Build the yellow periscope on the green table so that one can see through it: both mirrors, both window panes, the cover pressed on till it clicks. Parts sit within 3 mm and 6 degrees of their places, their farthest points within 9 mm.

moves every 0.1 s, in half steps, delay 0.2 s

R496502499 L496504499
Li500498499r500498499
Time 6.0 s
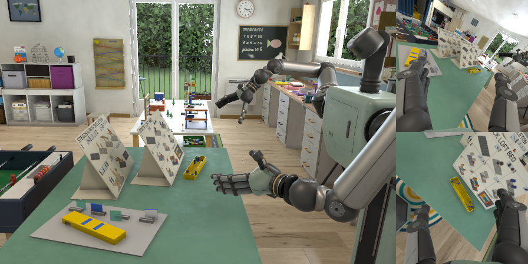C517 R541596639436573478433460563126t500425645i523574647m500574647r477574647e659547665 L528596468441506581573461556126t500576645i523426647m500426647r477426647e604531400

Li500490495r500490495
Li500486493r500486493
Li500480489r500480489
Li500485491r500485491
Li500487491r500487491
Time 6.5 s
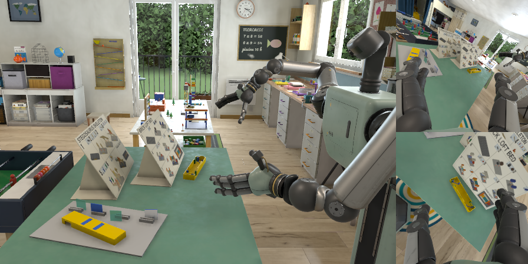C517 R541596639435573478433460563126t500425645i523574647m500574647r477574647e658548665 L528596468441506581573461556126t500576645i523415641m500426647r477415641e604531400

Li500491493r500491493
hold
hold
L498504499t500496500m500504500
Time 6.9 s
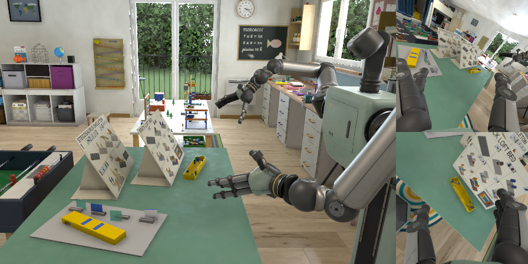C517 R541596639435573478433460563126t500425645i523574647m500574647r477574647e659548665 L528596468441506581573461556126t500576645i523399631m500426647r477399631e604531400

L498502499t500493500m500508500
Lt500490500m500510500
Lt500489500m500510500
Lt500491500m500510500
Lt500492500m500510500
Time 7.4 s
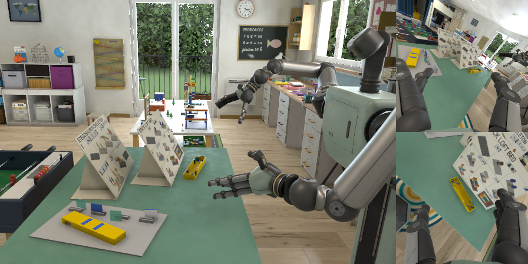C517 R541596639435573478433460563126t500425645i523574647m500574647r477574647e659548665 L528596468441506581573461556114t500567645i523398630m500436647r477398630e605531400

Lt500494500m500511500
Lt500494499m500511500
Lt500494499m500511500
L494508500t500493499m500511500
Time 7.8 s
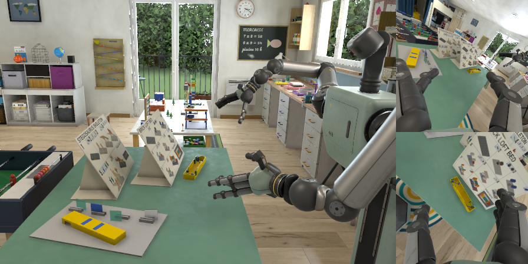C517 R541596639435573478433460563126t500425645i523574647m500574647r477574647e659548665 L528596468441506581573461556092t500558646i523398630m500448647r477398630e605531400

Lt500492500m500512500
Lt500491500m500512500
Lt500491500m500512500
Lt500491500m500512500
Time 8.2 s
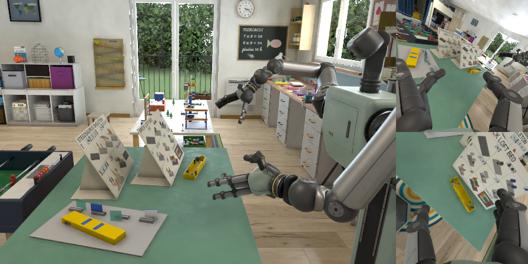C517 R541596639435573478433460563126t500425645i523574647m500574647r477574647e659548665 L528597468441506581573461556071t500551645i523398630m500462647r477398630e604531400

Lt500491500m500512500
R498500499 Lt500491500m500511500
R498496499 L495500497t500490500m500506500
R498486499e528480490 L495490497t500489500m500504500e513472500
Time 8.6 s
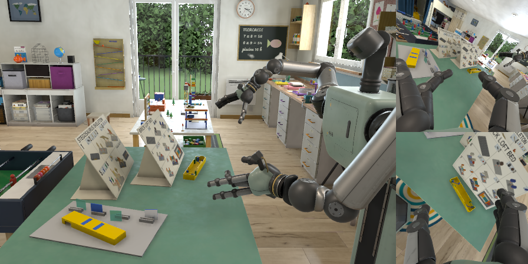C517 R541596639435573478433460563126t500425645i523574647m500574647r477574647e659548665 L528597468441506581573461556048t500541645i523398630m500476647r477398630e604531400

R496476501e526466490 L498478499t500488500e513460500
R496466501e526458490 L498468501t500488500e515450500
R498458499e526456490 L496460499t500497499m500505498e517446501
R498450499e528452490 L496454499t500488496i500501501m500520492r500501501e519440501
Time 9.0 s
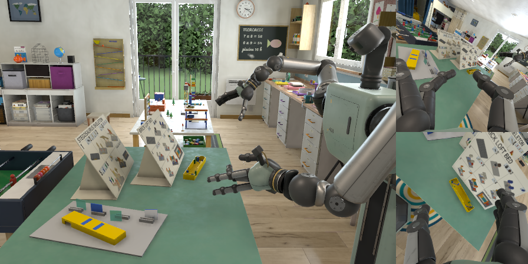C517 R541592639435573478433460563126t500425645i523574647m500574647r477574647e659544664 L528592468441506581573461556031t500529645i523398630m500481647r477398630e604528400

R496450499e528450490 L498454499t500497500i500499499m500499500r500499499e519440501
R496456499e528452490 L498458499t500496501e517442501
R496462499e528454490 L496464499t500497499i500499499m500499500r500499499e515446500
R496462499e528454490 L496464499t500499500i500498498m500495501r500498498e515448500
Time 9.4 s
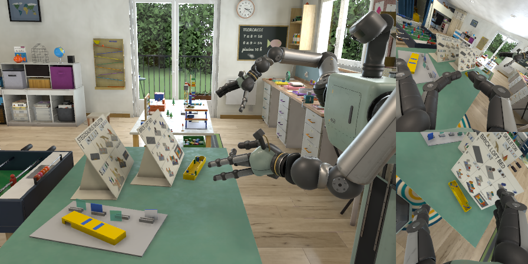C517 R541580639435573478433460563126t500425645i523574647m500574647r477574647e658535664 L528581468441506581573461556015t500521644i523399630m500489644r477399631e605517400

R496460499e528454490 L496464499e516446499
R496458499e528454490 L496462499t500501501e516446499
R496458499e530454489 L496462499e515446500
R496460499e530454489 L496462499e515446500
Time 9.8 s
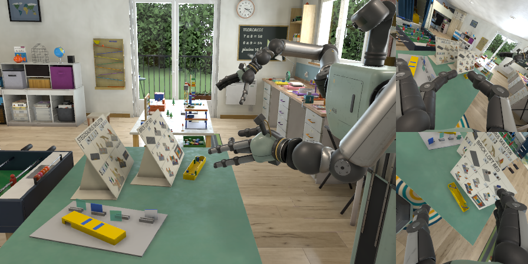C517 R541571639436573478433460563126t500425645i523574647m500574647r477574647e658525665 L528572468441506581573461556020t500520644i523399631m500483646r477399631e605508400

R496460499e530454489 L496462499e515444500
R496458499e530452489 L498460499e516444499
R498458499e530452489 L498462499e516444499
R498458499e532452488 L496462499e515446500
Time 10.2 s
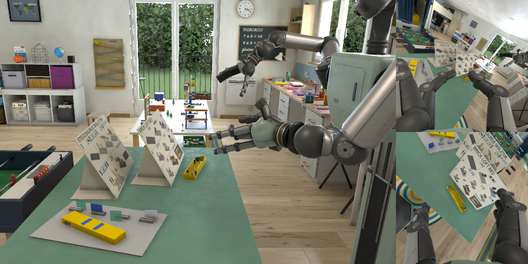C517 R541562639435573478433460563126t500425645i523574647m500574647r477574647e658516665 L528563468441506581573461556022t500521645i523399631m500481646r477399631e605499400

R496460499e531452487 L496462499e515446500
R496460499e530454487 L496464499e516446499
R496462499e532456488 L496466499e515448500
R496468499e532456488 L496472499e512452499
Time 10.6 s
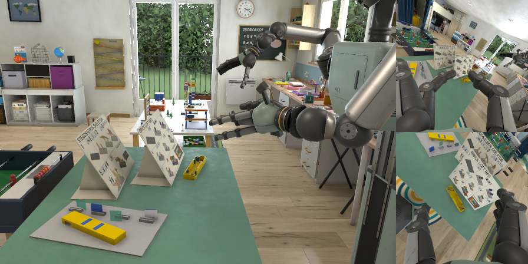C517 R541552639436573478433460563126t500425645i523574647m500574647r477574647e658506665 L528553468441506581573461556022t500521645i523399631m500481646r477399631e605489400

R496478499e532462488 L496482499e510460497
R496490499 L495494497
hold
hold
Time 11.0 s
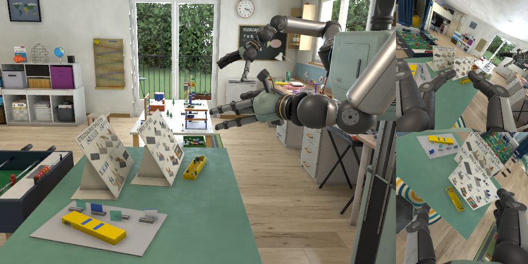C517 R541546639435573478433460563126t500425645i523574647m500574647r477574647e658498665 L528547468441506581573461556022t500521645i523399631m500481646r477399631e604482400

hold
hold
B501500499
B505498493
L496504499 B512494482
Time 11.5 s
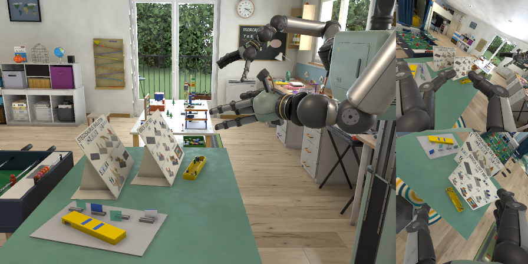C517 R541546639435573478433460563126t500425645i523574647m500574647r477574647e658498665 L528547468441506581573461556022t500521645i523399631m500481646r477399631e604481400

B520490469
B527486457
B534482447
R500502500 B542478437
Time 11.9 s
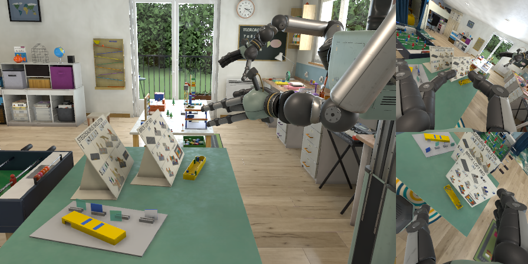C517 R543545646434573482437460566126t500425645i523574647m500574647r477574647e660498667 L521547476446505584576461552022t500521645i523399631m500481646r477399631e592482405

B545476431
B547476429
B548476426
B545475426
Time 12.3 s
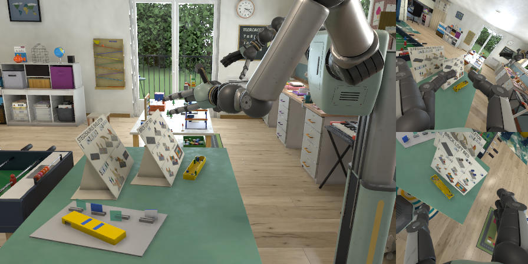C517 R547547675433574493449461577126t500425645i523574647m500574647r477574647e672497670 L494548512462507592584461537022t500521645i523399631m500481646r477399631e556481426

B544473425
B543474429
B539478436
B535481443
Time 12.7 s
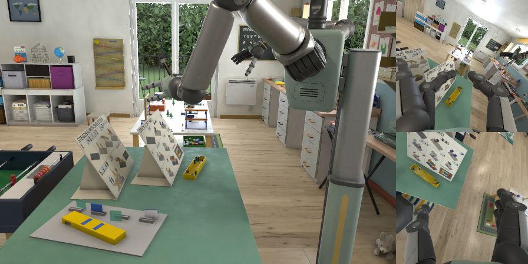C517 R563546705433573509468460586126t500425645i523574647m500574647r477574647e684497672 L475547558484506599590461517022t500521645i523399631m500481646r477399631e515480462

B529484453
B523488464
B515493475
B508497487
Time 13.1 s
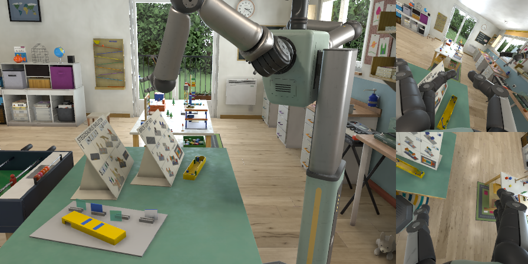C517 R580546728435573521484460590126t500425645i523574647m500574647r477574647e693497673 L467547599502506600592461501022t500521645i523399631m500481646r477399631e490480496

hold
hold
hold
hold
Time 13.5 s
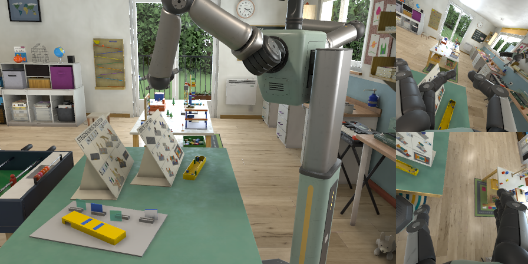C517 R586546733436573524488460591126t500425645i523574647m500574647r477574647e696497672 L467547609506506600592461497022t500521645i523399631m500481646r477399631e484480506

hold
hold
hold
hold
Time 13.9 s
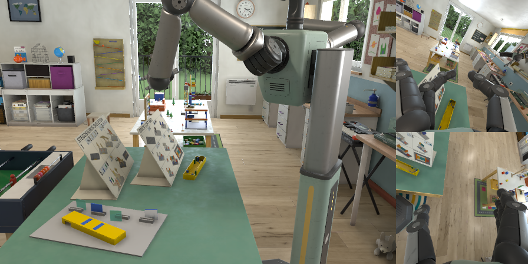C517 R586546732436573524488460591126t500425645i523574647m500574647r477574647e695497673 L467547608506506600592461497022t500521645i523399631m500481646r477399631e484480506

hold
hold
L498502499499500498500
L493502498499498496500
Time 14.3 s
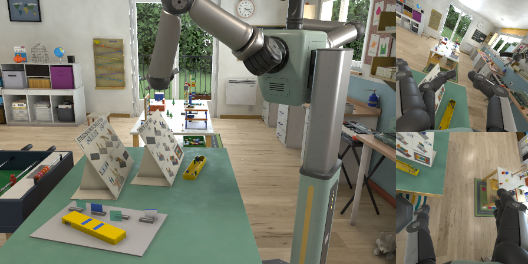C517 R586546732436573524488460591126t500425645i523574647m500574647r477574647e695497673 L467547608506506600592461497022t500521645i523399631m500481646r477399631e484480506

L491502497500496492500
L488502495499494490500
L482502495499494488500e506502484
L477500494498492486500e506504479
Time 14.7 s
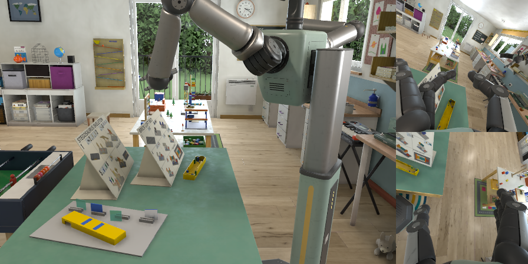C517 R586546732436573524488460591126t500425645i523574647m500574647r477574647e695497673 L465547608505506600591458498022t500521645i523399631m500481646r477399631e484480505

L472500491499490482500e507502481
L471502492498488478500e507504481
L466502491499486475500e508506479
L461500489500484473500e508506477
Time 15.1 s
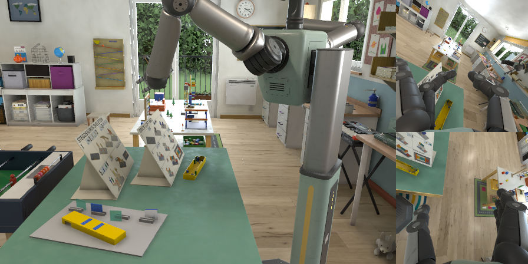C517 R586546732436573524488460591126t500425645i523574647m500574647r477574647e695497673 L460547607500507600585448504022t500521645i523399631m500481646r477399631e485482502

L456500486501484468500e509508474
L452498485501482466500e510510472
L449498484502480464500e510512472
L447498482506478463500e510514470
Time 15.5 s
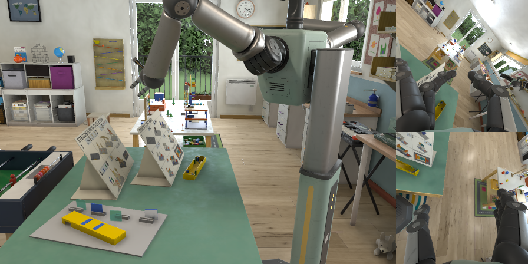C517 R586546732436573524488460591126t500425645i523574647m500574647r477574647e695497673 L451547605491509599571431513022t500521645i523399631m500481646r477399631e486484496

L443500477507476460500e510518470
L440498474508476456500e512518469
L438496473511474453500e512520469
L435498469513472452500e512522469
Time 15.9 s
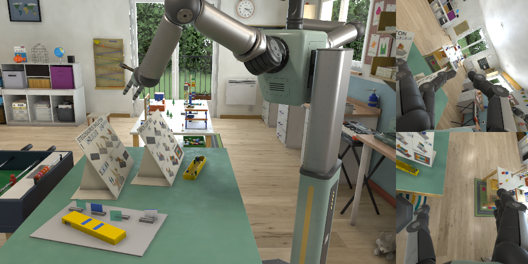C517 R586546732436573524488460591126t500425645i523574647m500574647r477574647e695497673 L438547602478510597545413519022t500521645i523399631m500481646r477399631e488488490

L433498465516470449500e513528467
L434498461520468448500e513532467
L433498457524468447500e512530471
L432500453528468446500e511532474
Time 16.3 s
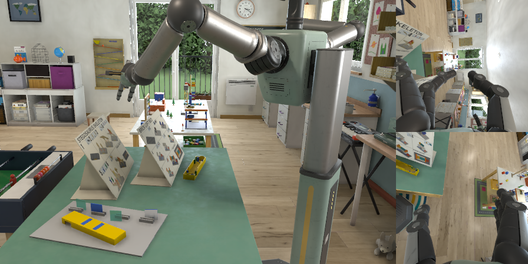C517 R586546732436573524488460591126t500425645i523574647m500574647r477574647e695497673 L423546595462511592506401515022t500521645i523399631m500481646r477399631e491494483

L433502451531466443500e511536474
L435504448535466442500e511540474
L436506446537464443500e512540476
L439510443541464442500e509544481
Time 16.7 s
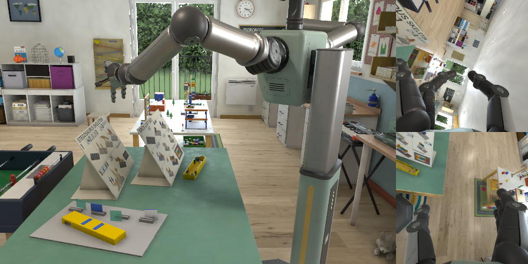C517 R586546732436573524488460591126t500425645i523574647m500574647r477574647e695497673 L408546585446513583464407491022t500521645i523399631m500481646r477399631e493502476

L441512442545462441500e509544483
L445516441548462442500e508548485
R502502499 L451520439552462443500
L455522440554462444500
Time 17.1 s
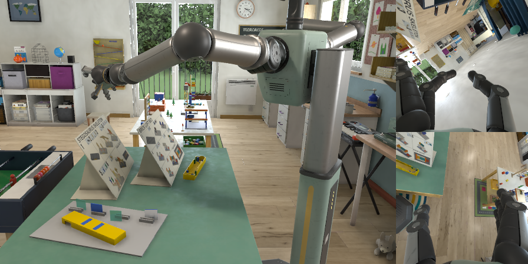C517 R586546732436573524488460591126t500425645i523574647m500574647r477574647e695497673 L393548573431516571437439452022t500521645i523399631m500481646r477399631e495513472

L458528443556462444500
L463534444558460443500
L470538446559460445500
L475540451559460447500
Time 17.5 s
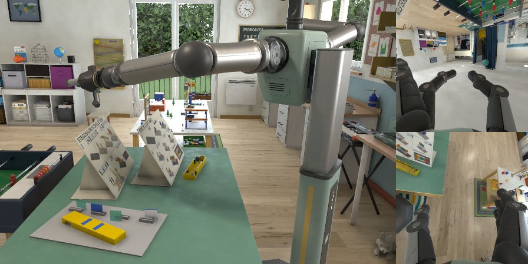C517 R585546732436573524488460591126t500425645i523574647m500574647r477574647e695497673 L382553560421522558440494420022t500521645i523399631m500481646r477399631e497525469

L483546457560460449500e500548508
L487548462560460449500e499546511
L491550469561460451500e496548516
L496554474561460451500e499550517
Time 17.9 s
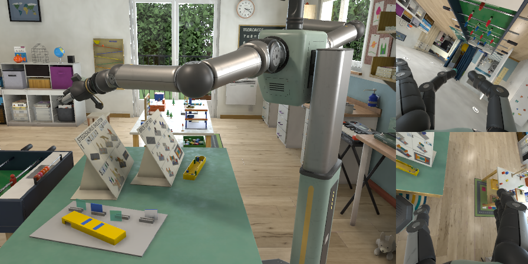C517 R585546732436573524488460591126t500425645i523574647m500574647r477574647e695497673 L376562549417532545475551418022t500521645i523399631m500481646r477399631e497537470

L500556479559460451500e496548522
L504556486557460452500e495546524
L508554493555460454500e493544527
L511554495552460458500e493540527
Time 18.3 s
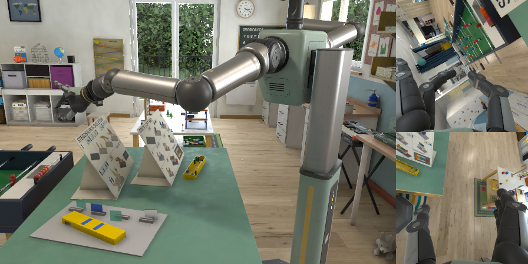C517 R585546732436573524488460591126t500425645i523574647m500574647r477574647e695497673 L374574543419544538521583449022t500521645i523399631m500481646r477399631e497547474

L511550495548458459500e492536529
L510546493544458460500e490530530
L512544492541458461500e490526530
L514542490537456464500e490524530
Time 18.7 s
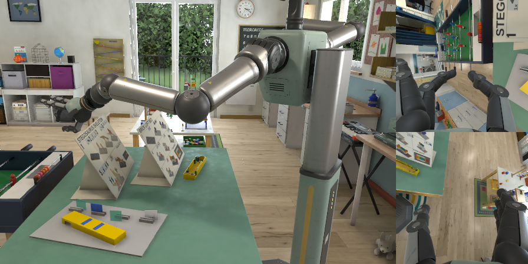C517 R585546732436573524488460591126t500425645i523574647m500574647r477574647e695497673 L376586541424556534558581496022t500521645i523399631m500481646r477399631e496557480

L513536488534456467500
L513536488528458469500
L513532488527458471500
L516530489524460474500
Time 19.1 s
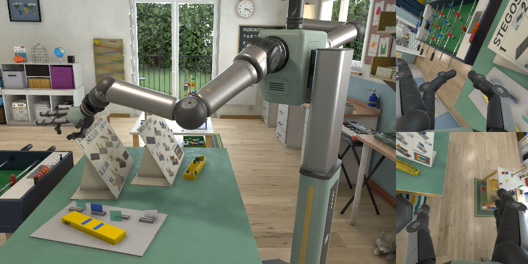C517 R585546732436573524488460591126t500425645i523574647m500574647r477574647e695497673 L378595539431567528572558539022t500521645i523399631m500481646r477399631e494563486

L516528491522462475500
L517526493520464475500
L516524497517468478500e487504520
L514522498516470483500
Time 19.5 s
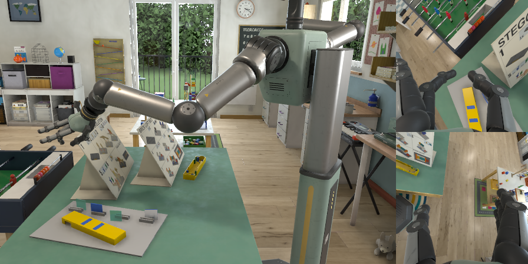C517 R585546732436573524488460591126t500425645i523574647m500574647r477574647e695497673 L381602537438576522565533569022t500521645i523399631m500481646r477399631e493567492

L516520497514472483500
L516518499512476484500
L513514500509478487500
L513514502507482489500
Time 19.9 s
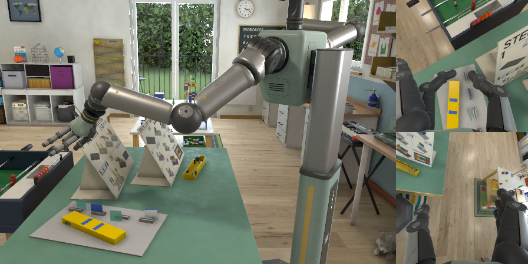C517 R585546732436573524488460591126t500425645i523574647m500574647r477574647e695497673 L384607536445582519550514585022t500521645i523399631m500481646r477399631e491569496

L511510503508484491500
L509510502506486492500
L508508500504490493500
L506506500503492495500
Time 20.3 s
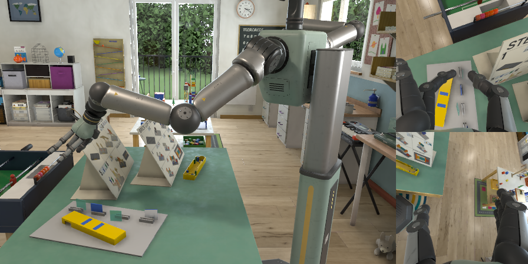C517 R585546732436573524488460591126t500425645i523574647m500574647r477574647e695497673 L387610537450585517538504592022t500521645i523399631m500481646r477399631e490570500

L504504501503494497500
L504502499
hold
hold
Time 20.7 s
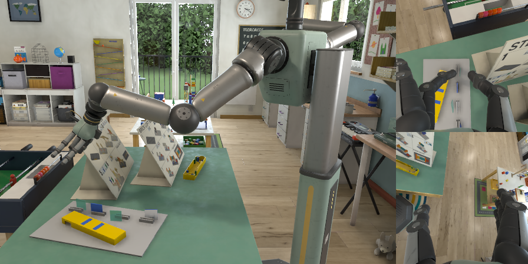C517 R585546732436573524488460591126t500425645i523574647m500574647r477574647e695497673 L388611537452586516532500595022t500521645i523399631m500481646r477399631e489570501

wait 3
L504500499
L505498496
L505498496
hold
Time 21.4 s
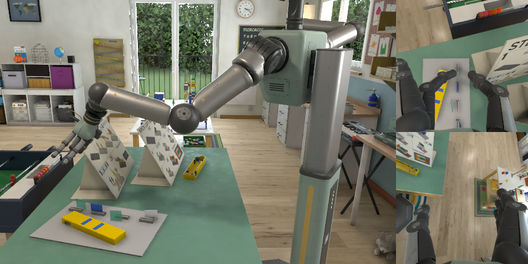C517 R585546732436573524488460591126t500425645i523574647m500574647r477574647e695497673 L388611537452586516532500595022t500521645i523399631m500481646r477399631e489570501

hold
L502538499490500503500
L502574499483500505500
L504586501485500506500
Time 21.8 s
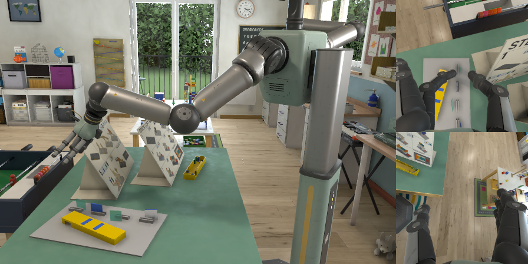C517 R586546732436573524488460591126t500425645i523574647m500574647r477574647e695497673 L388611536452586515532501595022t500521645i523399631m500481646r477399631e490570501

L504578499491500505500
L504552499
L502520499
hold
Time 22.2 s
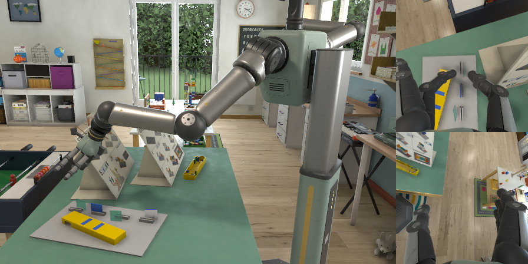C517 R585546732436573524488460591126t500425645i523574647m500574647r477574647e695497673 L389628537450586507532511594022t500521645i523399631m500481646r477399631e494576500

hold
L500528500500498500500
L498554499500496500500
L500570500
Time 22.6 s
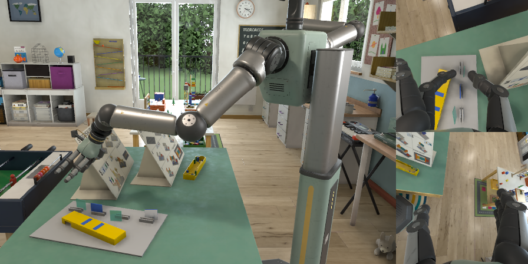C517 R586546732436573524488460591126t500425645i523574647m500574647r477574647e695497673 L388630537449586507531511594022t500521645i523399631m500481646r477399631e495576500

L500568500502496501500e504508507
L500568500
L499562498501496502500
L500548500
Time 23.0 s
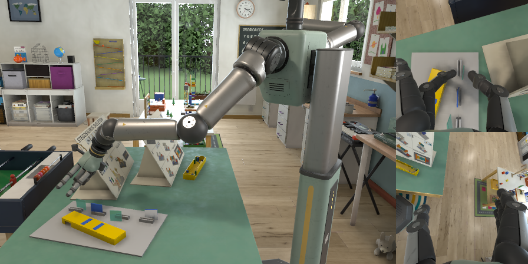C517 R585546732436573524488460591126t500425645i523574647m500574647r477574647e695497673 L388645537450586506529510595022t500521645i523399631m500481646r477399631e496579502

L500532500
L499516498500498500500
L502508499
hold
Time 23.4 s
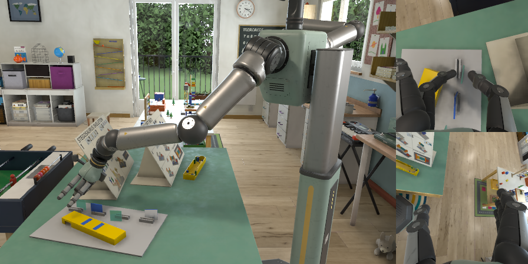C517 R585546732436573524488460591126t500425645i523574647m500574647r477574647e695497673 L387654537449586505527510596022t500521645i523399631m500481646r477399631e496581505

hold
hold
L502508499
L504514499t500499500i500498498m500501500r500498498
L502518499
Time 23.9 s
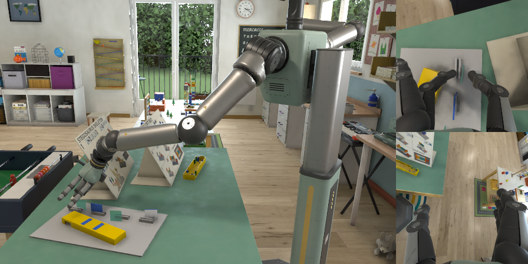C517 R586546732436573524488460591126t500425645i523574647m500574647r477574647e695497673 L387654537449586505527510596022t500521645i523399631m500481646r477399631e496581506

L501518498499500502500t500497499i500499499m500505499r500499499
L502514499t500499500i500498498m500500501r500498498
L502510499500500500500t500496500m500503500
L502506499m500504501
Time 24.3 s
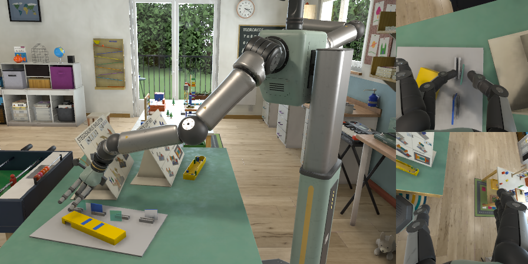C517 R585546732436573524488460591126t500425645i523574647m500574647r477574647e695497673 L388658537449586505527511596018t500519644i523400631m500484646r477400631e497582507

Lt500496500m500505500
Lt500496500m500505500
Lt500496501m500505500
Lt500496500m500505500
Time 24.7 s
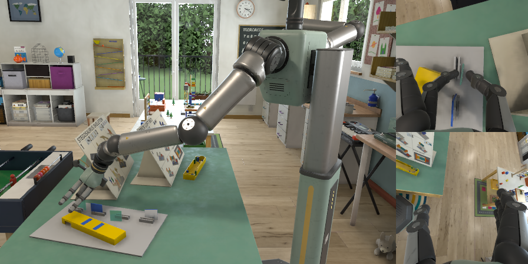C517 R585546732436573524488460591126t500425645i523574647m500574647r477574647e695497673 L388659537449586505527511596011t500516644i523400632m500487647r477400632e497582507

Lt500496500m500505500
Lt500495500m500505500
Lt500495500m500504500
Lt500499499m500504498
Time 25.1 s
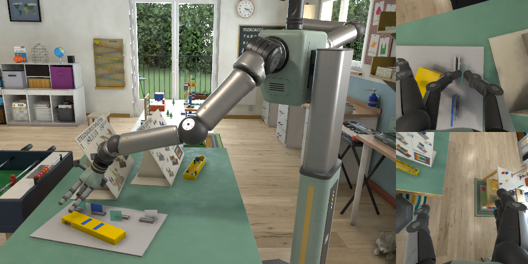C517 R586546732436573524488460591126t500425645i523574647m500574647r477574647e695497673 L388659537449586505527511596002t500512645i523400632m500492647r477400632e497582507

Lt500496498i500499499m500510495r500499499
Lt500492496i500503502m500516492r500503502
L500492500t500490495i500506505m500516492r500506505
L500478500t500489495i500506505r500506505
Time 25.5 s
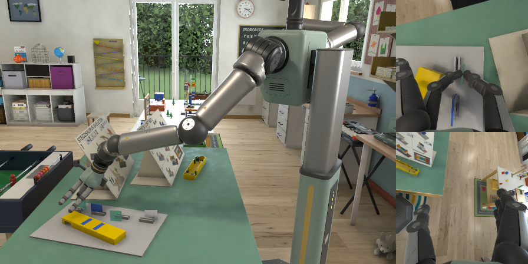C517 R586546732436573524488460591126t500425645i523574647m500574647r477574647e695497673 L388659537449586505527511596000t500511645i523401632m500494646r477401632e497582507

L501460498500502500500i500504503r500504503
L501446498500504500500i500504503r500504502
L499438498500516500500r500503502e491476476
L499440498499528498500r500503502
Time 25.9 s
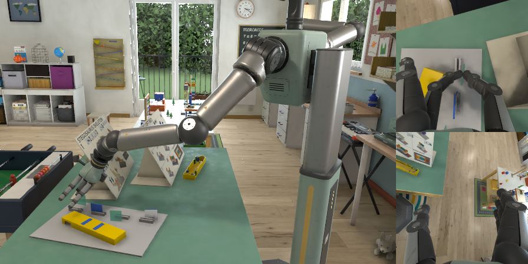C517 R585546732436573524488460591126t500425645i523574647m500574647r477574647e695497673 L388652537449586505528511595000t500510644i523408638m500495646r477408638e497581505

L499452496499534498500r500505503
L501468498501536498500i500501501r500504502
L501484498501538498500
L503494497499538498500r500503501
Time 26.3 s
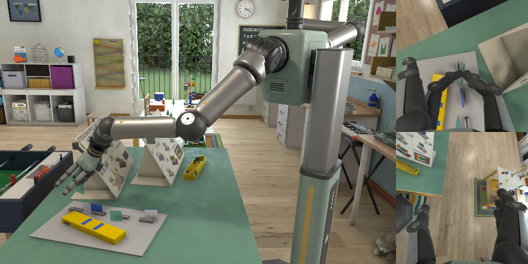C517 R586546732436573524488460591126t500425645i523574647m500574647r477574647e695497673 L388641537451586515547511588000t500510644i523410640m500495646r477413641e495576500

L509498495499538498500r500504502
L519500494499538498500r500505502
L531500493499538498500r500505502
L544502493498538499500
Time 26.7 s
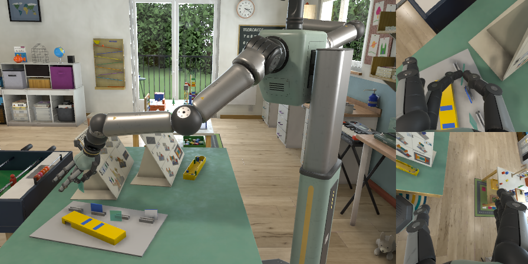C517 R585546732436573524488460591126t500425645i523574647m500574647r477574647e695497673 L389639537459587528570511570000t500510644i523411640m500495646r477417643e491571499

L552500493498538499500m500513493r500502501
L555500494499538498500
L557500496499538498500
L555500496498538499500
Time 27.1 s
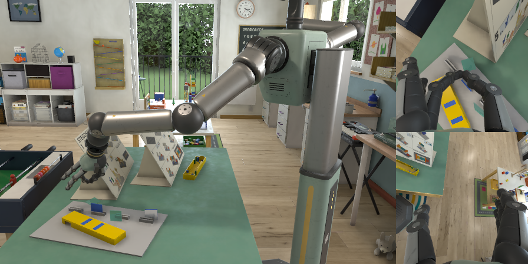C517 R585546732436573524488460591126t500425645i523574647m500574647r477574647e695497673 L399639536469588536588511547000t500508644i523411640m500496646r477422645e492568494

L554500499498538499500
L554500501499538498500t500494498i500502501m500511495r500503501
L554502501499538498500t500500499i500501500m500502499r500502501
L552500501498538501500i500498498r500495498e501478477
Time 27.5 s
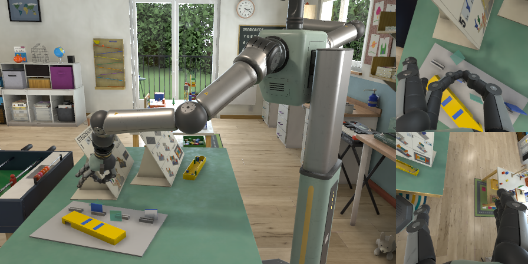C517 R585546732436573524488460591126t500425645i523574647m500574647r477574647e695497673 L411639536481589542597511519000t500508644i523411640m500496646r477422645e495566489

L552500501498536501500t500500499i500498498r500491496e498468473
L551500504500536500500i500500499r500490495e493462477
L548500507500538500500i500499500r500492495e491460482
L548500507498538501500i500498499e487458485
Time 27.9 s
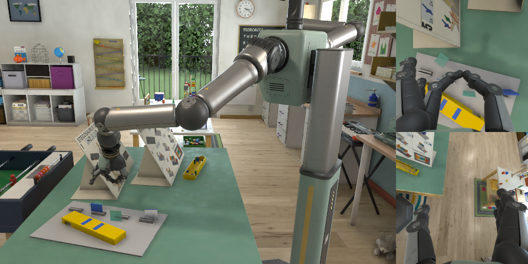C517 R585546732436573524488460591126t500425645i523574647m500574647r477574647e695497673 L423639536493589545599512491000t500510644i523412640m500495646r477417643e496562484

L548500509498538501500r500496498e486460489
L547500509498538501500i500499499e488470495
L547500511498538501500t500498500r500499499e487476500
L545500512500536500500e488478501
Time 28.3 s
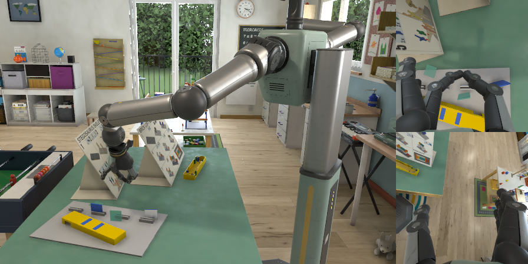C517 R585546732436573524488460591126t500425645i523574647m500574647r477574647e695497673 L433639538506590543592512462000t500511644i523410639m500496646r477410639e494554480

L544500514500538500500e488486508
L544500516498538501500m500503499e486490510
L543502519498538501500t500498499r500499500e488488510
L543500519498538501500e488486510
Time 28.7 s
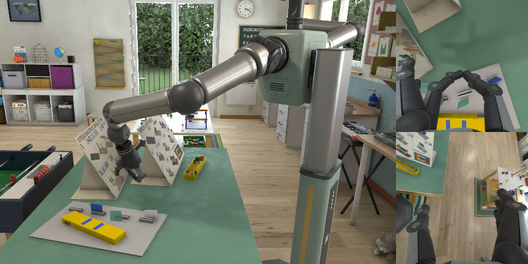C517 R585546732436573524488460591126t500425645i523574647m500574647r477574647e695497673 L443639541518590539577512438000t500510644i523409638m500496646r477410638e492549481

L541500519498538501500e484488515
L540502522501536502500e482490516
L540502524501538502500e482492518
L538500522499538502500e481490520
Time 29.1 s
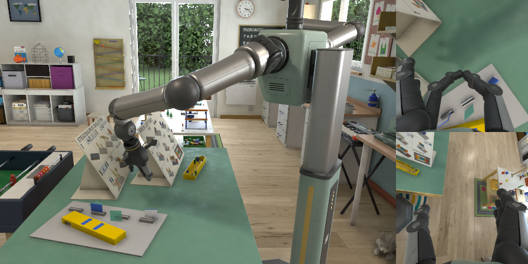C517 R585546732436573524488460591126t500425645i523574647m500574647r477574647e695497673 L452639545527591531556511418000t500510644i523409638m500495646r477409638e489547483

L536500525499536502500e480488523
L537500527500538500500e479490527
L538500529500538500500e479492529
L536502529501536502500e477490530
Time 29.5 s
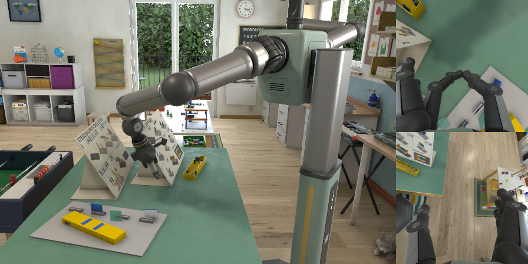C517 R585546732436573524488460591126t500425645i523574647m500574647r477574647e695497673 L461639551533592522530511405000t500510644i523409638m500495646r477409638e485545487

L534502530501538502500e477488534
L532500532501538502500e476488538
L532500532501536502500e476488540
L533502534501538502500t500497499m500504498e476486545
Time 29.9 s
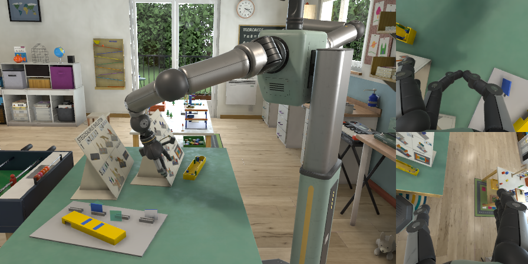C517 R586546732436573524488460591126t500425645i523574647m500574647r477574647e695497673 L468639557537592512502512401000t500510644i523409638m500495646r477409638e480543494

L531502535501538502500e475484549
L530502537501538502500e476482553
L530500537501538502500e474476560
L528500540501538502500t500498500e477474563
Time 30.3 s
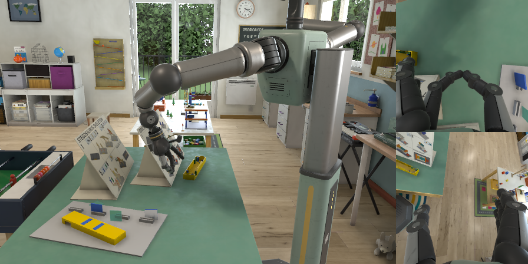C517 R586546732436573524488460591126t500425645i523574647m500574647r477574647e695497673 L475639565537593501473512404000t500510644i523409638m500496646r477409638e475540503

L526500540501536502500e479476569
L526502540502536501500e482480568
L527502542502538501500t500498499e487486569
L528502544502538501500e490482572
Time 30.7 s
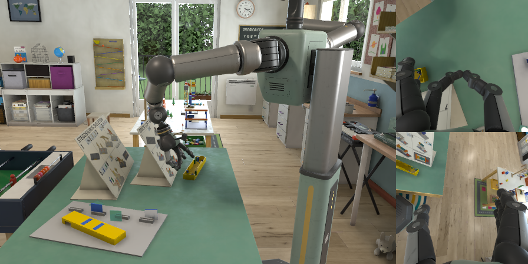C517 R586546732436573524488460591126t500425645i523574647m500574647r477574647e695497673 L481639574535593491447512416000t500510645i523409638m500496646r477409638e470535517

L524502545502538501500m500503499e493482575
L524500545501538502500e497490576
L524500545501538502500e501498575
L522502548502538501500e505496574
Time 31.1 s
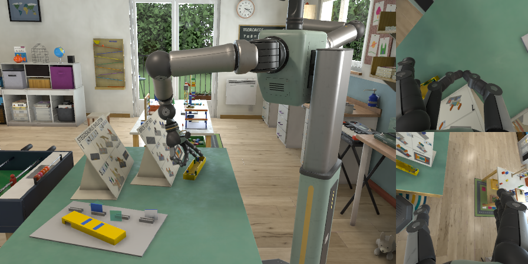C517 R586546732436573524488460591126t500425645i523574647m500574647r477574647e695497673 L486639584530594483425512435000t500510644i523409638m500495646r477409638e468532532

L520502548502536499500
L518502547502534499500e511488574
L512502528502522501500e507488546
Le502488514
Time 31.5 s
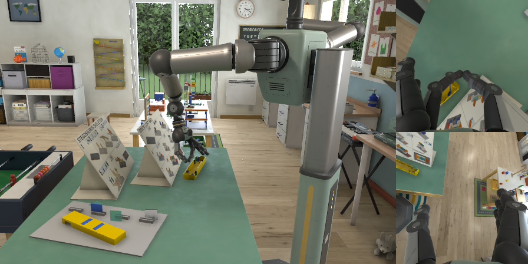C517 R586546732436573524488460591126t500425645i523574647m500574647r477574647e695497673 L491639594524594476410512459000t500510644i523409638m500495646r477409638e469532549

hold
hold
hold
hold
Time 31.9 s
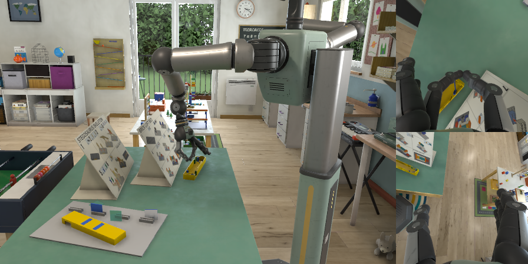C517 R586546732436573524488460591126t500425645i523574647m500574647r477574647e695497673 L492639597521594475407512465000t500510644i523409638m500495646r477409638e470530555

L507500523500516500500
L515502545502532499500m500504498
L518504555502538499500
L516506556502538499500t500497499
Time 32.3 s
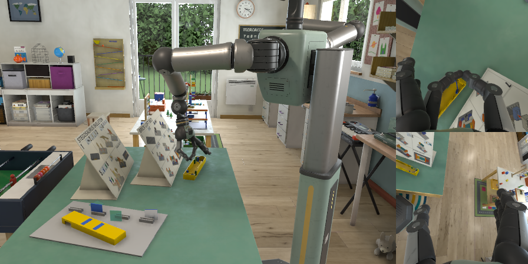C517 R586546732436573524488460591126t500425645i523574647m500574647r477574647e695497673 L493639600520594474405512473000t500510644i523409638m500495646r477409638e470530557

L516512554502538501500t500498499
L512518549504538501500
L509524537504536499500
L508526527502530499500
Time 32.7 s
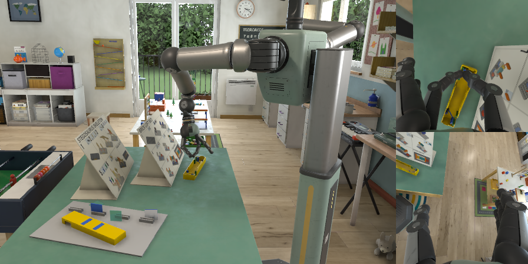C517 R586546733436573524488460591126t500425645i523574647m500574647r477574647e695497673 L496641613511595470401512501000t500510644i523409638m500495646r477409638e476530573

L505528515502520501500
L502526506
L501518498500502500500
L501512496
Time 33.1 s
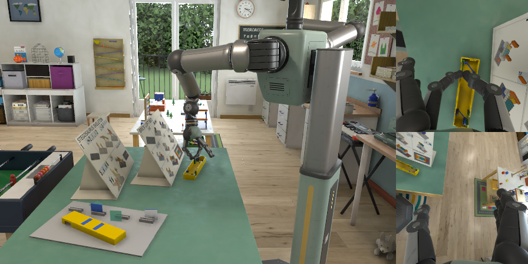C517 R586546732436573524488460591126t500425645i523574647m500574647r477574647e695497673 L497646618506595470403512520000t500510644i523409638m500495646r477409638e482533582

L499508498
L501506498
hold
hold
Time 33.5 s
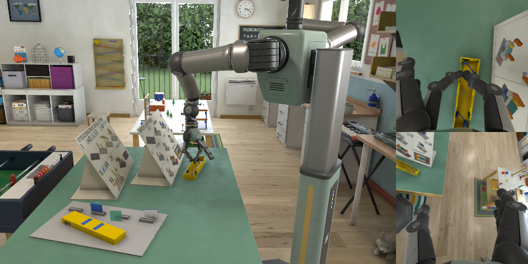C517 R586546732436573524488460591126t500425645i523574647m500574647r477574647e695497673 L497648618506595470403513521000t500510644i523409638m500495646r477409638e483535583

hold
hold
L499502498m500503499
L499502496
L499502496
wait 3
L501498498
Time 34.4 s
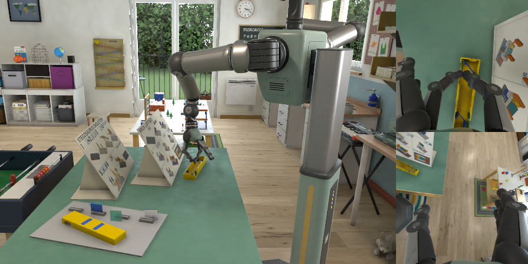C517 R586546732436573524488460591126t500425645i523574647m500574647r477574647e695497673 L497649618506595470403512521000t500510644i523409638m500495646r477409638e483535583

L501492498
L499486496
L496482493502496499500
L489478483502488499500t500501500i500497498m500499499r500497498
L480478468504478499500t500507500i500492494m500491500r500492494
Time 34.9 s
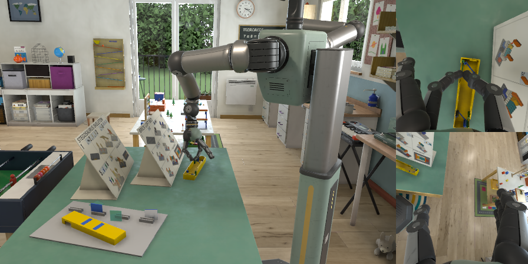C517 R586546732436573524488460591126t500425645i523574647m500574647r477574647e695497673 L497647618506595470403512521000t500510644i523409638m500495646r477409638e482534583

L466484449506470500500t500511501i500489491m500486501r500489492
L453488433506466500500t500509501i500491493m500488501r500491493e457480411
L448494424506464500500e461482403
L445498418506462500500
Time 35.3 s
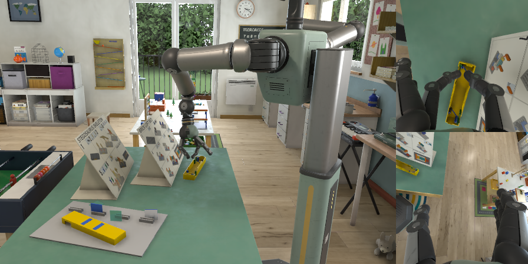C517 R586546733436573524488460591126t500425645i523574647m500574647r477574647e695497673 L492642612510596474401512506009t500515644i523403633m500488646r477402633e475531572

L445502418506464500500
L442502417504464501500
L444502416504464501500
L445502418505464503500
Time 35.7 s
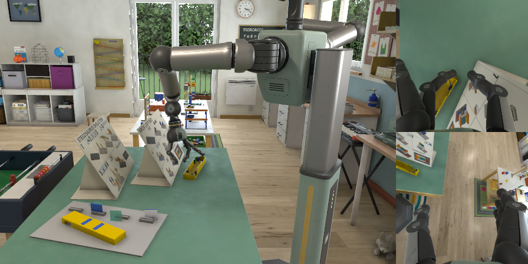C517 R586546732436573524488460591126t500425645i523574647m500574647r477574647e695498673 L480641595516597482403512479021t500520645i523397629m500481647r477398630e468528548

L444502416505464503500e505486405
L445502418505466503500
L445500418506466505500
L445502420506464505500
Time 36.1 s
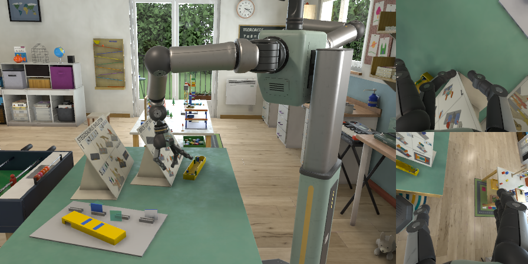C517 R586546732436573524488460591126t500425645i523574647m500574647r477574647e695497673 L468641577519598491412512454021t500520645i523397629m500481647r477398629e468527526

L447502420503464503500
L447502418503464503500
L445500418504464505500
L445500418504464505500
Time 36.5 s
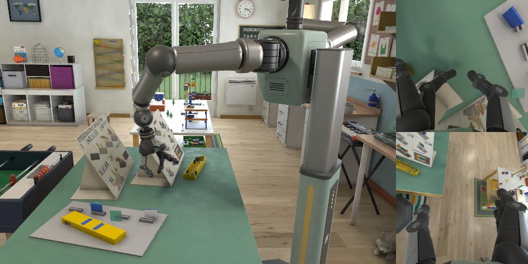C517 R586546732436573524488460591126t500425645i523574647m500574647r477574647e695497673 L456641560517598499428512432021t500520645i523397629m500481647r477398629e472527508

L447502420504464505500e523496451
L448502422504466507500e519492459
L445502420502466508500e519496465
L448506422502464506500
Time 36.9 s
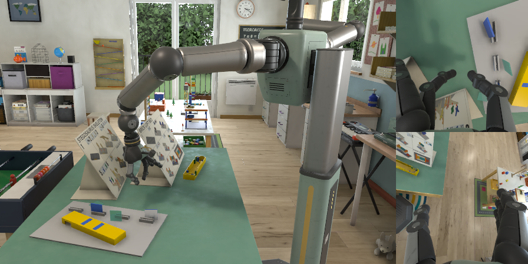C517 R586546732436573524488460591126t500425645i523574647m500574647r477574647e695497673 L443641542513599506449513415021t500520645i523397629m500481647r477398629e477527495

L450514423502464506500
L454518430500464506500
L465522446500468506500
L477524463500474506500
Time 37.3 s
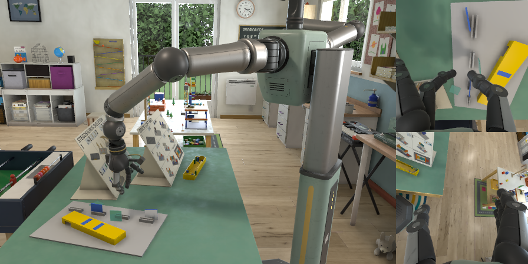C517 R586546732436573524488460591126t500425645i523574647m500574647r477574647e695497673 L431642525507599511473513405021t500520645i523397629m500481647r477398629e480528489

L488524481499484504500
L496522495501494502500
L502518499
L502512499
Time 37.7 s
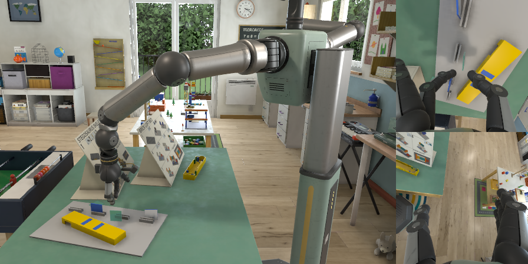C517 R585546732436573524488460591126t500425645i523574647m500574647r477574647e695497673 L425647516501599512492512401021t500520645i523397629m500481647r477398629e481531488

L502506499
L502504499
hold
hold
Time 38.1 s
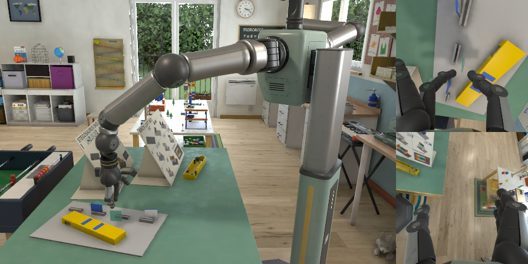C517 R585546732436573524488460591126t500425645i523574647m500574647r477574647e695497673 L425650516501599512492512401021t500520645i523397629m500481647r477398629e481532489

hold
hold
hold
L502500501
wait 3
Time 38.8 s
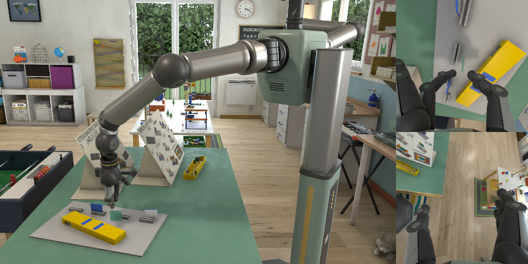C517 R585546732436573524488460591126t500425645i523574647m500574647r477574647e695497673 L425650517501599512492512401021t500520645i523397629m500481647r477398629e481532489

L505516503
L507530504500498500500t500497500m500502500
L507536502t500497499m500503499
L504538501t500494498i500502501m500508497r500502501
L502530501t500497500i500500499m500503500r500500499
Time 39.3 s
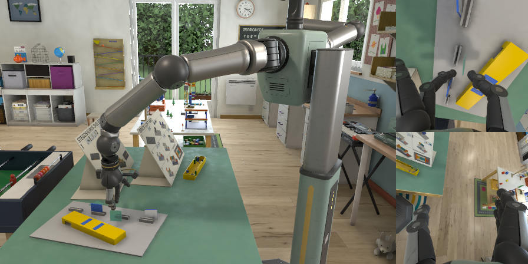C517 R586546732436573524488460591126t500425645i523574647m500574647r477574647e695497673 L426653517501599512493512401021t500520645i523397629m500481647r477398629e480533490

L502522499t500496500i500499499m500503501r500499499
Lt500497501m500502502
L502504499t500496500m500504500
Lt500495500m500505500
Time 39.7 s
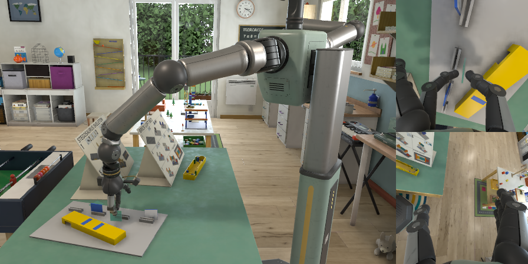C517 R585546732436573524488460591126t500425645i523574647m500574647r477574647e695497673 L426660518501599512493512401012t500515645i523398629m500486646r477398630e479537493

Lt500495500m500506500
Lt500495500m500505500
Lt500495500m500505500
Lt500498499i500501501m500505498r500501501
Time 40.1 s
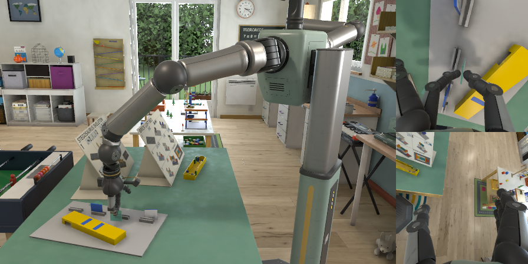C517 R586546732436573524488460591126t500425645i523574647m500574647r477574647e695497673 L426660518501599512493512401002t500511645i523397629m500491647r477397629e479537493

Lt500494497i500505504m500511494r500505504
Lt500491495i500506505m500517491r500506505
Lt500490495i500506505r500506505
L502500499t500489495i500506505m500516492r500506505
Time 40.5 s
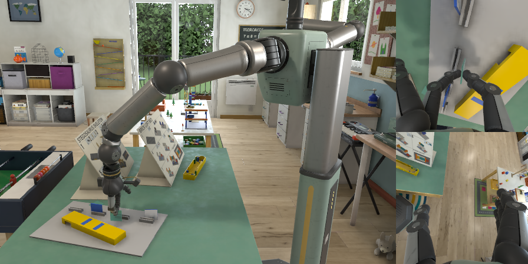C517 R585546732436573524488460591126t500425645i523574647m500574647r477574647e695497673 L426660518501599512493512401000t500509645i523398630m500493647r477399630e479537493

L502492499i500506505r500506505
L502480499i500507505r500507505
L502464501i500507504r500507504
L506450505500504500500
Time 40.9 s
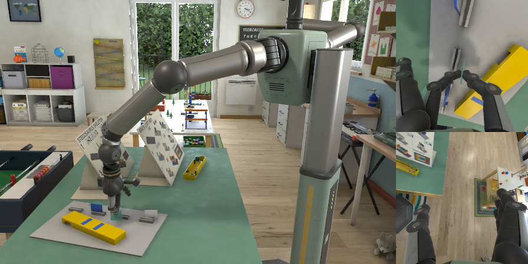C517 R585546732436573524488460591126t500425645i523574647m500574647r477574647e695497673 L426659518501599512493512401000t500509645i523406636m500493646r477406636e479537493

L518444518501518498500i500505503r500505503e507462481
L530444537501530496500i500507504r500507504e503466489
L544456556500534494500e499480496
L556472569498536492500e496486507
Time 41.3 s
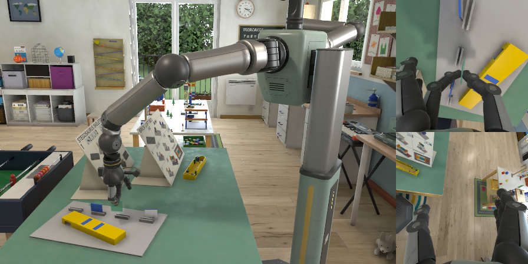C517 R585546732436573524488460591126t500425645i523574647m500574647r477574647e695497673 L428649519502599512487513402000t500509645i523413641m500493646r477413641e481531488

L560484576498538494500e487486519
L562492582498538494500i500502501r500502501
L562498584498538494500
L564502583498538492500
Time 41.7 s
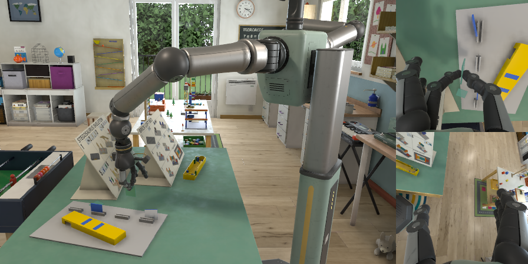C517 R585546732436573524488460591126t500425645i523574647m500574647r477574647e695497673 L439642534509599510461513409000t500509645i523419644m500493646r477419644e480527489

L563502586498536492500
L563502586498536494500
L563500586498538494500e473498571
L561500586498538494500e472492583
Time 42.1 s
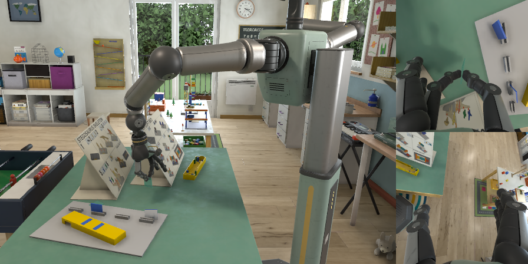C517 R585546732436573524488460591126t500425645i523574647m500574647r477574647e695497673 L453641552516599504437513423000t500509645i523420645m500493646r477420645e475527500

L560500589496538495500e479496590
L561502588497538497500e479504598
L560504589497536497500
L557502587497536497500
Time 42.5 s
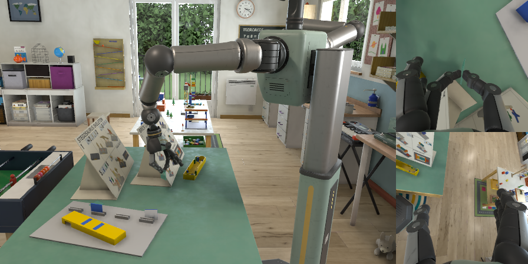C517 R586546732436573524488460591126t500425645i523574647m500574647r477574647e695497673 L466641572520598497418515444000t500509645i523420645m500493646r477420645e469527517

L560500589495538497500
L560502589495538497500
L558506591495538497500e521502621
L553508589495536497500e530504623
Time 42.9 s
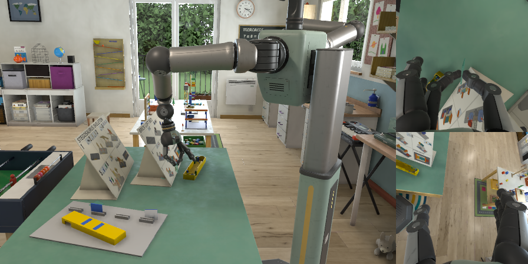C517 R586546732436573524488460591126t500425645i523574647m500574647r477574647e695497673 L479641591520597488406515469000t500509645i523420645m500493646r477420645e467529540

L552510585496536499500e539504618
L550516577496538499500
L540520563496538499500
L531522549496534499500
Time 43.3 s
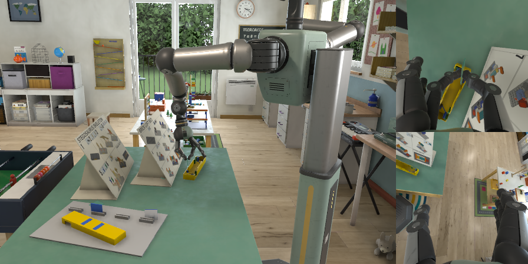C517 R586546733436573524488460591126t500425645i523574647m500574647r477574647e695497673 L491643611517596478401516496000t500508645i523420645m500493646r477420645e474531567

L516524527498520501500
L507522508500508500500
L499518498
L499512496
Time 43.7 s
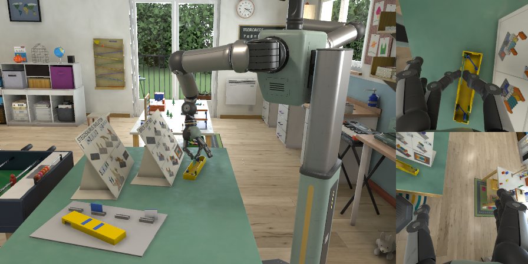C517 R586546733436573524488460591126t500425645i523574647m500574647r477574647e695497673 L498647622511595472403517518000t500508645i523420645m500493646r477420645e483534584

hold
L502504499
hold
hold
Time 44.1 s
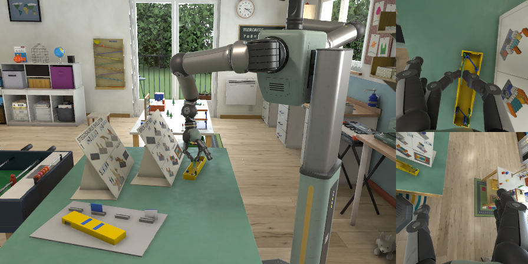C517 R586546732436573524488460591126t500425645i523574647m500574647r477574647e695497673 L498650622511595472403517519000t500508645i523420645m500493646r477420645e484536585

hold
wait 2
L499502496
L498502494
hold
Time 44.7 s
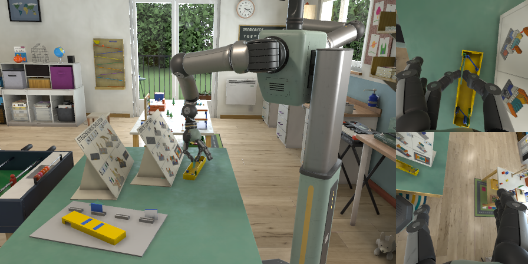C517 R586546732436573524488460591126t500425645i523574647m500574647r477574647e695497673 L498650623511595472403517519000t500508645i523420645m500493646r477420645e484536585

hold
hold
L507504488504502505500
L512506478504504507500
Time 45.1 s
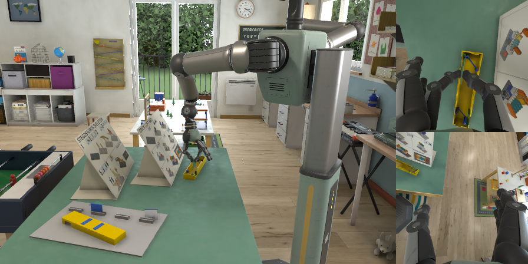C517 R586546732436573524488460591126t500425645i523574647m500574647r477574647e695497673 L498650622511595472403517519000t500508645i523420645m500493646r477420645e484536585

L507510481502504506500
L502514491
L499518498
L499518498
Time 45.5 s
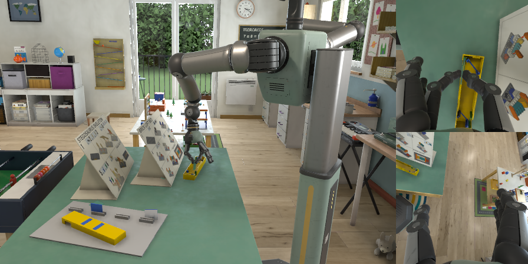C517 R586546732436573524488460591126t500425645i523574647m500574647r477574647e695497673 L499652619506596473403513522000t500508645i523420645m500493646r477420645e482536583

L503514497
L503508497504500499500
L500506492515500495500
L494506487527500494500
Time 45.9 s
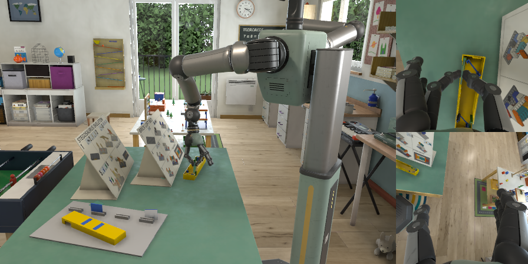C517 R586546733436573524488460591126t500425645i523574647m500574647r477574647e695497673 L499655619507596473403513522000t500508645i523420645m500493646r477420645e483538583

L494508485531500493500
L495510485527500492500
L499508490517500495500
hold
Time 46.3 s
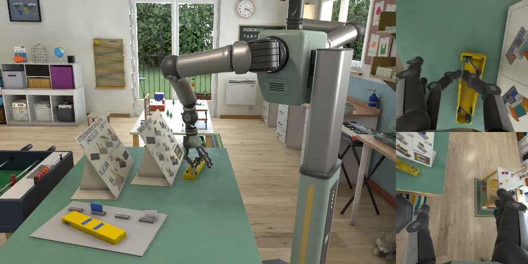C517 R586546732436573524488460591126t500425645i523574647m500574647r477574647e695497673 L498656618511599492404513524000t500508644i523420645m500493646r477420645e476538571

hold
hold
L501504496
L501500498
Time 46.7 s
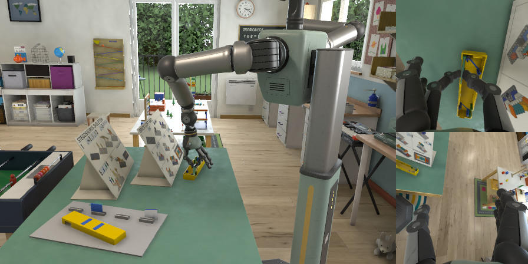C517 R586546733436573524488460591126t500425645i523574647m500574647r477574647e695497673 L498656618513599497404513525000t500508644i523420645m500493646r477420645e474538565

hold
hold
L501502496510500497500
L500504492517500495500e485496455
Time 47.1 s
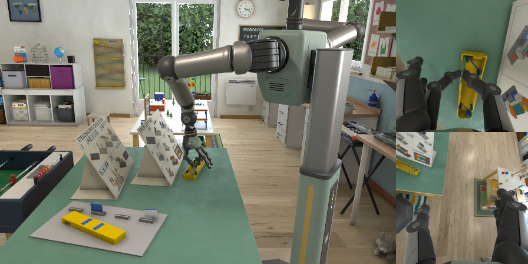C517 R585546732436573524488460591126t500425645i523574647m500574647r477574647e695497673 L498656618513599497404513525000t500508644i523420645m500493646r477420645e474538565

L497508490513500496500e490494472
L498510494e497500490
hold
hold
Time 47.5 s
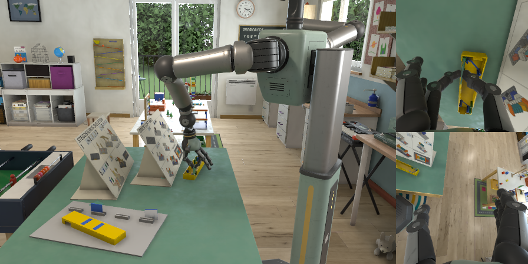C517 R586546732436573524488460591126t500425645i523574647m500574647r477574647e695497673 L498657617515599505404513526000t500508644i523420645m500493646r477420645e472537559

L501502498
hold
hold
L499502496
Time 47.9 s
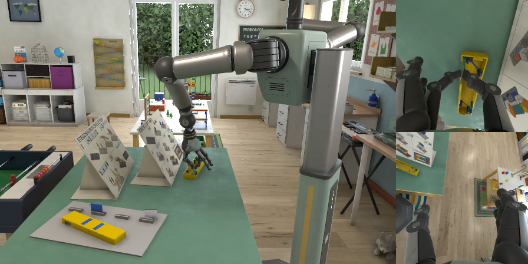C517 R586546733436573524488460591126t500425645i523574647m500574647r477574647e695497673 L498657617515599505404513526000t500508644i523420645m500493646r477420645e472538559

hold
hold
hold
L499510498
L499516498
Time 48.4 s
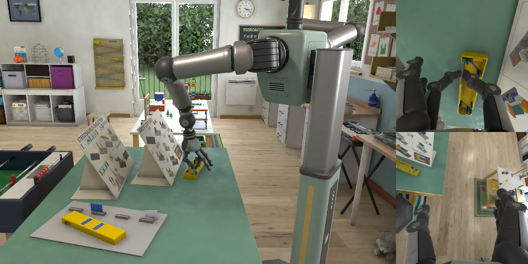C517 R586546732436573524488460591126t500425645i523574647m500574647r477574647e695497673 L498657617515599505404513526000t500508644i523420645m500493646r477420645e472538559

L501518496
L501518496
L501514498
L499508498
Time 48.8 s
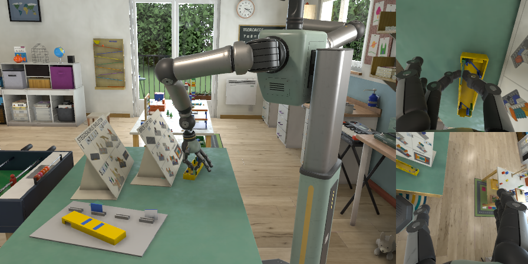C517 R586546732436573524488460591126t500425645i523574647m500574647r477574647e695497673 L498659617515599505404513526000t500508644i523420645m500493646r477420645e472540559

hold
hold
L499506498t500492497i500501500m500512495
Lt500497499m500504499
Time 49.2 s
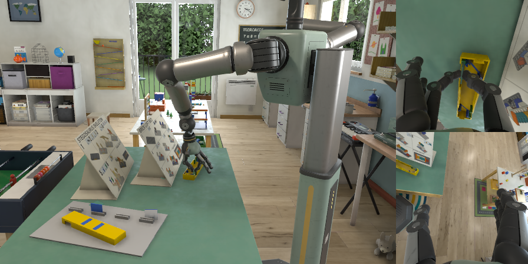C517 R586546732436573524488460591126t500425645i523574647m500574647r477574647e695497673 L498661617515599505404513526000t500508644i523420645m500493646r477420645e472541559

L501506496t500501500i500499500m500499500
L501504496i500499500
Lt500502500
L499500498m500500499
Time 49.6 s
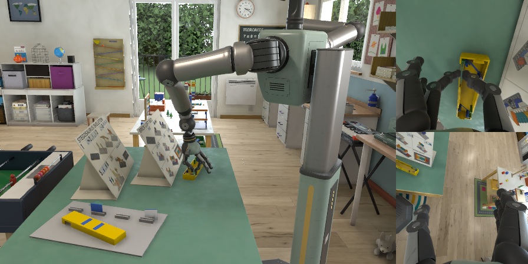C517 R586546732436573524488460591126t500425645i523574647m500574647r477574647e695497673 L498661617515599505404513526000t500508644i523421645m500491647r477420645e473541559

L499496498t500503500m500498500
L502492499t500508500i500493496m500493500r500492496
L502488499t500509500i500488493m500492500r500487492
L499482498t500506500i500483489r500487492
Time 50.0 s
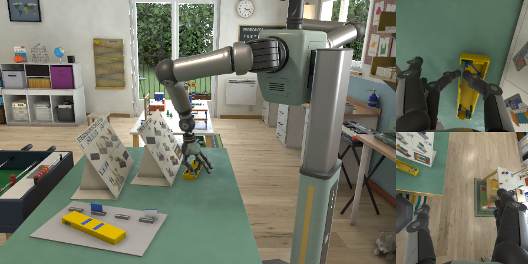C517 R586546732436573524488460591126t500425645i523574647m500574647r477574647e695497673 L498661617515599505404513526002t500511645i523420645m500490647r477420645e472541559

L499468496i500485489r500489492
L498454492500496500500i500490492r500489491
L493448475498486501500t500503500i500494495m500498500r500491493
L486448454496476501500i500496497e484458453
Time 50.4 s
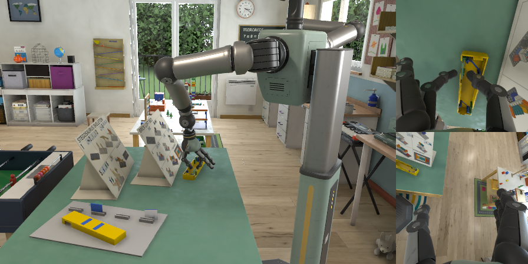C517 R586546732436573524488460591126t500425645i523574647m500574647r477574647e695497673 L498656617515599505404513526017t500518645i523404635m500483647r477407637e471538558

L475458428494470502500t500502500r500497498
L467472408494466500500
L460484401494464500500
L457494398494464500500
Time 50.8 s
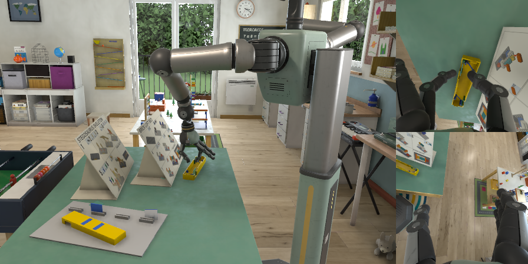C517 R586546732436573524488460591126t500425645i523574647m500574647r477574647e695497673 L495645608513599505401513510021t500520645i523397629m500481647r477397629e468530547

L459500397494464500500e508500391
L458502400494464500500e514502394
L457502404493464498500
L456502409493466498500
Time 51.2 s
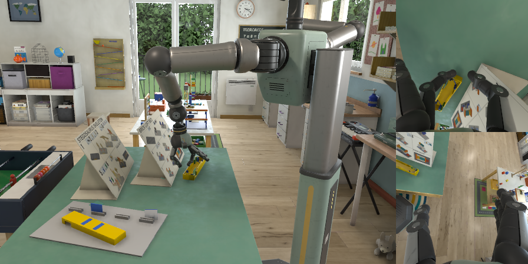C517 R586546732436573524488460591126t500425645i523574647m500574647r477574647e695497673 L486642586512599504402513482021t500520645i523397629m500481647r477398630e468528523

L456502413493464498500
L457502417493464498500
L456502421495464497500
L455502426495464497500
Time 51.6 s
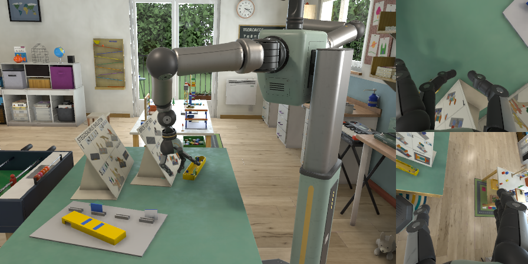C517 R586546732436573524488460591126t500425645i523574647m500574647r477574647e695497673 L476642566513599503411513455021t500520645i523397629m500481647r477398630e473528504

L456502429495464497500
L455502432495464497500
L455502438495464497500e514494475
L456500442495464497500e509492483
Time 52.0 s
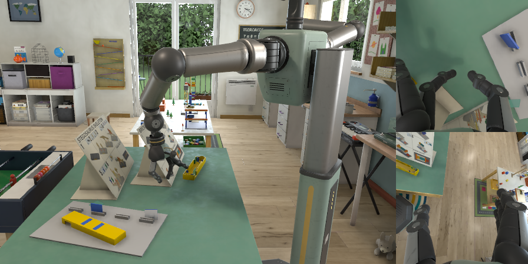C517 R586546732436573524488460591126t500425645i523574647m500574647r477574647e695497673 L466642549515599503427513432021t500520645i523397629m500481647r477398630e478528492

L456500448496464495500
L455502453496464495500
L455502453496464495500
L456502457497464497500
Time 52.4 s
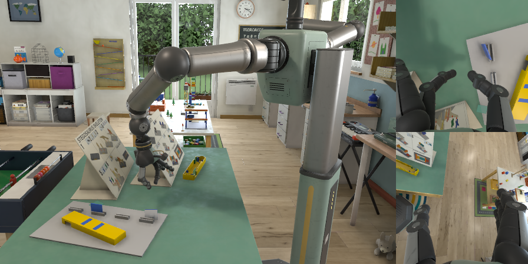C517 R586546732436573524488460591126t500425645i523574647m500574647r477574647e695497673 L456642537517598504449512415021t500520645i523397629m500481647r477398630e481527488

L456502463497464497500
L453502468498464494500
L452502472498464494500
L454502478499464496500
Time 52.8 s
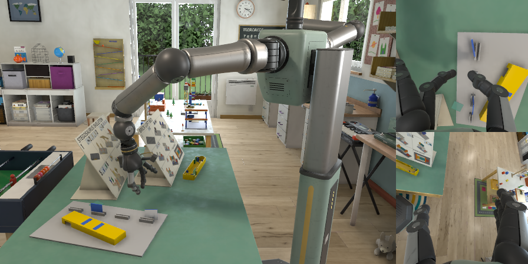C517 R585546732436573524488460591126t500425645i523574647m500574647r477574647e695497673 L446642528519598507475512404022t500520645i523397629m500481647r477398630e481528488

L455500482499464496500
L456500484498464494500
L455500488500464494500
L454502493501464496500
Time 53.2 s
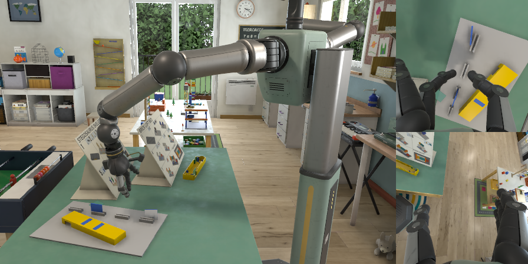C517 R585546732436573524488460591126t500425645i523574647m500574647r477574647e695497673 L435643522521597512503512401022t500520645i523397629m500481647r477398630e478530493

L453502497501464496500
L452500502501464496500e482516553
L454502505501464496500
L455500509503464497500
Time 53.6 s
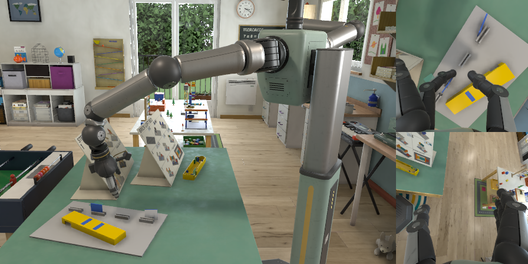C517 R585546732436573524488460591126t500425645i523574647m500574647r477574647e695497673 L425642521521596519531511406022t500520645i523397629m500481647r477398630e474535502

L454502514503464497500
L452502514503464497500
L456500519503464497500e502538549
L460500520503464497500e504526526
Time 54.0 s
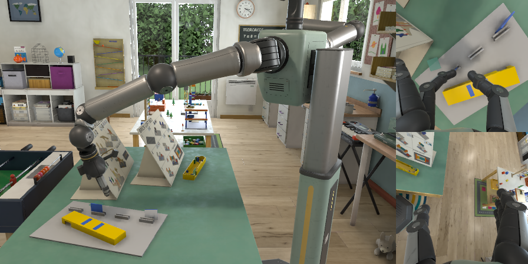C517 R585546732436573524488460591126t500425645i523574647m500574647r477574647e695497673 L414643523519595526557511418022t500520645i523397629m500481647r477398630e471543517

L470502517503464497500e503514510
L477502513503462497500e500500494
L485500506506462498500e498486480
L494502502506464498500e500484473
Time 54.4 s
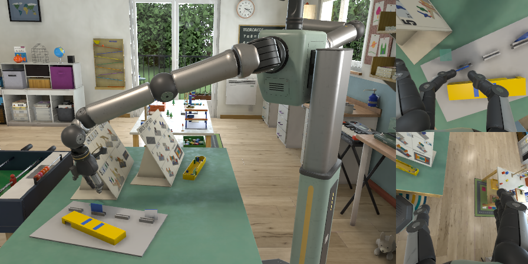C517 R585546732436573524488460591126t500425645i523574647m500574647r477574647e695497673 L405643528514593533577510437022t500520645i523397629m500481647r477398630e472549524

L499502498506464498500
L504504499506462498500
L506502498506462498500
L506502498506464498500
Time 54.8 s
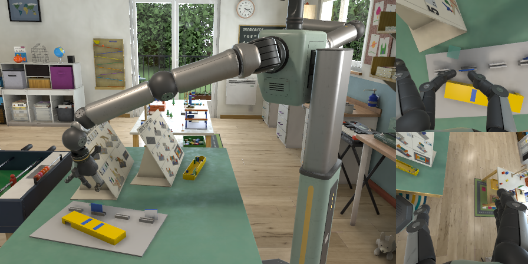C517 R585546732436573524488460591126t500425645i523574647m500574647r477574647e695497673 L403643529506592539592511461022t500520645i523397629m500481647r477398630e472547519

L506502498506464498500
L504500499506466498500
L500496500504480501500
hold
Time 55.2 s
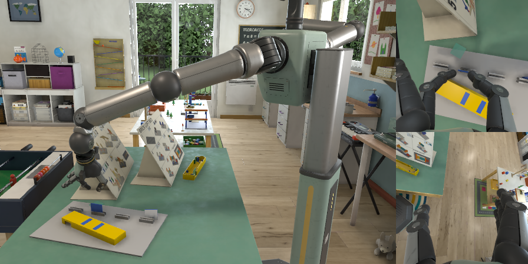C517 R585546732436573524488460591126t500425645i523574647m500574647r477574647e695497673 L403643529495590543599510489022t500520645i523397629m500481647r477398630e476546505

L501500502
hold
hold
hold
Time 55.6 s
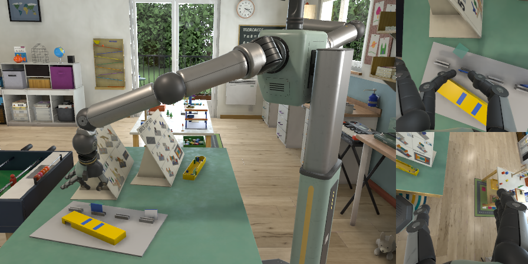C517 R585546732436573524488460591126t500425645i523574647m500574647r477574647e695497673 L403643529491589544599510498022t500520645i523397629m500481647r477398630e478546499

L504500499
L504500501
L504500501
hold
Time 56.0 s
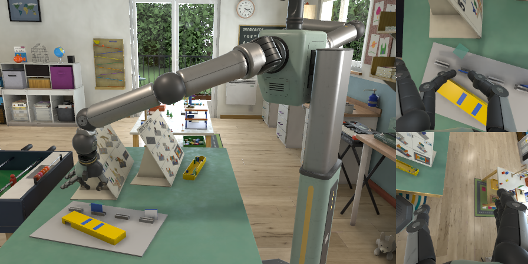C517 R585546732436573524488460591126t500425645i523574647m500574647r477574647e695497673 L403643529491589544599510498022t500520645i523397629m500481647r477398630e478546499

hold
L502502501502484499500
L504502501504468501500
L505500494506464500500
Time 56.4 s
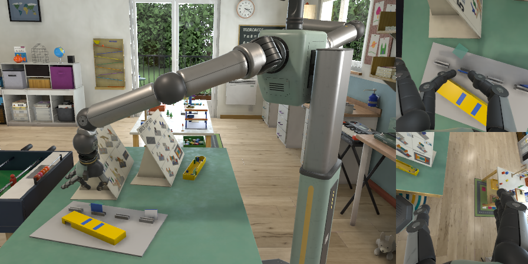C517 R585546732436573524488460591126t500425645i523574647m500574647r477574647e695497673 L404642529491589544599510498022t500520645i523397629m500481647r477398630e479546498

L503498497507464502500
L502500501505462503500
L502500501505462503500e524482460
L502502501507464502500
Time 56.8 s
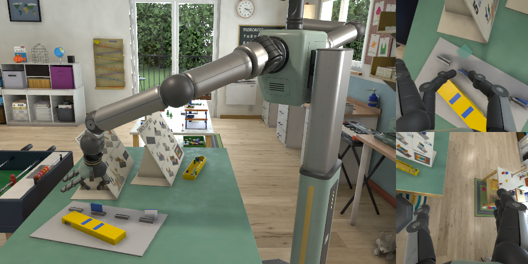C517 R586546732436573524488460591126t500425645i523574647m500574647r477574647e695497673 L404642529480588544597510524022t500520645i523397629m500481647r477398630e485546487

L504502499507464502500
L504502499505464503500
L504500499504462505500
L504502501504462505500
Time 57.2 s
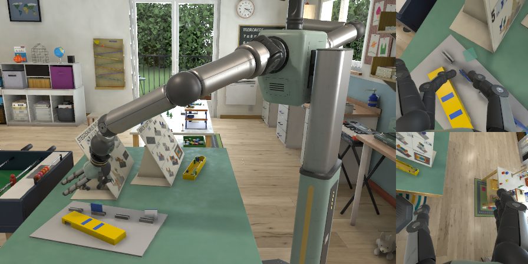C517 R585546732436573524488460591126t500425645i523574647m500574647r477574647e695497673 L404643529467586540586510550022t500520645i523397629m500481647r477398630e490543480

L502502501506466505500
L502502501503472503500
L504502499503478503500
L502502501503480503500
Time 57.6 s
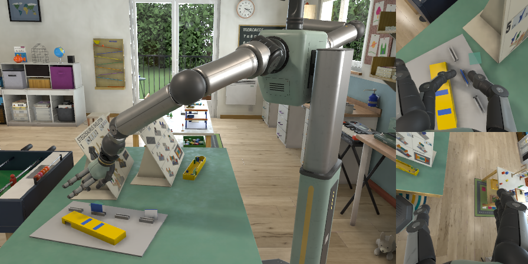C517 R586546732436573524488460591126t500425645i523574647m500574647r477574647e695497673 L404642529454583532568510572022t500520645i523397629m500481647r477398630e493542476

L502504501501480502500e515524494
L503504503501478502500e525546493
L506508498501476504500e531550491
L502508499504474505500e529556498
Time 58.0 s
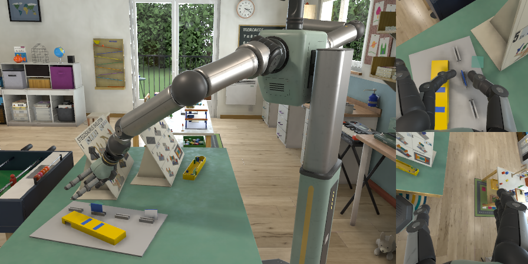C517 R585546732436573524488460591126t500425645i523574647m500574647r477574647e695497673 L404642530448582525555510583022t500520645i523397629m500481647r477398630e494544475

L501512502504468505500e531564506
L500520500502466506500e529568512
L502526499499468504500e524562518
L502526501501474504500e518550520
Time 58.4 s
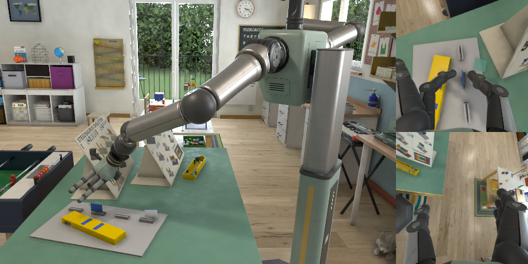C517 R586546732436573524488460591126t500425645i523574647m500574647r477574647e695497673 L404644529442580515537509593022t500520645i523397629m500481647r477398630e501557475

L502524501501486504500e513534515
L502524499e510524512
L502518499e509518508
L500510500500500500500e508514506
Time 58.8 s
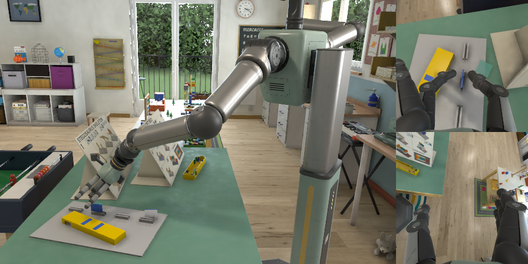C517 R585546732436573524488460591126t500425645i523574647m500574647r477574647e695497673 L404650529438578504518509598022t500520645i523397629m500481647r477398630e506568479

L502506499e507514504
L502504499e505510503
hold
hold
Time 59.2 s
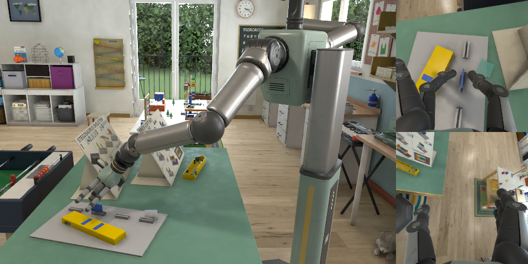C517 R585546732436573524488460591126t500425645i523574647m500574647r477574647e695497673 L404652529438578504518509598022t500520645i523397629m500481647r477398630e508572480

hold
hold
hold
L500502500
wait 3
L502512501496496501500
L504522501494492502500t500499500m500502500e509524518
L504528501494494502500e515534523
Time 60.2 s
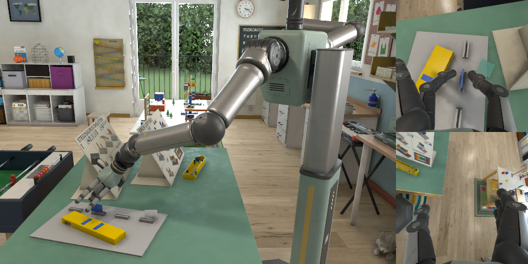C517 R585546732436573524488460591126t500425645i523574647m500574647r477574647e695498673 L404653529438578504518509598022t500520645i523397629m500481647r477398630e508573481

L504528499496496501500t500496499i500501501m500506498r500501500e516532520
L502524499t500499500i500500499m500501500r500499499e513524515
L502516499t500496500m500503500e509516510
L501508498t500496501i500499499m500503501
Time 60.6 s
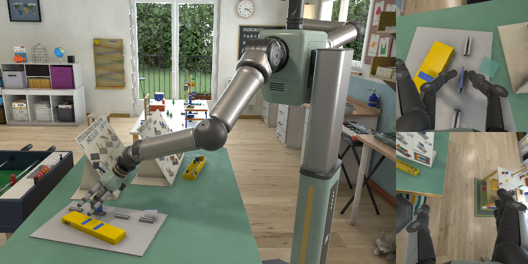C517 R585546732436573524488460591126t500425645i523574647m500574647r477574647e695497673 L404658529437578498514513598018t500519645i523398629m500484646r477399630e510579485

L502504499
Lt500495500m500504500
Lt500495500m500505500
Lt500494500m500505500
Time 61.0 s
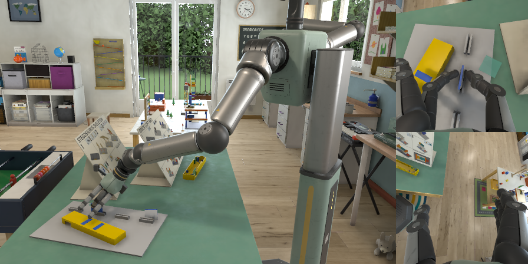C517 R586546732436573524488460591126t500425645i523574647m500574647r477574647e695497673 L404660529437578498514513598011t500516645i523400632m500487647r477399631e512581487

Lt500495500m500505500
Lt500495500m500505500
Lt500497499m500505498r500499499
Lt500494497i500501501m500511495r500501501
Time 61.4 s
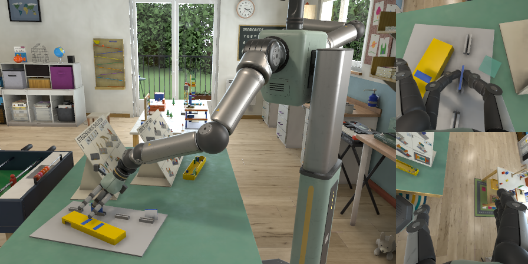C517 R586546732436573524488460591126t500425645i523574647m500574647r477574647e695497673 L404660530437578498514513598002t500511645i523399631m500491647r477399631e512581487

Lt500490495i500504504m500516491r500504504
Lt500490495i500507506r500507506
L500494500t500489495i500508506m500517492r500508506
L502482499i500506505e510504497
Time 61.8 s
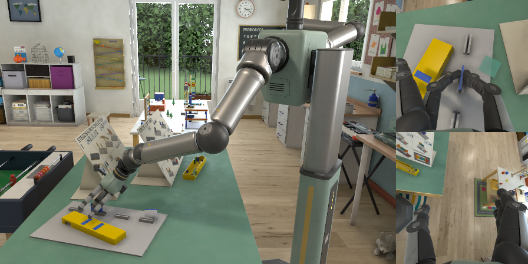C517 R586546732436573524488460591126t500425645i523574647m500574647r477574647e695497673 L404660530437578498514513598000t500509645i523401632m500493647r477401632e512581487

L504466499i500506504r500506504e517508495
L509454502501502502500i500506504r500506504e525510493
L526448509501508504500r500506504e540514486
L546450516501512504500i500504502r500505503e555516482
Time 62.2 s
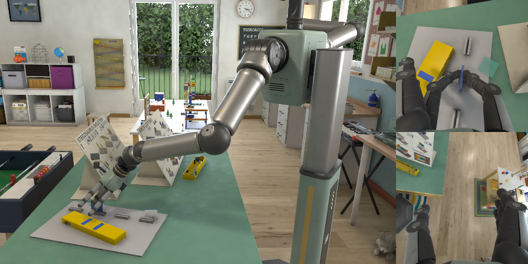C517 R585546732436573524488460591126t500425645i523574647m500574647r477574647e695497673 L405656530437578498514513598000t500509645i523409638m500493647r477409638e514582486

L568458524501516504500e560506470
L582470532502518506500i500503501e557494460
L591484540502518506500i500504502r500502501e555488459
L593492546504518505500i500505502e552486464
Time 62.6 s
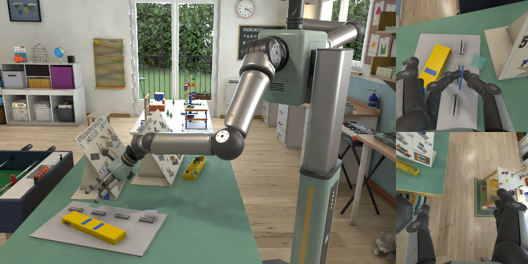C517 R586546732436573524488460591126t500425645i523574647m500574647r477574647e695497673 L414644533435576504522513597000t500509645i523415642m500493647r477415642e525585482

L592498550504518505500i500505502r500502501e545486470
L591502554504518505500e541488475
L588504558504516505500i500503501e537490483
L589504561504518505500e533496490
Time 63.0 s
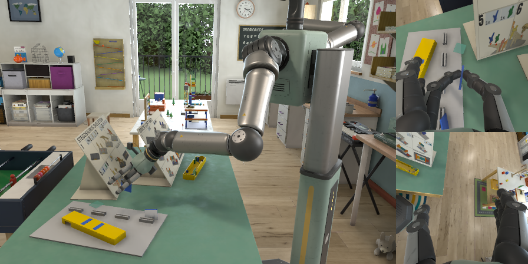C517 R586546732436573524488460591126t500425645i523574647m500574647r477574647e695498673 L434642544433573514534513593000t500509645i523420644m500493647r477417643e536582474

L584502565504518505500e530502497
L581504568503518503500e528510504
L575502572505518503500e525518514
L573504577506518505500e525524520
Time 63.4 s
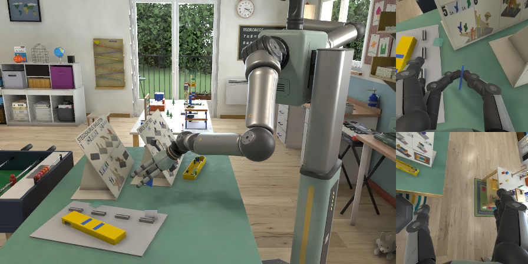C517 R586546732436573524488460591126t500425645i523574647m500574647r477574647e695497673 L453642558433570525546512588000t500509645i523422645m500493647r477417643e544581472

L567502580506518505500e523530529
L564502581504518505500e523532535
L562504584504518505500e522536539
L559504587505518503500
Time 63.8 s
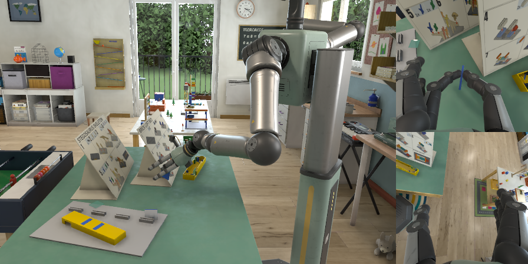C517 R586546732436573524488460591126t500425645i523574647m500574647r477574647e695497673 L469642575435567536557511582000t500509645i523423645m500493647r477417643e549587476

L553508589505518503500
L549510588505518503500
L544514587505518503500
L539518582507518502500e499526546
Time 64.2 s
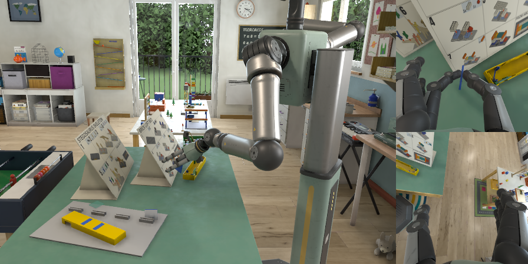C517 R586546732436573524488460591126t500425645i523574647m500574647r477574647e695497673 L482642594439564546567511574000t500509645i523423645m500493647r477417643e554595487

L531524570507518502500e492518536
L521528550505516503500e488510524
L512528528e492506515
L505524509
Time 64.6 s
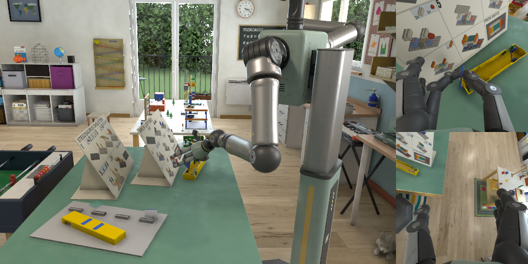C517 R586546732436573524488460591126t500425645i523574647m500574647r477574647e695498673 L490646613444561557576510564000t500509645i523423645m500493647r477418643e555601497

L502518499500502500500
L501512498
hold
L499504496
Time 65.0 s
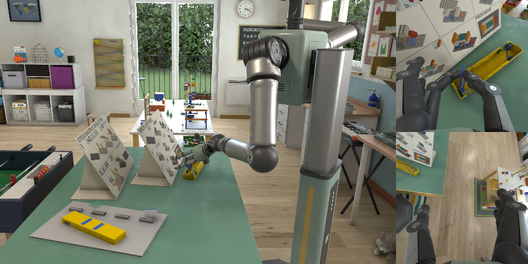C517 R586546732436573524488460591126t500425645i523574647m500574647r477574647e695497673 L492650617446560559579510561000t500509645i523423645m500493647r477418643e554602500

L499504498
hold
L501502498
hold
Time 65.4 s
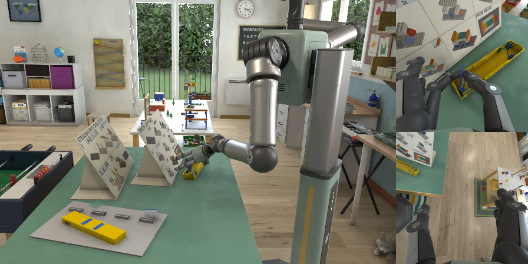C517 R586546732436573524488460591126t500425645i523574647m500574647r477574647e695497673 L492652617446560559579510561000t500509645i523423645m500493647r477418643e554602500

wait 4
L499502496
hold
hold
hold
L504502499
L508502500498500501500
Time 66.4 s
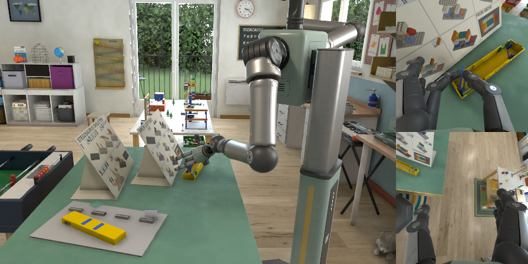C517 R586546732436573524488460591126t500425645i523574647m500574647r477574647e695497673 L492652617446560560579510561000t500509645i523423645m500493647r477418643e554602499

hold
L502502499
L499510498
L501514498
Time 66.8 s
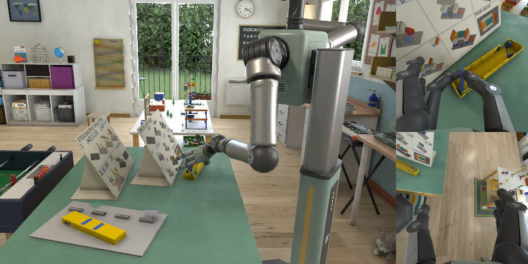C517 R586546732436573524488460591126t500425645i523574647m500574647r477574647e695497673 L493652617446560559579511561000t500509645i523423645m500493647r477418643e554602500

L501512498
L501508498498500501500
L498508501486500494500
L495510504475500485500
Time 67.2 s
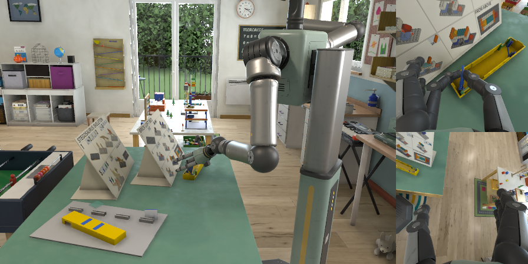C517 R586546732436573524488460591126t500425645i523574647m500574647r477574647e695497673 L493653617446560559579511561000t500509645i523423645m500493647r477418643e554603500

L492510507472500483500
L493512506475500486500
L499510502485500490500
hold
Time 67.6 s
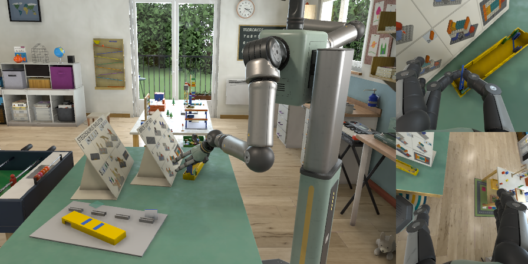C517 R586546732436573524488460591126t500425645i523574647m500574647r477574647e695497673 L492655619452574548580513559000t500509645i523423645m500493646r477418643e552605507

hold
hold
L499506498498502501500
L499502498
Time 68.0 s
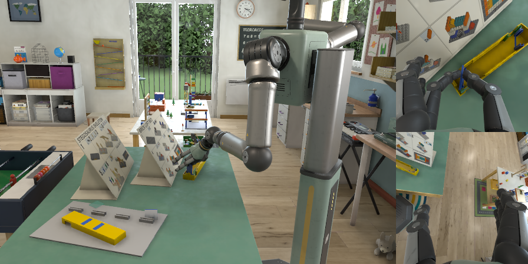C517 R586546732436573524488460591126t500425645i523574647m500574647r477574647e695497673 L492655619455577545580513558000t500509645i523423645m500493646r477418643e551606510

L499500498500502500500
L502502499
L502504499
L502506499
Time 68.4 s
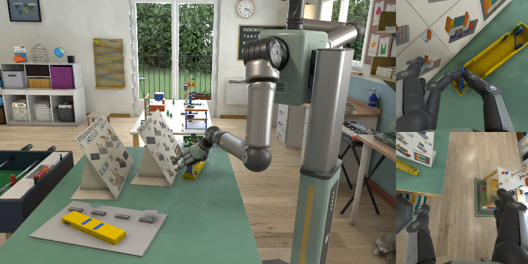C517 R586546732436573524488460591126t500425645i523574647m500574647r477574647e695497673 L492655619455577544581514557000t500509645i523423645m500493647r477418643e551606510

L499512498
L499514498
L499514498
hold
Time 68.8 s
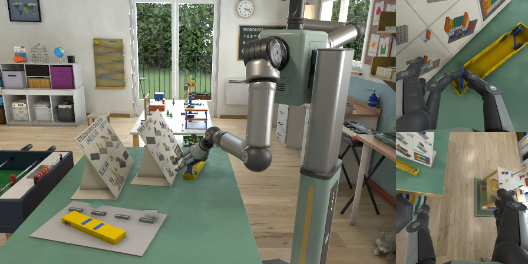C517 R586546732436573524488460591126t500425645i523574647m500574647r477574647e695497673 L492655619455577545581514557000t500509645i523423645m500493646r477418643e551606510

L499514496
hold
L499512496
L499504496
L499498496502500499500
L498494494510500499500
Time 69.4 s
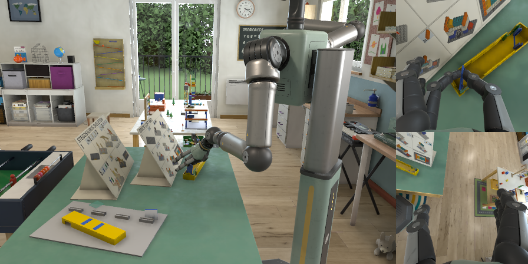C517 R586546732436573524488460591126t500425645i523574647m500574647r477574647e695497673 L492655619455577545581514557000t500509645i523423645m500493646r477418643e551606510

L498492494519500501500e512490471
L500496494515500502500
hold
hold
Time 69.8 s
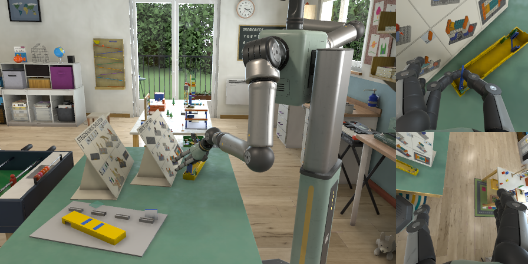C517 R586546733436573524488460591126t500425645i523574647m500574647r477574647e695497673 L492654619455574550581510558000t500509645i523423645m500493647r477418643e553605507

hold
hold
hold
L501500498501500498500
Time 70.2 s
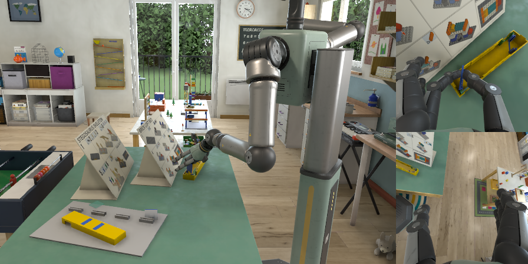C517 R586546732436573524488460591126t500425645i523574647m500574647r477574647e695497673 L492653619455572552581509558000t500509645i523423645m500493647r477418643e553605506

L503498497503500495500
L501500498
L499504498
L499508498
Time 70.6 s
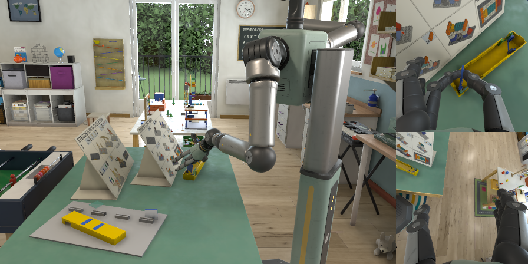C517 R586546732436573524488460591126t500425645i523574647m500574647r477574647e695497673 L492653619456573553581507558000t500509645i523423645m500493647r477418643e554604505

L499510498
L499508498497500497500
L499506498494500495500
L498506501487500491500
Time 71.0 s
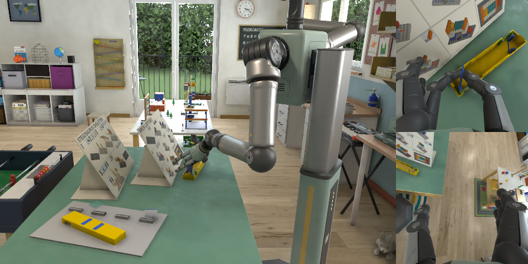C517 R586546732436573524488460591126t500425645i523574647m500574647r477574647e695497673 L492654619456573553581507558000t500509645i523423645m500493647r477418643e554605506

L499508502480500489500
L499508502485500492500
L500508500
hold
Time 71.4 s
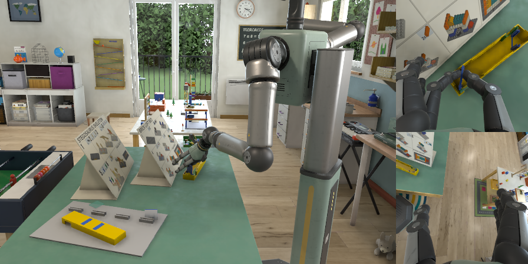C517 R586546732436573524488460591126t500425645i523574647m500574647r477574647e695497673 L492656619461580545581507558000t500509645i523423645m500493647r477418643e552606510

hold
hold
hold
L501510498
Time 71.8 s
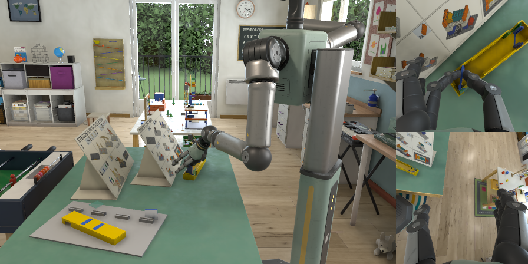C517 R586546732436573524488460591126t500425645i523574647m500574647r477574647e695497673 L492656619462582543581507558000t500509645i523423645m500493647r477418643e551606512

L501516498
L501518498
L499516498
L499514498
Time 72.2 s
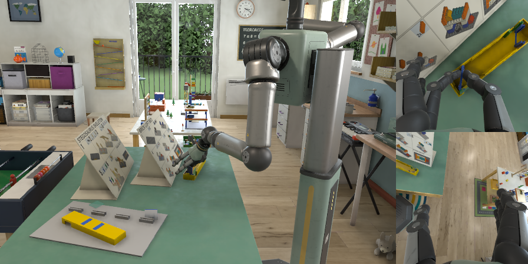C517 R586546732436573524488460591126t500425645i523574647m500574647r477574647e695497673 L492658619462582543581507558000t500509645i523423645m500493647r477418643e552607512

L499510498
hold
hold
L501504498t500495498m500509496
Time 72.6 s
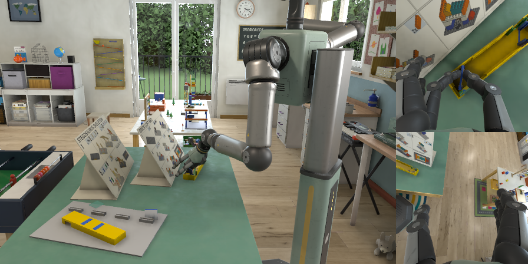C517 R586546732436573524488460591126t500425645i523574647m500574647r477574647e695497673 L492661619462582543581507558000t500509645i523423645m500493647r477418643e552607512

Lt500499500m500501500
Lt500501500m500499500
L499502498t500501500
Lt500501500m500500499
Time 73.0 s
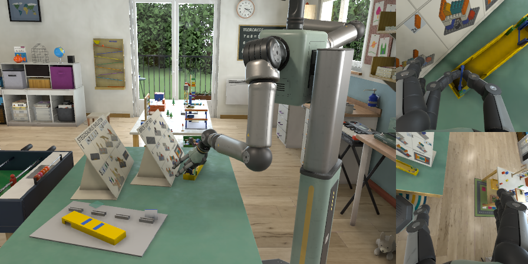C517 R586546732436573524488460591126t500425645i523574647m500574647r477574647e695497673 L492661619462582543581507558000t500509645i523423645m500491647r477418643e552607512

L499500498t500502500i500498499m500499500r500499499
L499496498t500506500i500497499m500495500r500497499
L499492498t500511499i500486493m500491499r500489493
L499486498t500508500i500483491m500493500r500488492
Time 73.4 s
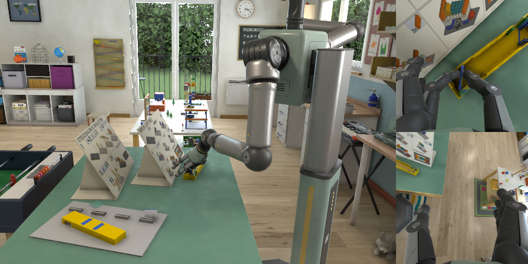C517 R586546732436573524488460591126t500425645i523574647m500574647r477574647e695497673 L492660619462582543581507558003t500511645i523422644m500490647r477417643e552607512

L501478498t500504500i500484490m500496500
L499458496i500489492r500493495e490498495
L496436495500498500500t500502500i500495496m500498500r500488490
L487420483498490499500t500505500i500496497m500495500
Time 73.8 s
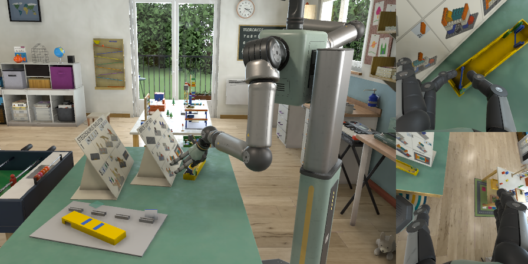C517 R586546732436573524488460591126t500425645i523574647m500574647r477574647e695497673 L492656619462582543581507558018t500519645i523404635m500483647r477409638e552607512

L474410468494484495500t500509500i500496496m500492500r500493494
L462414455494482493500t500511500m500490500
L453422445494480493500t500512500i500496496m500489500r500496496
L448430436494478493500t500512500i500498498m500488500
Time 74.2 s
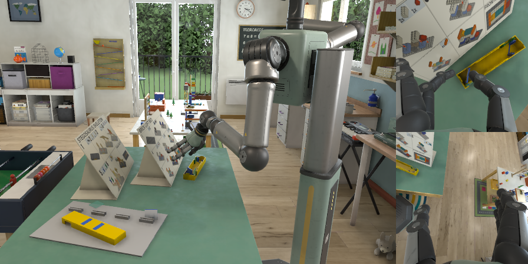C517 R586546732436573524488460591126t500425645i523574647m500574647r477574647e695497673 L488638615460583538577507564029t500524645i523401632m500477647r477401632e549606511

L442440432493478492500t500512500m500489500r500497497
L437454427493476492500t500508500r500496496
L432468424493474492500r500496496
L431480422493474490500i500497498
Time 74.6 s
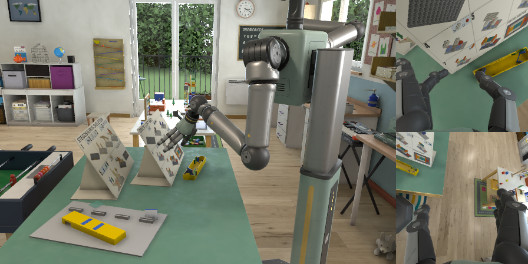C517 R586546732436573524488460591126t500425645i523574647m500574647r477574647e695497673 L477623600460587528566506575055t500537645i523402633m500464647r477401632e551608517

L432492424493474490500
L432498426493474490500i500496496
L435500427493474490500i500497497
L438502431495474489500
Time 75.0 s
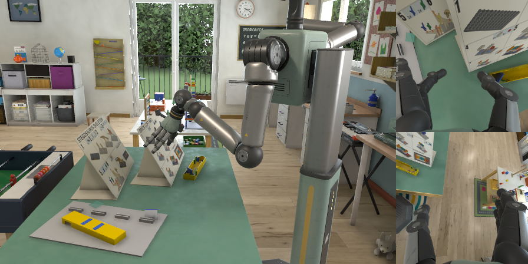C517 R586546732436573524488460591126t500425645i523574647m500574647r477574647e695497673 L462619584463591516551505586061t500540645i523400632m500462647r477401632e547609524

L439502435495474491500
L441500440495474491500
L441500442497472488500
L444502444499472488500
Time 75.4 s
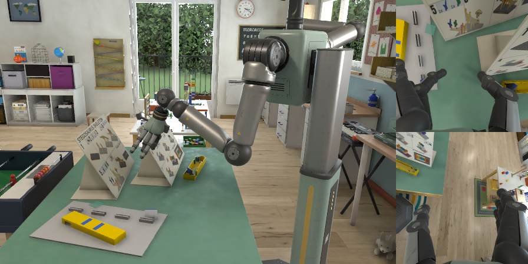C517 R586546732436573524488460591126t500425645i523574647m500574647r477574647e695497673 L448619569468595506533505594061t500540645i523398629m500462647r477401632e537608527

L447502447499474488500
L448502451499474488500
L449500455499474490500
L452500458499476490500
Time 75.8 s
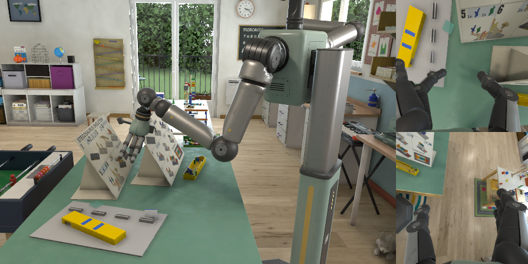C517 R586546732436573524488460591126t500425645i523574647m500574647r477574647e695497673 L436619558477597500513504599061t500540645i523398629m500462647r477401632e525604528

L453500460499474490500
L456502465501474489500
L459502466503474489500
L459502468503474489500
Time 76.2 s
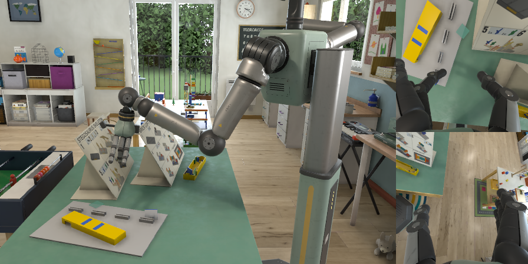C517 R586546732436573524488460591126t500425645i523574647m500574647r477574647e695497673 L426619549486599496494503600061t500540645i523398629m500462647r477401632e513599528

L461502474501476489500
L462500478503476489500
L463500480503474491500
L466500483503474491500
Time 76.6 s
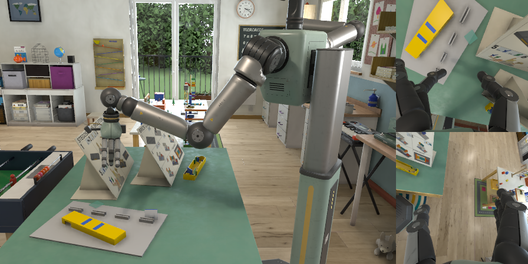C517 R586546732436573524488460591126t500425645i523574647m500574647r477574647e695497673 L417619543496600496476503597061t500540645i523398629m500462647r477401632e503593530

L469502486505474490500
L469502488505474490500
L471500492505476490500
L472500496506476492500
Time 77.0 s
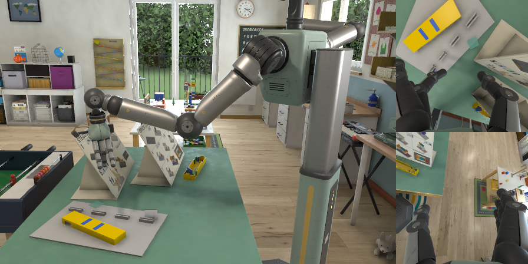C517 R586546732436573524488460591126t500425645i523574647m500574647r477574647e695497673 L409619540505600500457502590061t500540645i523398629m500462647r477401632e493585533

L475502499506474492500
L477502500508474491500
L478500504508474493500
L481500508508476493500
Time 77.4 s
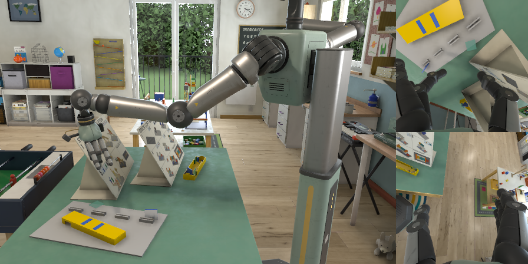C517 R586546732436573524488460591126t500425645i523574647m500574647r477574647e695497673 L403620540512599507440502580061t500540645i523398629m500462647r477401632e485575536

L484500509508476493500
L486500510508474493500
L491502511508476493500
L494502508507480496500
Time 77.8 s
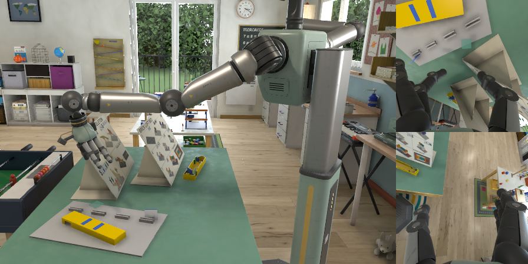C517 R585546732436573524488460591126t500425645i523574647m500574647r477574647e695497673 L399619542516597516426501567061t500540645i523398629m500462647r477401632e478565538

L499500502506486498500
L500500500
hold
L502500499500500500500
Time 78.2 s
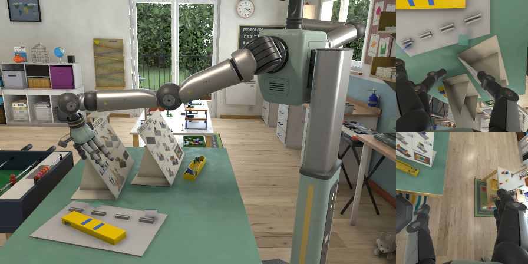C517 R585546732436573524488460591126t500425645i523574647m500574647r477574647e695497673 L397619543516596524418500557061t500540645i523398629m500462647r477401632e476560539

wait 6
R501504498 L503504497e502508499
R501512498e497510503 L504512499e502516499
R501526498e497522503 L502526499e500522500
R502538499e497534503 L502538499e498530501
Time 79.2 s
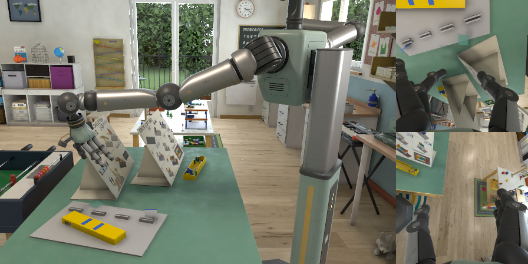C517 R585546732436573524488460591126t500425645i523574647m500574647r477574647e695498673 L397619543516596524418500557061t500540645i523398629m500462647r477401632e476560539

R502548499e499544504 L502548499e498538501
R504552499e499544504 L502552499e498538501
R503546497e499540502 L501546498e498534501
R503542497e497538503 L501542498e498536501
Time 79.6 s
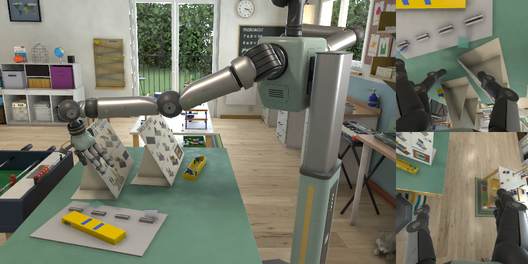C517 R585554732436573524488460591126t500425645i523574647m500574647r477574647e695505673 L397627544516596524418500557061t500540645i523398629m500462647r477401632e476568539

R501540498e497540503 L501540498e498536501
R501542498e497542505 L502540499e498538501
R502542499e497540505 L502540499e498538501
R502542499e497540503 L502542499e498536501
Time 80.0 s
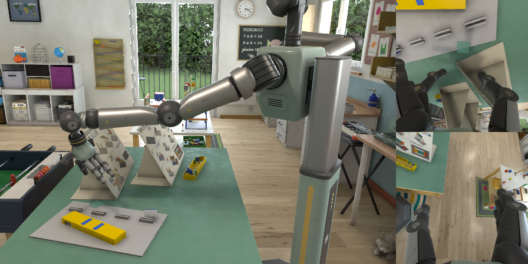C517 R586564732436573524488460591126t500425645i523574647m500574647r477574647e695514673 L397637543516596524418500557061t500540645i523398629m500462647r477401632e476576539

R503544497e499542502 L502544499e498538501
R503542497e499542502 L501540498e498538501
R502540499e497540505 L501540498e498538501
R502542499e497540505 L502540499e498538501
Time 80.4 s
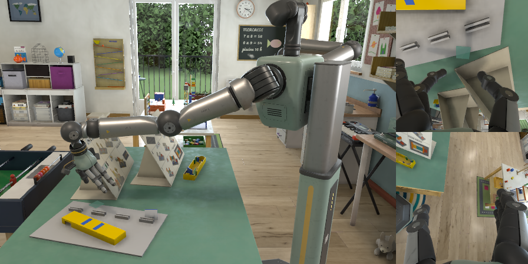C517 R586573732436573524488460591126t500425645i523574647m500574647r477574647e695523673 L397646544516596524418500557061t500540645i523398629m500462647r477401632e476586539

R501542498e497540505 L502542499e498538501
R501538498e497540503 L502538499e498538501
R501530498e497538503 L502530499e500538500
R502518499e497524503 L501516498e500524500
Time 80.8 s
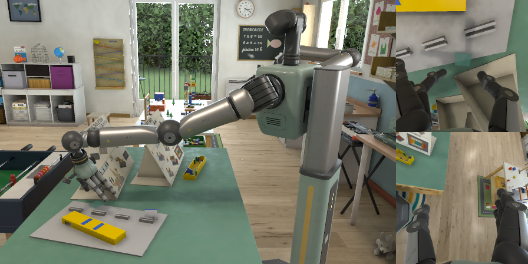C517 R586582732436573524488460591126t500425645i523574647m500574647r477574647e695532673 L397655543516596524418500557061t500540645i523398629m500462647r477401632e476595539

hold
hold
hold
L502504499
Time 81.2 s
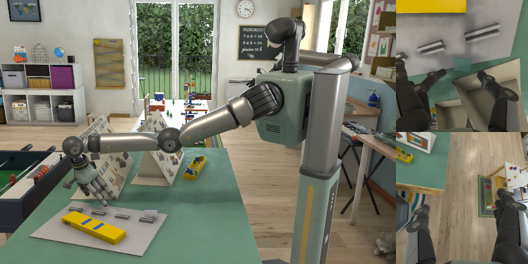C517 R585586732436573524488460591126t500425645i523574647m500574647r477574647e695537673 L397659543516596524418500557061t500540645i523398629m500462647r477401632e476601539

R501502498
L501508498502500499500
L501516496505498496500
L499524496507498496500
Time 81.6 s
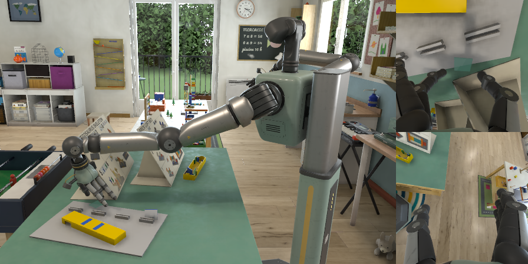C517 R585586732436573524488460591126t500425645i523574647m500574647r477574647e695537673 L397659543516596524418500557061t500540645i523398629m500462647r477401632e476600539

L499528496507498496500
L501528498t500499500m500502500r500497497
L502520499t500495499i500502502m500508499r500498498
L502516499t500497500i500499500m500503500r500497497
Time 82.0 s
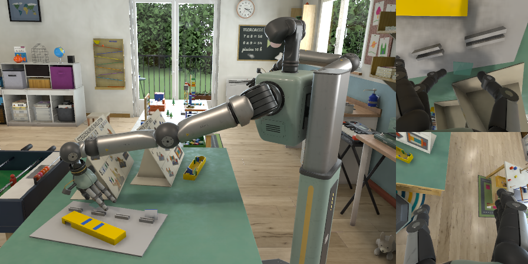C517 R585586732436573524488460591126t500425645i523574647m500574647r477574647e695537673 L397664543519594528417500556061t500540645i523398629m500462647r477401632e473595537

L502510499t500496500i500500501m500505500
L502508499t500500501i500499499m500498500r500498498
hold
Li500499499
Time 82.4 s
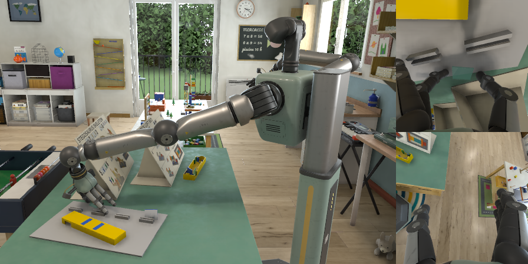C517 R586586732436573524488460591126t500425645i523574647m500574647r477574647e695537673 L397667543519594529417500556053t500537645i523398629m500466646r477402633e472593536

Lm500498500r500498498
Lt500501500
Lt500497500m500503500r500494495
L504506499t500495500m500505500
hold
Lt500495500m500505500
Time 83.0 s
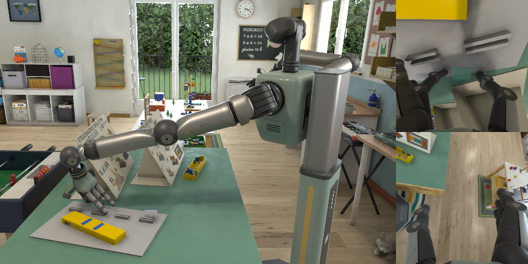C517 R586586732436573524488460591126t500425645i523574647m500574647r477574647e695537673 L397667543518594529417499556054t500536645i523397629m500465646r477404635e472593536

Lt500495500m500505500
Lt500495500m500505500
Lt500495500m500505500
Lt500495500m500505500
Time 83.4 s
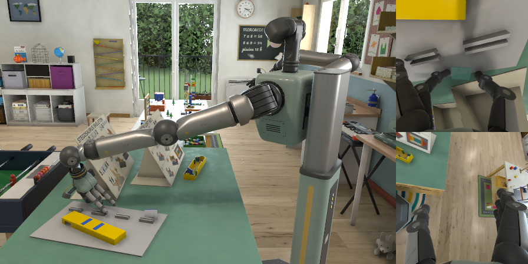C517 R586586732436573524488460591126t500425645i523574647m500574647r477574647e695537673 L396667543518594529417499556046t500534645i523397629m500470646r477398630e472593536

Lt500495500m500504500
Lt500495500m500504500
Lt500494500m500504500
Lm500504500
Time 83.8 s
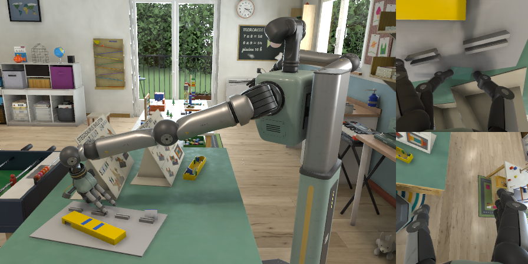C517 R586586732436573524488460591126t500425645i523574647m500574647r477574647e695537673 L396667543518594529417499556037t500531645i523397629m500476646r477398629e472593536

Lt500494499m500504500
Lt500494499m500504500
Lt500494500m500504500
Lm500499500
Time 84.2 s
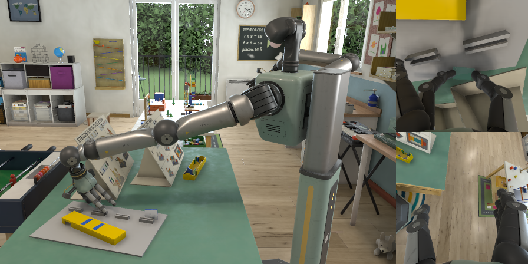C517 R586586732436573524488460591126t500425645i523574647m500574647r477574647e695537673 L396666543518594529417499556030t500528645i523397629m500480646r477398629e472593536

Lt500495500m500499500
Lt500495500
Lt500495500
Lt500495500
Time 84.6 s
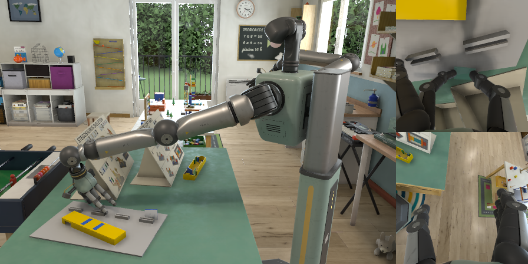C517 R586586732436573524488460591126t500425645i523574647m500574647r477574647e695537673 L397666543518594529417499556025t500524645i523397629m500481646r477398629e472593536

Lt500497499i500501501m500505499
Lt500494498i500506505m500510497r500503503
Lm500511496r500507506
L506504498i500506505r500508506
L506496498i500506505r500507506
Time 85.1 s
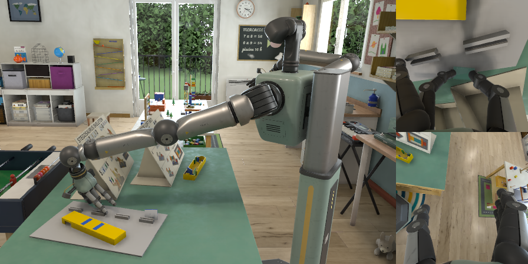C517 R586586732436573524488460591126t500425645i523574647m500574647r477574647e695537673 L397666543518594529417499556024t500522645i523400632m500481647r477399631e472593536

L504488499i500506505r500506505
L502482499t500495498i500506505m500507498r500507504
L502484499t500496499m500506499r500502501
L502492499i500500499m500505499r500497498
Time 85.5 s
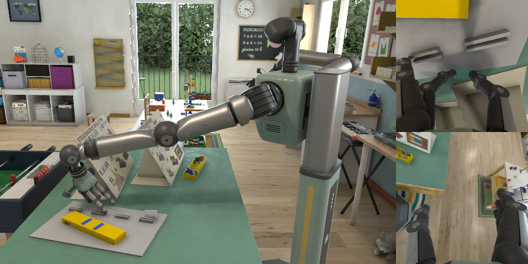C517 R585586732436573524488460591126t500425645i523574647m500574647r477574647e695537673 L397665543519594528417500556024t500523645i523406636m500481647r477407637e473594536

L501496498i500498498
Li500496497m500505498r500493495
hold
Lr500497497
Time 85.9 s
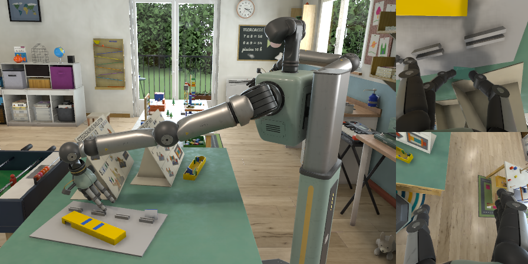C517 R586586732436573524488460591126t500425645i523574647m500574647r477574647e695537673 L397663543519594528417500556024t500522645i523410639m500481647r477408638e473594537

hold
hold
L502496499
L502488499
L502478499495506504500
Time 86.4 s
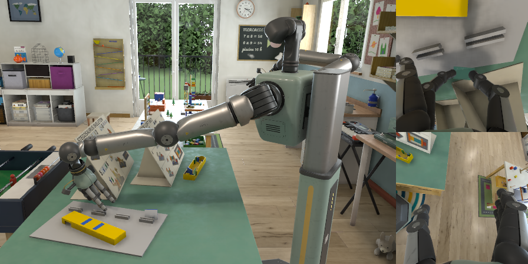C517 R586586732436573524488460591126t500425645i523574647m500574647r477574647e695537673 L397663543519594528417500556024t500523645i523406637m500481647r477409638e473594537

L502470499488512510500
L504472499481516514500
L507476496478520517500
L509484489478522519500
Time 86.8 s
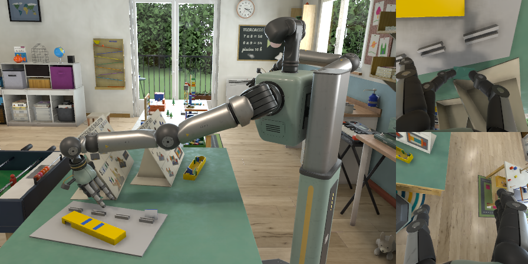C517 R585586732436573524488460591126t500425645i523574647m500574647r477574647e695537673 L397658543517596523419500559024t500523645i523406637m500481647r477409639e475598539

L514492483479522521500
L517496478479522521500
L520500477482522522500
L526500476482522524500
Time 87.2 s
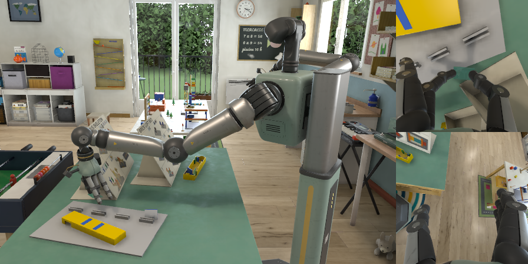C517 R585586732436573524488460591126t500425645i523574647m500574647r477574647e695537673 L398654540505600505430500571024t500523645i523406637m500481647r477409639e482612536

L532502476482522524500
L536502479484522523500
L539502482486524525500
L544504487486524525500
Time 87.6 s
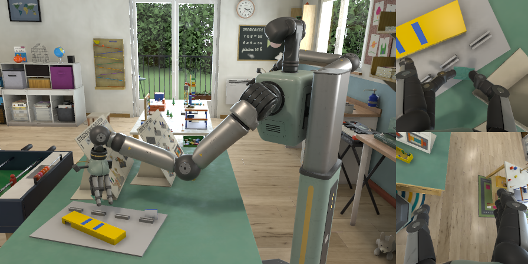C517 R586586732436573524488460591126t500425645i523574647m500574647r477574647e695537673 L404654535486599491443500582024t500523645i523406637m500481647r477409639e494625527

L548504494486522525500
L554502499489522526500
L559504503490522528500
L562504507491524528500
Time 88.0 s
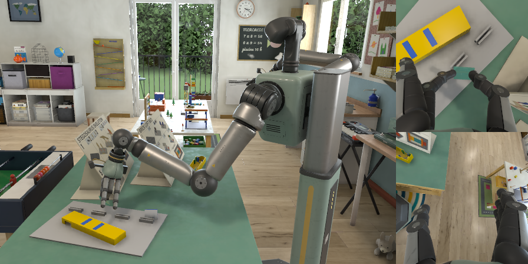C517 R586586732436573524488460591126t500425645i523574647m500574647r477574647e695537673 L413654533465592484458500591024t500522645i523406637m500481647r477409639e509635516

L566504512493524527500
L572504516493524527500
L575504522495522526500
L581506528498524528500e621500464
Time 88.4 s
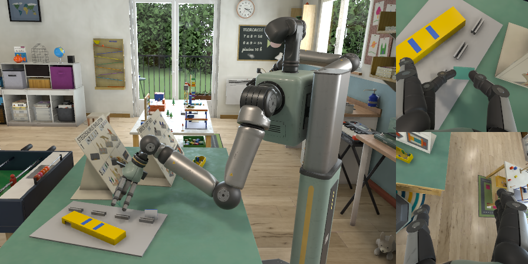C517 R586586732436573524488460591126t500425645i523574647m500574647r477574647e695537673 L426654535444582487476499597024t500522645i523406637m500481647r477409639e530642507

L586506531498524528500e629490462
L592506535500524527500e624478461
L595506541500524529500e620468462
L597508546502524529500e614456462
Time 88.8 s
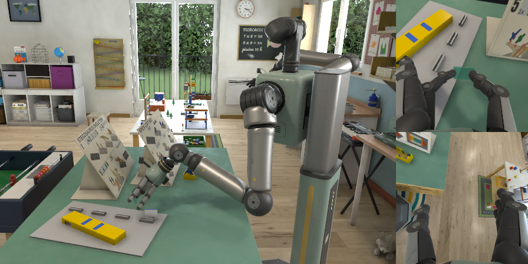C517 R586586732436573524488460591126t500425645i523574647m500574647r477574647e695537673 L443654541427568496493499600024t500522645i523406637m500481647r477409639e556642499

L593508548504524526500m500507498r500496497
L589512547505524526500t500495498i500500499m500508497r500497498
L582514545505524526500t500494498i500501500m500509497r500498498
L560514532504520522500i500501501m500510497r500500499
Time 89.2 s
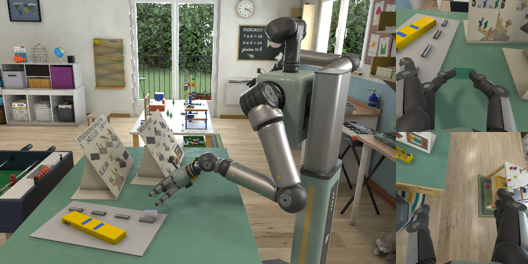C517 R586586732436573524488460591126t500425645i523574647m500574647r477574647e695537673 L464654551415551510512499599024t500523645i523406637m500481647r477409639e581633491

L537512520505516515500t500493498i500501500r500502501
L515510508504508507500t500494498m500509497r500507504
L505508503t500496499i500498498m500506498
L498506501t500497499i500494496m500505498r500504502
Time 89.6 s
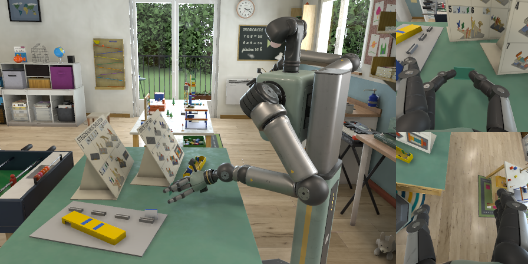C517 R586586732436573524488460591126t500425645i523574647m500574647r477574647e695537673 L478656559410537525526499597024t500523645i523411640m500481647r477409638e592623485

L498506499i500492494r500499499
Li500492494r500496498
hold
hold
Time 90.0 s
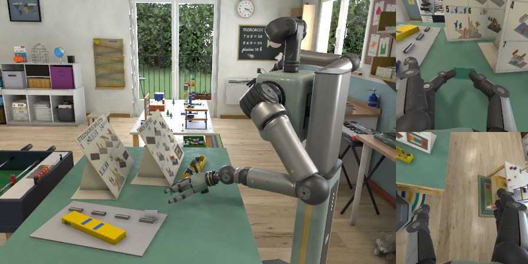C517 R586586732436573524488460591126t500425645i523574647m500574647r477574647e695537673 L478657560410536526527498596024t500523645i523410639m500481647r477414641e592623484

L499504498i500495496r500499499
hold
L498506499
hold
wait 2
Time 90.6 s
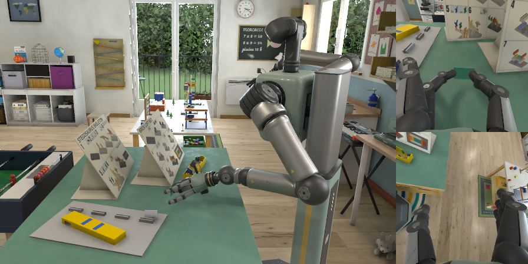C517 R586586732436573524488460591126t500425645i523574647m500574647r477574647e695537673 L478658560410536526527498596024t500523645i523409639m500481646r477410639e592623484

L499510496499502502500
L499518496499504502500
L499520496500504500500
L499518496500504500500
L499516498
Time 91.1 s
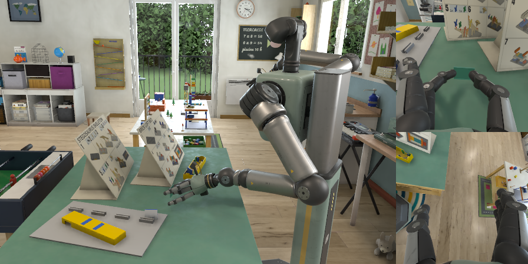C517 R586586732436573524488460591126t500425645i523574647m500574647r477574647e695537673 L478659560410535527529500596024t500523645i523409639m500481646r477410638e591622483

L499514498
L499512498
L499508498
hold
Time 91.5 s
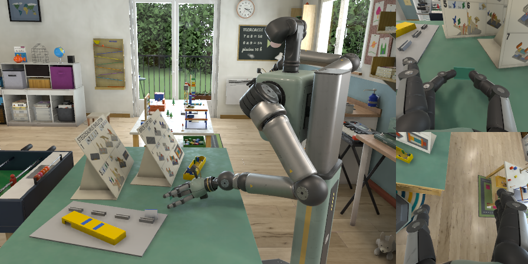C517 R586586732436573524488460591126t500425645i523574647m500574647r477574647e695537673 L478662560411535529530500595024t500523645i523409639m500481646r477410638e590622482

L499504498
hold
hold
hold
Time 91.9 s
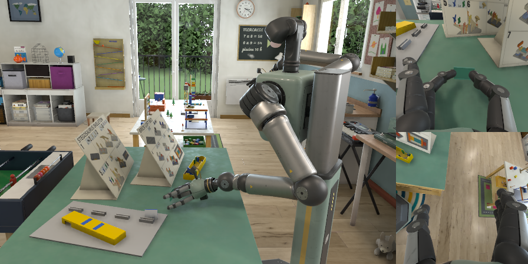C517 R586586732436573524488460591126t500425645i523574647m500574647r477574647e695537673 L478663560411535529530500595024t500523645i523409639m500481646r477410638e589622482

L500504500
L500506500
L499506498
hold
hold
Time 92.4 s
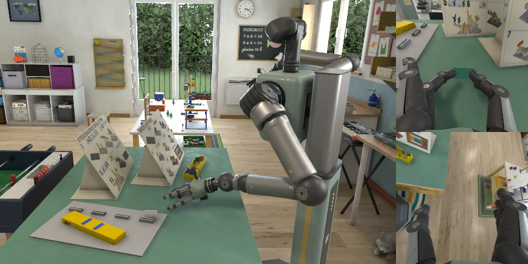C517 R586586732436573524488460591126t500425645i523574647m500574647r477574647e695537673 L478664560411535528530500595024t500523645i523409639m500481646r477410638e590622482

Lt500498499i500497498m500503499r500498499
L501504498t500507500i500496497m500493500r500494496
Lt500516500i500491492m500482500r500490493
L501502498t500519500i500493494m500478500r500490492
Li500493494m500484500r500493494
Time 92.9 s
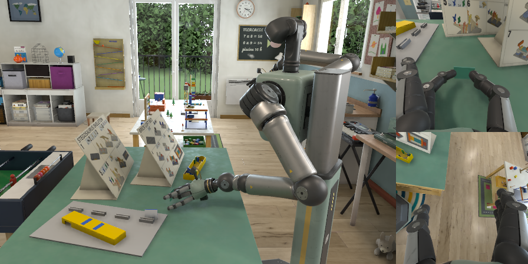C517 R586586732436573524488460591126t500425645i523574647m500574647r477574647e695537673 L478664560411535529530500595025t500524645i523408638m500481646r477408637e590622482

Li500495496
Lr500496497
Li500495496
Lr500498498
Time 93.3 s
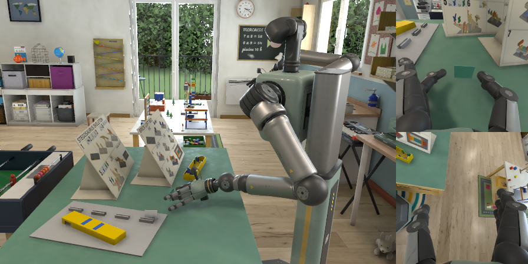C517 R586586732436573524488460591126t500425645i523574647m500574647r477574647e695537673 L478664559411535528530500595063t500541645i523404635m500460646r477400632e590622482

Li500496496
Li500497497
Li500497497
hold
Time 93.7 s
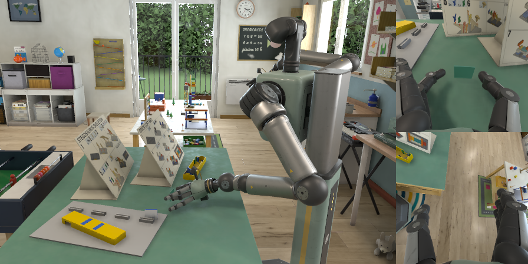C517 R586586732436573524488460591126t500425645i523574647m500574647r477574647e695537673 L478664559411535528530500595065t500542645i523400632m500460646r477398629e590622482

L501504498
L507504496
L513498494
L515484495
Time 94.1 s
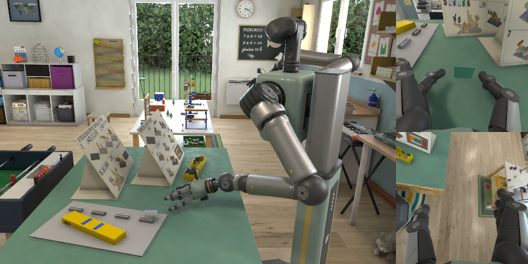C517 R586586732436573524488460591126t500425645i523574647m500574647r477574647e695537673 L478664559411535529530500595065t500542645i523401632m500460646r477398629e590622482

L512470497e509484489
L505458496e505486488
L499456498i500496496e504488493
L499464498e505492496
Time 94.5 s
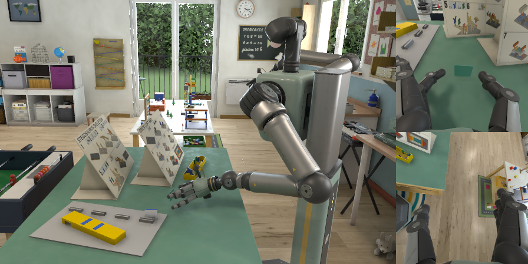C517 R586586732436573524488460591126t500425645i523574647m500574647r477574647e695537673 L481660559411535528530500595065t500542645i523401632m500460646r477398629e592619481

R499502498 L499478498e503496497
L499490498e502498499
Le500498500
hold
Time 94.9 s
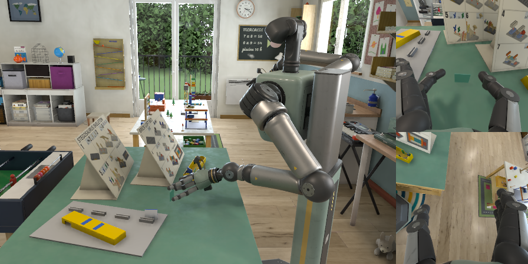C517 R586586732436573524488460591126t500425645i523574647m500574647r477574647e695537673 L482652558411535528530500595065t500542645i523400632m500460646r477398629e593617479

hold
hold
R499498498 L499500498
R499486498e500484500 L499488498e501486502
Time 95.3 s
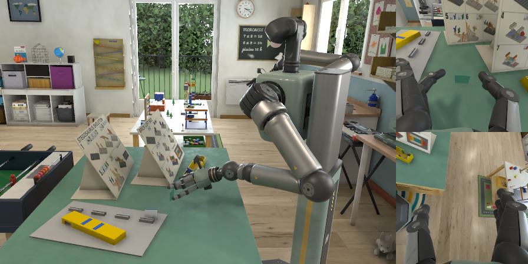C517 R586586732436573524488460591126t500425645i523574647m500574647r477574647e695537673 L482651558411535528530500595065t500542645i523400632m500460646r477398629e593617479

R499470498e500468500 L498472499e501470502
R499456498e500458500 L499460498e501458502
R499452496e498458501 L499454498e502458499
R499456498e498460501 L499458498e502460499
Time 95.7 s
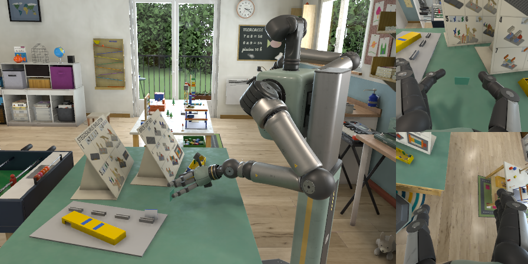C517 R586582732436573524488460591126t500425645i523574647m500574647r477574647e695534673 L482647559411535528530500595065t500542645i523400632m500460646r477398629e593614479

R499462498e500462500 L499464498e500462500
R498466499e500462500 L499466498e500462500
R499468498e500462500 L499468498e500464500
R499466498e500464500 L499468498e500464500
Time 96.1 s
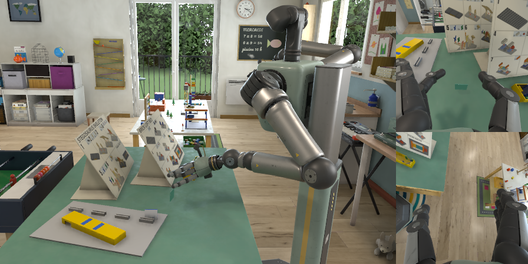C517 R586572732436573524488460591126t500425645i523574647m500574647r477574647e695525673 L482638558411535528530500595065t500542645i523400632m500460646r477398629e593605479

R499466498e500464500 L499468498e501464502
R499468496e500464500 L499470498e501464502
R499476498e500464500 L499476498e498464501
R499488498e501476502 Le498476501
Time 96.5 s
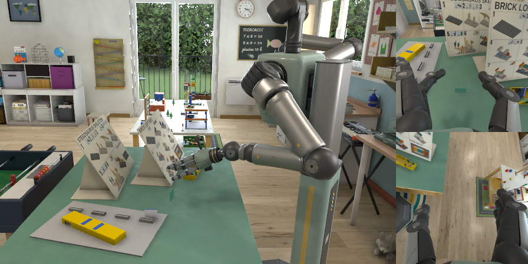C517 R586564732436573524488460591126t500425645i523574647m500574647r477574647e695517673 L482630558411535528530500595065t500542645i523400632m500460646r477398629e593597479

L498500499
hold
hold
hold
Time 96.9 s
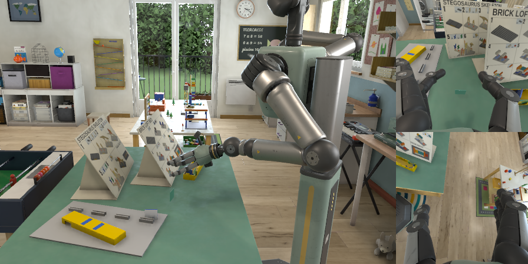C517 R586561732436573524488460591126t500425645i523574647m500574647r477574647e695512673 L482626558411535528530500595065t500542645i523400632m500460646r477398629e593592479

hold
hold
hold
hold
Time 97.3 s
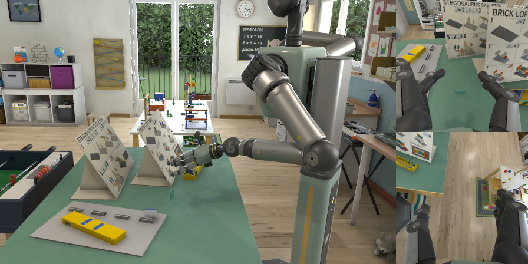C517 R586561732436573524488460591126t500425645i523574647m500574647r477574647e695512673 L481626558411535529530500595065t500542645i523400632m500460646r477398629e593592479

hold
L492502502499502498500t500498500i500497497m500502500
L469502509498508494500t500495500m500505500
L442502517495516491500t500491500m500509500
L419502524494522487500t500489500m500511500
L403502531494522487500t500488500m500512500
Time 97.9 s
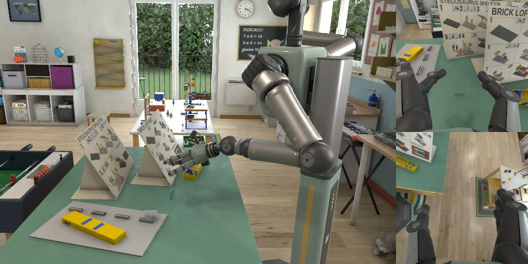C517 R586561732436573524488460591126t500425645i523574647m500574647r477574647e695512673 L477626560413538532535500594060t500540645i523401632m500462646r477398629e589594478

L393502534492522488500t500488500m500512500e314476455
L393500534490524488500m500507500
L397500532488524487500t500496499i500497497m500505499r500501501
L401500533487524485500t500499500i500496496m500501500r500499500
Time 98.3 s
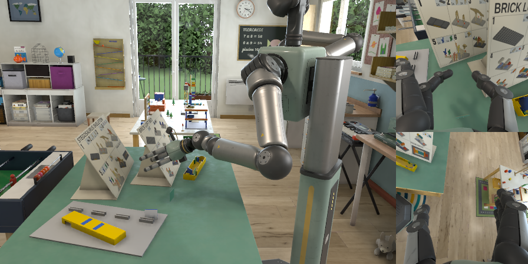C517 R586561732436573524488460591126t500425645i523574647m500574647r477574647e695512673 L456626568423547544550501586034t500527645i523401633m500476647r477398629e555594468

L409498531487526485500t500497500i500496496m500503500e357442517
L418500526487528485500t500498500i500496496m500502500r500501500e379448527
L433500520485528486500t500494499i500498498m500508498r500503503
L446500516483526486500t500498500i500496496m500502500r500499499
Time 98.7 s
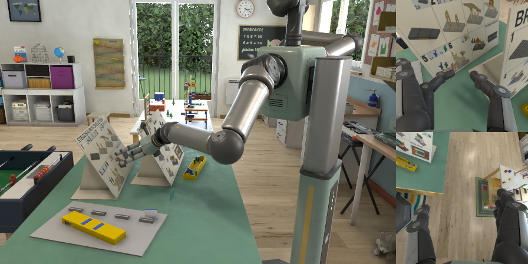C517 R586561732436573524488460591126t500425645i523574647m500574647r477574647e695512673 L435626575438558552566504575027t500524645i523402633m500479646r477397629e520583469

L460500514484526488500t500498500m500502500
L472500510484528488500t500496499i500497498m500505499r500499499
L485498506482528489500t500500501i500495495m500499501r500497497
L497498503481526491500i500496496
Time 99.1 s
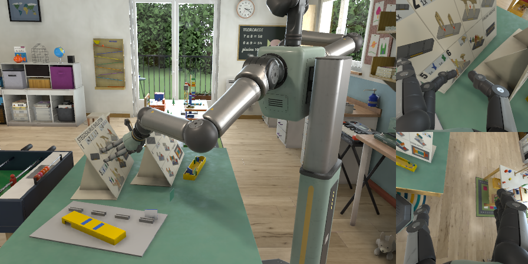C517 R586561732436573524488460591126t500425645i523574647m500574647r477574647e695512673 L424626579455570555580505560020t500521645i523402634m500483646r477400631e502577477

L510498497479526492500i500497497m500496501
L521498494479526492500i500498498
L534500488479526494500
L547500484480526495500
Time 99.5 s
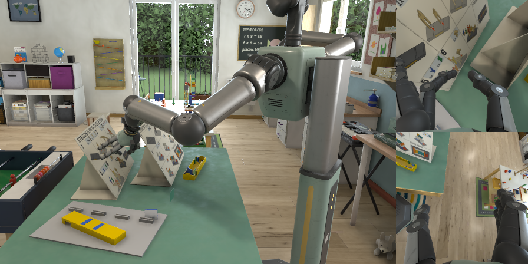C517 R586561732436573524488460591126t500425645i523574647m500574647r477574647e695512673 L424626579470581551591507542021t500521645i523398630m500482647r477400632e493575485

L560502478478526496500e486464494
L572506475476526497500e485448486
L583512469476526497500e494452479
L592522467479524498500e502462479
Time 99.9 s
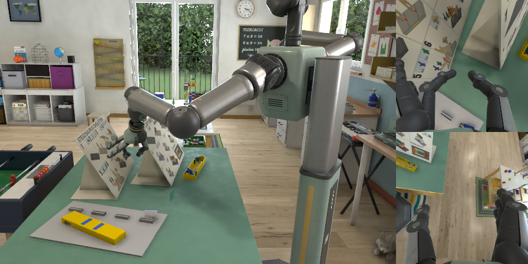C517 R586561732436573524488460591126t500425645i523574647m500574647r477574647e695512673 L435627575482589542597509522022t500521645i523398629m500481647r477400632e490570486

L597530467479522500500e506466477
L599534467479522500500
L595536468479522500500
L590542467478524502500e498494501
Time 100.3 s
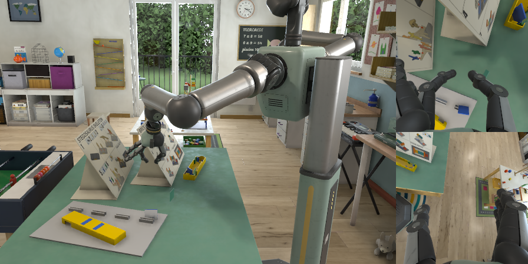C517 R586561732436573524488460591126t500425645i523574647m500574647r477574647e695512673 L455632568489595528599511503022t500521645i523398629m500481647r477400632e490560481

L568542476478524504500e488500516
L544544485476524505500e479516529
L524544495478522504500e476526540
L508544500483518505500e479524542
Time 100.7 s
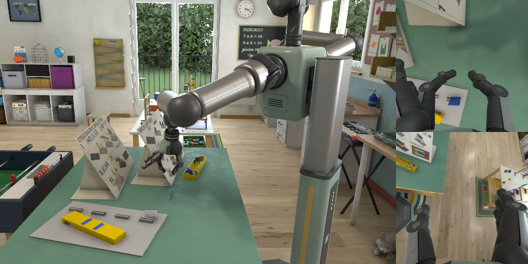C517 R586561732436573524488460591126t500425645i523574647m500574647r477574647e695512673 L472640562490599514598512483022t500521645i523398629m500481646r477400632e490559481

L501544498488510503500e486514525
L501540498e491502513
L501530498e495498506
L501520498e497498505
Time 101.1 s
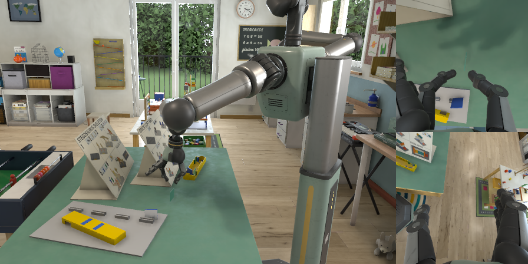C517 R586561732436573524488460591126t500425645i523574647m500574647r477574647e695512673 L474650562488599504595512471022t500521645i523398629m500481646r477400632e486564488

L499512498
L500506500
hold
hold
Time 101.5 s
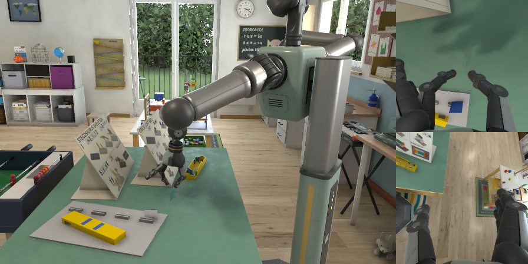C517 R586561732436573524488460591126t500425645i523574647m500574647r477574647e695512673 L474654562488599504595512472022t500521645i523398629m500481646r477400632e485564489

hold
hold
hold
L502500499
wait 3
L502512499
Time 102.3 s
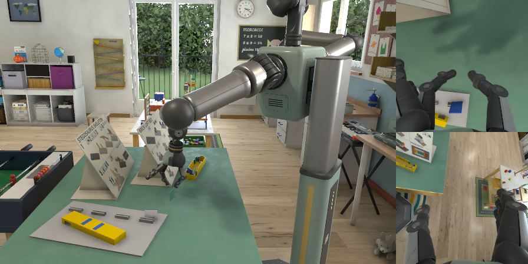C517 R586561732436573524488460591126t500425645i523574647m500574647r477574647e695512673 L474653562488599504595512471022t500521645i523398629m500481646r477400632e485564489

L504526501t500497499m500501500r500497497
L504532501
L502532499t500495498i500502502m500506498r500499499
L501528498t500499500i500499500m500501500r500497497
L501520498t500496500m500503500
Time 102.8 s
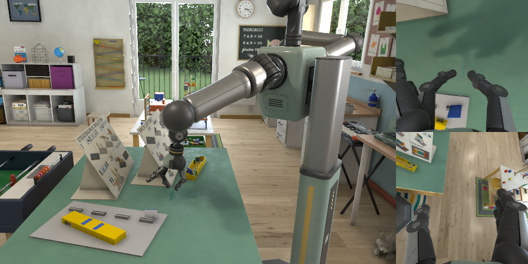C517 R586561732436573524488460591126t500425645i523574647m500574647r477574647e695512673 L475658562489599504595512471020t500520645i523398629m500482646r477400632e485566490

Lm500503501
L502504499t500496500
Lt500496500m500504500
Lt500496500m500505500
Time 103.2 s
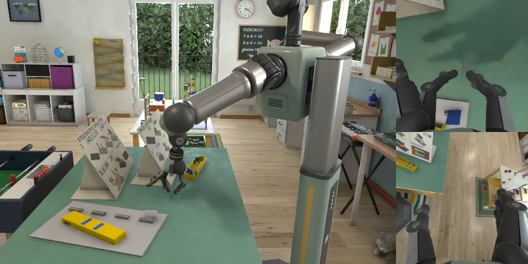C517 R586561732436573524488460591126t500425645i523574647m500574647r477574647e695512673 L475662562489599504595512472013t500516645i523397629m500485646r477401632e486568490

Lt500496500m500505500
Lt500496500m500505500
Lt500496500m500505500
Lt500496500m500505500
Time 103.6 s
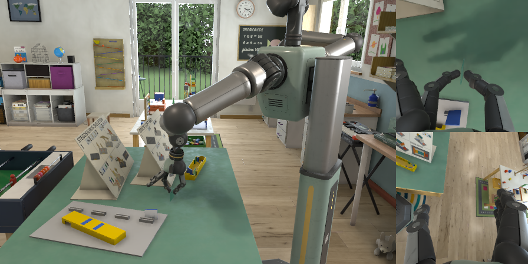C517 R586561732436573524488460591126t500425645i523574647m500574647r477574647e695512673 L475662562488599504595512472004t500512645i523397629m500490647r477401632e486568490

Lt500498499i500501501m500504498r500497497
Lt500495497i500504503m500510494r500499499
L501500498t500491495i500506505m500516491r500502502
L501492498i500506505r500505504
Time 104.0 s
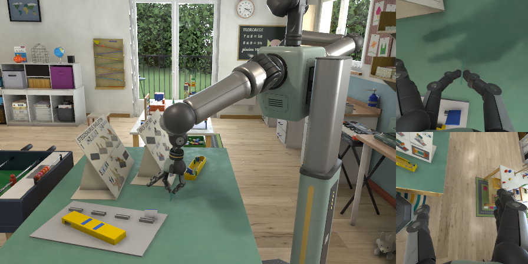C517 R586561732436573524488460591126t500425645i523574647m500574647r477574647e695512673 L475662562488599504595512472000t500510645i523397629m500493647r477401633e486568490

L499480498t500491496i500506505r500506504
L500462500500502500500i500506505r500506504
L500446500500506500500i500507505r500506504
L500438500498516501500i500507505r500507504e487462498
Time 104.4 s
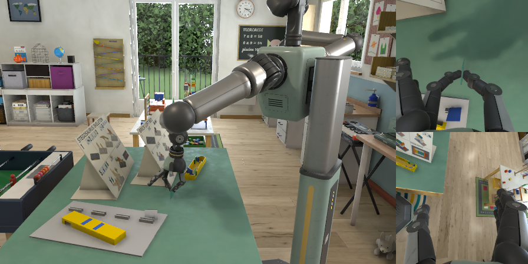C517 R586561732436573524488460591126t500425645i523574647m500574647r477574647e695512673 L475658562488599504595512471000t500509644i523404635m500494646r477408637e486567490

L501440498498528501500e485452500
L500454500498534501500i500505503r500505503e487454498
L499470498498536501500i500503501r500505503e492464500
L501484498499538502500e499478496
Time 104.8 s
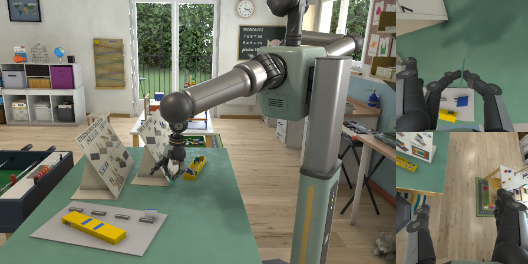C517 R586561732436573524488460591126t500425645i523574647m500574647r477574647e695512673 L475645562488599505589513457000t500509644i523411640m500494646r477415642e484559489

L501494498499538502500i500503502e501486496
L501500498499538502500i500506503m500514493
L499502498498536501500
L499502498499536502500i500502501
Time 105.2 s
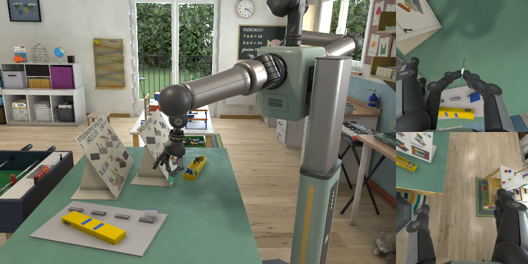C517 R586561732436573524488460591126t500425645i523574647m500574647r477574647e695512673 L475642562488599506573513433000t500509644i523415642m500494646r477419644e483554488

L502502499499538502500i500502501
L503502503499538502500
L503502510499536502500
L506502519499536502500
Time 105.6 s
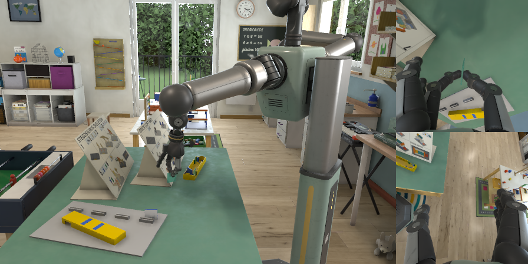C517 R586561732436573524488460591126t500425645i523574647m500574647r477574647e695512673 L475642562489599508551513415000t500509644i523420644m500494646r477419644e484553486

L508502529501538504500
L512502540501538504500
L515502550501538502500
L514500556501536502500e474506554
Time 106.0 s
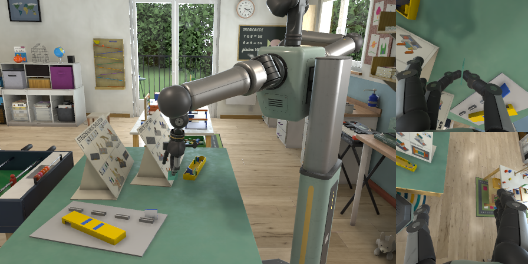C517 R586561732436573524488460591126t500425645i523574647m500574647r477574647e695512673 L476642568489599511524513404000t500509644i523421645m500494646r477419644e482554489

L516502560501536504500e469490559
L516502560501536504500e471490558
L518502559501538504500e478500559
L518502559501538502500e480502558
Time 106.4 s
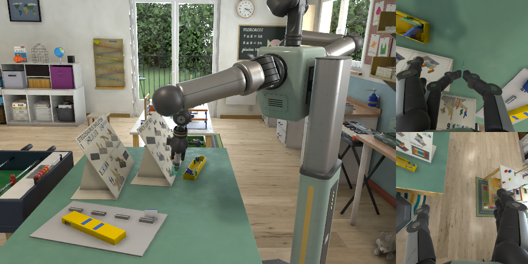C517 R586561732436573524488460591126t500425645i523574647m500574647r477574647e695512673 L479642581490599514496514401000t500509644i523421645m500494646r477419644e477556499

L516500560501536502500e480494558
L518502559503538503500e483492557
L518502559503538503500
L517502558502538501500
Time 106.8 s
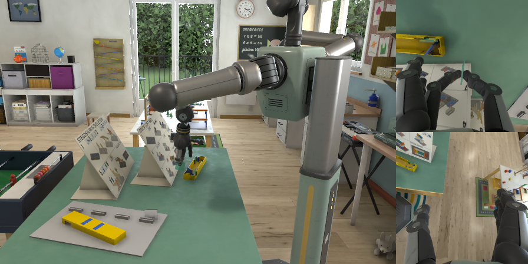C517 R586561732436573524488460591126t500425645i523574647m500574647r477574647e695512673 L483642595492598517468514406000t500509644i523421645m500494646r477419644e472556512

L515500558502536501500
L516500560502536501500
L515502558503538503500
L515502558503538503500
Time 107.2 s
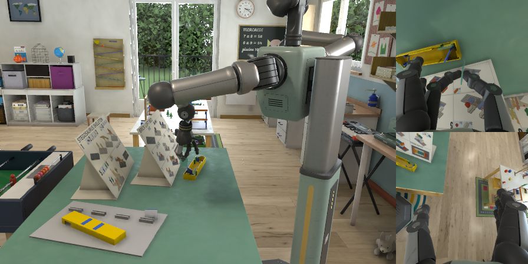C517 R586561732436573524488460591126t500425645i523574647m500574647r477574647e695512673 L486642608496598520442514419000t500509644i523421645m500494646r477419644e470556524

L514502556504536501500
L515500558504536501500
L514500556502536501500
L514502556502538501500
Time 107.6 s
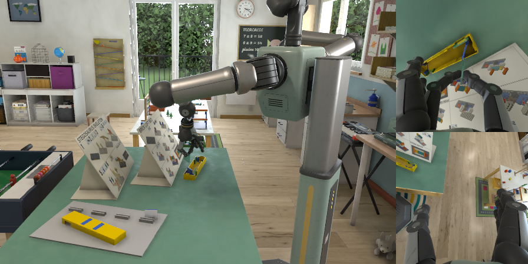C517 R586561732436573524488460591126t500425645i523574647m500574647r477574647e695512673 L490642622501597522422514439000t500509644i523421645m500494646r477419644e469558535

L514502556504538501500e504488557
L515500558504536501500e506488557
L515500558504536501500
L514502556504536501500
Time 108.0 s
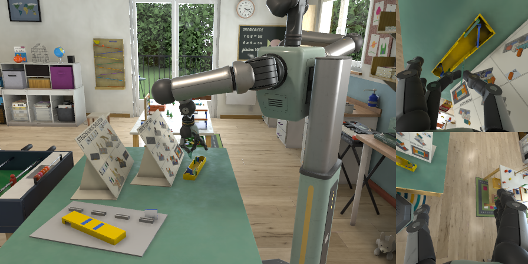C517 R586561732436573524488460591126t500425645i523574647m500574647r477574647e695512673 L493642635506597523408515465000t500509644i523421645m500494646r477419644e470557547

L514504554504536501500
L514506554504538501500
L514508554504538499500
L513512550504536499500
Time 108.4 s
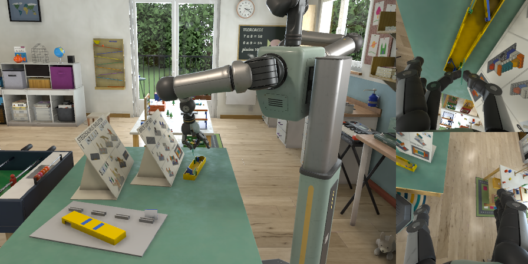C517 R586561732436573524488460591126t500425645i523574647m500574647r477574647e695512673 L496642648512597523401515492000t500509644i523421645m500494646r477419644e473556560

L510518541504534499500
L508522527502530499500
L505522515502522501500
L502522506502512501500
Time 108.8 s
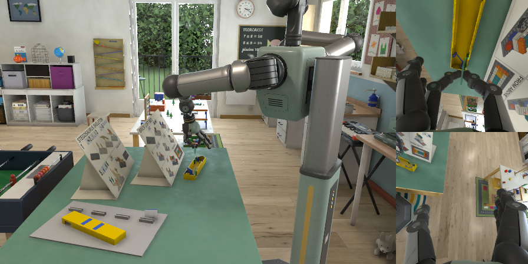C517 R586561732436573524488460591126t500425645i523574647m500574647r477574647e695512673 L499645659520596520403516519000t500509644i523421645m500494646r477419644e477556572

L502520499
L501516498
L499510498
L499506498
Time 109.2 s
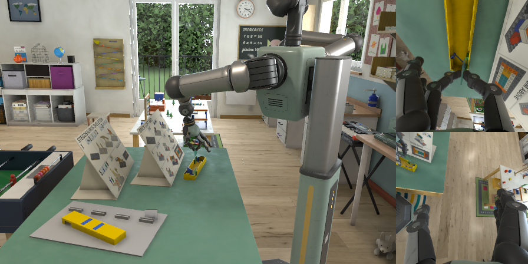C517 R586561732436573524488460591126t500425645i523574647m500574647r477574647e695512673 L499650660521596519405515527000t500509644i523421645m500494646r477419644e480557576

L501504496
hold
hold
L499502498
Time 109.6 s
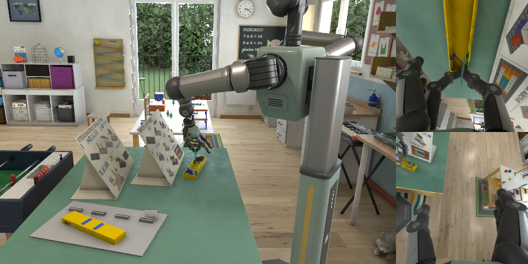C517 R586561732436573524488460591126t500425645i523574647m500574647r477574647e695512673 L499651660521596520405515527000t500509644i523421645m500494646r477419644e480558576

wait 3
L501506510502498506500
L502510522503496512500
L503510516503496510500
hold
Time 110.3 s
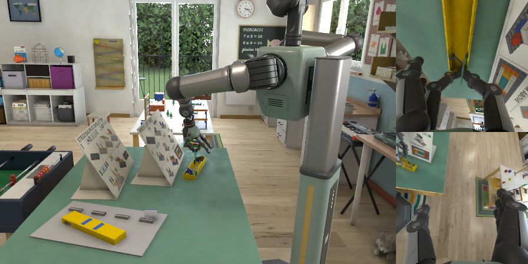C517 R586561732436573524488460591126t500425645i523574647m500574647r477574647e695512673 L499652661519596520405513527000t500509644i523421645m500494646r477419644e481558577

hold
L499502496502500499500
hold
hold
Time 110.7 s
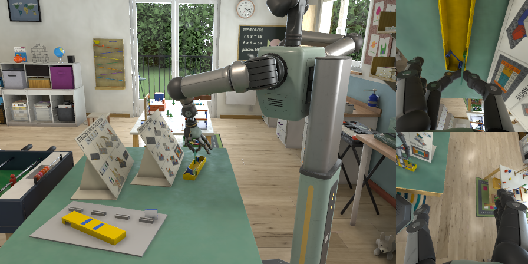C517 R586561732436573524488460591126t500425645i523574647m500574647r477574647e695512673 L499653664515597521404509525000t500509644i523421645m500494646r477419644e482559579

hold
L503504497
L501508498
L501512498500502500500
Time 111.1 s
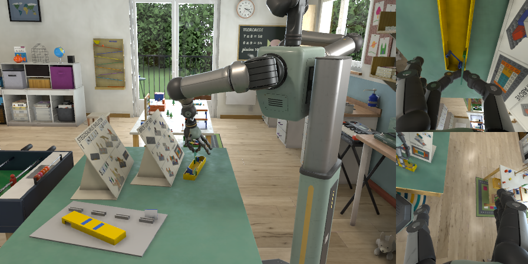C517 R586561732436573524488460591126t500425645i523574647m500574647r477574647e695512673 L499653664515596522404509525000t500509644i523421645m500494646r477419644e482559578

L501510498
L501508498494500502500
L500508500485500505500
L502508506474500505500
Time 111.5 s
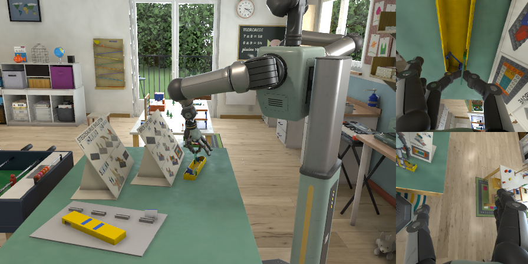C517 R586561732436573524488460591126t500425645i523574647m500574647r477574647e695512673 L499655664515597521404509526000t500509644i523421645m500494646r477419644e482560579

L503508510471500507500
L505506509473498508500
L503504503
L501500498497500503500
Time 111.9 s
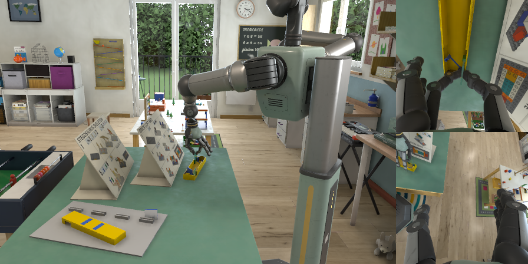C517 R586561733436573524488460591126t500425645i523574647m500574647r477574647e695512673 L500657665511599503403510524000t500509644i523421645m500494646r477419644e492558592

L498500494
L499502496500500500500
hold
hold
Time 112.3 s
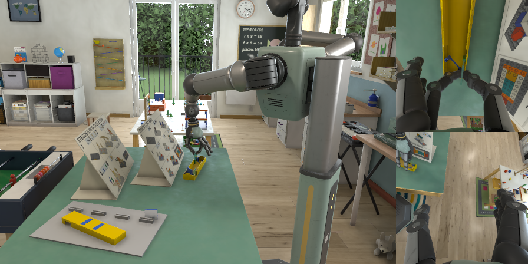C517 R586561732436573524488460591126t500425645i523574647m500574647r477574647e695512673 L500657665509600499403509523000t500509644i523421645m500494646r477419644e497558598

hold
hold
L501506496
L501514496
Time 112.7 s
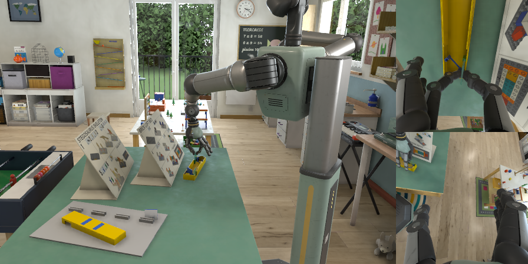C517 R586561733436573524488460591126t500425645i523574647m500574647r477574647e695512673 L500657665509600499403509523000t500509644i523421645m500494646r477419644e498558598

L501518498
L499518498
L499514498
L501508498
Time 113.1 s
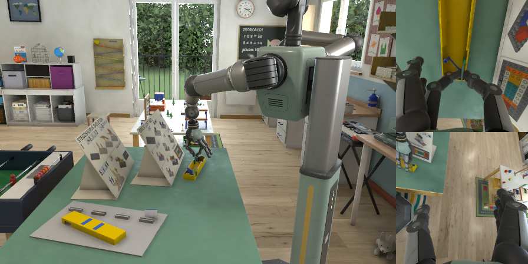C517 R586561732436573524488460591126t500425645i523574647m500574647r477574647e695512673 L500660665509600499403509523000t500509644i523421645m500494646r477419644e499559599

L501504498
Lt500490495i500501500m500513494
hold
hold
L499502498t500495498m500507497
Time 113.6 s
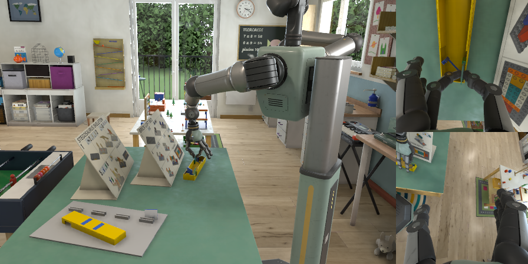C517 R586561732436573524488460591126t500425645i523574647m500574647r477574647e695512673 L500661665509600499403509523000t500509644i523421645m500494646r477419644e500560599

Lt500501500m500501500
L501502496m500499500
Lt500501500
L501500498t500501500
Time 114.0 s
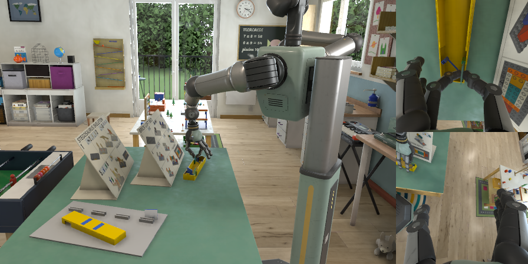C517 R586561732436573524488460591126t500425645i523574647m500574647r477574647e695512673 L500661666509600499403509523000t500509644i523422645m500493646r477419644e500560599

L499498498t500502500m500499500
L499496498t500505500i500498499m500495500r500499499
L501492498t500509500i500488494m500491500r500489493
L501486496t500507501i500486492r500484490
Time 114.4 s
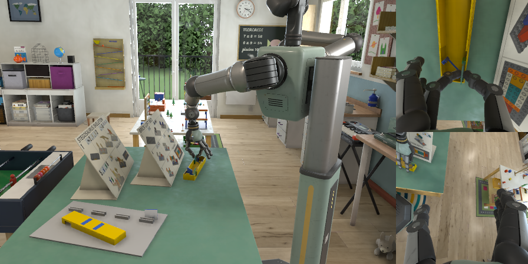C517 R586561732436573524488460591126t500425645i523574647m500574647r477574647e695512673 L500661665509600499403509523002t500511644i523422645m500491646r477419644e500560599

L499480496i500486492m500495500
L499466496i500487491r500489491
L500452494500498500500t500502500i500490492m500498500e480458497
L496446480500488500500t500502500e465446481
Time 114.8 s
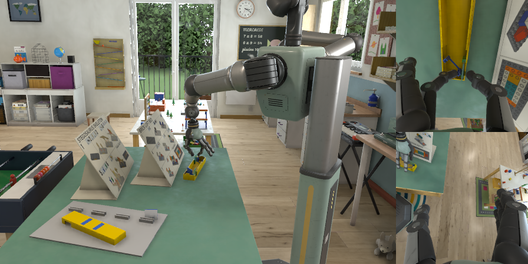C517 R586561732436573524488460591126t500425645i523574647m500574647r477574647e695512673 L500658665509600499403509523017t500518645i523409638m500483646r477405636e498559598

L488446460500476500500i500496496r500498498e449444461
L482456432499470498500i500498498e435452436
L476470411499466498500e431470414
L473486400499464498500
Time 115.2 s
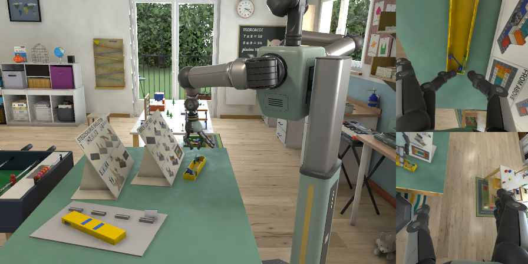C517 R586561733436573524488460591126t500425645i523574647m500574647r477574647e695512673 L499647662509600500401509514021t500520645i523402633m500482646r477403634e490549593

L471496396499464498500i500498498
L473502393499464498500
L473500393499466498500i500497497
L472502391498466499500
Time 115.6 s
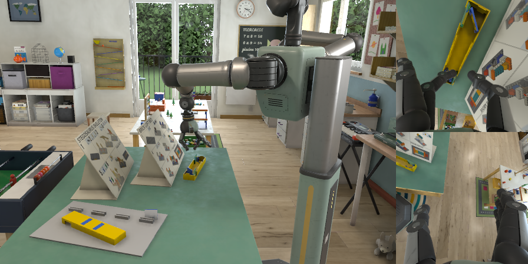C517 R586561732436573524488460591126t500425645i523574647m500574647r477574647e695512673 L493643641510600502401510487021t500520645i523404635m500481646r477405635e475546571

L470502392498464501500i500495496
L471502394500464500500e485494392
L471502394499466498500e492490390
L471502394499466498500i500496496
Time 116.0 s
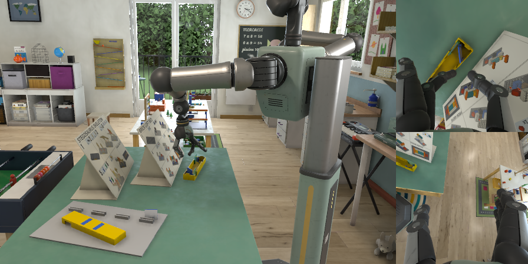C517 R586561732436573524488460591126t500425645i523574647m500574647r477574647e695512673 L487642618509599505408510461021t500520645i523405635m500481646r477405635e468547547

L471502394500464500500i500496497
L473502393500464500500
L473502393499464498500
L471502394499466498500
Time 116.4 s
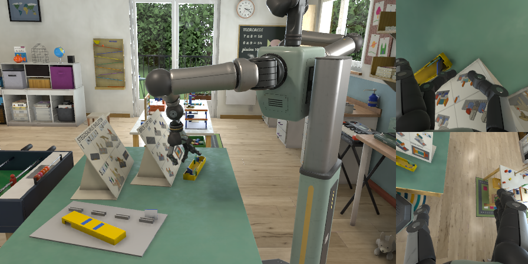C517 R586561732436573524488460591126t500425645i523574647m500574647r477574647e695512673 L480642595508599507422511438021t500520645i523401632m500481646r477405635e469546521

L470502392500464500500
L473502393500464500500
L473502395500464500500
L473502393500464500500
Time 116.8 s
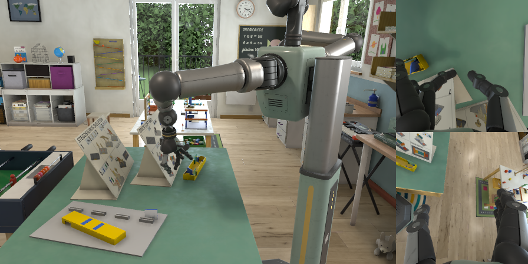C517 R586561732436573524488460591126t500425645i523574647m500574647r477574647e695512673 L474642572506599510442511420021t500520645i523398629m500481646r477405635e476545497

L473502395500466500500
L471502396500466500500
L472506398500466500500
L473512400500464500500
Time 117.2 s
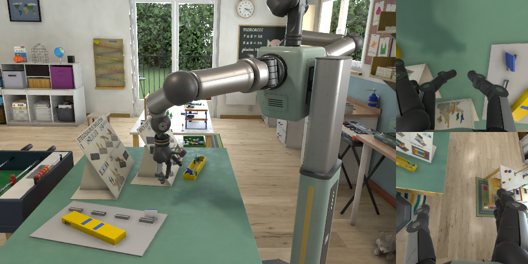C517 R586561732436573524488460591126t500425645i523574647m500574647r477574647e695512673 L467643549504599511466512407021t500520645i523397629m500481646r477405635e489543478

L478518411500464500500
L483524428500468500500
L488526451500474500500
L495526474500484500500
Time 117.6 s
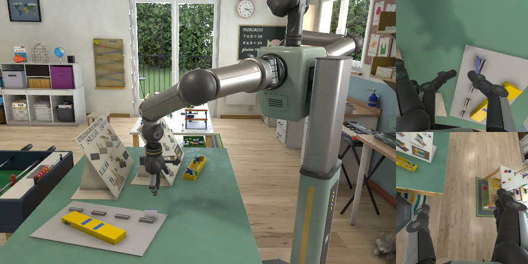C517 R586561732436573524488460591126t500425645i523574647m500574647r477574647e695512673 L461645527501599512492512401021t500520645i523397629m500481646r477405635e500540467

L499524490
R502502499 L501518498
L502512499
hold
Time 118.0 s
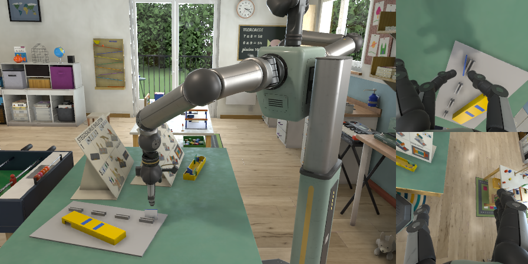C517 R586561732436573524488460591126t500425645i523574647m500574647r477574647e695512673 L459650520500599513505513401021t500520645i523397629m500481646r477405635e502540465

L501504502
hold
L502502499
hold
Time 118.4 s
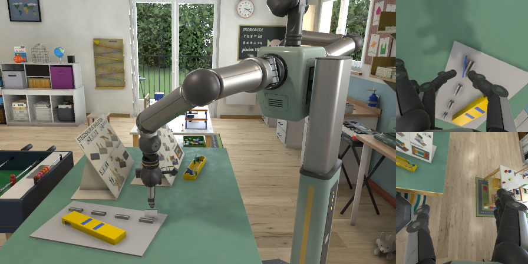C517 R586561732436573524488460591126t500425645i523574647m500574647r477574647e695512673 L459652521500599513505513401021t500520645i523397629m500481646r477405635e502540466

hold
L501514496498502501500
L498528494498506501500t500498500m500501500r500493494
L499536496500506500500t500499500
L501536498501504502500t500496499i500502502m500506498r500495495
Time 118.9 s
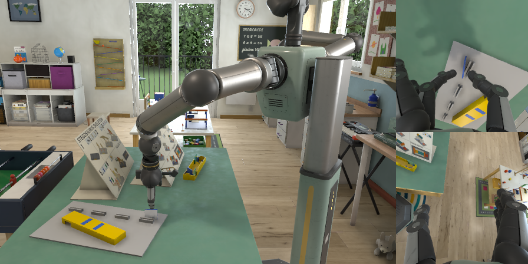C517 R586561732436573524488460591126t500425645i523574647m500574647r477574647e695512673 L459654520500599512504512401021t500520645i523397629m500481646r477404635e501540466

L501528498t500499500i500500499m500501500r500496496
L501520498t500496500i500500499m500503500
L502510499t500496500i500499499m500502501
Lt500496500m500504500
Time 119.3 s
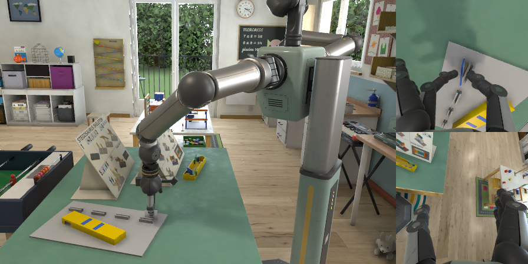C517 R585561732436573524488460591126t500425645i523574647m500574647r477574647e695512673 L459660520499599512501512401016t500518645i523399630m500484646r477402633e499542468

Lt500495500m500504500
Lt500496500m500504500
Lt500496500m500504500
Lt500496500m500504500
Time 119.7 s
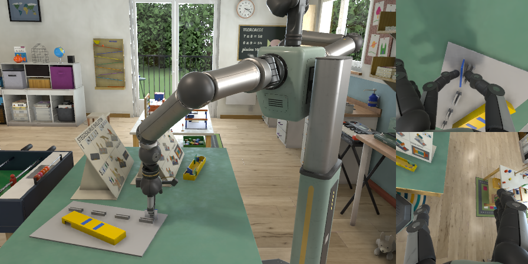C517 R586561732436573524488460591126t500425645i523574647m500574647r477574647e695512673 L459661520499599512501512401008t500513645i523397629m500488646r477402633e498542469

Lt500496500m500504500
Lt500498500m500502500
Lt500497498i500501501m500506497r500496497
Lt500494496i500506505m500512494r500499499
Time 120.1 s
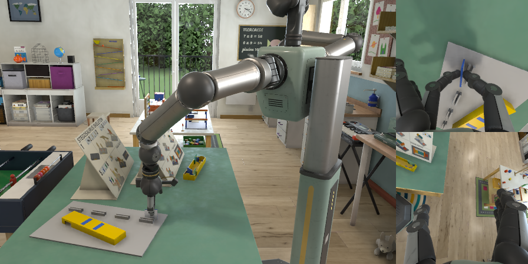C517 R586561732436573524488460591126t500425645i523574647m500574647r477574647e695512673 L459661520499599512501512401001t500510645i523397629m500491647r477402633e498542469

Lt500491495m500516492r500503502
L502492499t500491496i500506505m500514493r500506505
L502480499i500506505r500506505
L502464501i500506505r500507505
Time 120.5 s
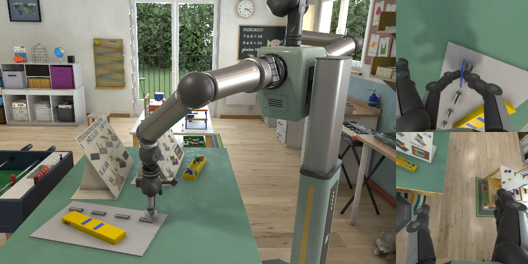C517 R586561732436573524488460591126t500425645i523574647m500574647r477574647e695512673 L459661520499599512501512401000t500509644i523402633m500493646r477403634e498542469

L504450505499502498500i500507505
L508442521499508498500
L514442542501514496500r500505503
L522456567501518496500i500504502r500506503
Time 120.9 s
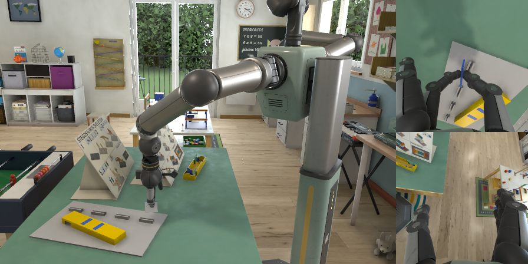C517 R586561732436573524488460591126t500425645i523574647m500574647r477574647e695512673 L460651521500599512500512401000t500509644i523409639m500493646r477410639e501540466

L528472588501518496500i500504503
L533488597498520494500i500505503r500505502
L536498600498520494500i500503502r500505502e438510560
L534500602499518496500i500499499r500505502e439506568
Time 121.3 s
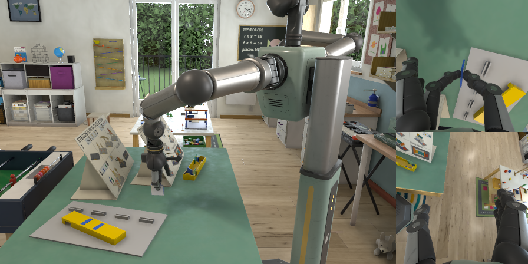C517 R586561732436573524488460591126t500425645i523574647m500574647r477574647e695512673 L465642537504599512487512402000t500509644i523413641m500493646r477416642e497541470

L535500604499520496500i500499499r500504502
L538502599498520494500
L536502602501520496500i500502501
L534502601501518496500i500503502
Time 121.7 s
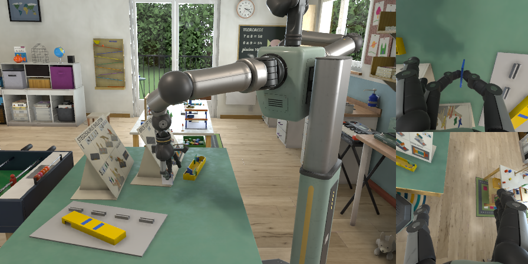C517 R586561732436573524488460591126t500425645i523574647m500574647r477574647e695512673 L472642559509599509472511405000t500509644i523415642m500493646r477422645e483544485

L534502602499518496500e456504605
L536502602499520496500
L534500601499520496500i500500499
L536500602499520496500
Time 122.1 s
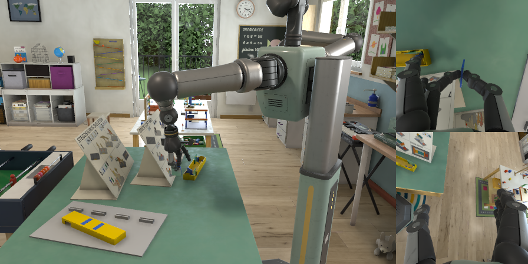C517 R586561732436573524488460591126t500425645i523574647m500574647r477574647e695512673 L480642582514599507459512409000t500509644i523417644m500493646r477422645e472546506

L536502600499518496500e487494619
L536502602499518496500i500504501e494480623
L534500601499520496500
L534500601499520496500e513486623
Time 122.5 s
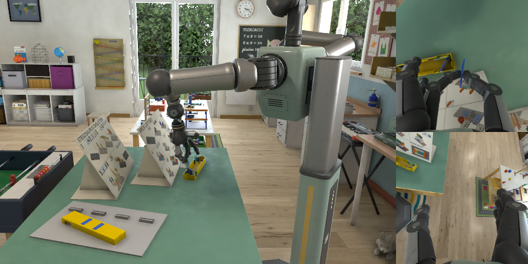C517 R586561732436573524488460591126t500425645i523574647m500574647r477574647e695512673 L487642605518598503447512416000t500509644i523418643m500493646r477422645e468547531

L534502601499518496500e524482622
L534500601499520498500e535484617
L536500600499520498500
L535502598497518497500
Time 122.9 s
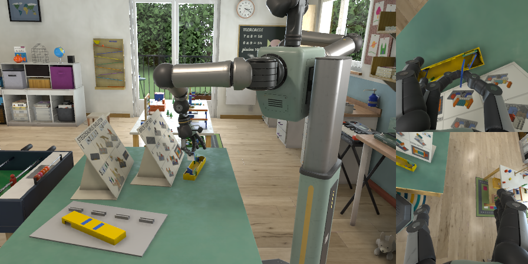C517 R586561732436573524488460591126t500425645i523574647m500574647r477574647e695513673 L495642628521598498435512425000t500509644i523422644m500493646r477422645e470544558

L535506598497518497500
L533512597499520498500
L530518589499520498500
L525522572498518499500
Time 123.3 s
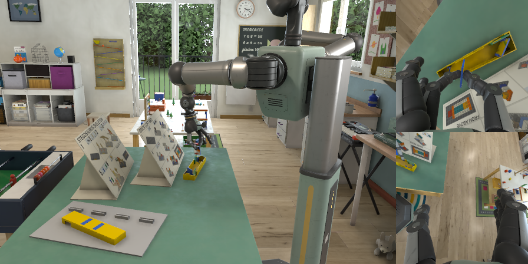C517 R586561732436573524488460591126t500425645i523574647m500574647r477574647e695512673 L502643650522597492425512435000t500509644i523422644m500493646r477422645e483544584

L517522549498514499500
L508522527500508500500
L502522508502504501500
L498518499
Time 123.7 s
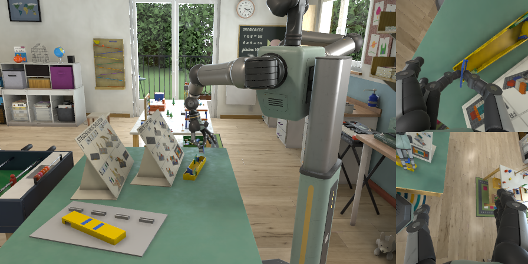C517 R586561733436573524488460591126t500425645i523574647m500574647r477574647e695512673 L507648664523596487417512445000t500509644i523422644m500493646r477422645e503549605

L499512496
L501506498
L501504498
hold
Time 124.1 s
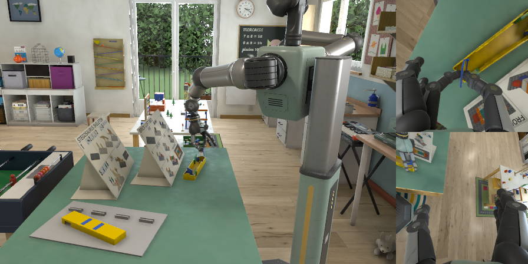C517 R586561732436573524488460591126t500425645i523574647m500574647r477574647e695512673 L507651665522597488417512446000t500509644i523422644m500493646r477422645e507551607

hold
hold
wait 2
L501500496
hold
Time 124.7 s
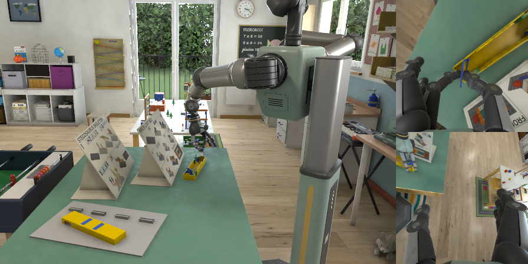C517 R586561732436573524488460591126t500425645i523574647m500574647r477574647e695512673 L507651665522597488417512446000t500509644i523422644m500493646r477422645e507552607

hold
L494506493496500501500
L488508493496502501500
L493506496498502501500
L497504497
hold
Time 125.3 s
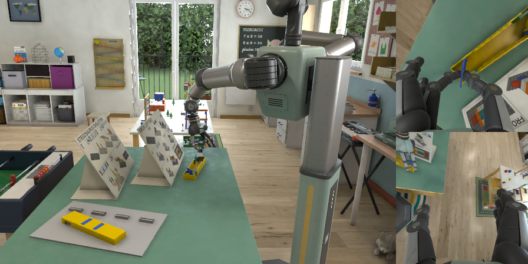C517 R586561732436573524488460591126t500425645i523574647m500574647r477574647e695512673 L506652664522597486416511446000t500509644i523422644m500493646r477422645e510553609

hold
hold
hold
L501502496
L501506496
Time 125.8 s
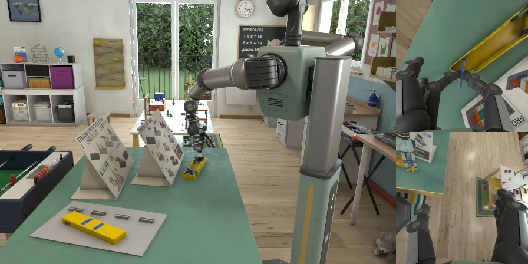C517 R586561732436573524488460591126t500425645i523574647m500574647r477574647e695512673 L505653665522597485416511446000t500509644i523422644m500493646r477422645e511553609

L501510496501502502500
L501512496
L503510495502500501500
L502510493505500503500
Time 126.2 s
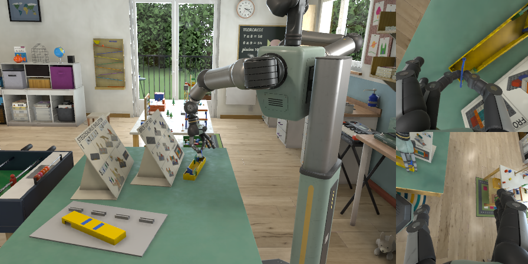C517 R586561732436573524488460591126t500425645i523574647m500574647r477574647e695512673 L505654664521597485416510447000t500509644i523422644m500493646r477422645e512554609

L501512489512500507500
L503510489520500513500
L503506491525500515500
L505506490525500514500
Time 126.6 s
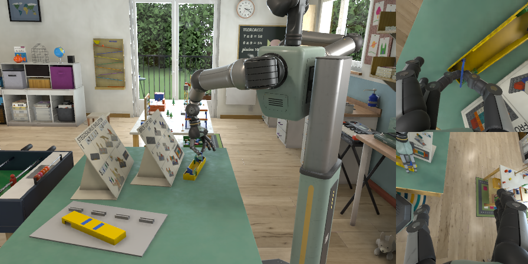C517 R586561733436573524488460591126t500425645i523574647m500574647r477574647e695512673 L506657664517598492415510448000t500509644i523422644m500493646r477422645e505554605

L506506492517500508500
hold
L503508495500500500500
L503508495
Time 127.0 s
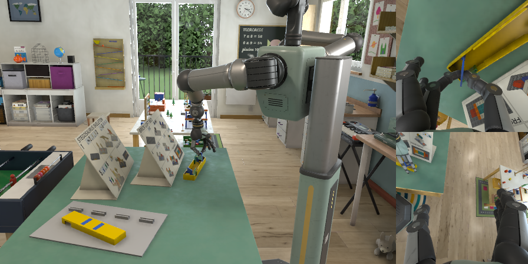C517 R586561732436573524488460591126t500425645i523574647m500574647r477574647e695512673 L506657663509599507415511449000t500509644i523422644m500493645r477422645e491553593

hold
L503500495
L503494497
L500496500
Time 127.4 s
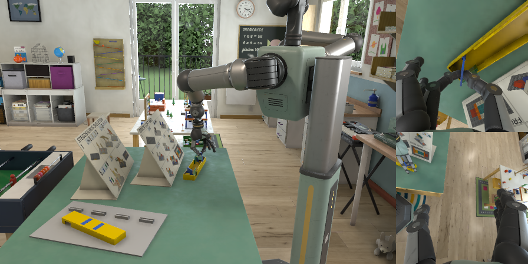C517 R586561732436573524488460591126t500425645i523574647m500574647r477574647e695512673 L506657663508599507415511449000t500509644i523422644m500493645r477422645e491553593

L499500504
hold
hold
hold
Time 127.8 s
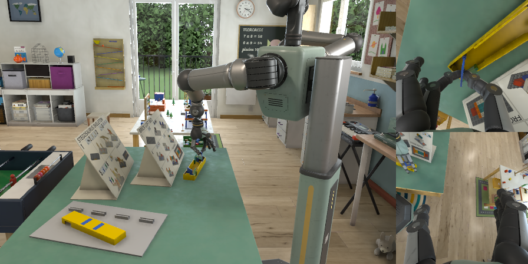C517 R586561732436573524488460591126t500425645i523574647m500574647r477574647e695512673 L506656664509599506415511449000t500509644i523422644m500493645r477422645e491553593

hold
hold
hold
L500502500
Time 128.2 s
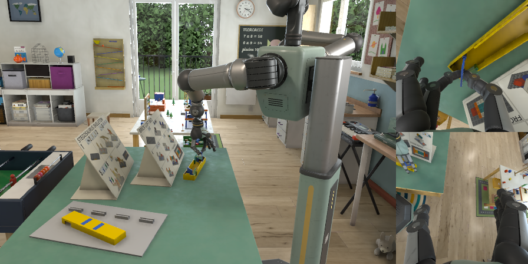C517 R586561732436573524488460591126t500425645i523574647m500574647r477574647e695512673 L506656664509599506415510449000t500509644i523422644m500493645r477422645e491553593

hold
hold
hold
L501504498
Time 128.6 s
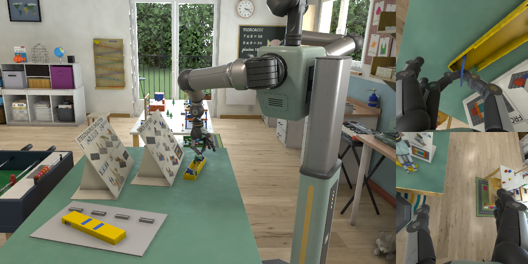C517 R586561732436573524488460591126t500425645i523574647m500574647r477574647e695512673 L506656664509599506415510449000t500509644i523422644m500493645r477422645e492553594

L499508496
L501510496507500504500
L502508493513500509500
L503506491517500509500
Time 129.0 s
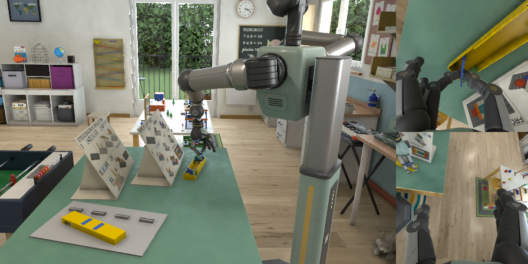C517 R586561732436573524488460591126t500425645i523574647m500574647r477574647e695512673 L506657664508599507415510449000t500509644i523422644m500493645r477422645e492553594

L503506491517500509500
L502506493511500507500
hold
hold
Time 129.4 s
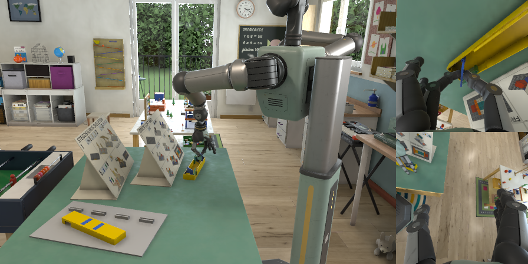C517 R586561732436573524488460591126t500425645i523574647m500574647r477574647e695512673 L506658663501598518414510450000t500509644i523422644m500493645r477422645e486554587

hold
L499506498499500498500
L499510498
L499514498498500499500
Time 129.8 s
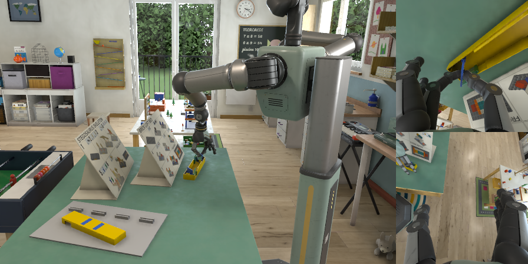C517 R586561733436573524488460591126t500425645i523574647m500574647r477574647e695512673 L506659663501598518414510450000t500509644i523422644m500493645r477422645e486555587

L500514500497500497500
L499512498498500499500
L501508498
hold
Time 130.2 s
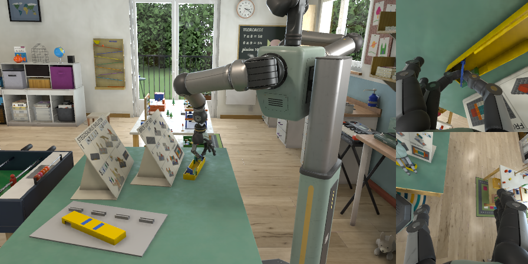C517 R586561732436573524488460591126t500425645i523574647m500574647r477574647e695512673 L506661664503599517414511450000t500509644i523422644m500493645r477422645e487556588

hold
hold
Lt500493497m500509496
L499504498t500498499m500503499
Lt500501500m500499500
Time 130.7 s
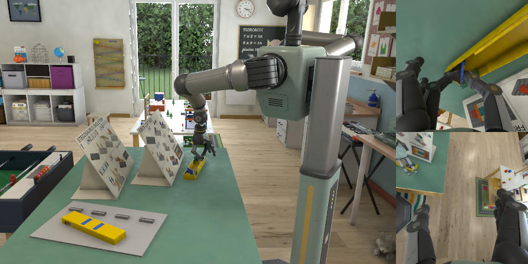C517 R586561732436573524488460591126t500425645i523574647m500574647r477574647e695512673 L506662664502599516414510450000t500509644i523422644m500493645r477422645e488557588

L501500496
Lt500501500
L499498498t500501500m500500499
L499496498t500504500i500497499m500497500r500497499
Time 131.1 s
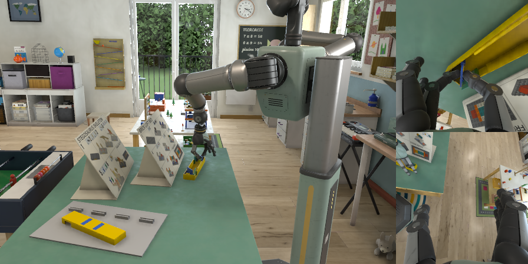C517 R586561732436573524488460591126t500425645i523574647m500574647r477574647e695512673 L506662663502599516414510450002t500511644i523422644m500491646r477422645e488557588

L499492498t500508500i500490495m500492500r500490495
L501488498i500487493m500493501r500486492
L501480498i500486492r500484490
L499464498499500498500i500489493r500487491
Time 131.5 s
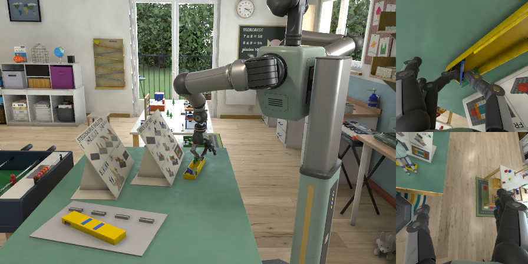C517 R586561732436573524488460591126t500425645i523574647m500574647r477574647e695512673 L506660663502599516414510450011t500515644i523416642m500486646r477417643e487556588

L498450494t500502500i500490493m500497500r500489492e489460499
L495442476496498499500t500505500i500492494m500494500
L489444455493494498500t500509500m500491500r500496496
L481452428493492496500t500511500m500489500
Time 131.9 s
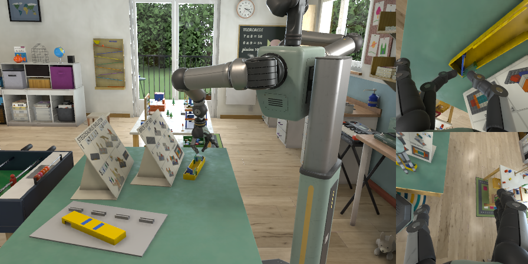C517 R586561732436573524488460591126t500425645i523574647m500574647r477574647e695512673 L506651662503599516414510450019t500519644i523402633m500482646r477400632e485551587

L475468407493494496500t500512500i500499499m500489500r500499499
L470482398491494497500t500512500m500488500
L467492395491492497500t500513500m500488500r500497498
L466498398493492498500t500513500m500488500r500496497e467486418
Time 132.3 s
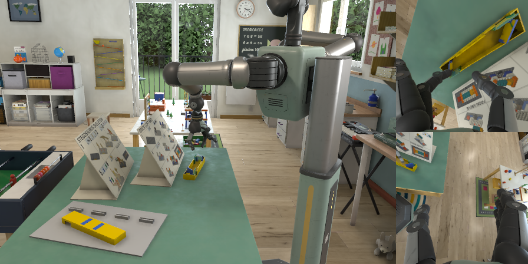C517 R586561732436573524488460591126t500425645i523574647m500574647r477574647e695512673 L501642646504599510417509445042t500531645i523398630m500470646r477401632e477544576

L463502396493492498500t500512500i500498498m500489500r500498498e472482419
L461502397493494496500
L461502395493494496500r500499499
L457502396493492498500m500498500
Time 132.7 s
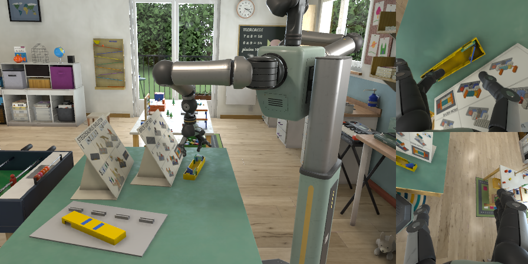C517 R586561732436573524488460591126t500425645i523574647m500574647r477574647e695512673 L494642623506600505421508439070t500544645i523399631m500457647r477398630e470541557

L455502398493492498500
L452502400495492497500
L452502400495492497500e501486412
L450502400495492497500e508486414
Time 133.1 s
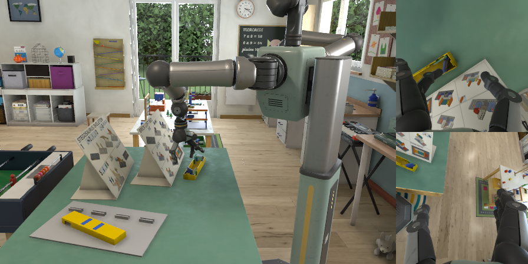C517 R586561732436573524488460591126t500425645i523574647m500574647r477574647e695512673 L484641601508600501424507435075t500547645i523399631m500454647r477399630e467540537

L448500403496492499500e513488417
L446502403496492501500
L445502404498492501500
L440502403498492499500
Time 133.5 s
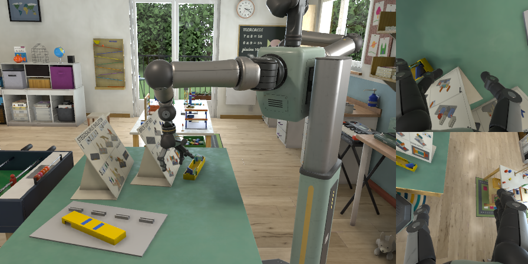C517 R586561732436573524488460591126t500425645i523574647m500574647r477574647e695513673 L473641580509600499429506430075t500547645i523399631m500454647r477399630e469538517

L439502407498492501500
L438502410499492502500e523490443
L438502410497492503500
L434502411499492502500
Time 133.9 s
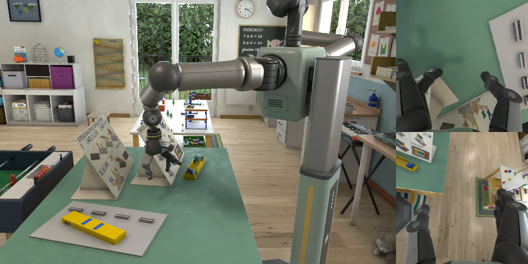C517 R586561732436573524488460591126t500425645i523574647m500574647r477574647e695513673 L460641559509600498433505426075t500547645i523399631m500454647r477399630e474538500

L435502413499492502500
L433500413499492502500
L431500414499492504500
L430502417499492504500
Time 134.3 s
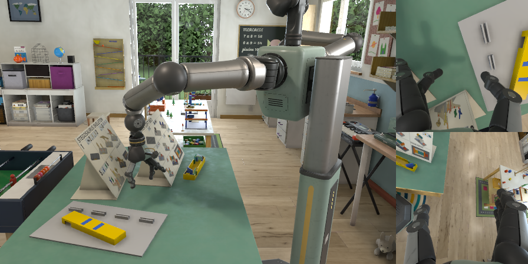C517 R586561732436573524488460591126t500425645i523574647m500574647r477574647e695512673 L445641540508600498438503422075t500547645i523399631m500454647r477399630e479538491

L428504419501492504500
L427506421501492504500
L427512421500492506500e488498516
L426520426500492506500
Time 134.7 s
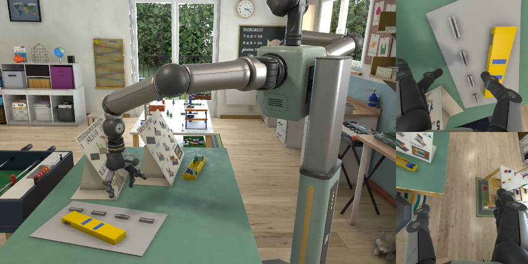C517 R586561732436573524488460591126t500425645i523574647m500574647r477574647e695512673 L429642521506600499443503418075t500547645i523399631m500454647r477399630e481539488

L428528432500492506500
L444538446500492506500
L462542463500494506500
L479542479499496504500
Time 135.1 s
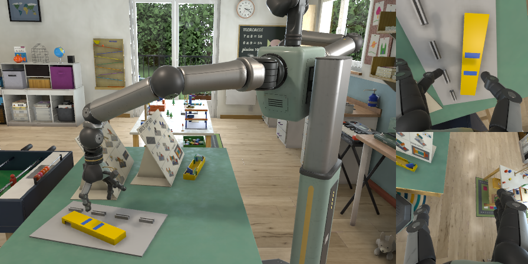C517 R585561732436573524488460591126t500425645i523574647m500574647r477574647e695512673 L413647506503600500448501415075t500547645i523399631m500454647r477399630e477541495

L493538492
L499528498
L502518501
L502510499
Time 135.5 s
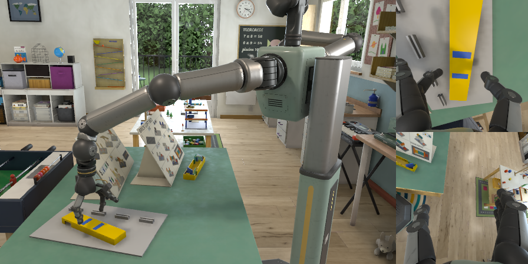C517 R585561732436573524488460591126t500425645i523574647m500574647r477574647e695512673 L409656502501600500450500413075t500547645i523399631m500454647r477399630e475547501

L502506499
hold
hold
hold
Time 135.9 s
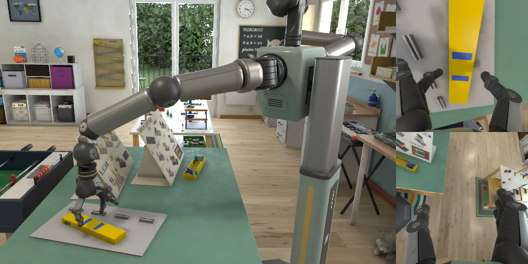C517 R586561732436573524488460591126t500425645i523574647m500574647r477574647e695512673 L409657502501600500450500413075t500547645i523399631m500454647r477399630e474549502

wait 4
L504512501501500502500
L505524503t500498500i500498498m500502500r500499499
L502530501t500496500m500505500
L502532501t500487500i500501501m500518499r500501501
L500526500t500497500i500498498m500502500r500498498
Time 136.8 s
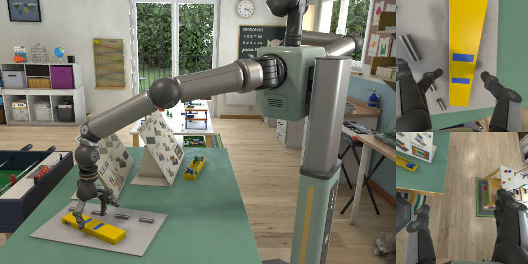C517 R586561732436573524488460591126t500425645i523574647m500574647r477574647e695512673 L409661503500600500450500413074t500547645i523399631m500455647r477399630e475550502

L502518499t500497500m500501500r500498498
L502510499t500496500m500500501
Lm500505500
Lt500495500
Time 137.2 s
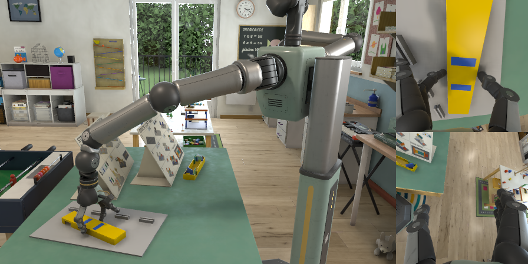C517 R585561732436573524488460591126t500425645i523574647m500574647r477574647e695512673 L409666503500600500450500413061t500541645i523400631m500462646r477399631e474554505

Lt500495500m500505500
Lt500494499i500498498m500510498r500498498
Lt500481496i500501500m500530491r500501500
Lt500469490i500503503m500545480r500504503
Lt500466488i500505504m500548477r500506504
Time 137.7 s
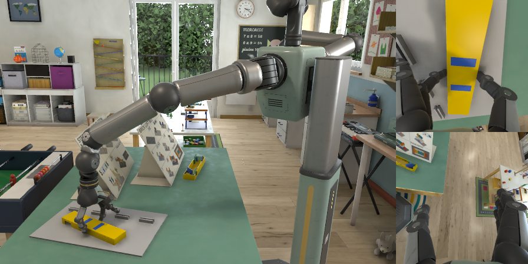C517 R585561732436573524488460591126t500425645i523574647m500574647r477574647e695512673 L409666503500600500450500413053t500536645i523401632m500466647r477400632e474555505

Lt500464487i500505504m500549477r500505504
Li500505504r500503502
L502498499i500505503
L502488499m500549476r500501500
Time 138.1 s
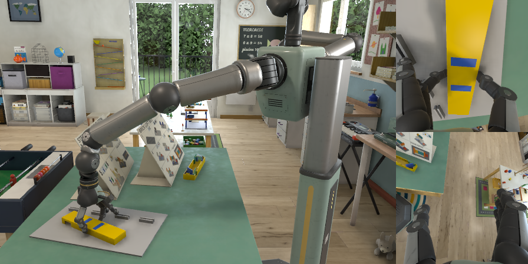C517 R585561732436573524488460591126t500425645i523574647m500574647r477574647e695512673 L409666503500600500450500413050t500535644i523406637m500467646r477410639e474555505

L502476501i500503502r500503502
L511456503500504500500i500505503r500505503
L525438507497510497500
L550434521495518491500
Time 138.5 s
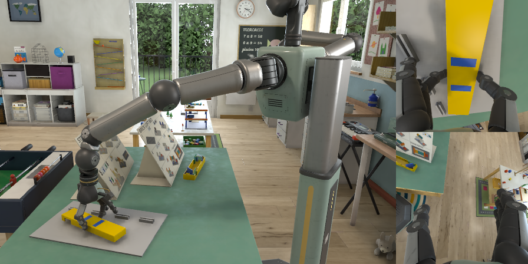C517 R585561732436573524488460591126t500425645i523574647m500574647r477574647e695512673 L409662503500600500450500414050t500535644i523411640m500467646r477412640e474552503

L575442534492526488500i500503501r500502501
L590462542493528490500e524462453
L596480549493528492500i500503501r500502501e520472463
L599492552493526492500i500504502
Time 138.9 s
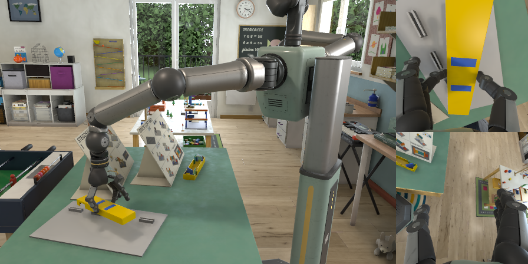C517 R586561732436573524488460591126t500425645i523574647m500574647r477574647e695512673 L422649509505600495437499423050t500535644i523417643m500467646r477416643e478542493

L598498557493526492500
L597500559493526492500
L595500562494526493500
L591502563494526495500
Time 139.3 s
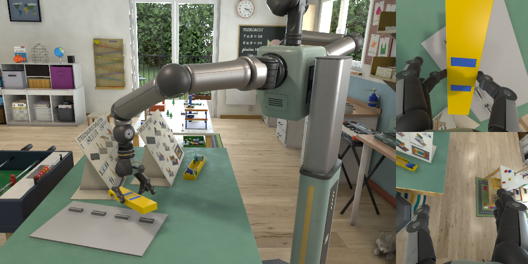C517 R586561732436573524488460591126t500425645i523574647m500574647r477574647e695512673 L443647520509599488422499437050t500535644i523421645m500467646r477417643e482539486

L593502567497526497500
L589502570499528498500e478496532
L587502570499528498500e472494546
L582500574500528500500e472498554
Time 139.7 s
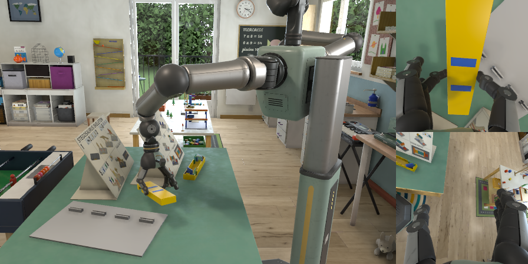C517 R586561732436573524488460591126t500425645i523574647m500574647r477574647e695512673 L463647535508598483411499454050t500535644i523421645m500467646r477417643e481539489

L581500576502528499500e469500565
L578502579506528500500e471500571
L572502581508528500500
L569500584508528500500
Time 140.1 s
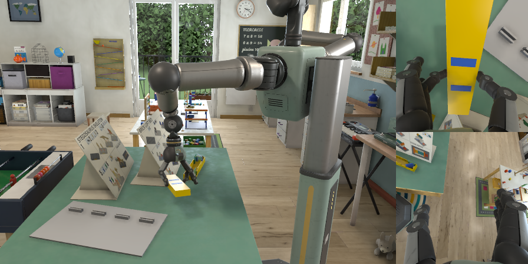C517 R586561732436573524488460591126t500425645i523574647m500574647r477574647e695512673 L481646552504598482403499475050t500535644i523421645m500467646r477417643e474539501

L567500587511530501500
L564502590513530500500
L560502591512528499500e491504598
L555502594512526499500e496502599
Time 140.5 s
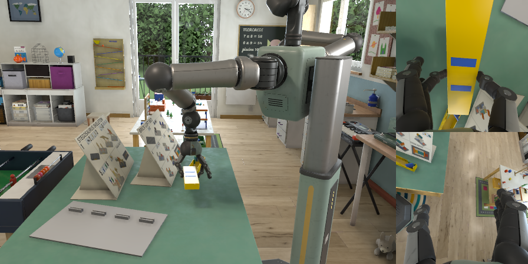C517 R586561732436573524488460591126t500425645i523574647m500574647r477574647e695512673 L496646571499599488400499497050t500535644i523421645m500467646r477417643e469541519

L551502595512526499500e502508593
L547502597512522499500e508504591
L546500599510516499500e513504594
L540500599506508498500e523506598
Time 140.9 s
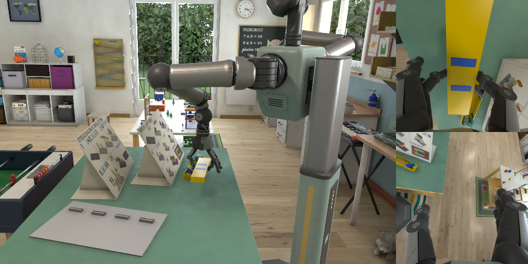C517 R586561732436573524488460591126t500425645i523574647m500574647r477574647e695512673 L508647592499600497401499517050t500535644i523421645m500467646r477417643e467543541

L536502602
L531504604
L527508600
L523512593
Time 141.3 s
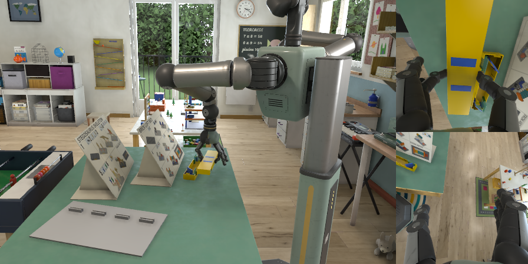C517 R586561732436573524488460591126t500425645i523574647m500574647r477574647e695512673 L516647615499600500403499522050t500535644i523421645m500467646r477417643e472545563

L517514580
L511514553
L506514527
L500512508
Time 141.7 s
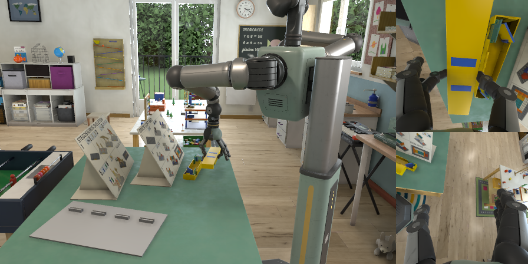C517 R586561733436573524488460591126t500425645i523574647m500574647r477574647e695512673 L521649635500600500402500522050t500535644i523421645m500467646r477417643e481548581

L500508500
hold
L499502498
L499502498
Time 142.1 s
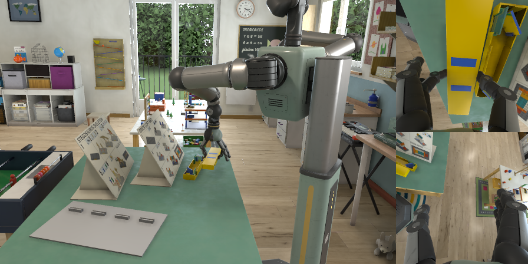C517 R586561732436573524488460591126t500425645i523574647m500574647r477574647e695512673 L521651638500600500402500522050t500535644i523421645m500467646r477417643e483550584

hold
L501502496
hold
hold
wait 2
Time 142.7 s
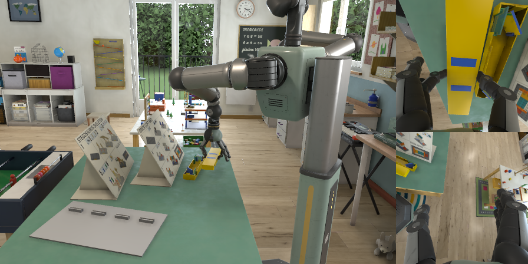C517 R586561732436573524488460591126t500425645i523574647m500574647r477574647e695512673 L521652637499600500403499522050t500535644i523421645m500467646r477417643e483550584

hold
hold
L499500496
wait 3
L484502501
L462502505501502502500
L434500511e491482490
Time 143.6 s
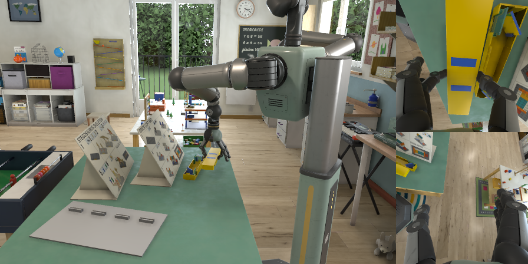C517 R586561732436573524488460591126t500425645i523574647m500574647r477574647e695512673 L521652637500600500403500522050t500535644i523421645m500467646r477417643e483550583

L419500514e487478483
L424502510502500499500
L443504506
L468506505
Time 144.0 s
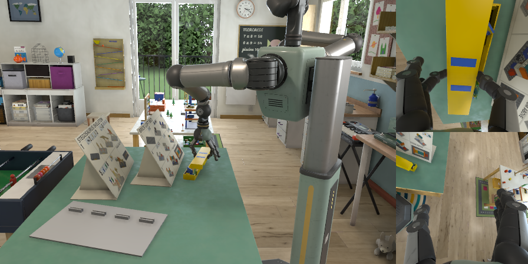C517 R586561732436573524488460591126t500425645i523574647m500574647r477574647e695513673 L506652640499600500403499523050t500535644i523421645m500467646r477417643e480547581

L486512502501500502500
L498516499
L499518496
L501516496
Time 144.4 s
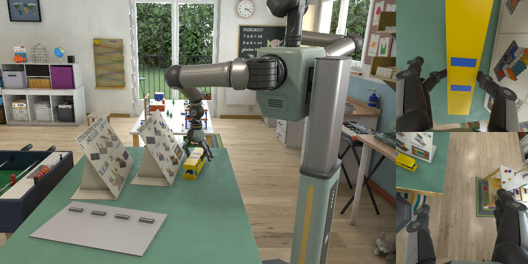C517 R586561732436573524488460591126t500425645i523574647m500574647r477574647e695513673 L499654641499600501403498523050t500535644i523421645m500467646r477417643e480547579

L501512498
L501508498
L499506498
hold
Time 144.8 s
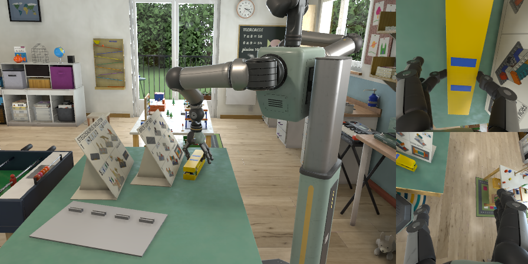C517 R586561732436573524488460591126t500425645i523574647m500574647r477574647e695513673 L499657641498600501403498523050t500535644i523421645m500467646r477417643e480549580

hold
L501500498
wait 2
L499502498
L500504500
L500506500
L499508498
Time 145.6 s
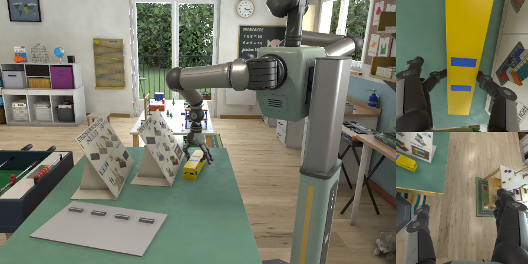C517 R586561732436573524488460591126t500425645i523574647m500574647r477574647e695513673 L499657641498600501403498523050t500535644i523421645m500467646r477417643e480550580

L501508498
L501508498
L501508498
hold
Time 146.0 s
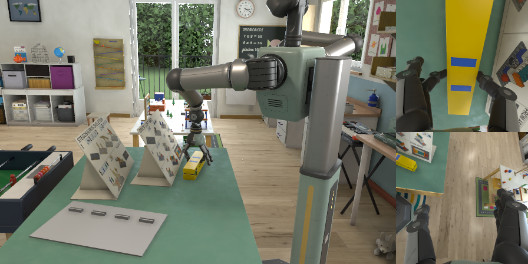C517 R586561732436573524488460591126t500425645i523574647m500574647r477574647e695513673 L499659642498600501403498523050t500535644i523421645m500467646r477417643e481551580

L499504498
hold
hold
hold
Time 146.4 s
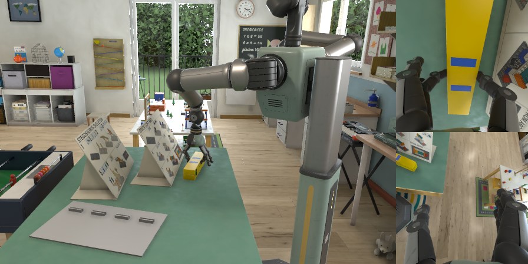C517 R586561732436573524488460591126t500425645i523574647m500574647r477574647e695513673 L499660642498600501403498523050t500535644i523421645m500467646r477417643e481551580

L501508496
L501516496
L501522496i500501500m500549477r500502501
L501528496
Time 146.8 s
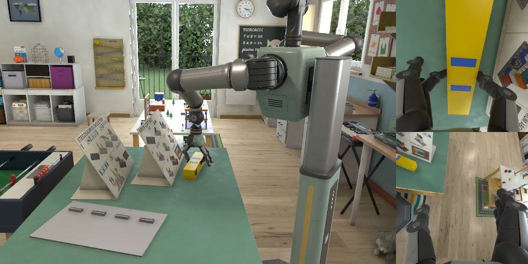C517 R586561732436573524488460591126t500425645i523574647m500574647r477574647e695513673 L499660642498600501403498523050t500535644i523421645m500467646r477417643e481552580

L501530496
L501534496
L501536496
hold
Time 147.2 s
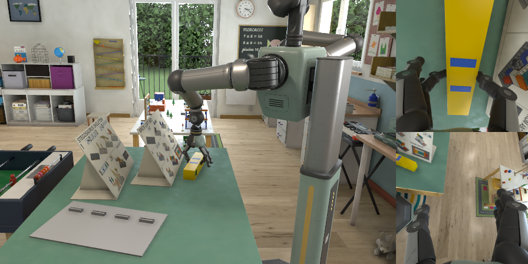C517 R586561732436573524488460591126t500425645i523574647m500574647r477574647e695513673 L499661642498600501403498523049t500534644i523422645m500467645r477419644e481553581

L503536495
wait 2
L503522495
L503510495
L503500495
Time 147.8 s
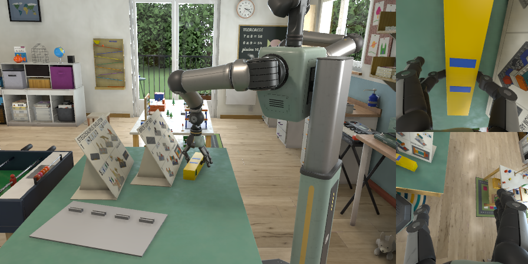C517 R586561732436573524488460591126t500425645i523574647m500574647r477574647e695513673 L499661642498600501403498523049t500533643i523422645m500466645r477419644e481553581

L503492495
L503488495
L501486498
L501490498
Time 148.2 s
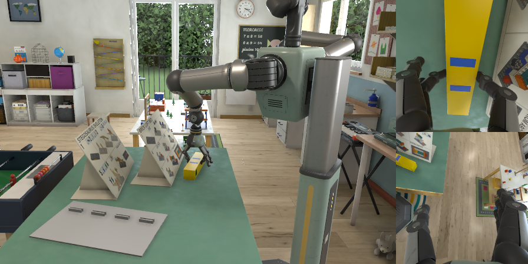C517 R585561733436573524488460591126t500425645i523574647m500574647r477574647e695513673 L499660642499600501403499523050t500533644i523422645m500466646r477419644e481552580

hold
hold
hold
hold
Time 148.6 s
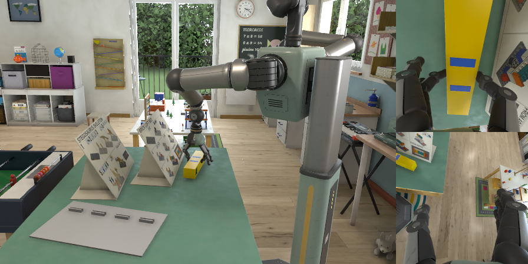C517 R586561732436573524488460591126t500425645i523574647m500574647r477574647e695513673 L499658641498600501403498523050t500533644i523422645m500466646r477419644e480551580

L501508498
L501514498
L501514498
L499510498t500475493m500540485
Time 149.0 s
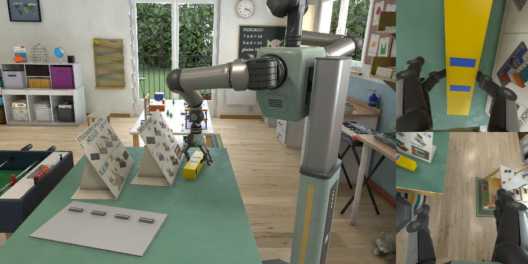C517 R586561732436573524488460591126t500425645i523574647m500574647r477574647e695513673 L499659642498600501403498523050t500533644i523422645m500466646r477419644e481551580

Lt500491498m500515497
Lt500501500m500500501
hold
Lm500499500
Lt500501500
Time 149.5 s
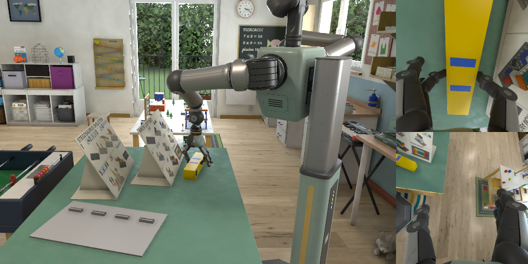C517 R586561732436573524488460591126t500425645i523574647m500574647r477574647e695513673 L499660642499600501403498523053t500535644i523422645m500465646r477419644e481552580

Lt500502500m500498500
Lt500508500i500492496m500494500r500493496
Lt500513501i500484491m500490500r500488492
Lt500512501i500483490m500490500r500484489
L501498498t500501500i500485490m500501500r500487491
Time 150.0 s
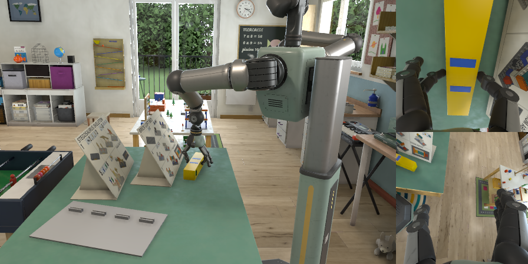C517 R586561732436573524488460591126t500425645i523574647m500574647r477574647e695513673 L499661642498600501403498523062t500540644i523418643m500460646r477416642e481553580

L499488498t500501500i500490493m500501500r500490493
L499474498t500503500i500493495m500497500r500494495e495472497
L503460495t500508500i500496497m500492500
L505448488t500511500m500489500r500498498
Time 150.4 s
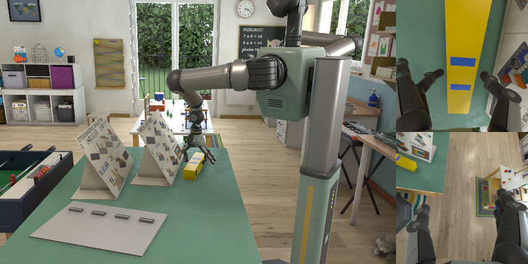C517 R586561732436573524488460591126t500425645i523574647m500574647r477574647e695513673 L499659642498600501403498523072t500546645i523400632m500456646r477399631e481552580

L510438478t500512500m500489500r500497497
L515432466t500511500m500490500
L519434459t500507500
L521440458e483456472
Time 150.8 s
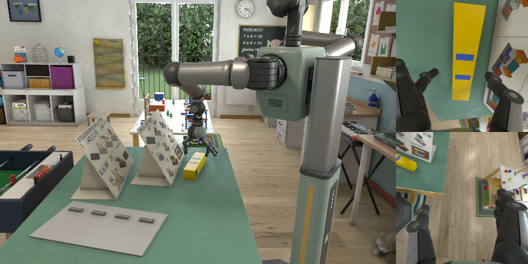C517 R586561732436573524488460591126t500425645i523574647m500574647r477574647e695513673 L501646639498600501403498523095t500557645i523398630m500444647r477400631e478544577

L518452463e493446483
L516462468e497446488
L512474478
L506484486
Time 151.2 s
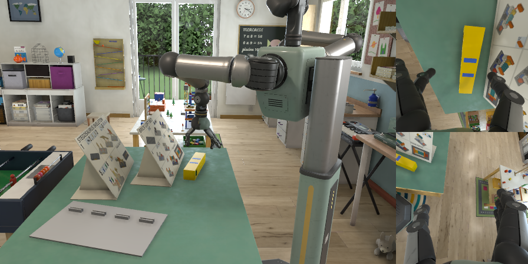C517 R586561732436573524488460591126t500425645i523574647m500574647r477574647e695513673 L505634630498600501403498523104t500562645i523398630m500440647r477400631e475534571

L502494491
hold
hold
hold
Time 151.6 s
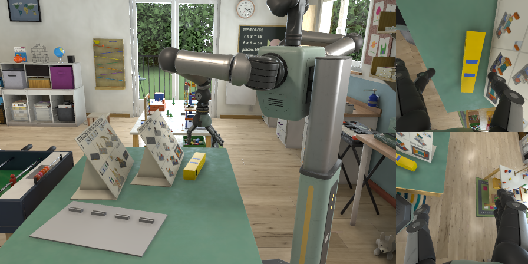C517 R586561732436573524488460591126t500425645i523574647m500574647r477574647e695512673 L506631628498600501403498523105t500562645i523398629m500440647r477400631e474530569

hold
hold
hold
hold
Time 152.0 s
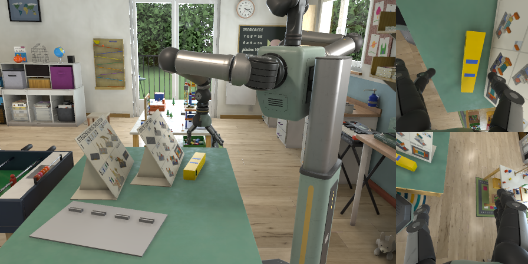C517 R586561732436573524488460591126t500425645i523574647m500574647r477574647e695512673 L506631628498600501403498523105t500562645i523398629m500440647r477400631e474530569

hold
hold
hold
hold
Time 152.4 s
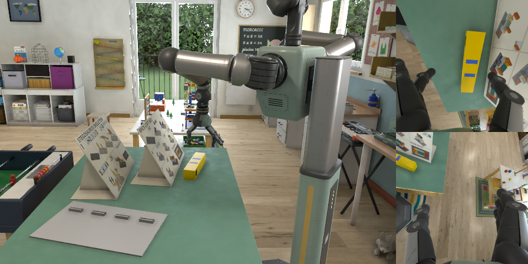C517 R586561732436573524488460591126t500425645i523574647m500574647r477574647e695512673 L506631628498600501403498523105t500562645i523398629m500440647r477400631e474530569

done
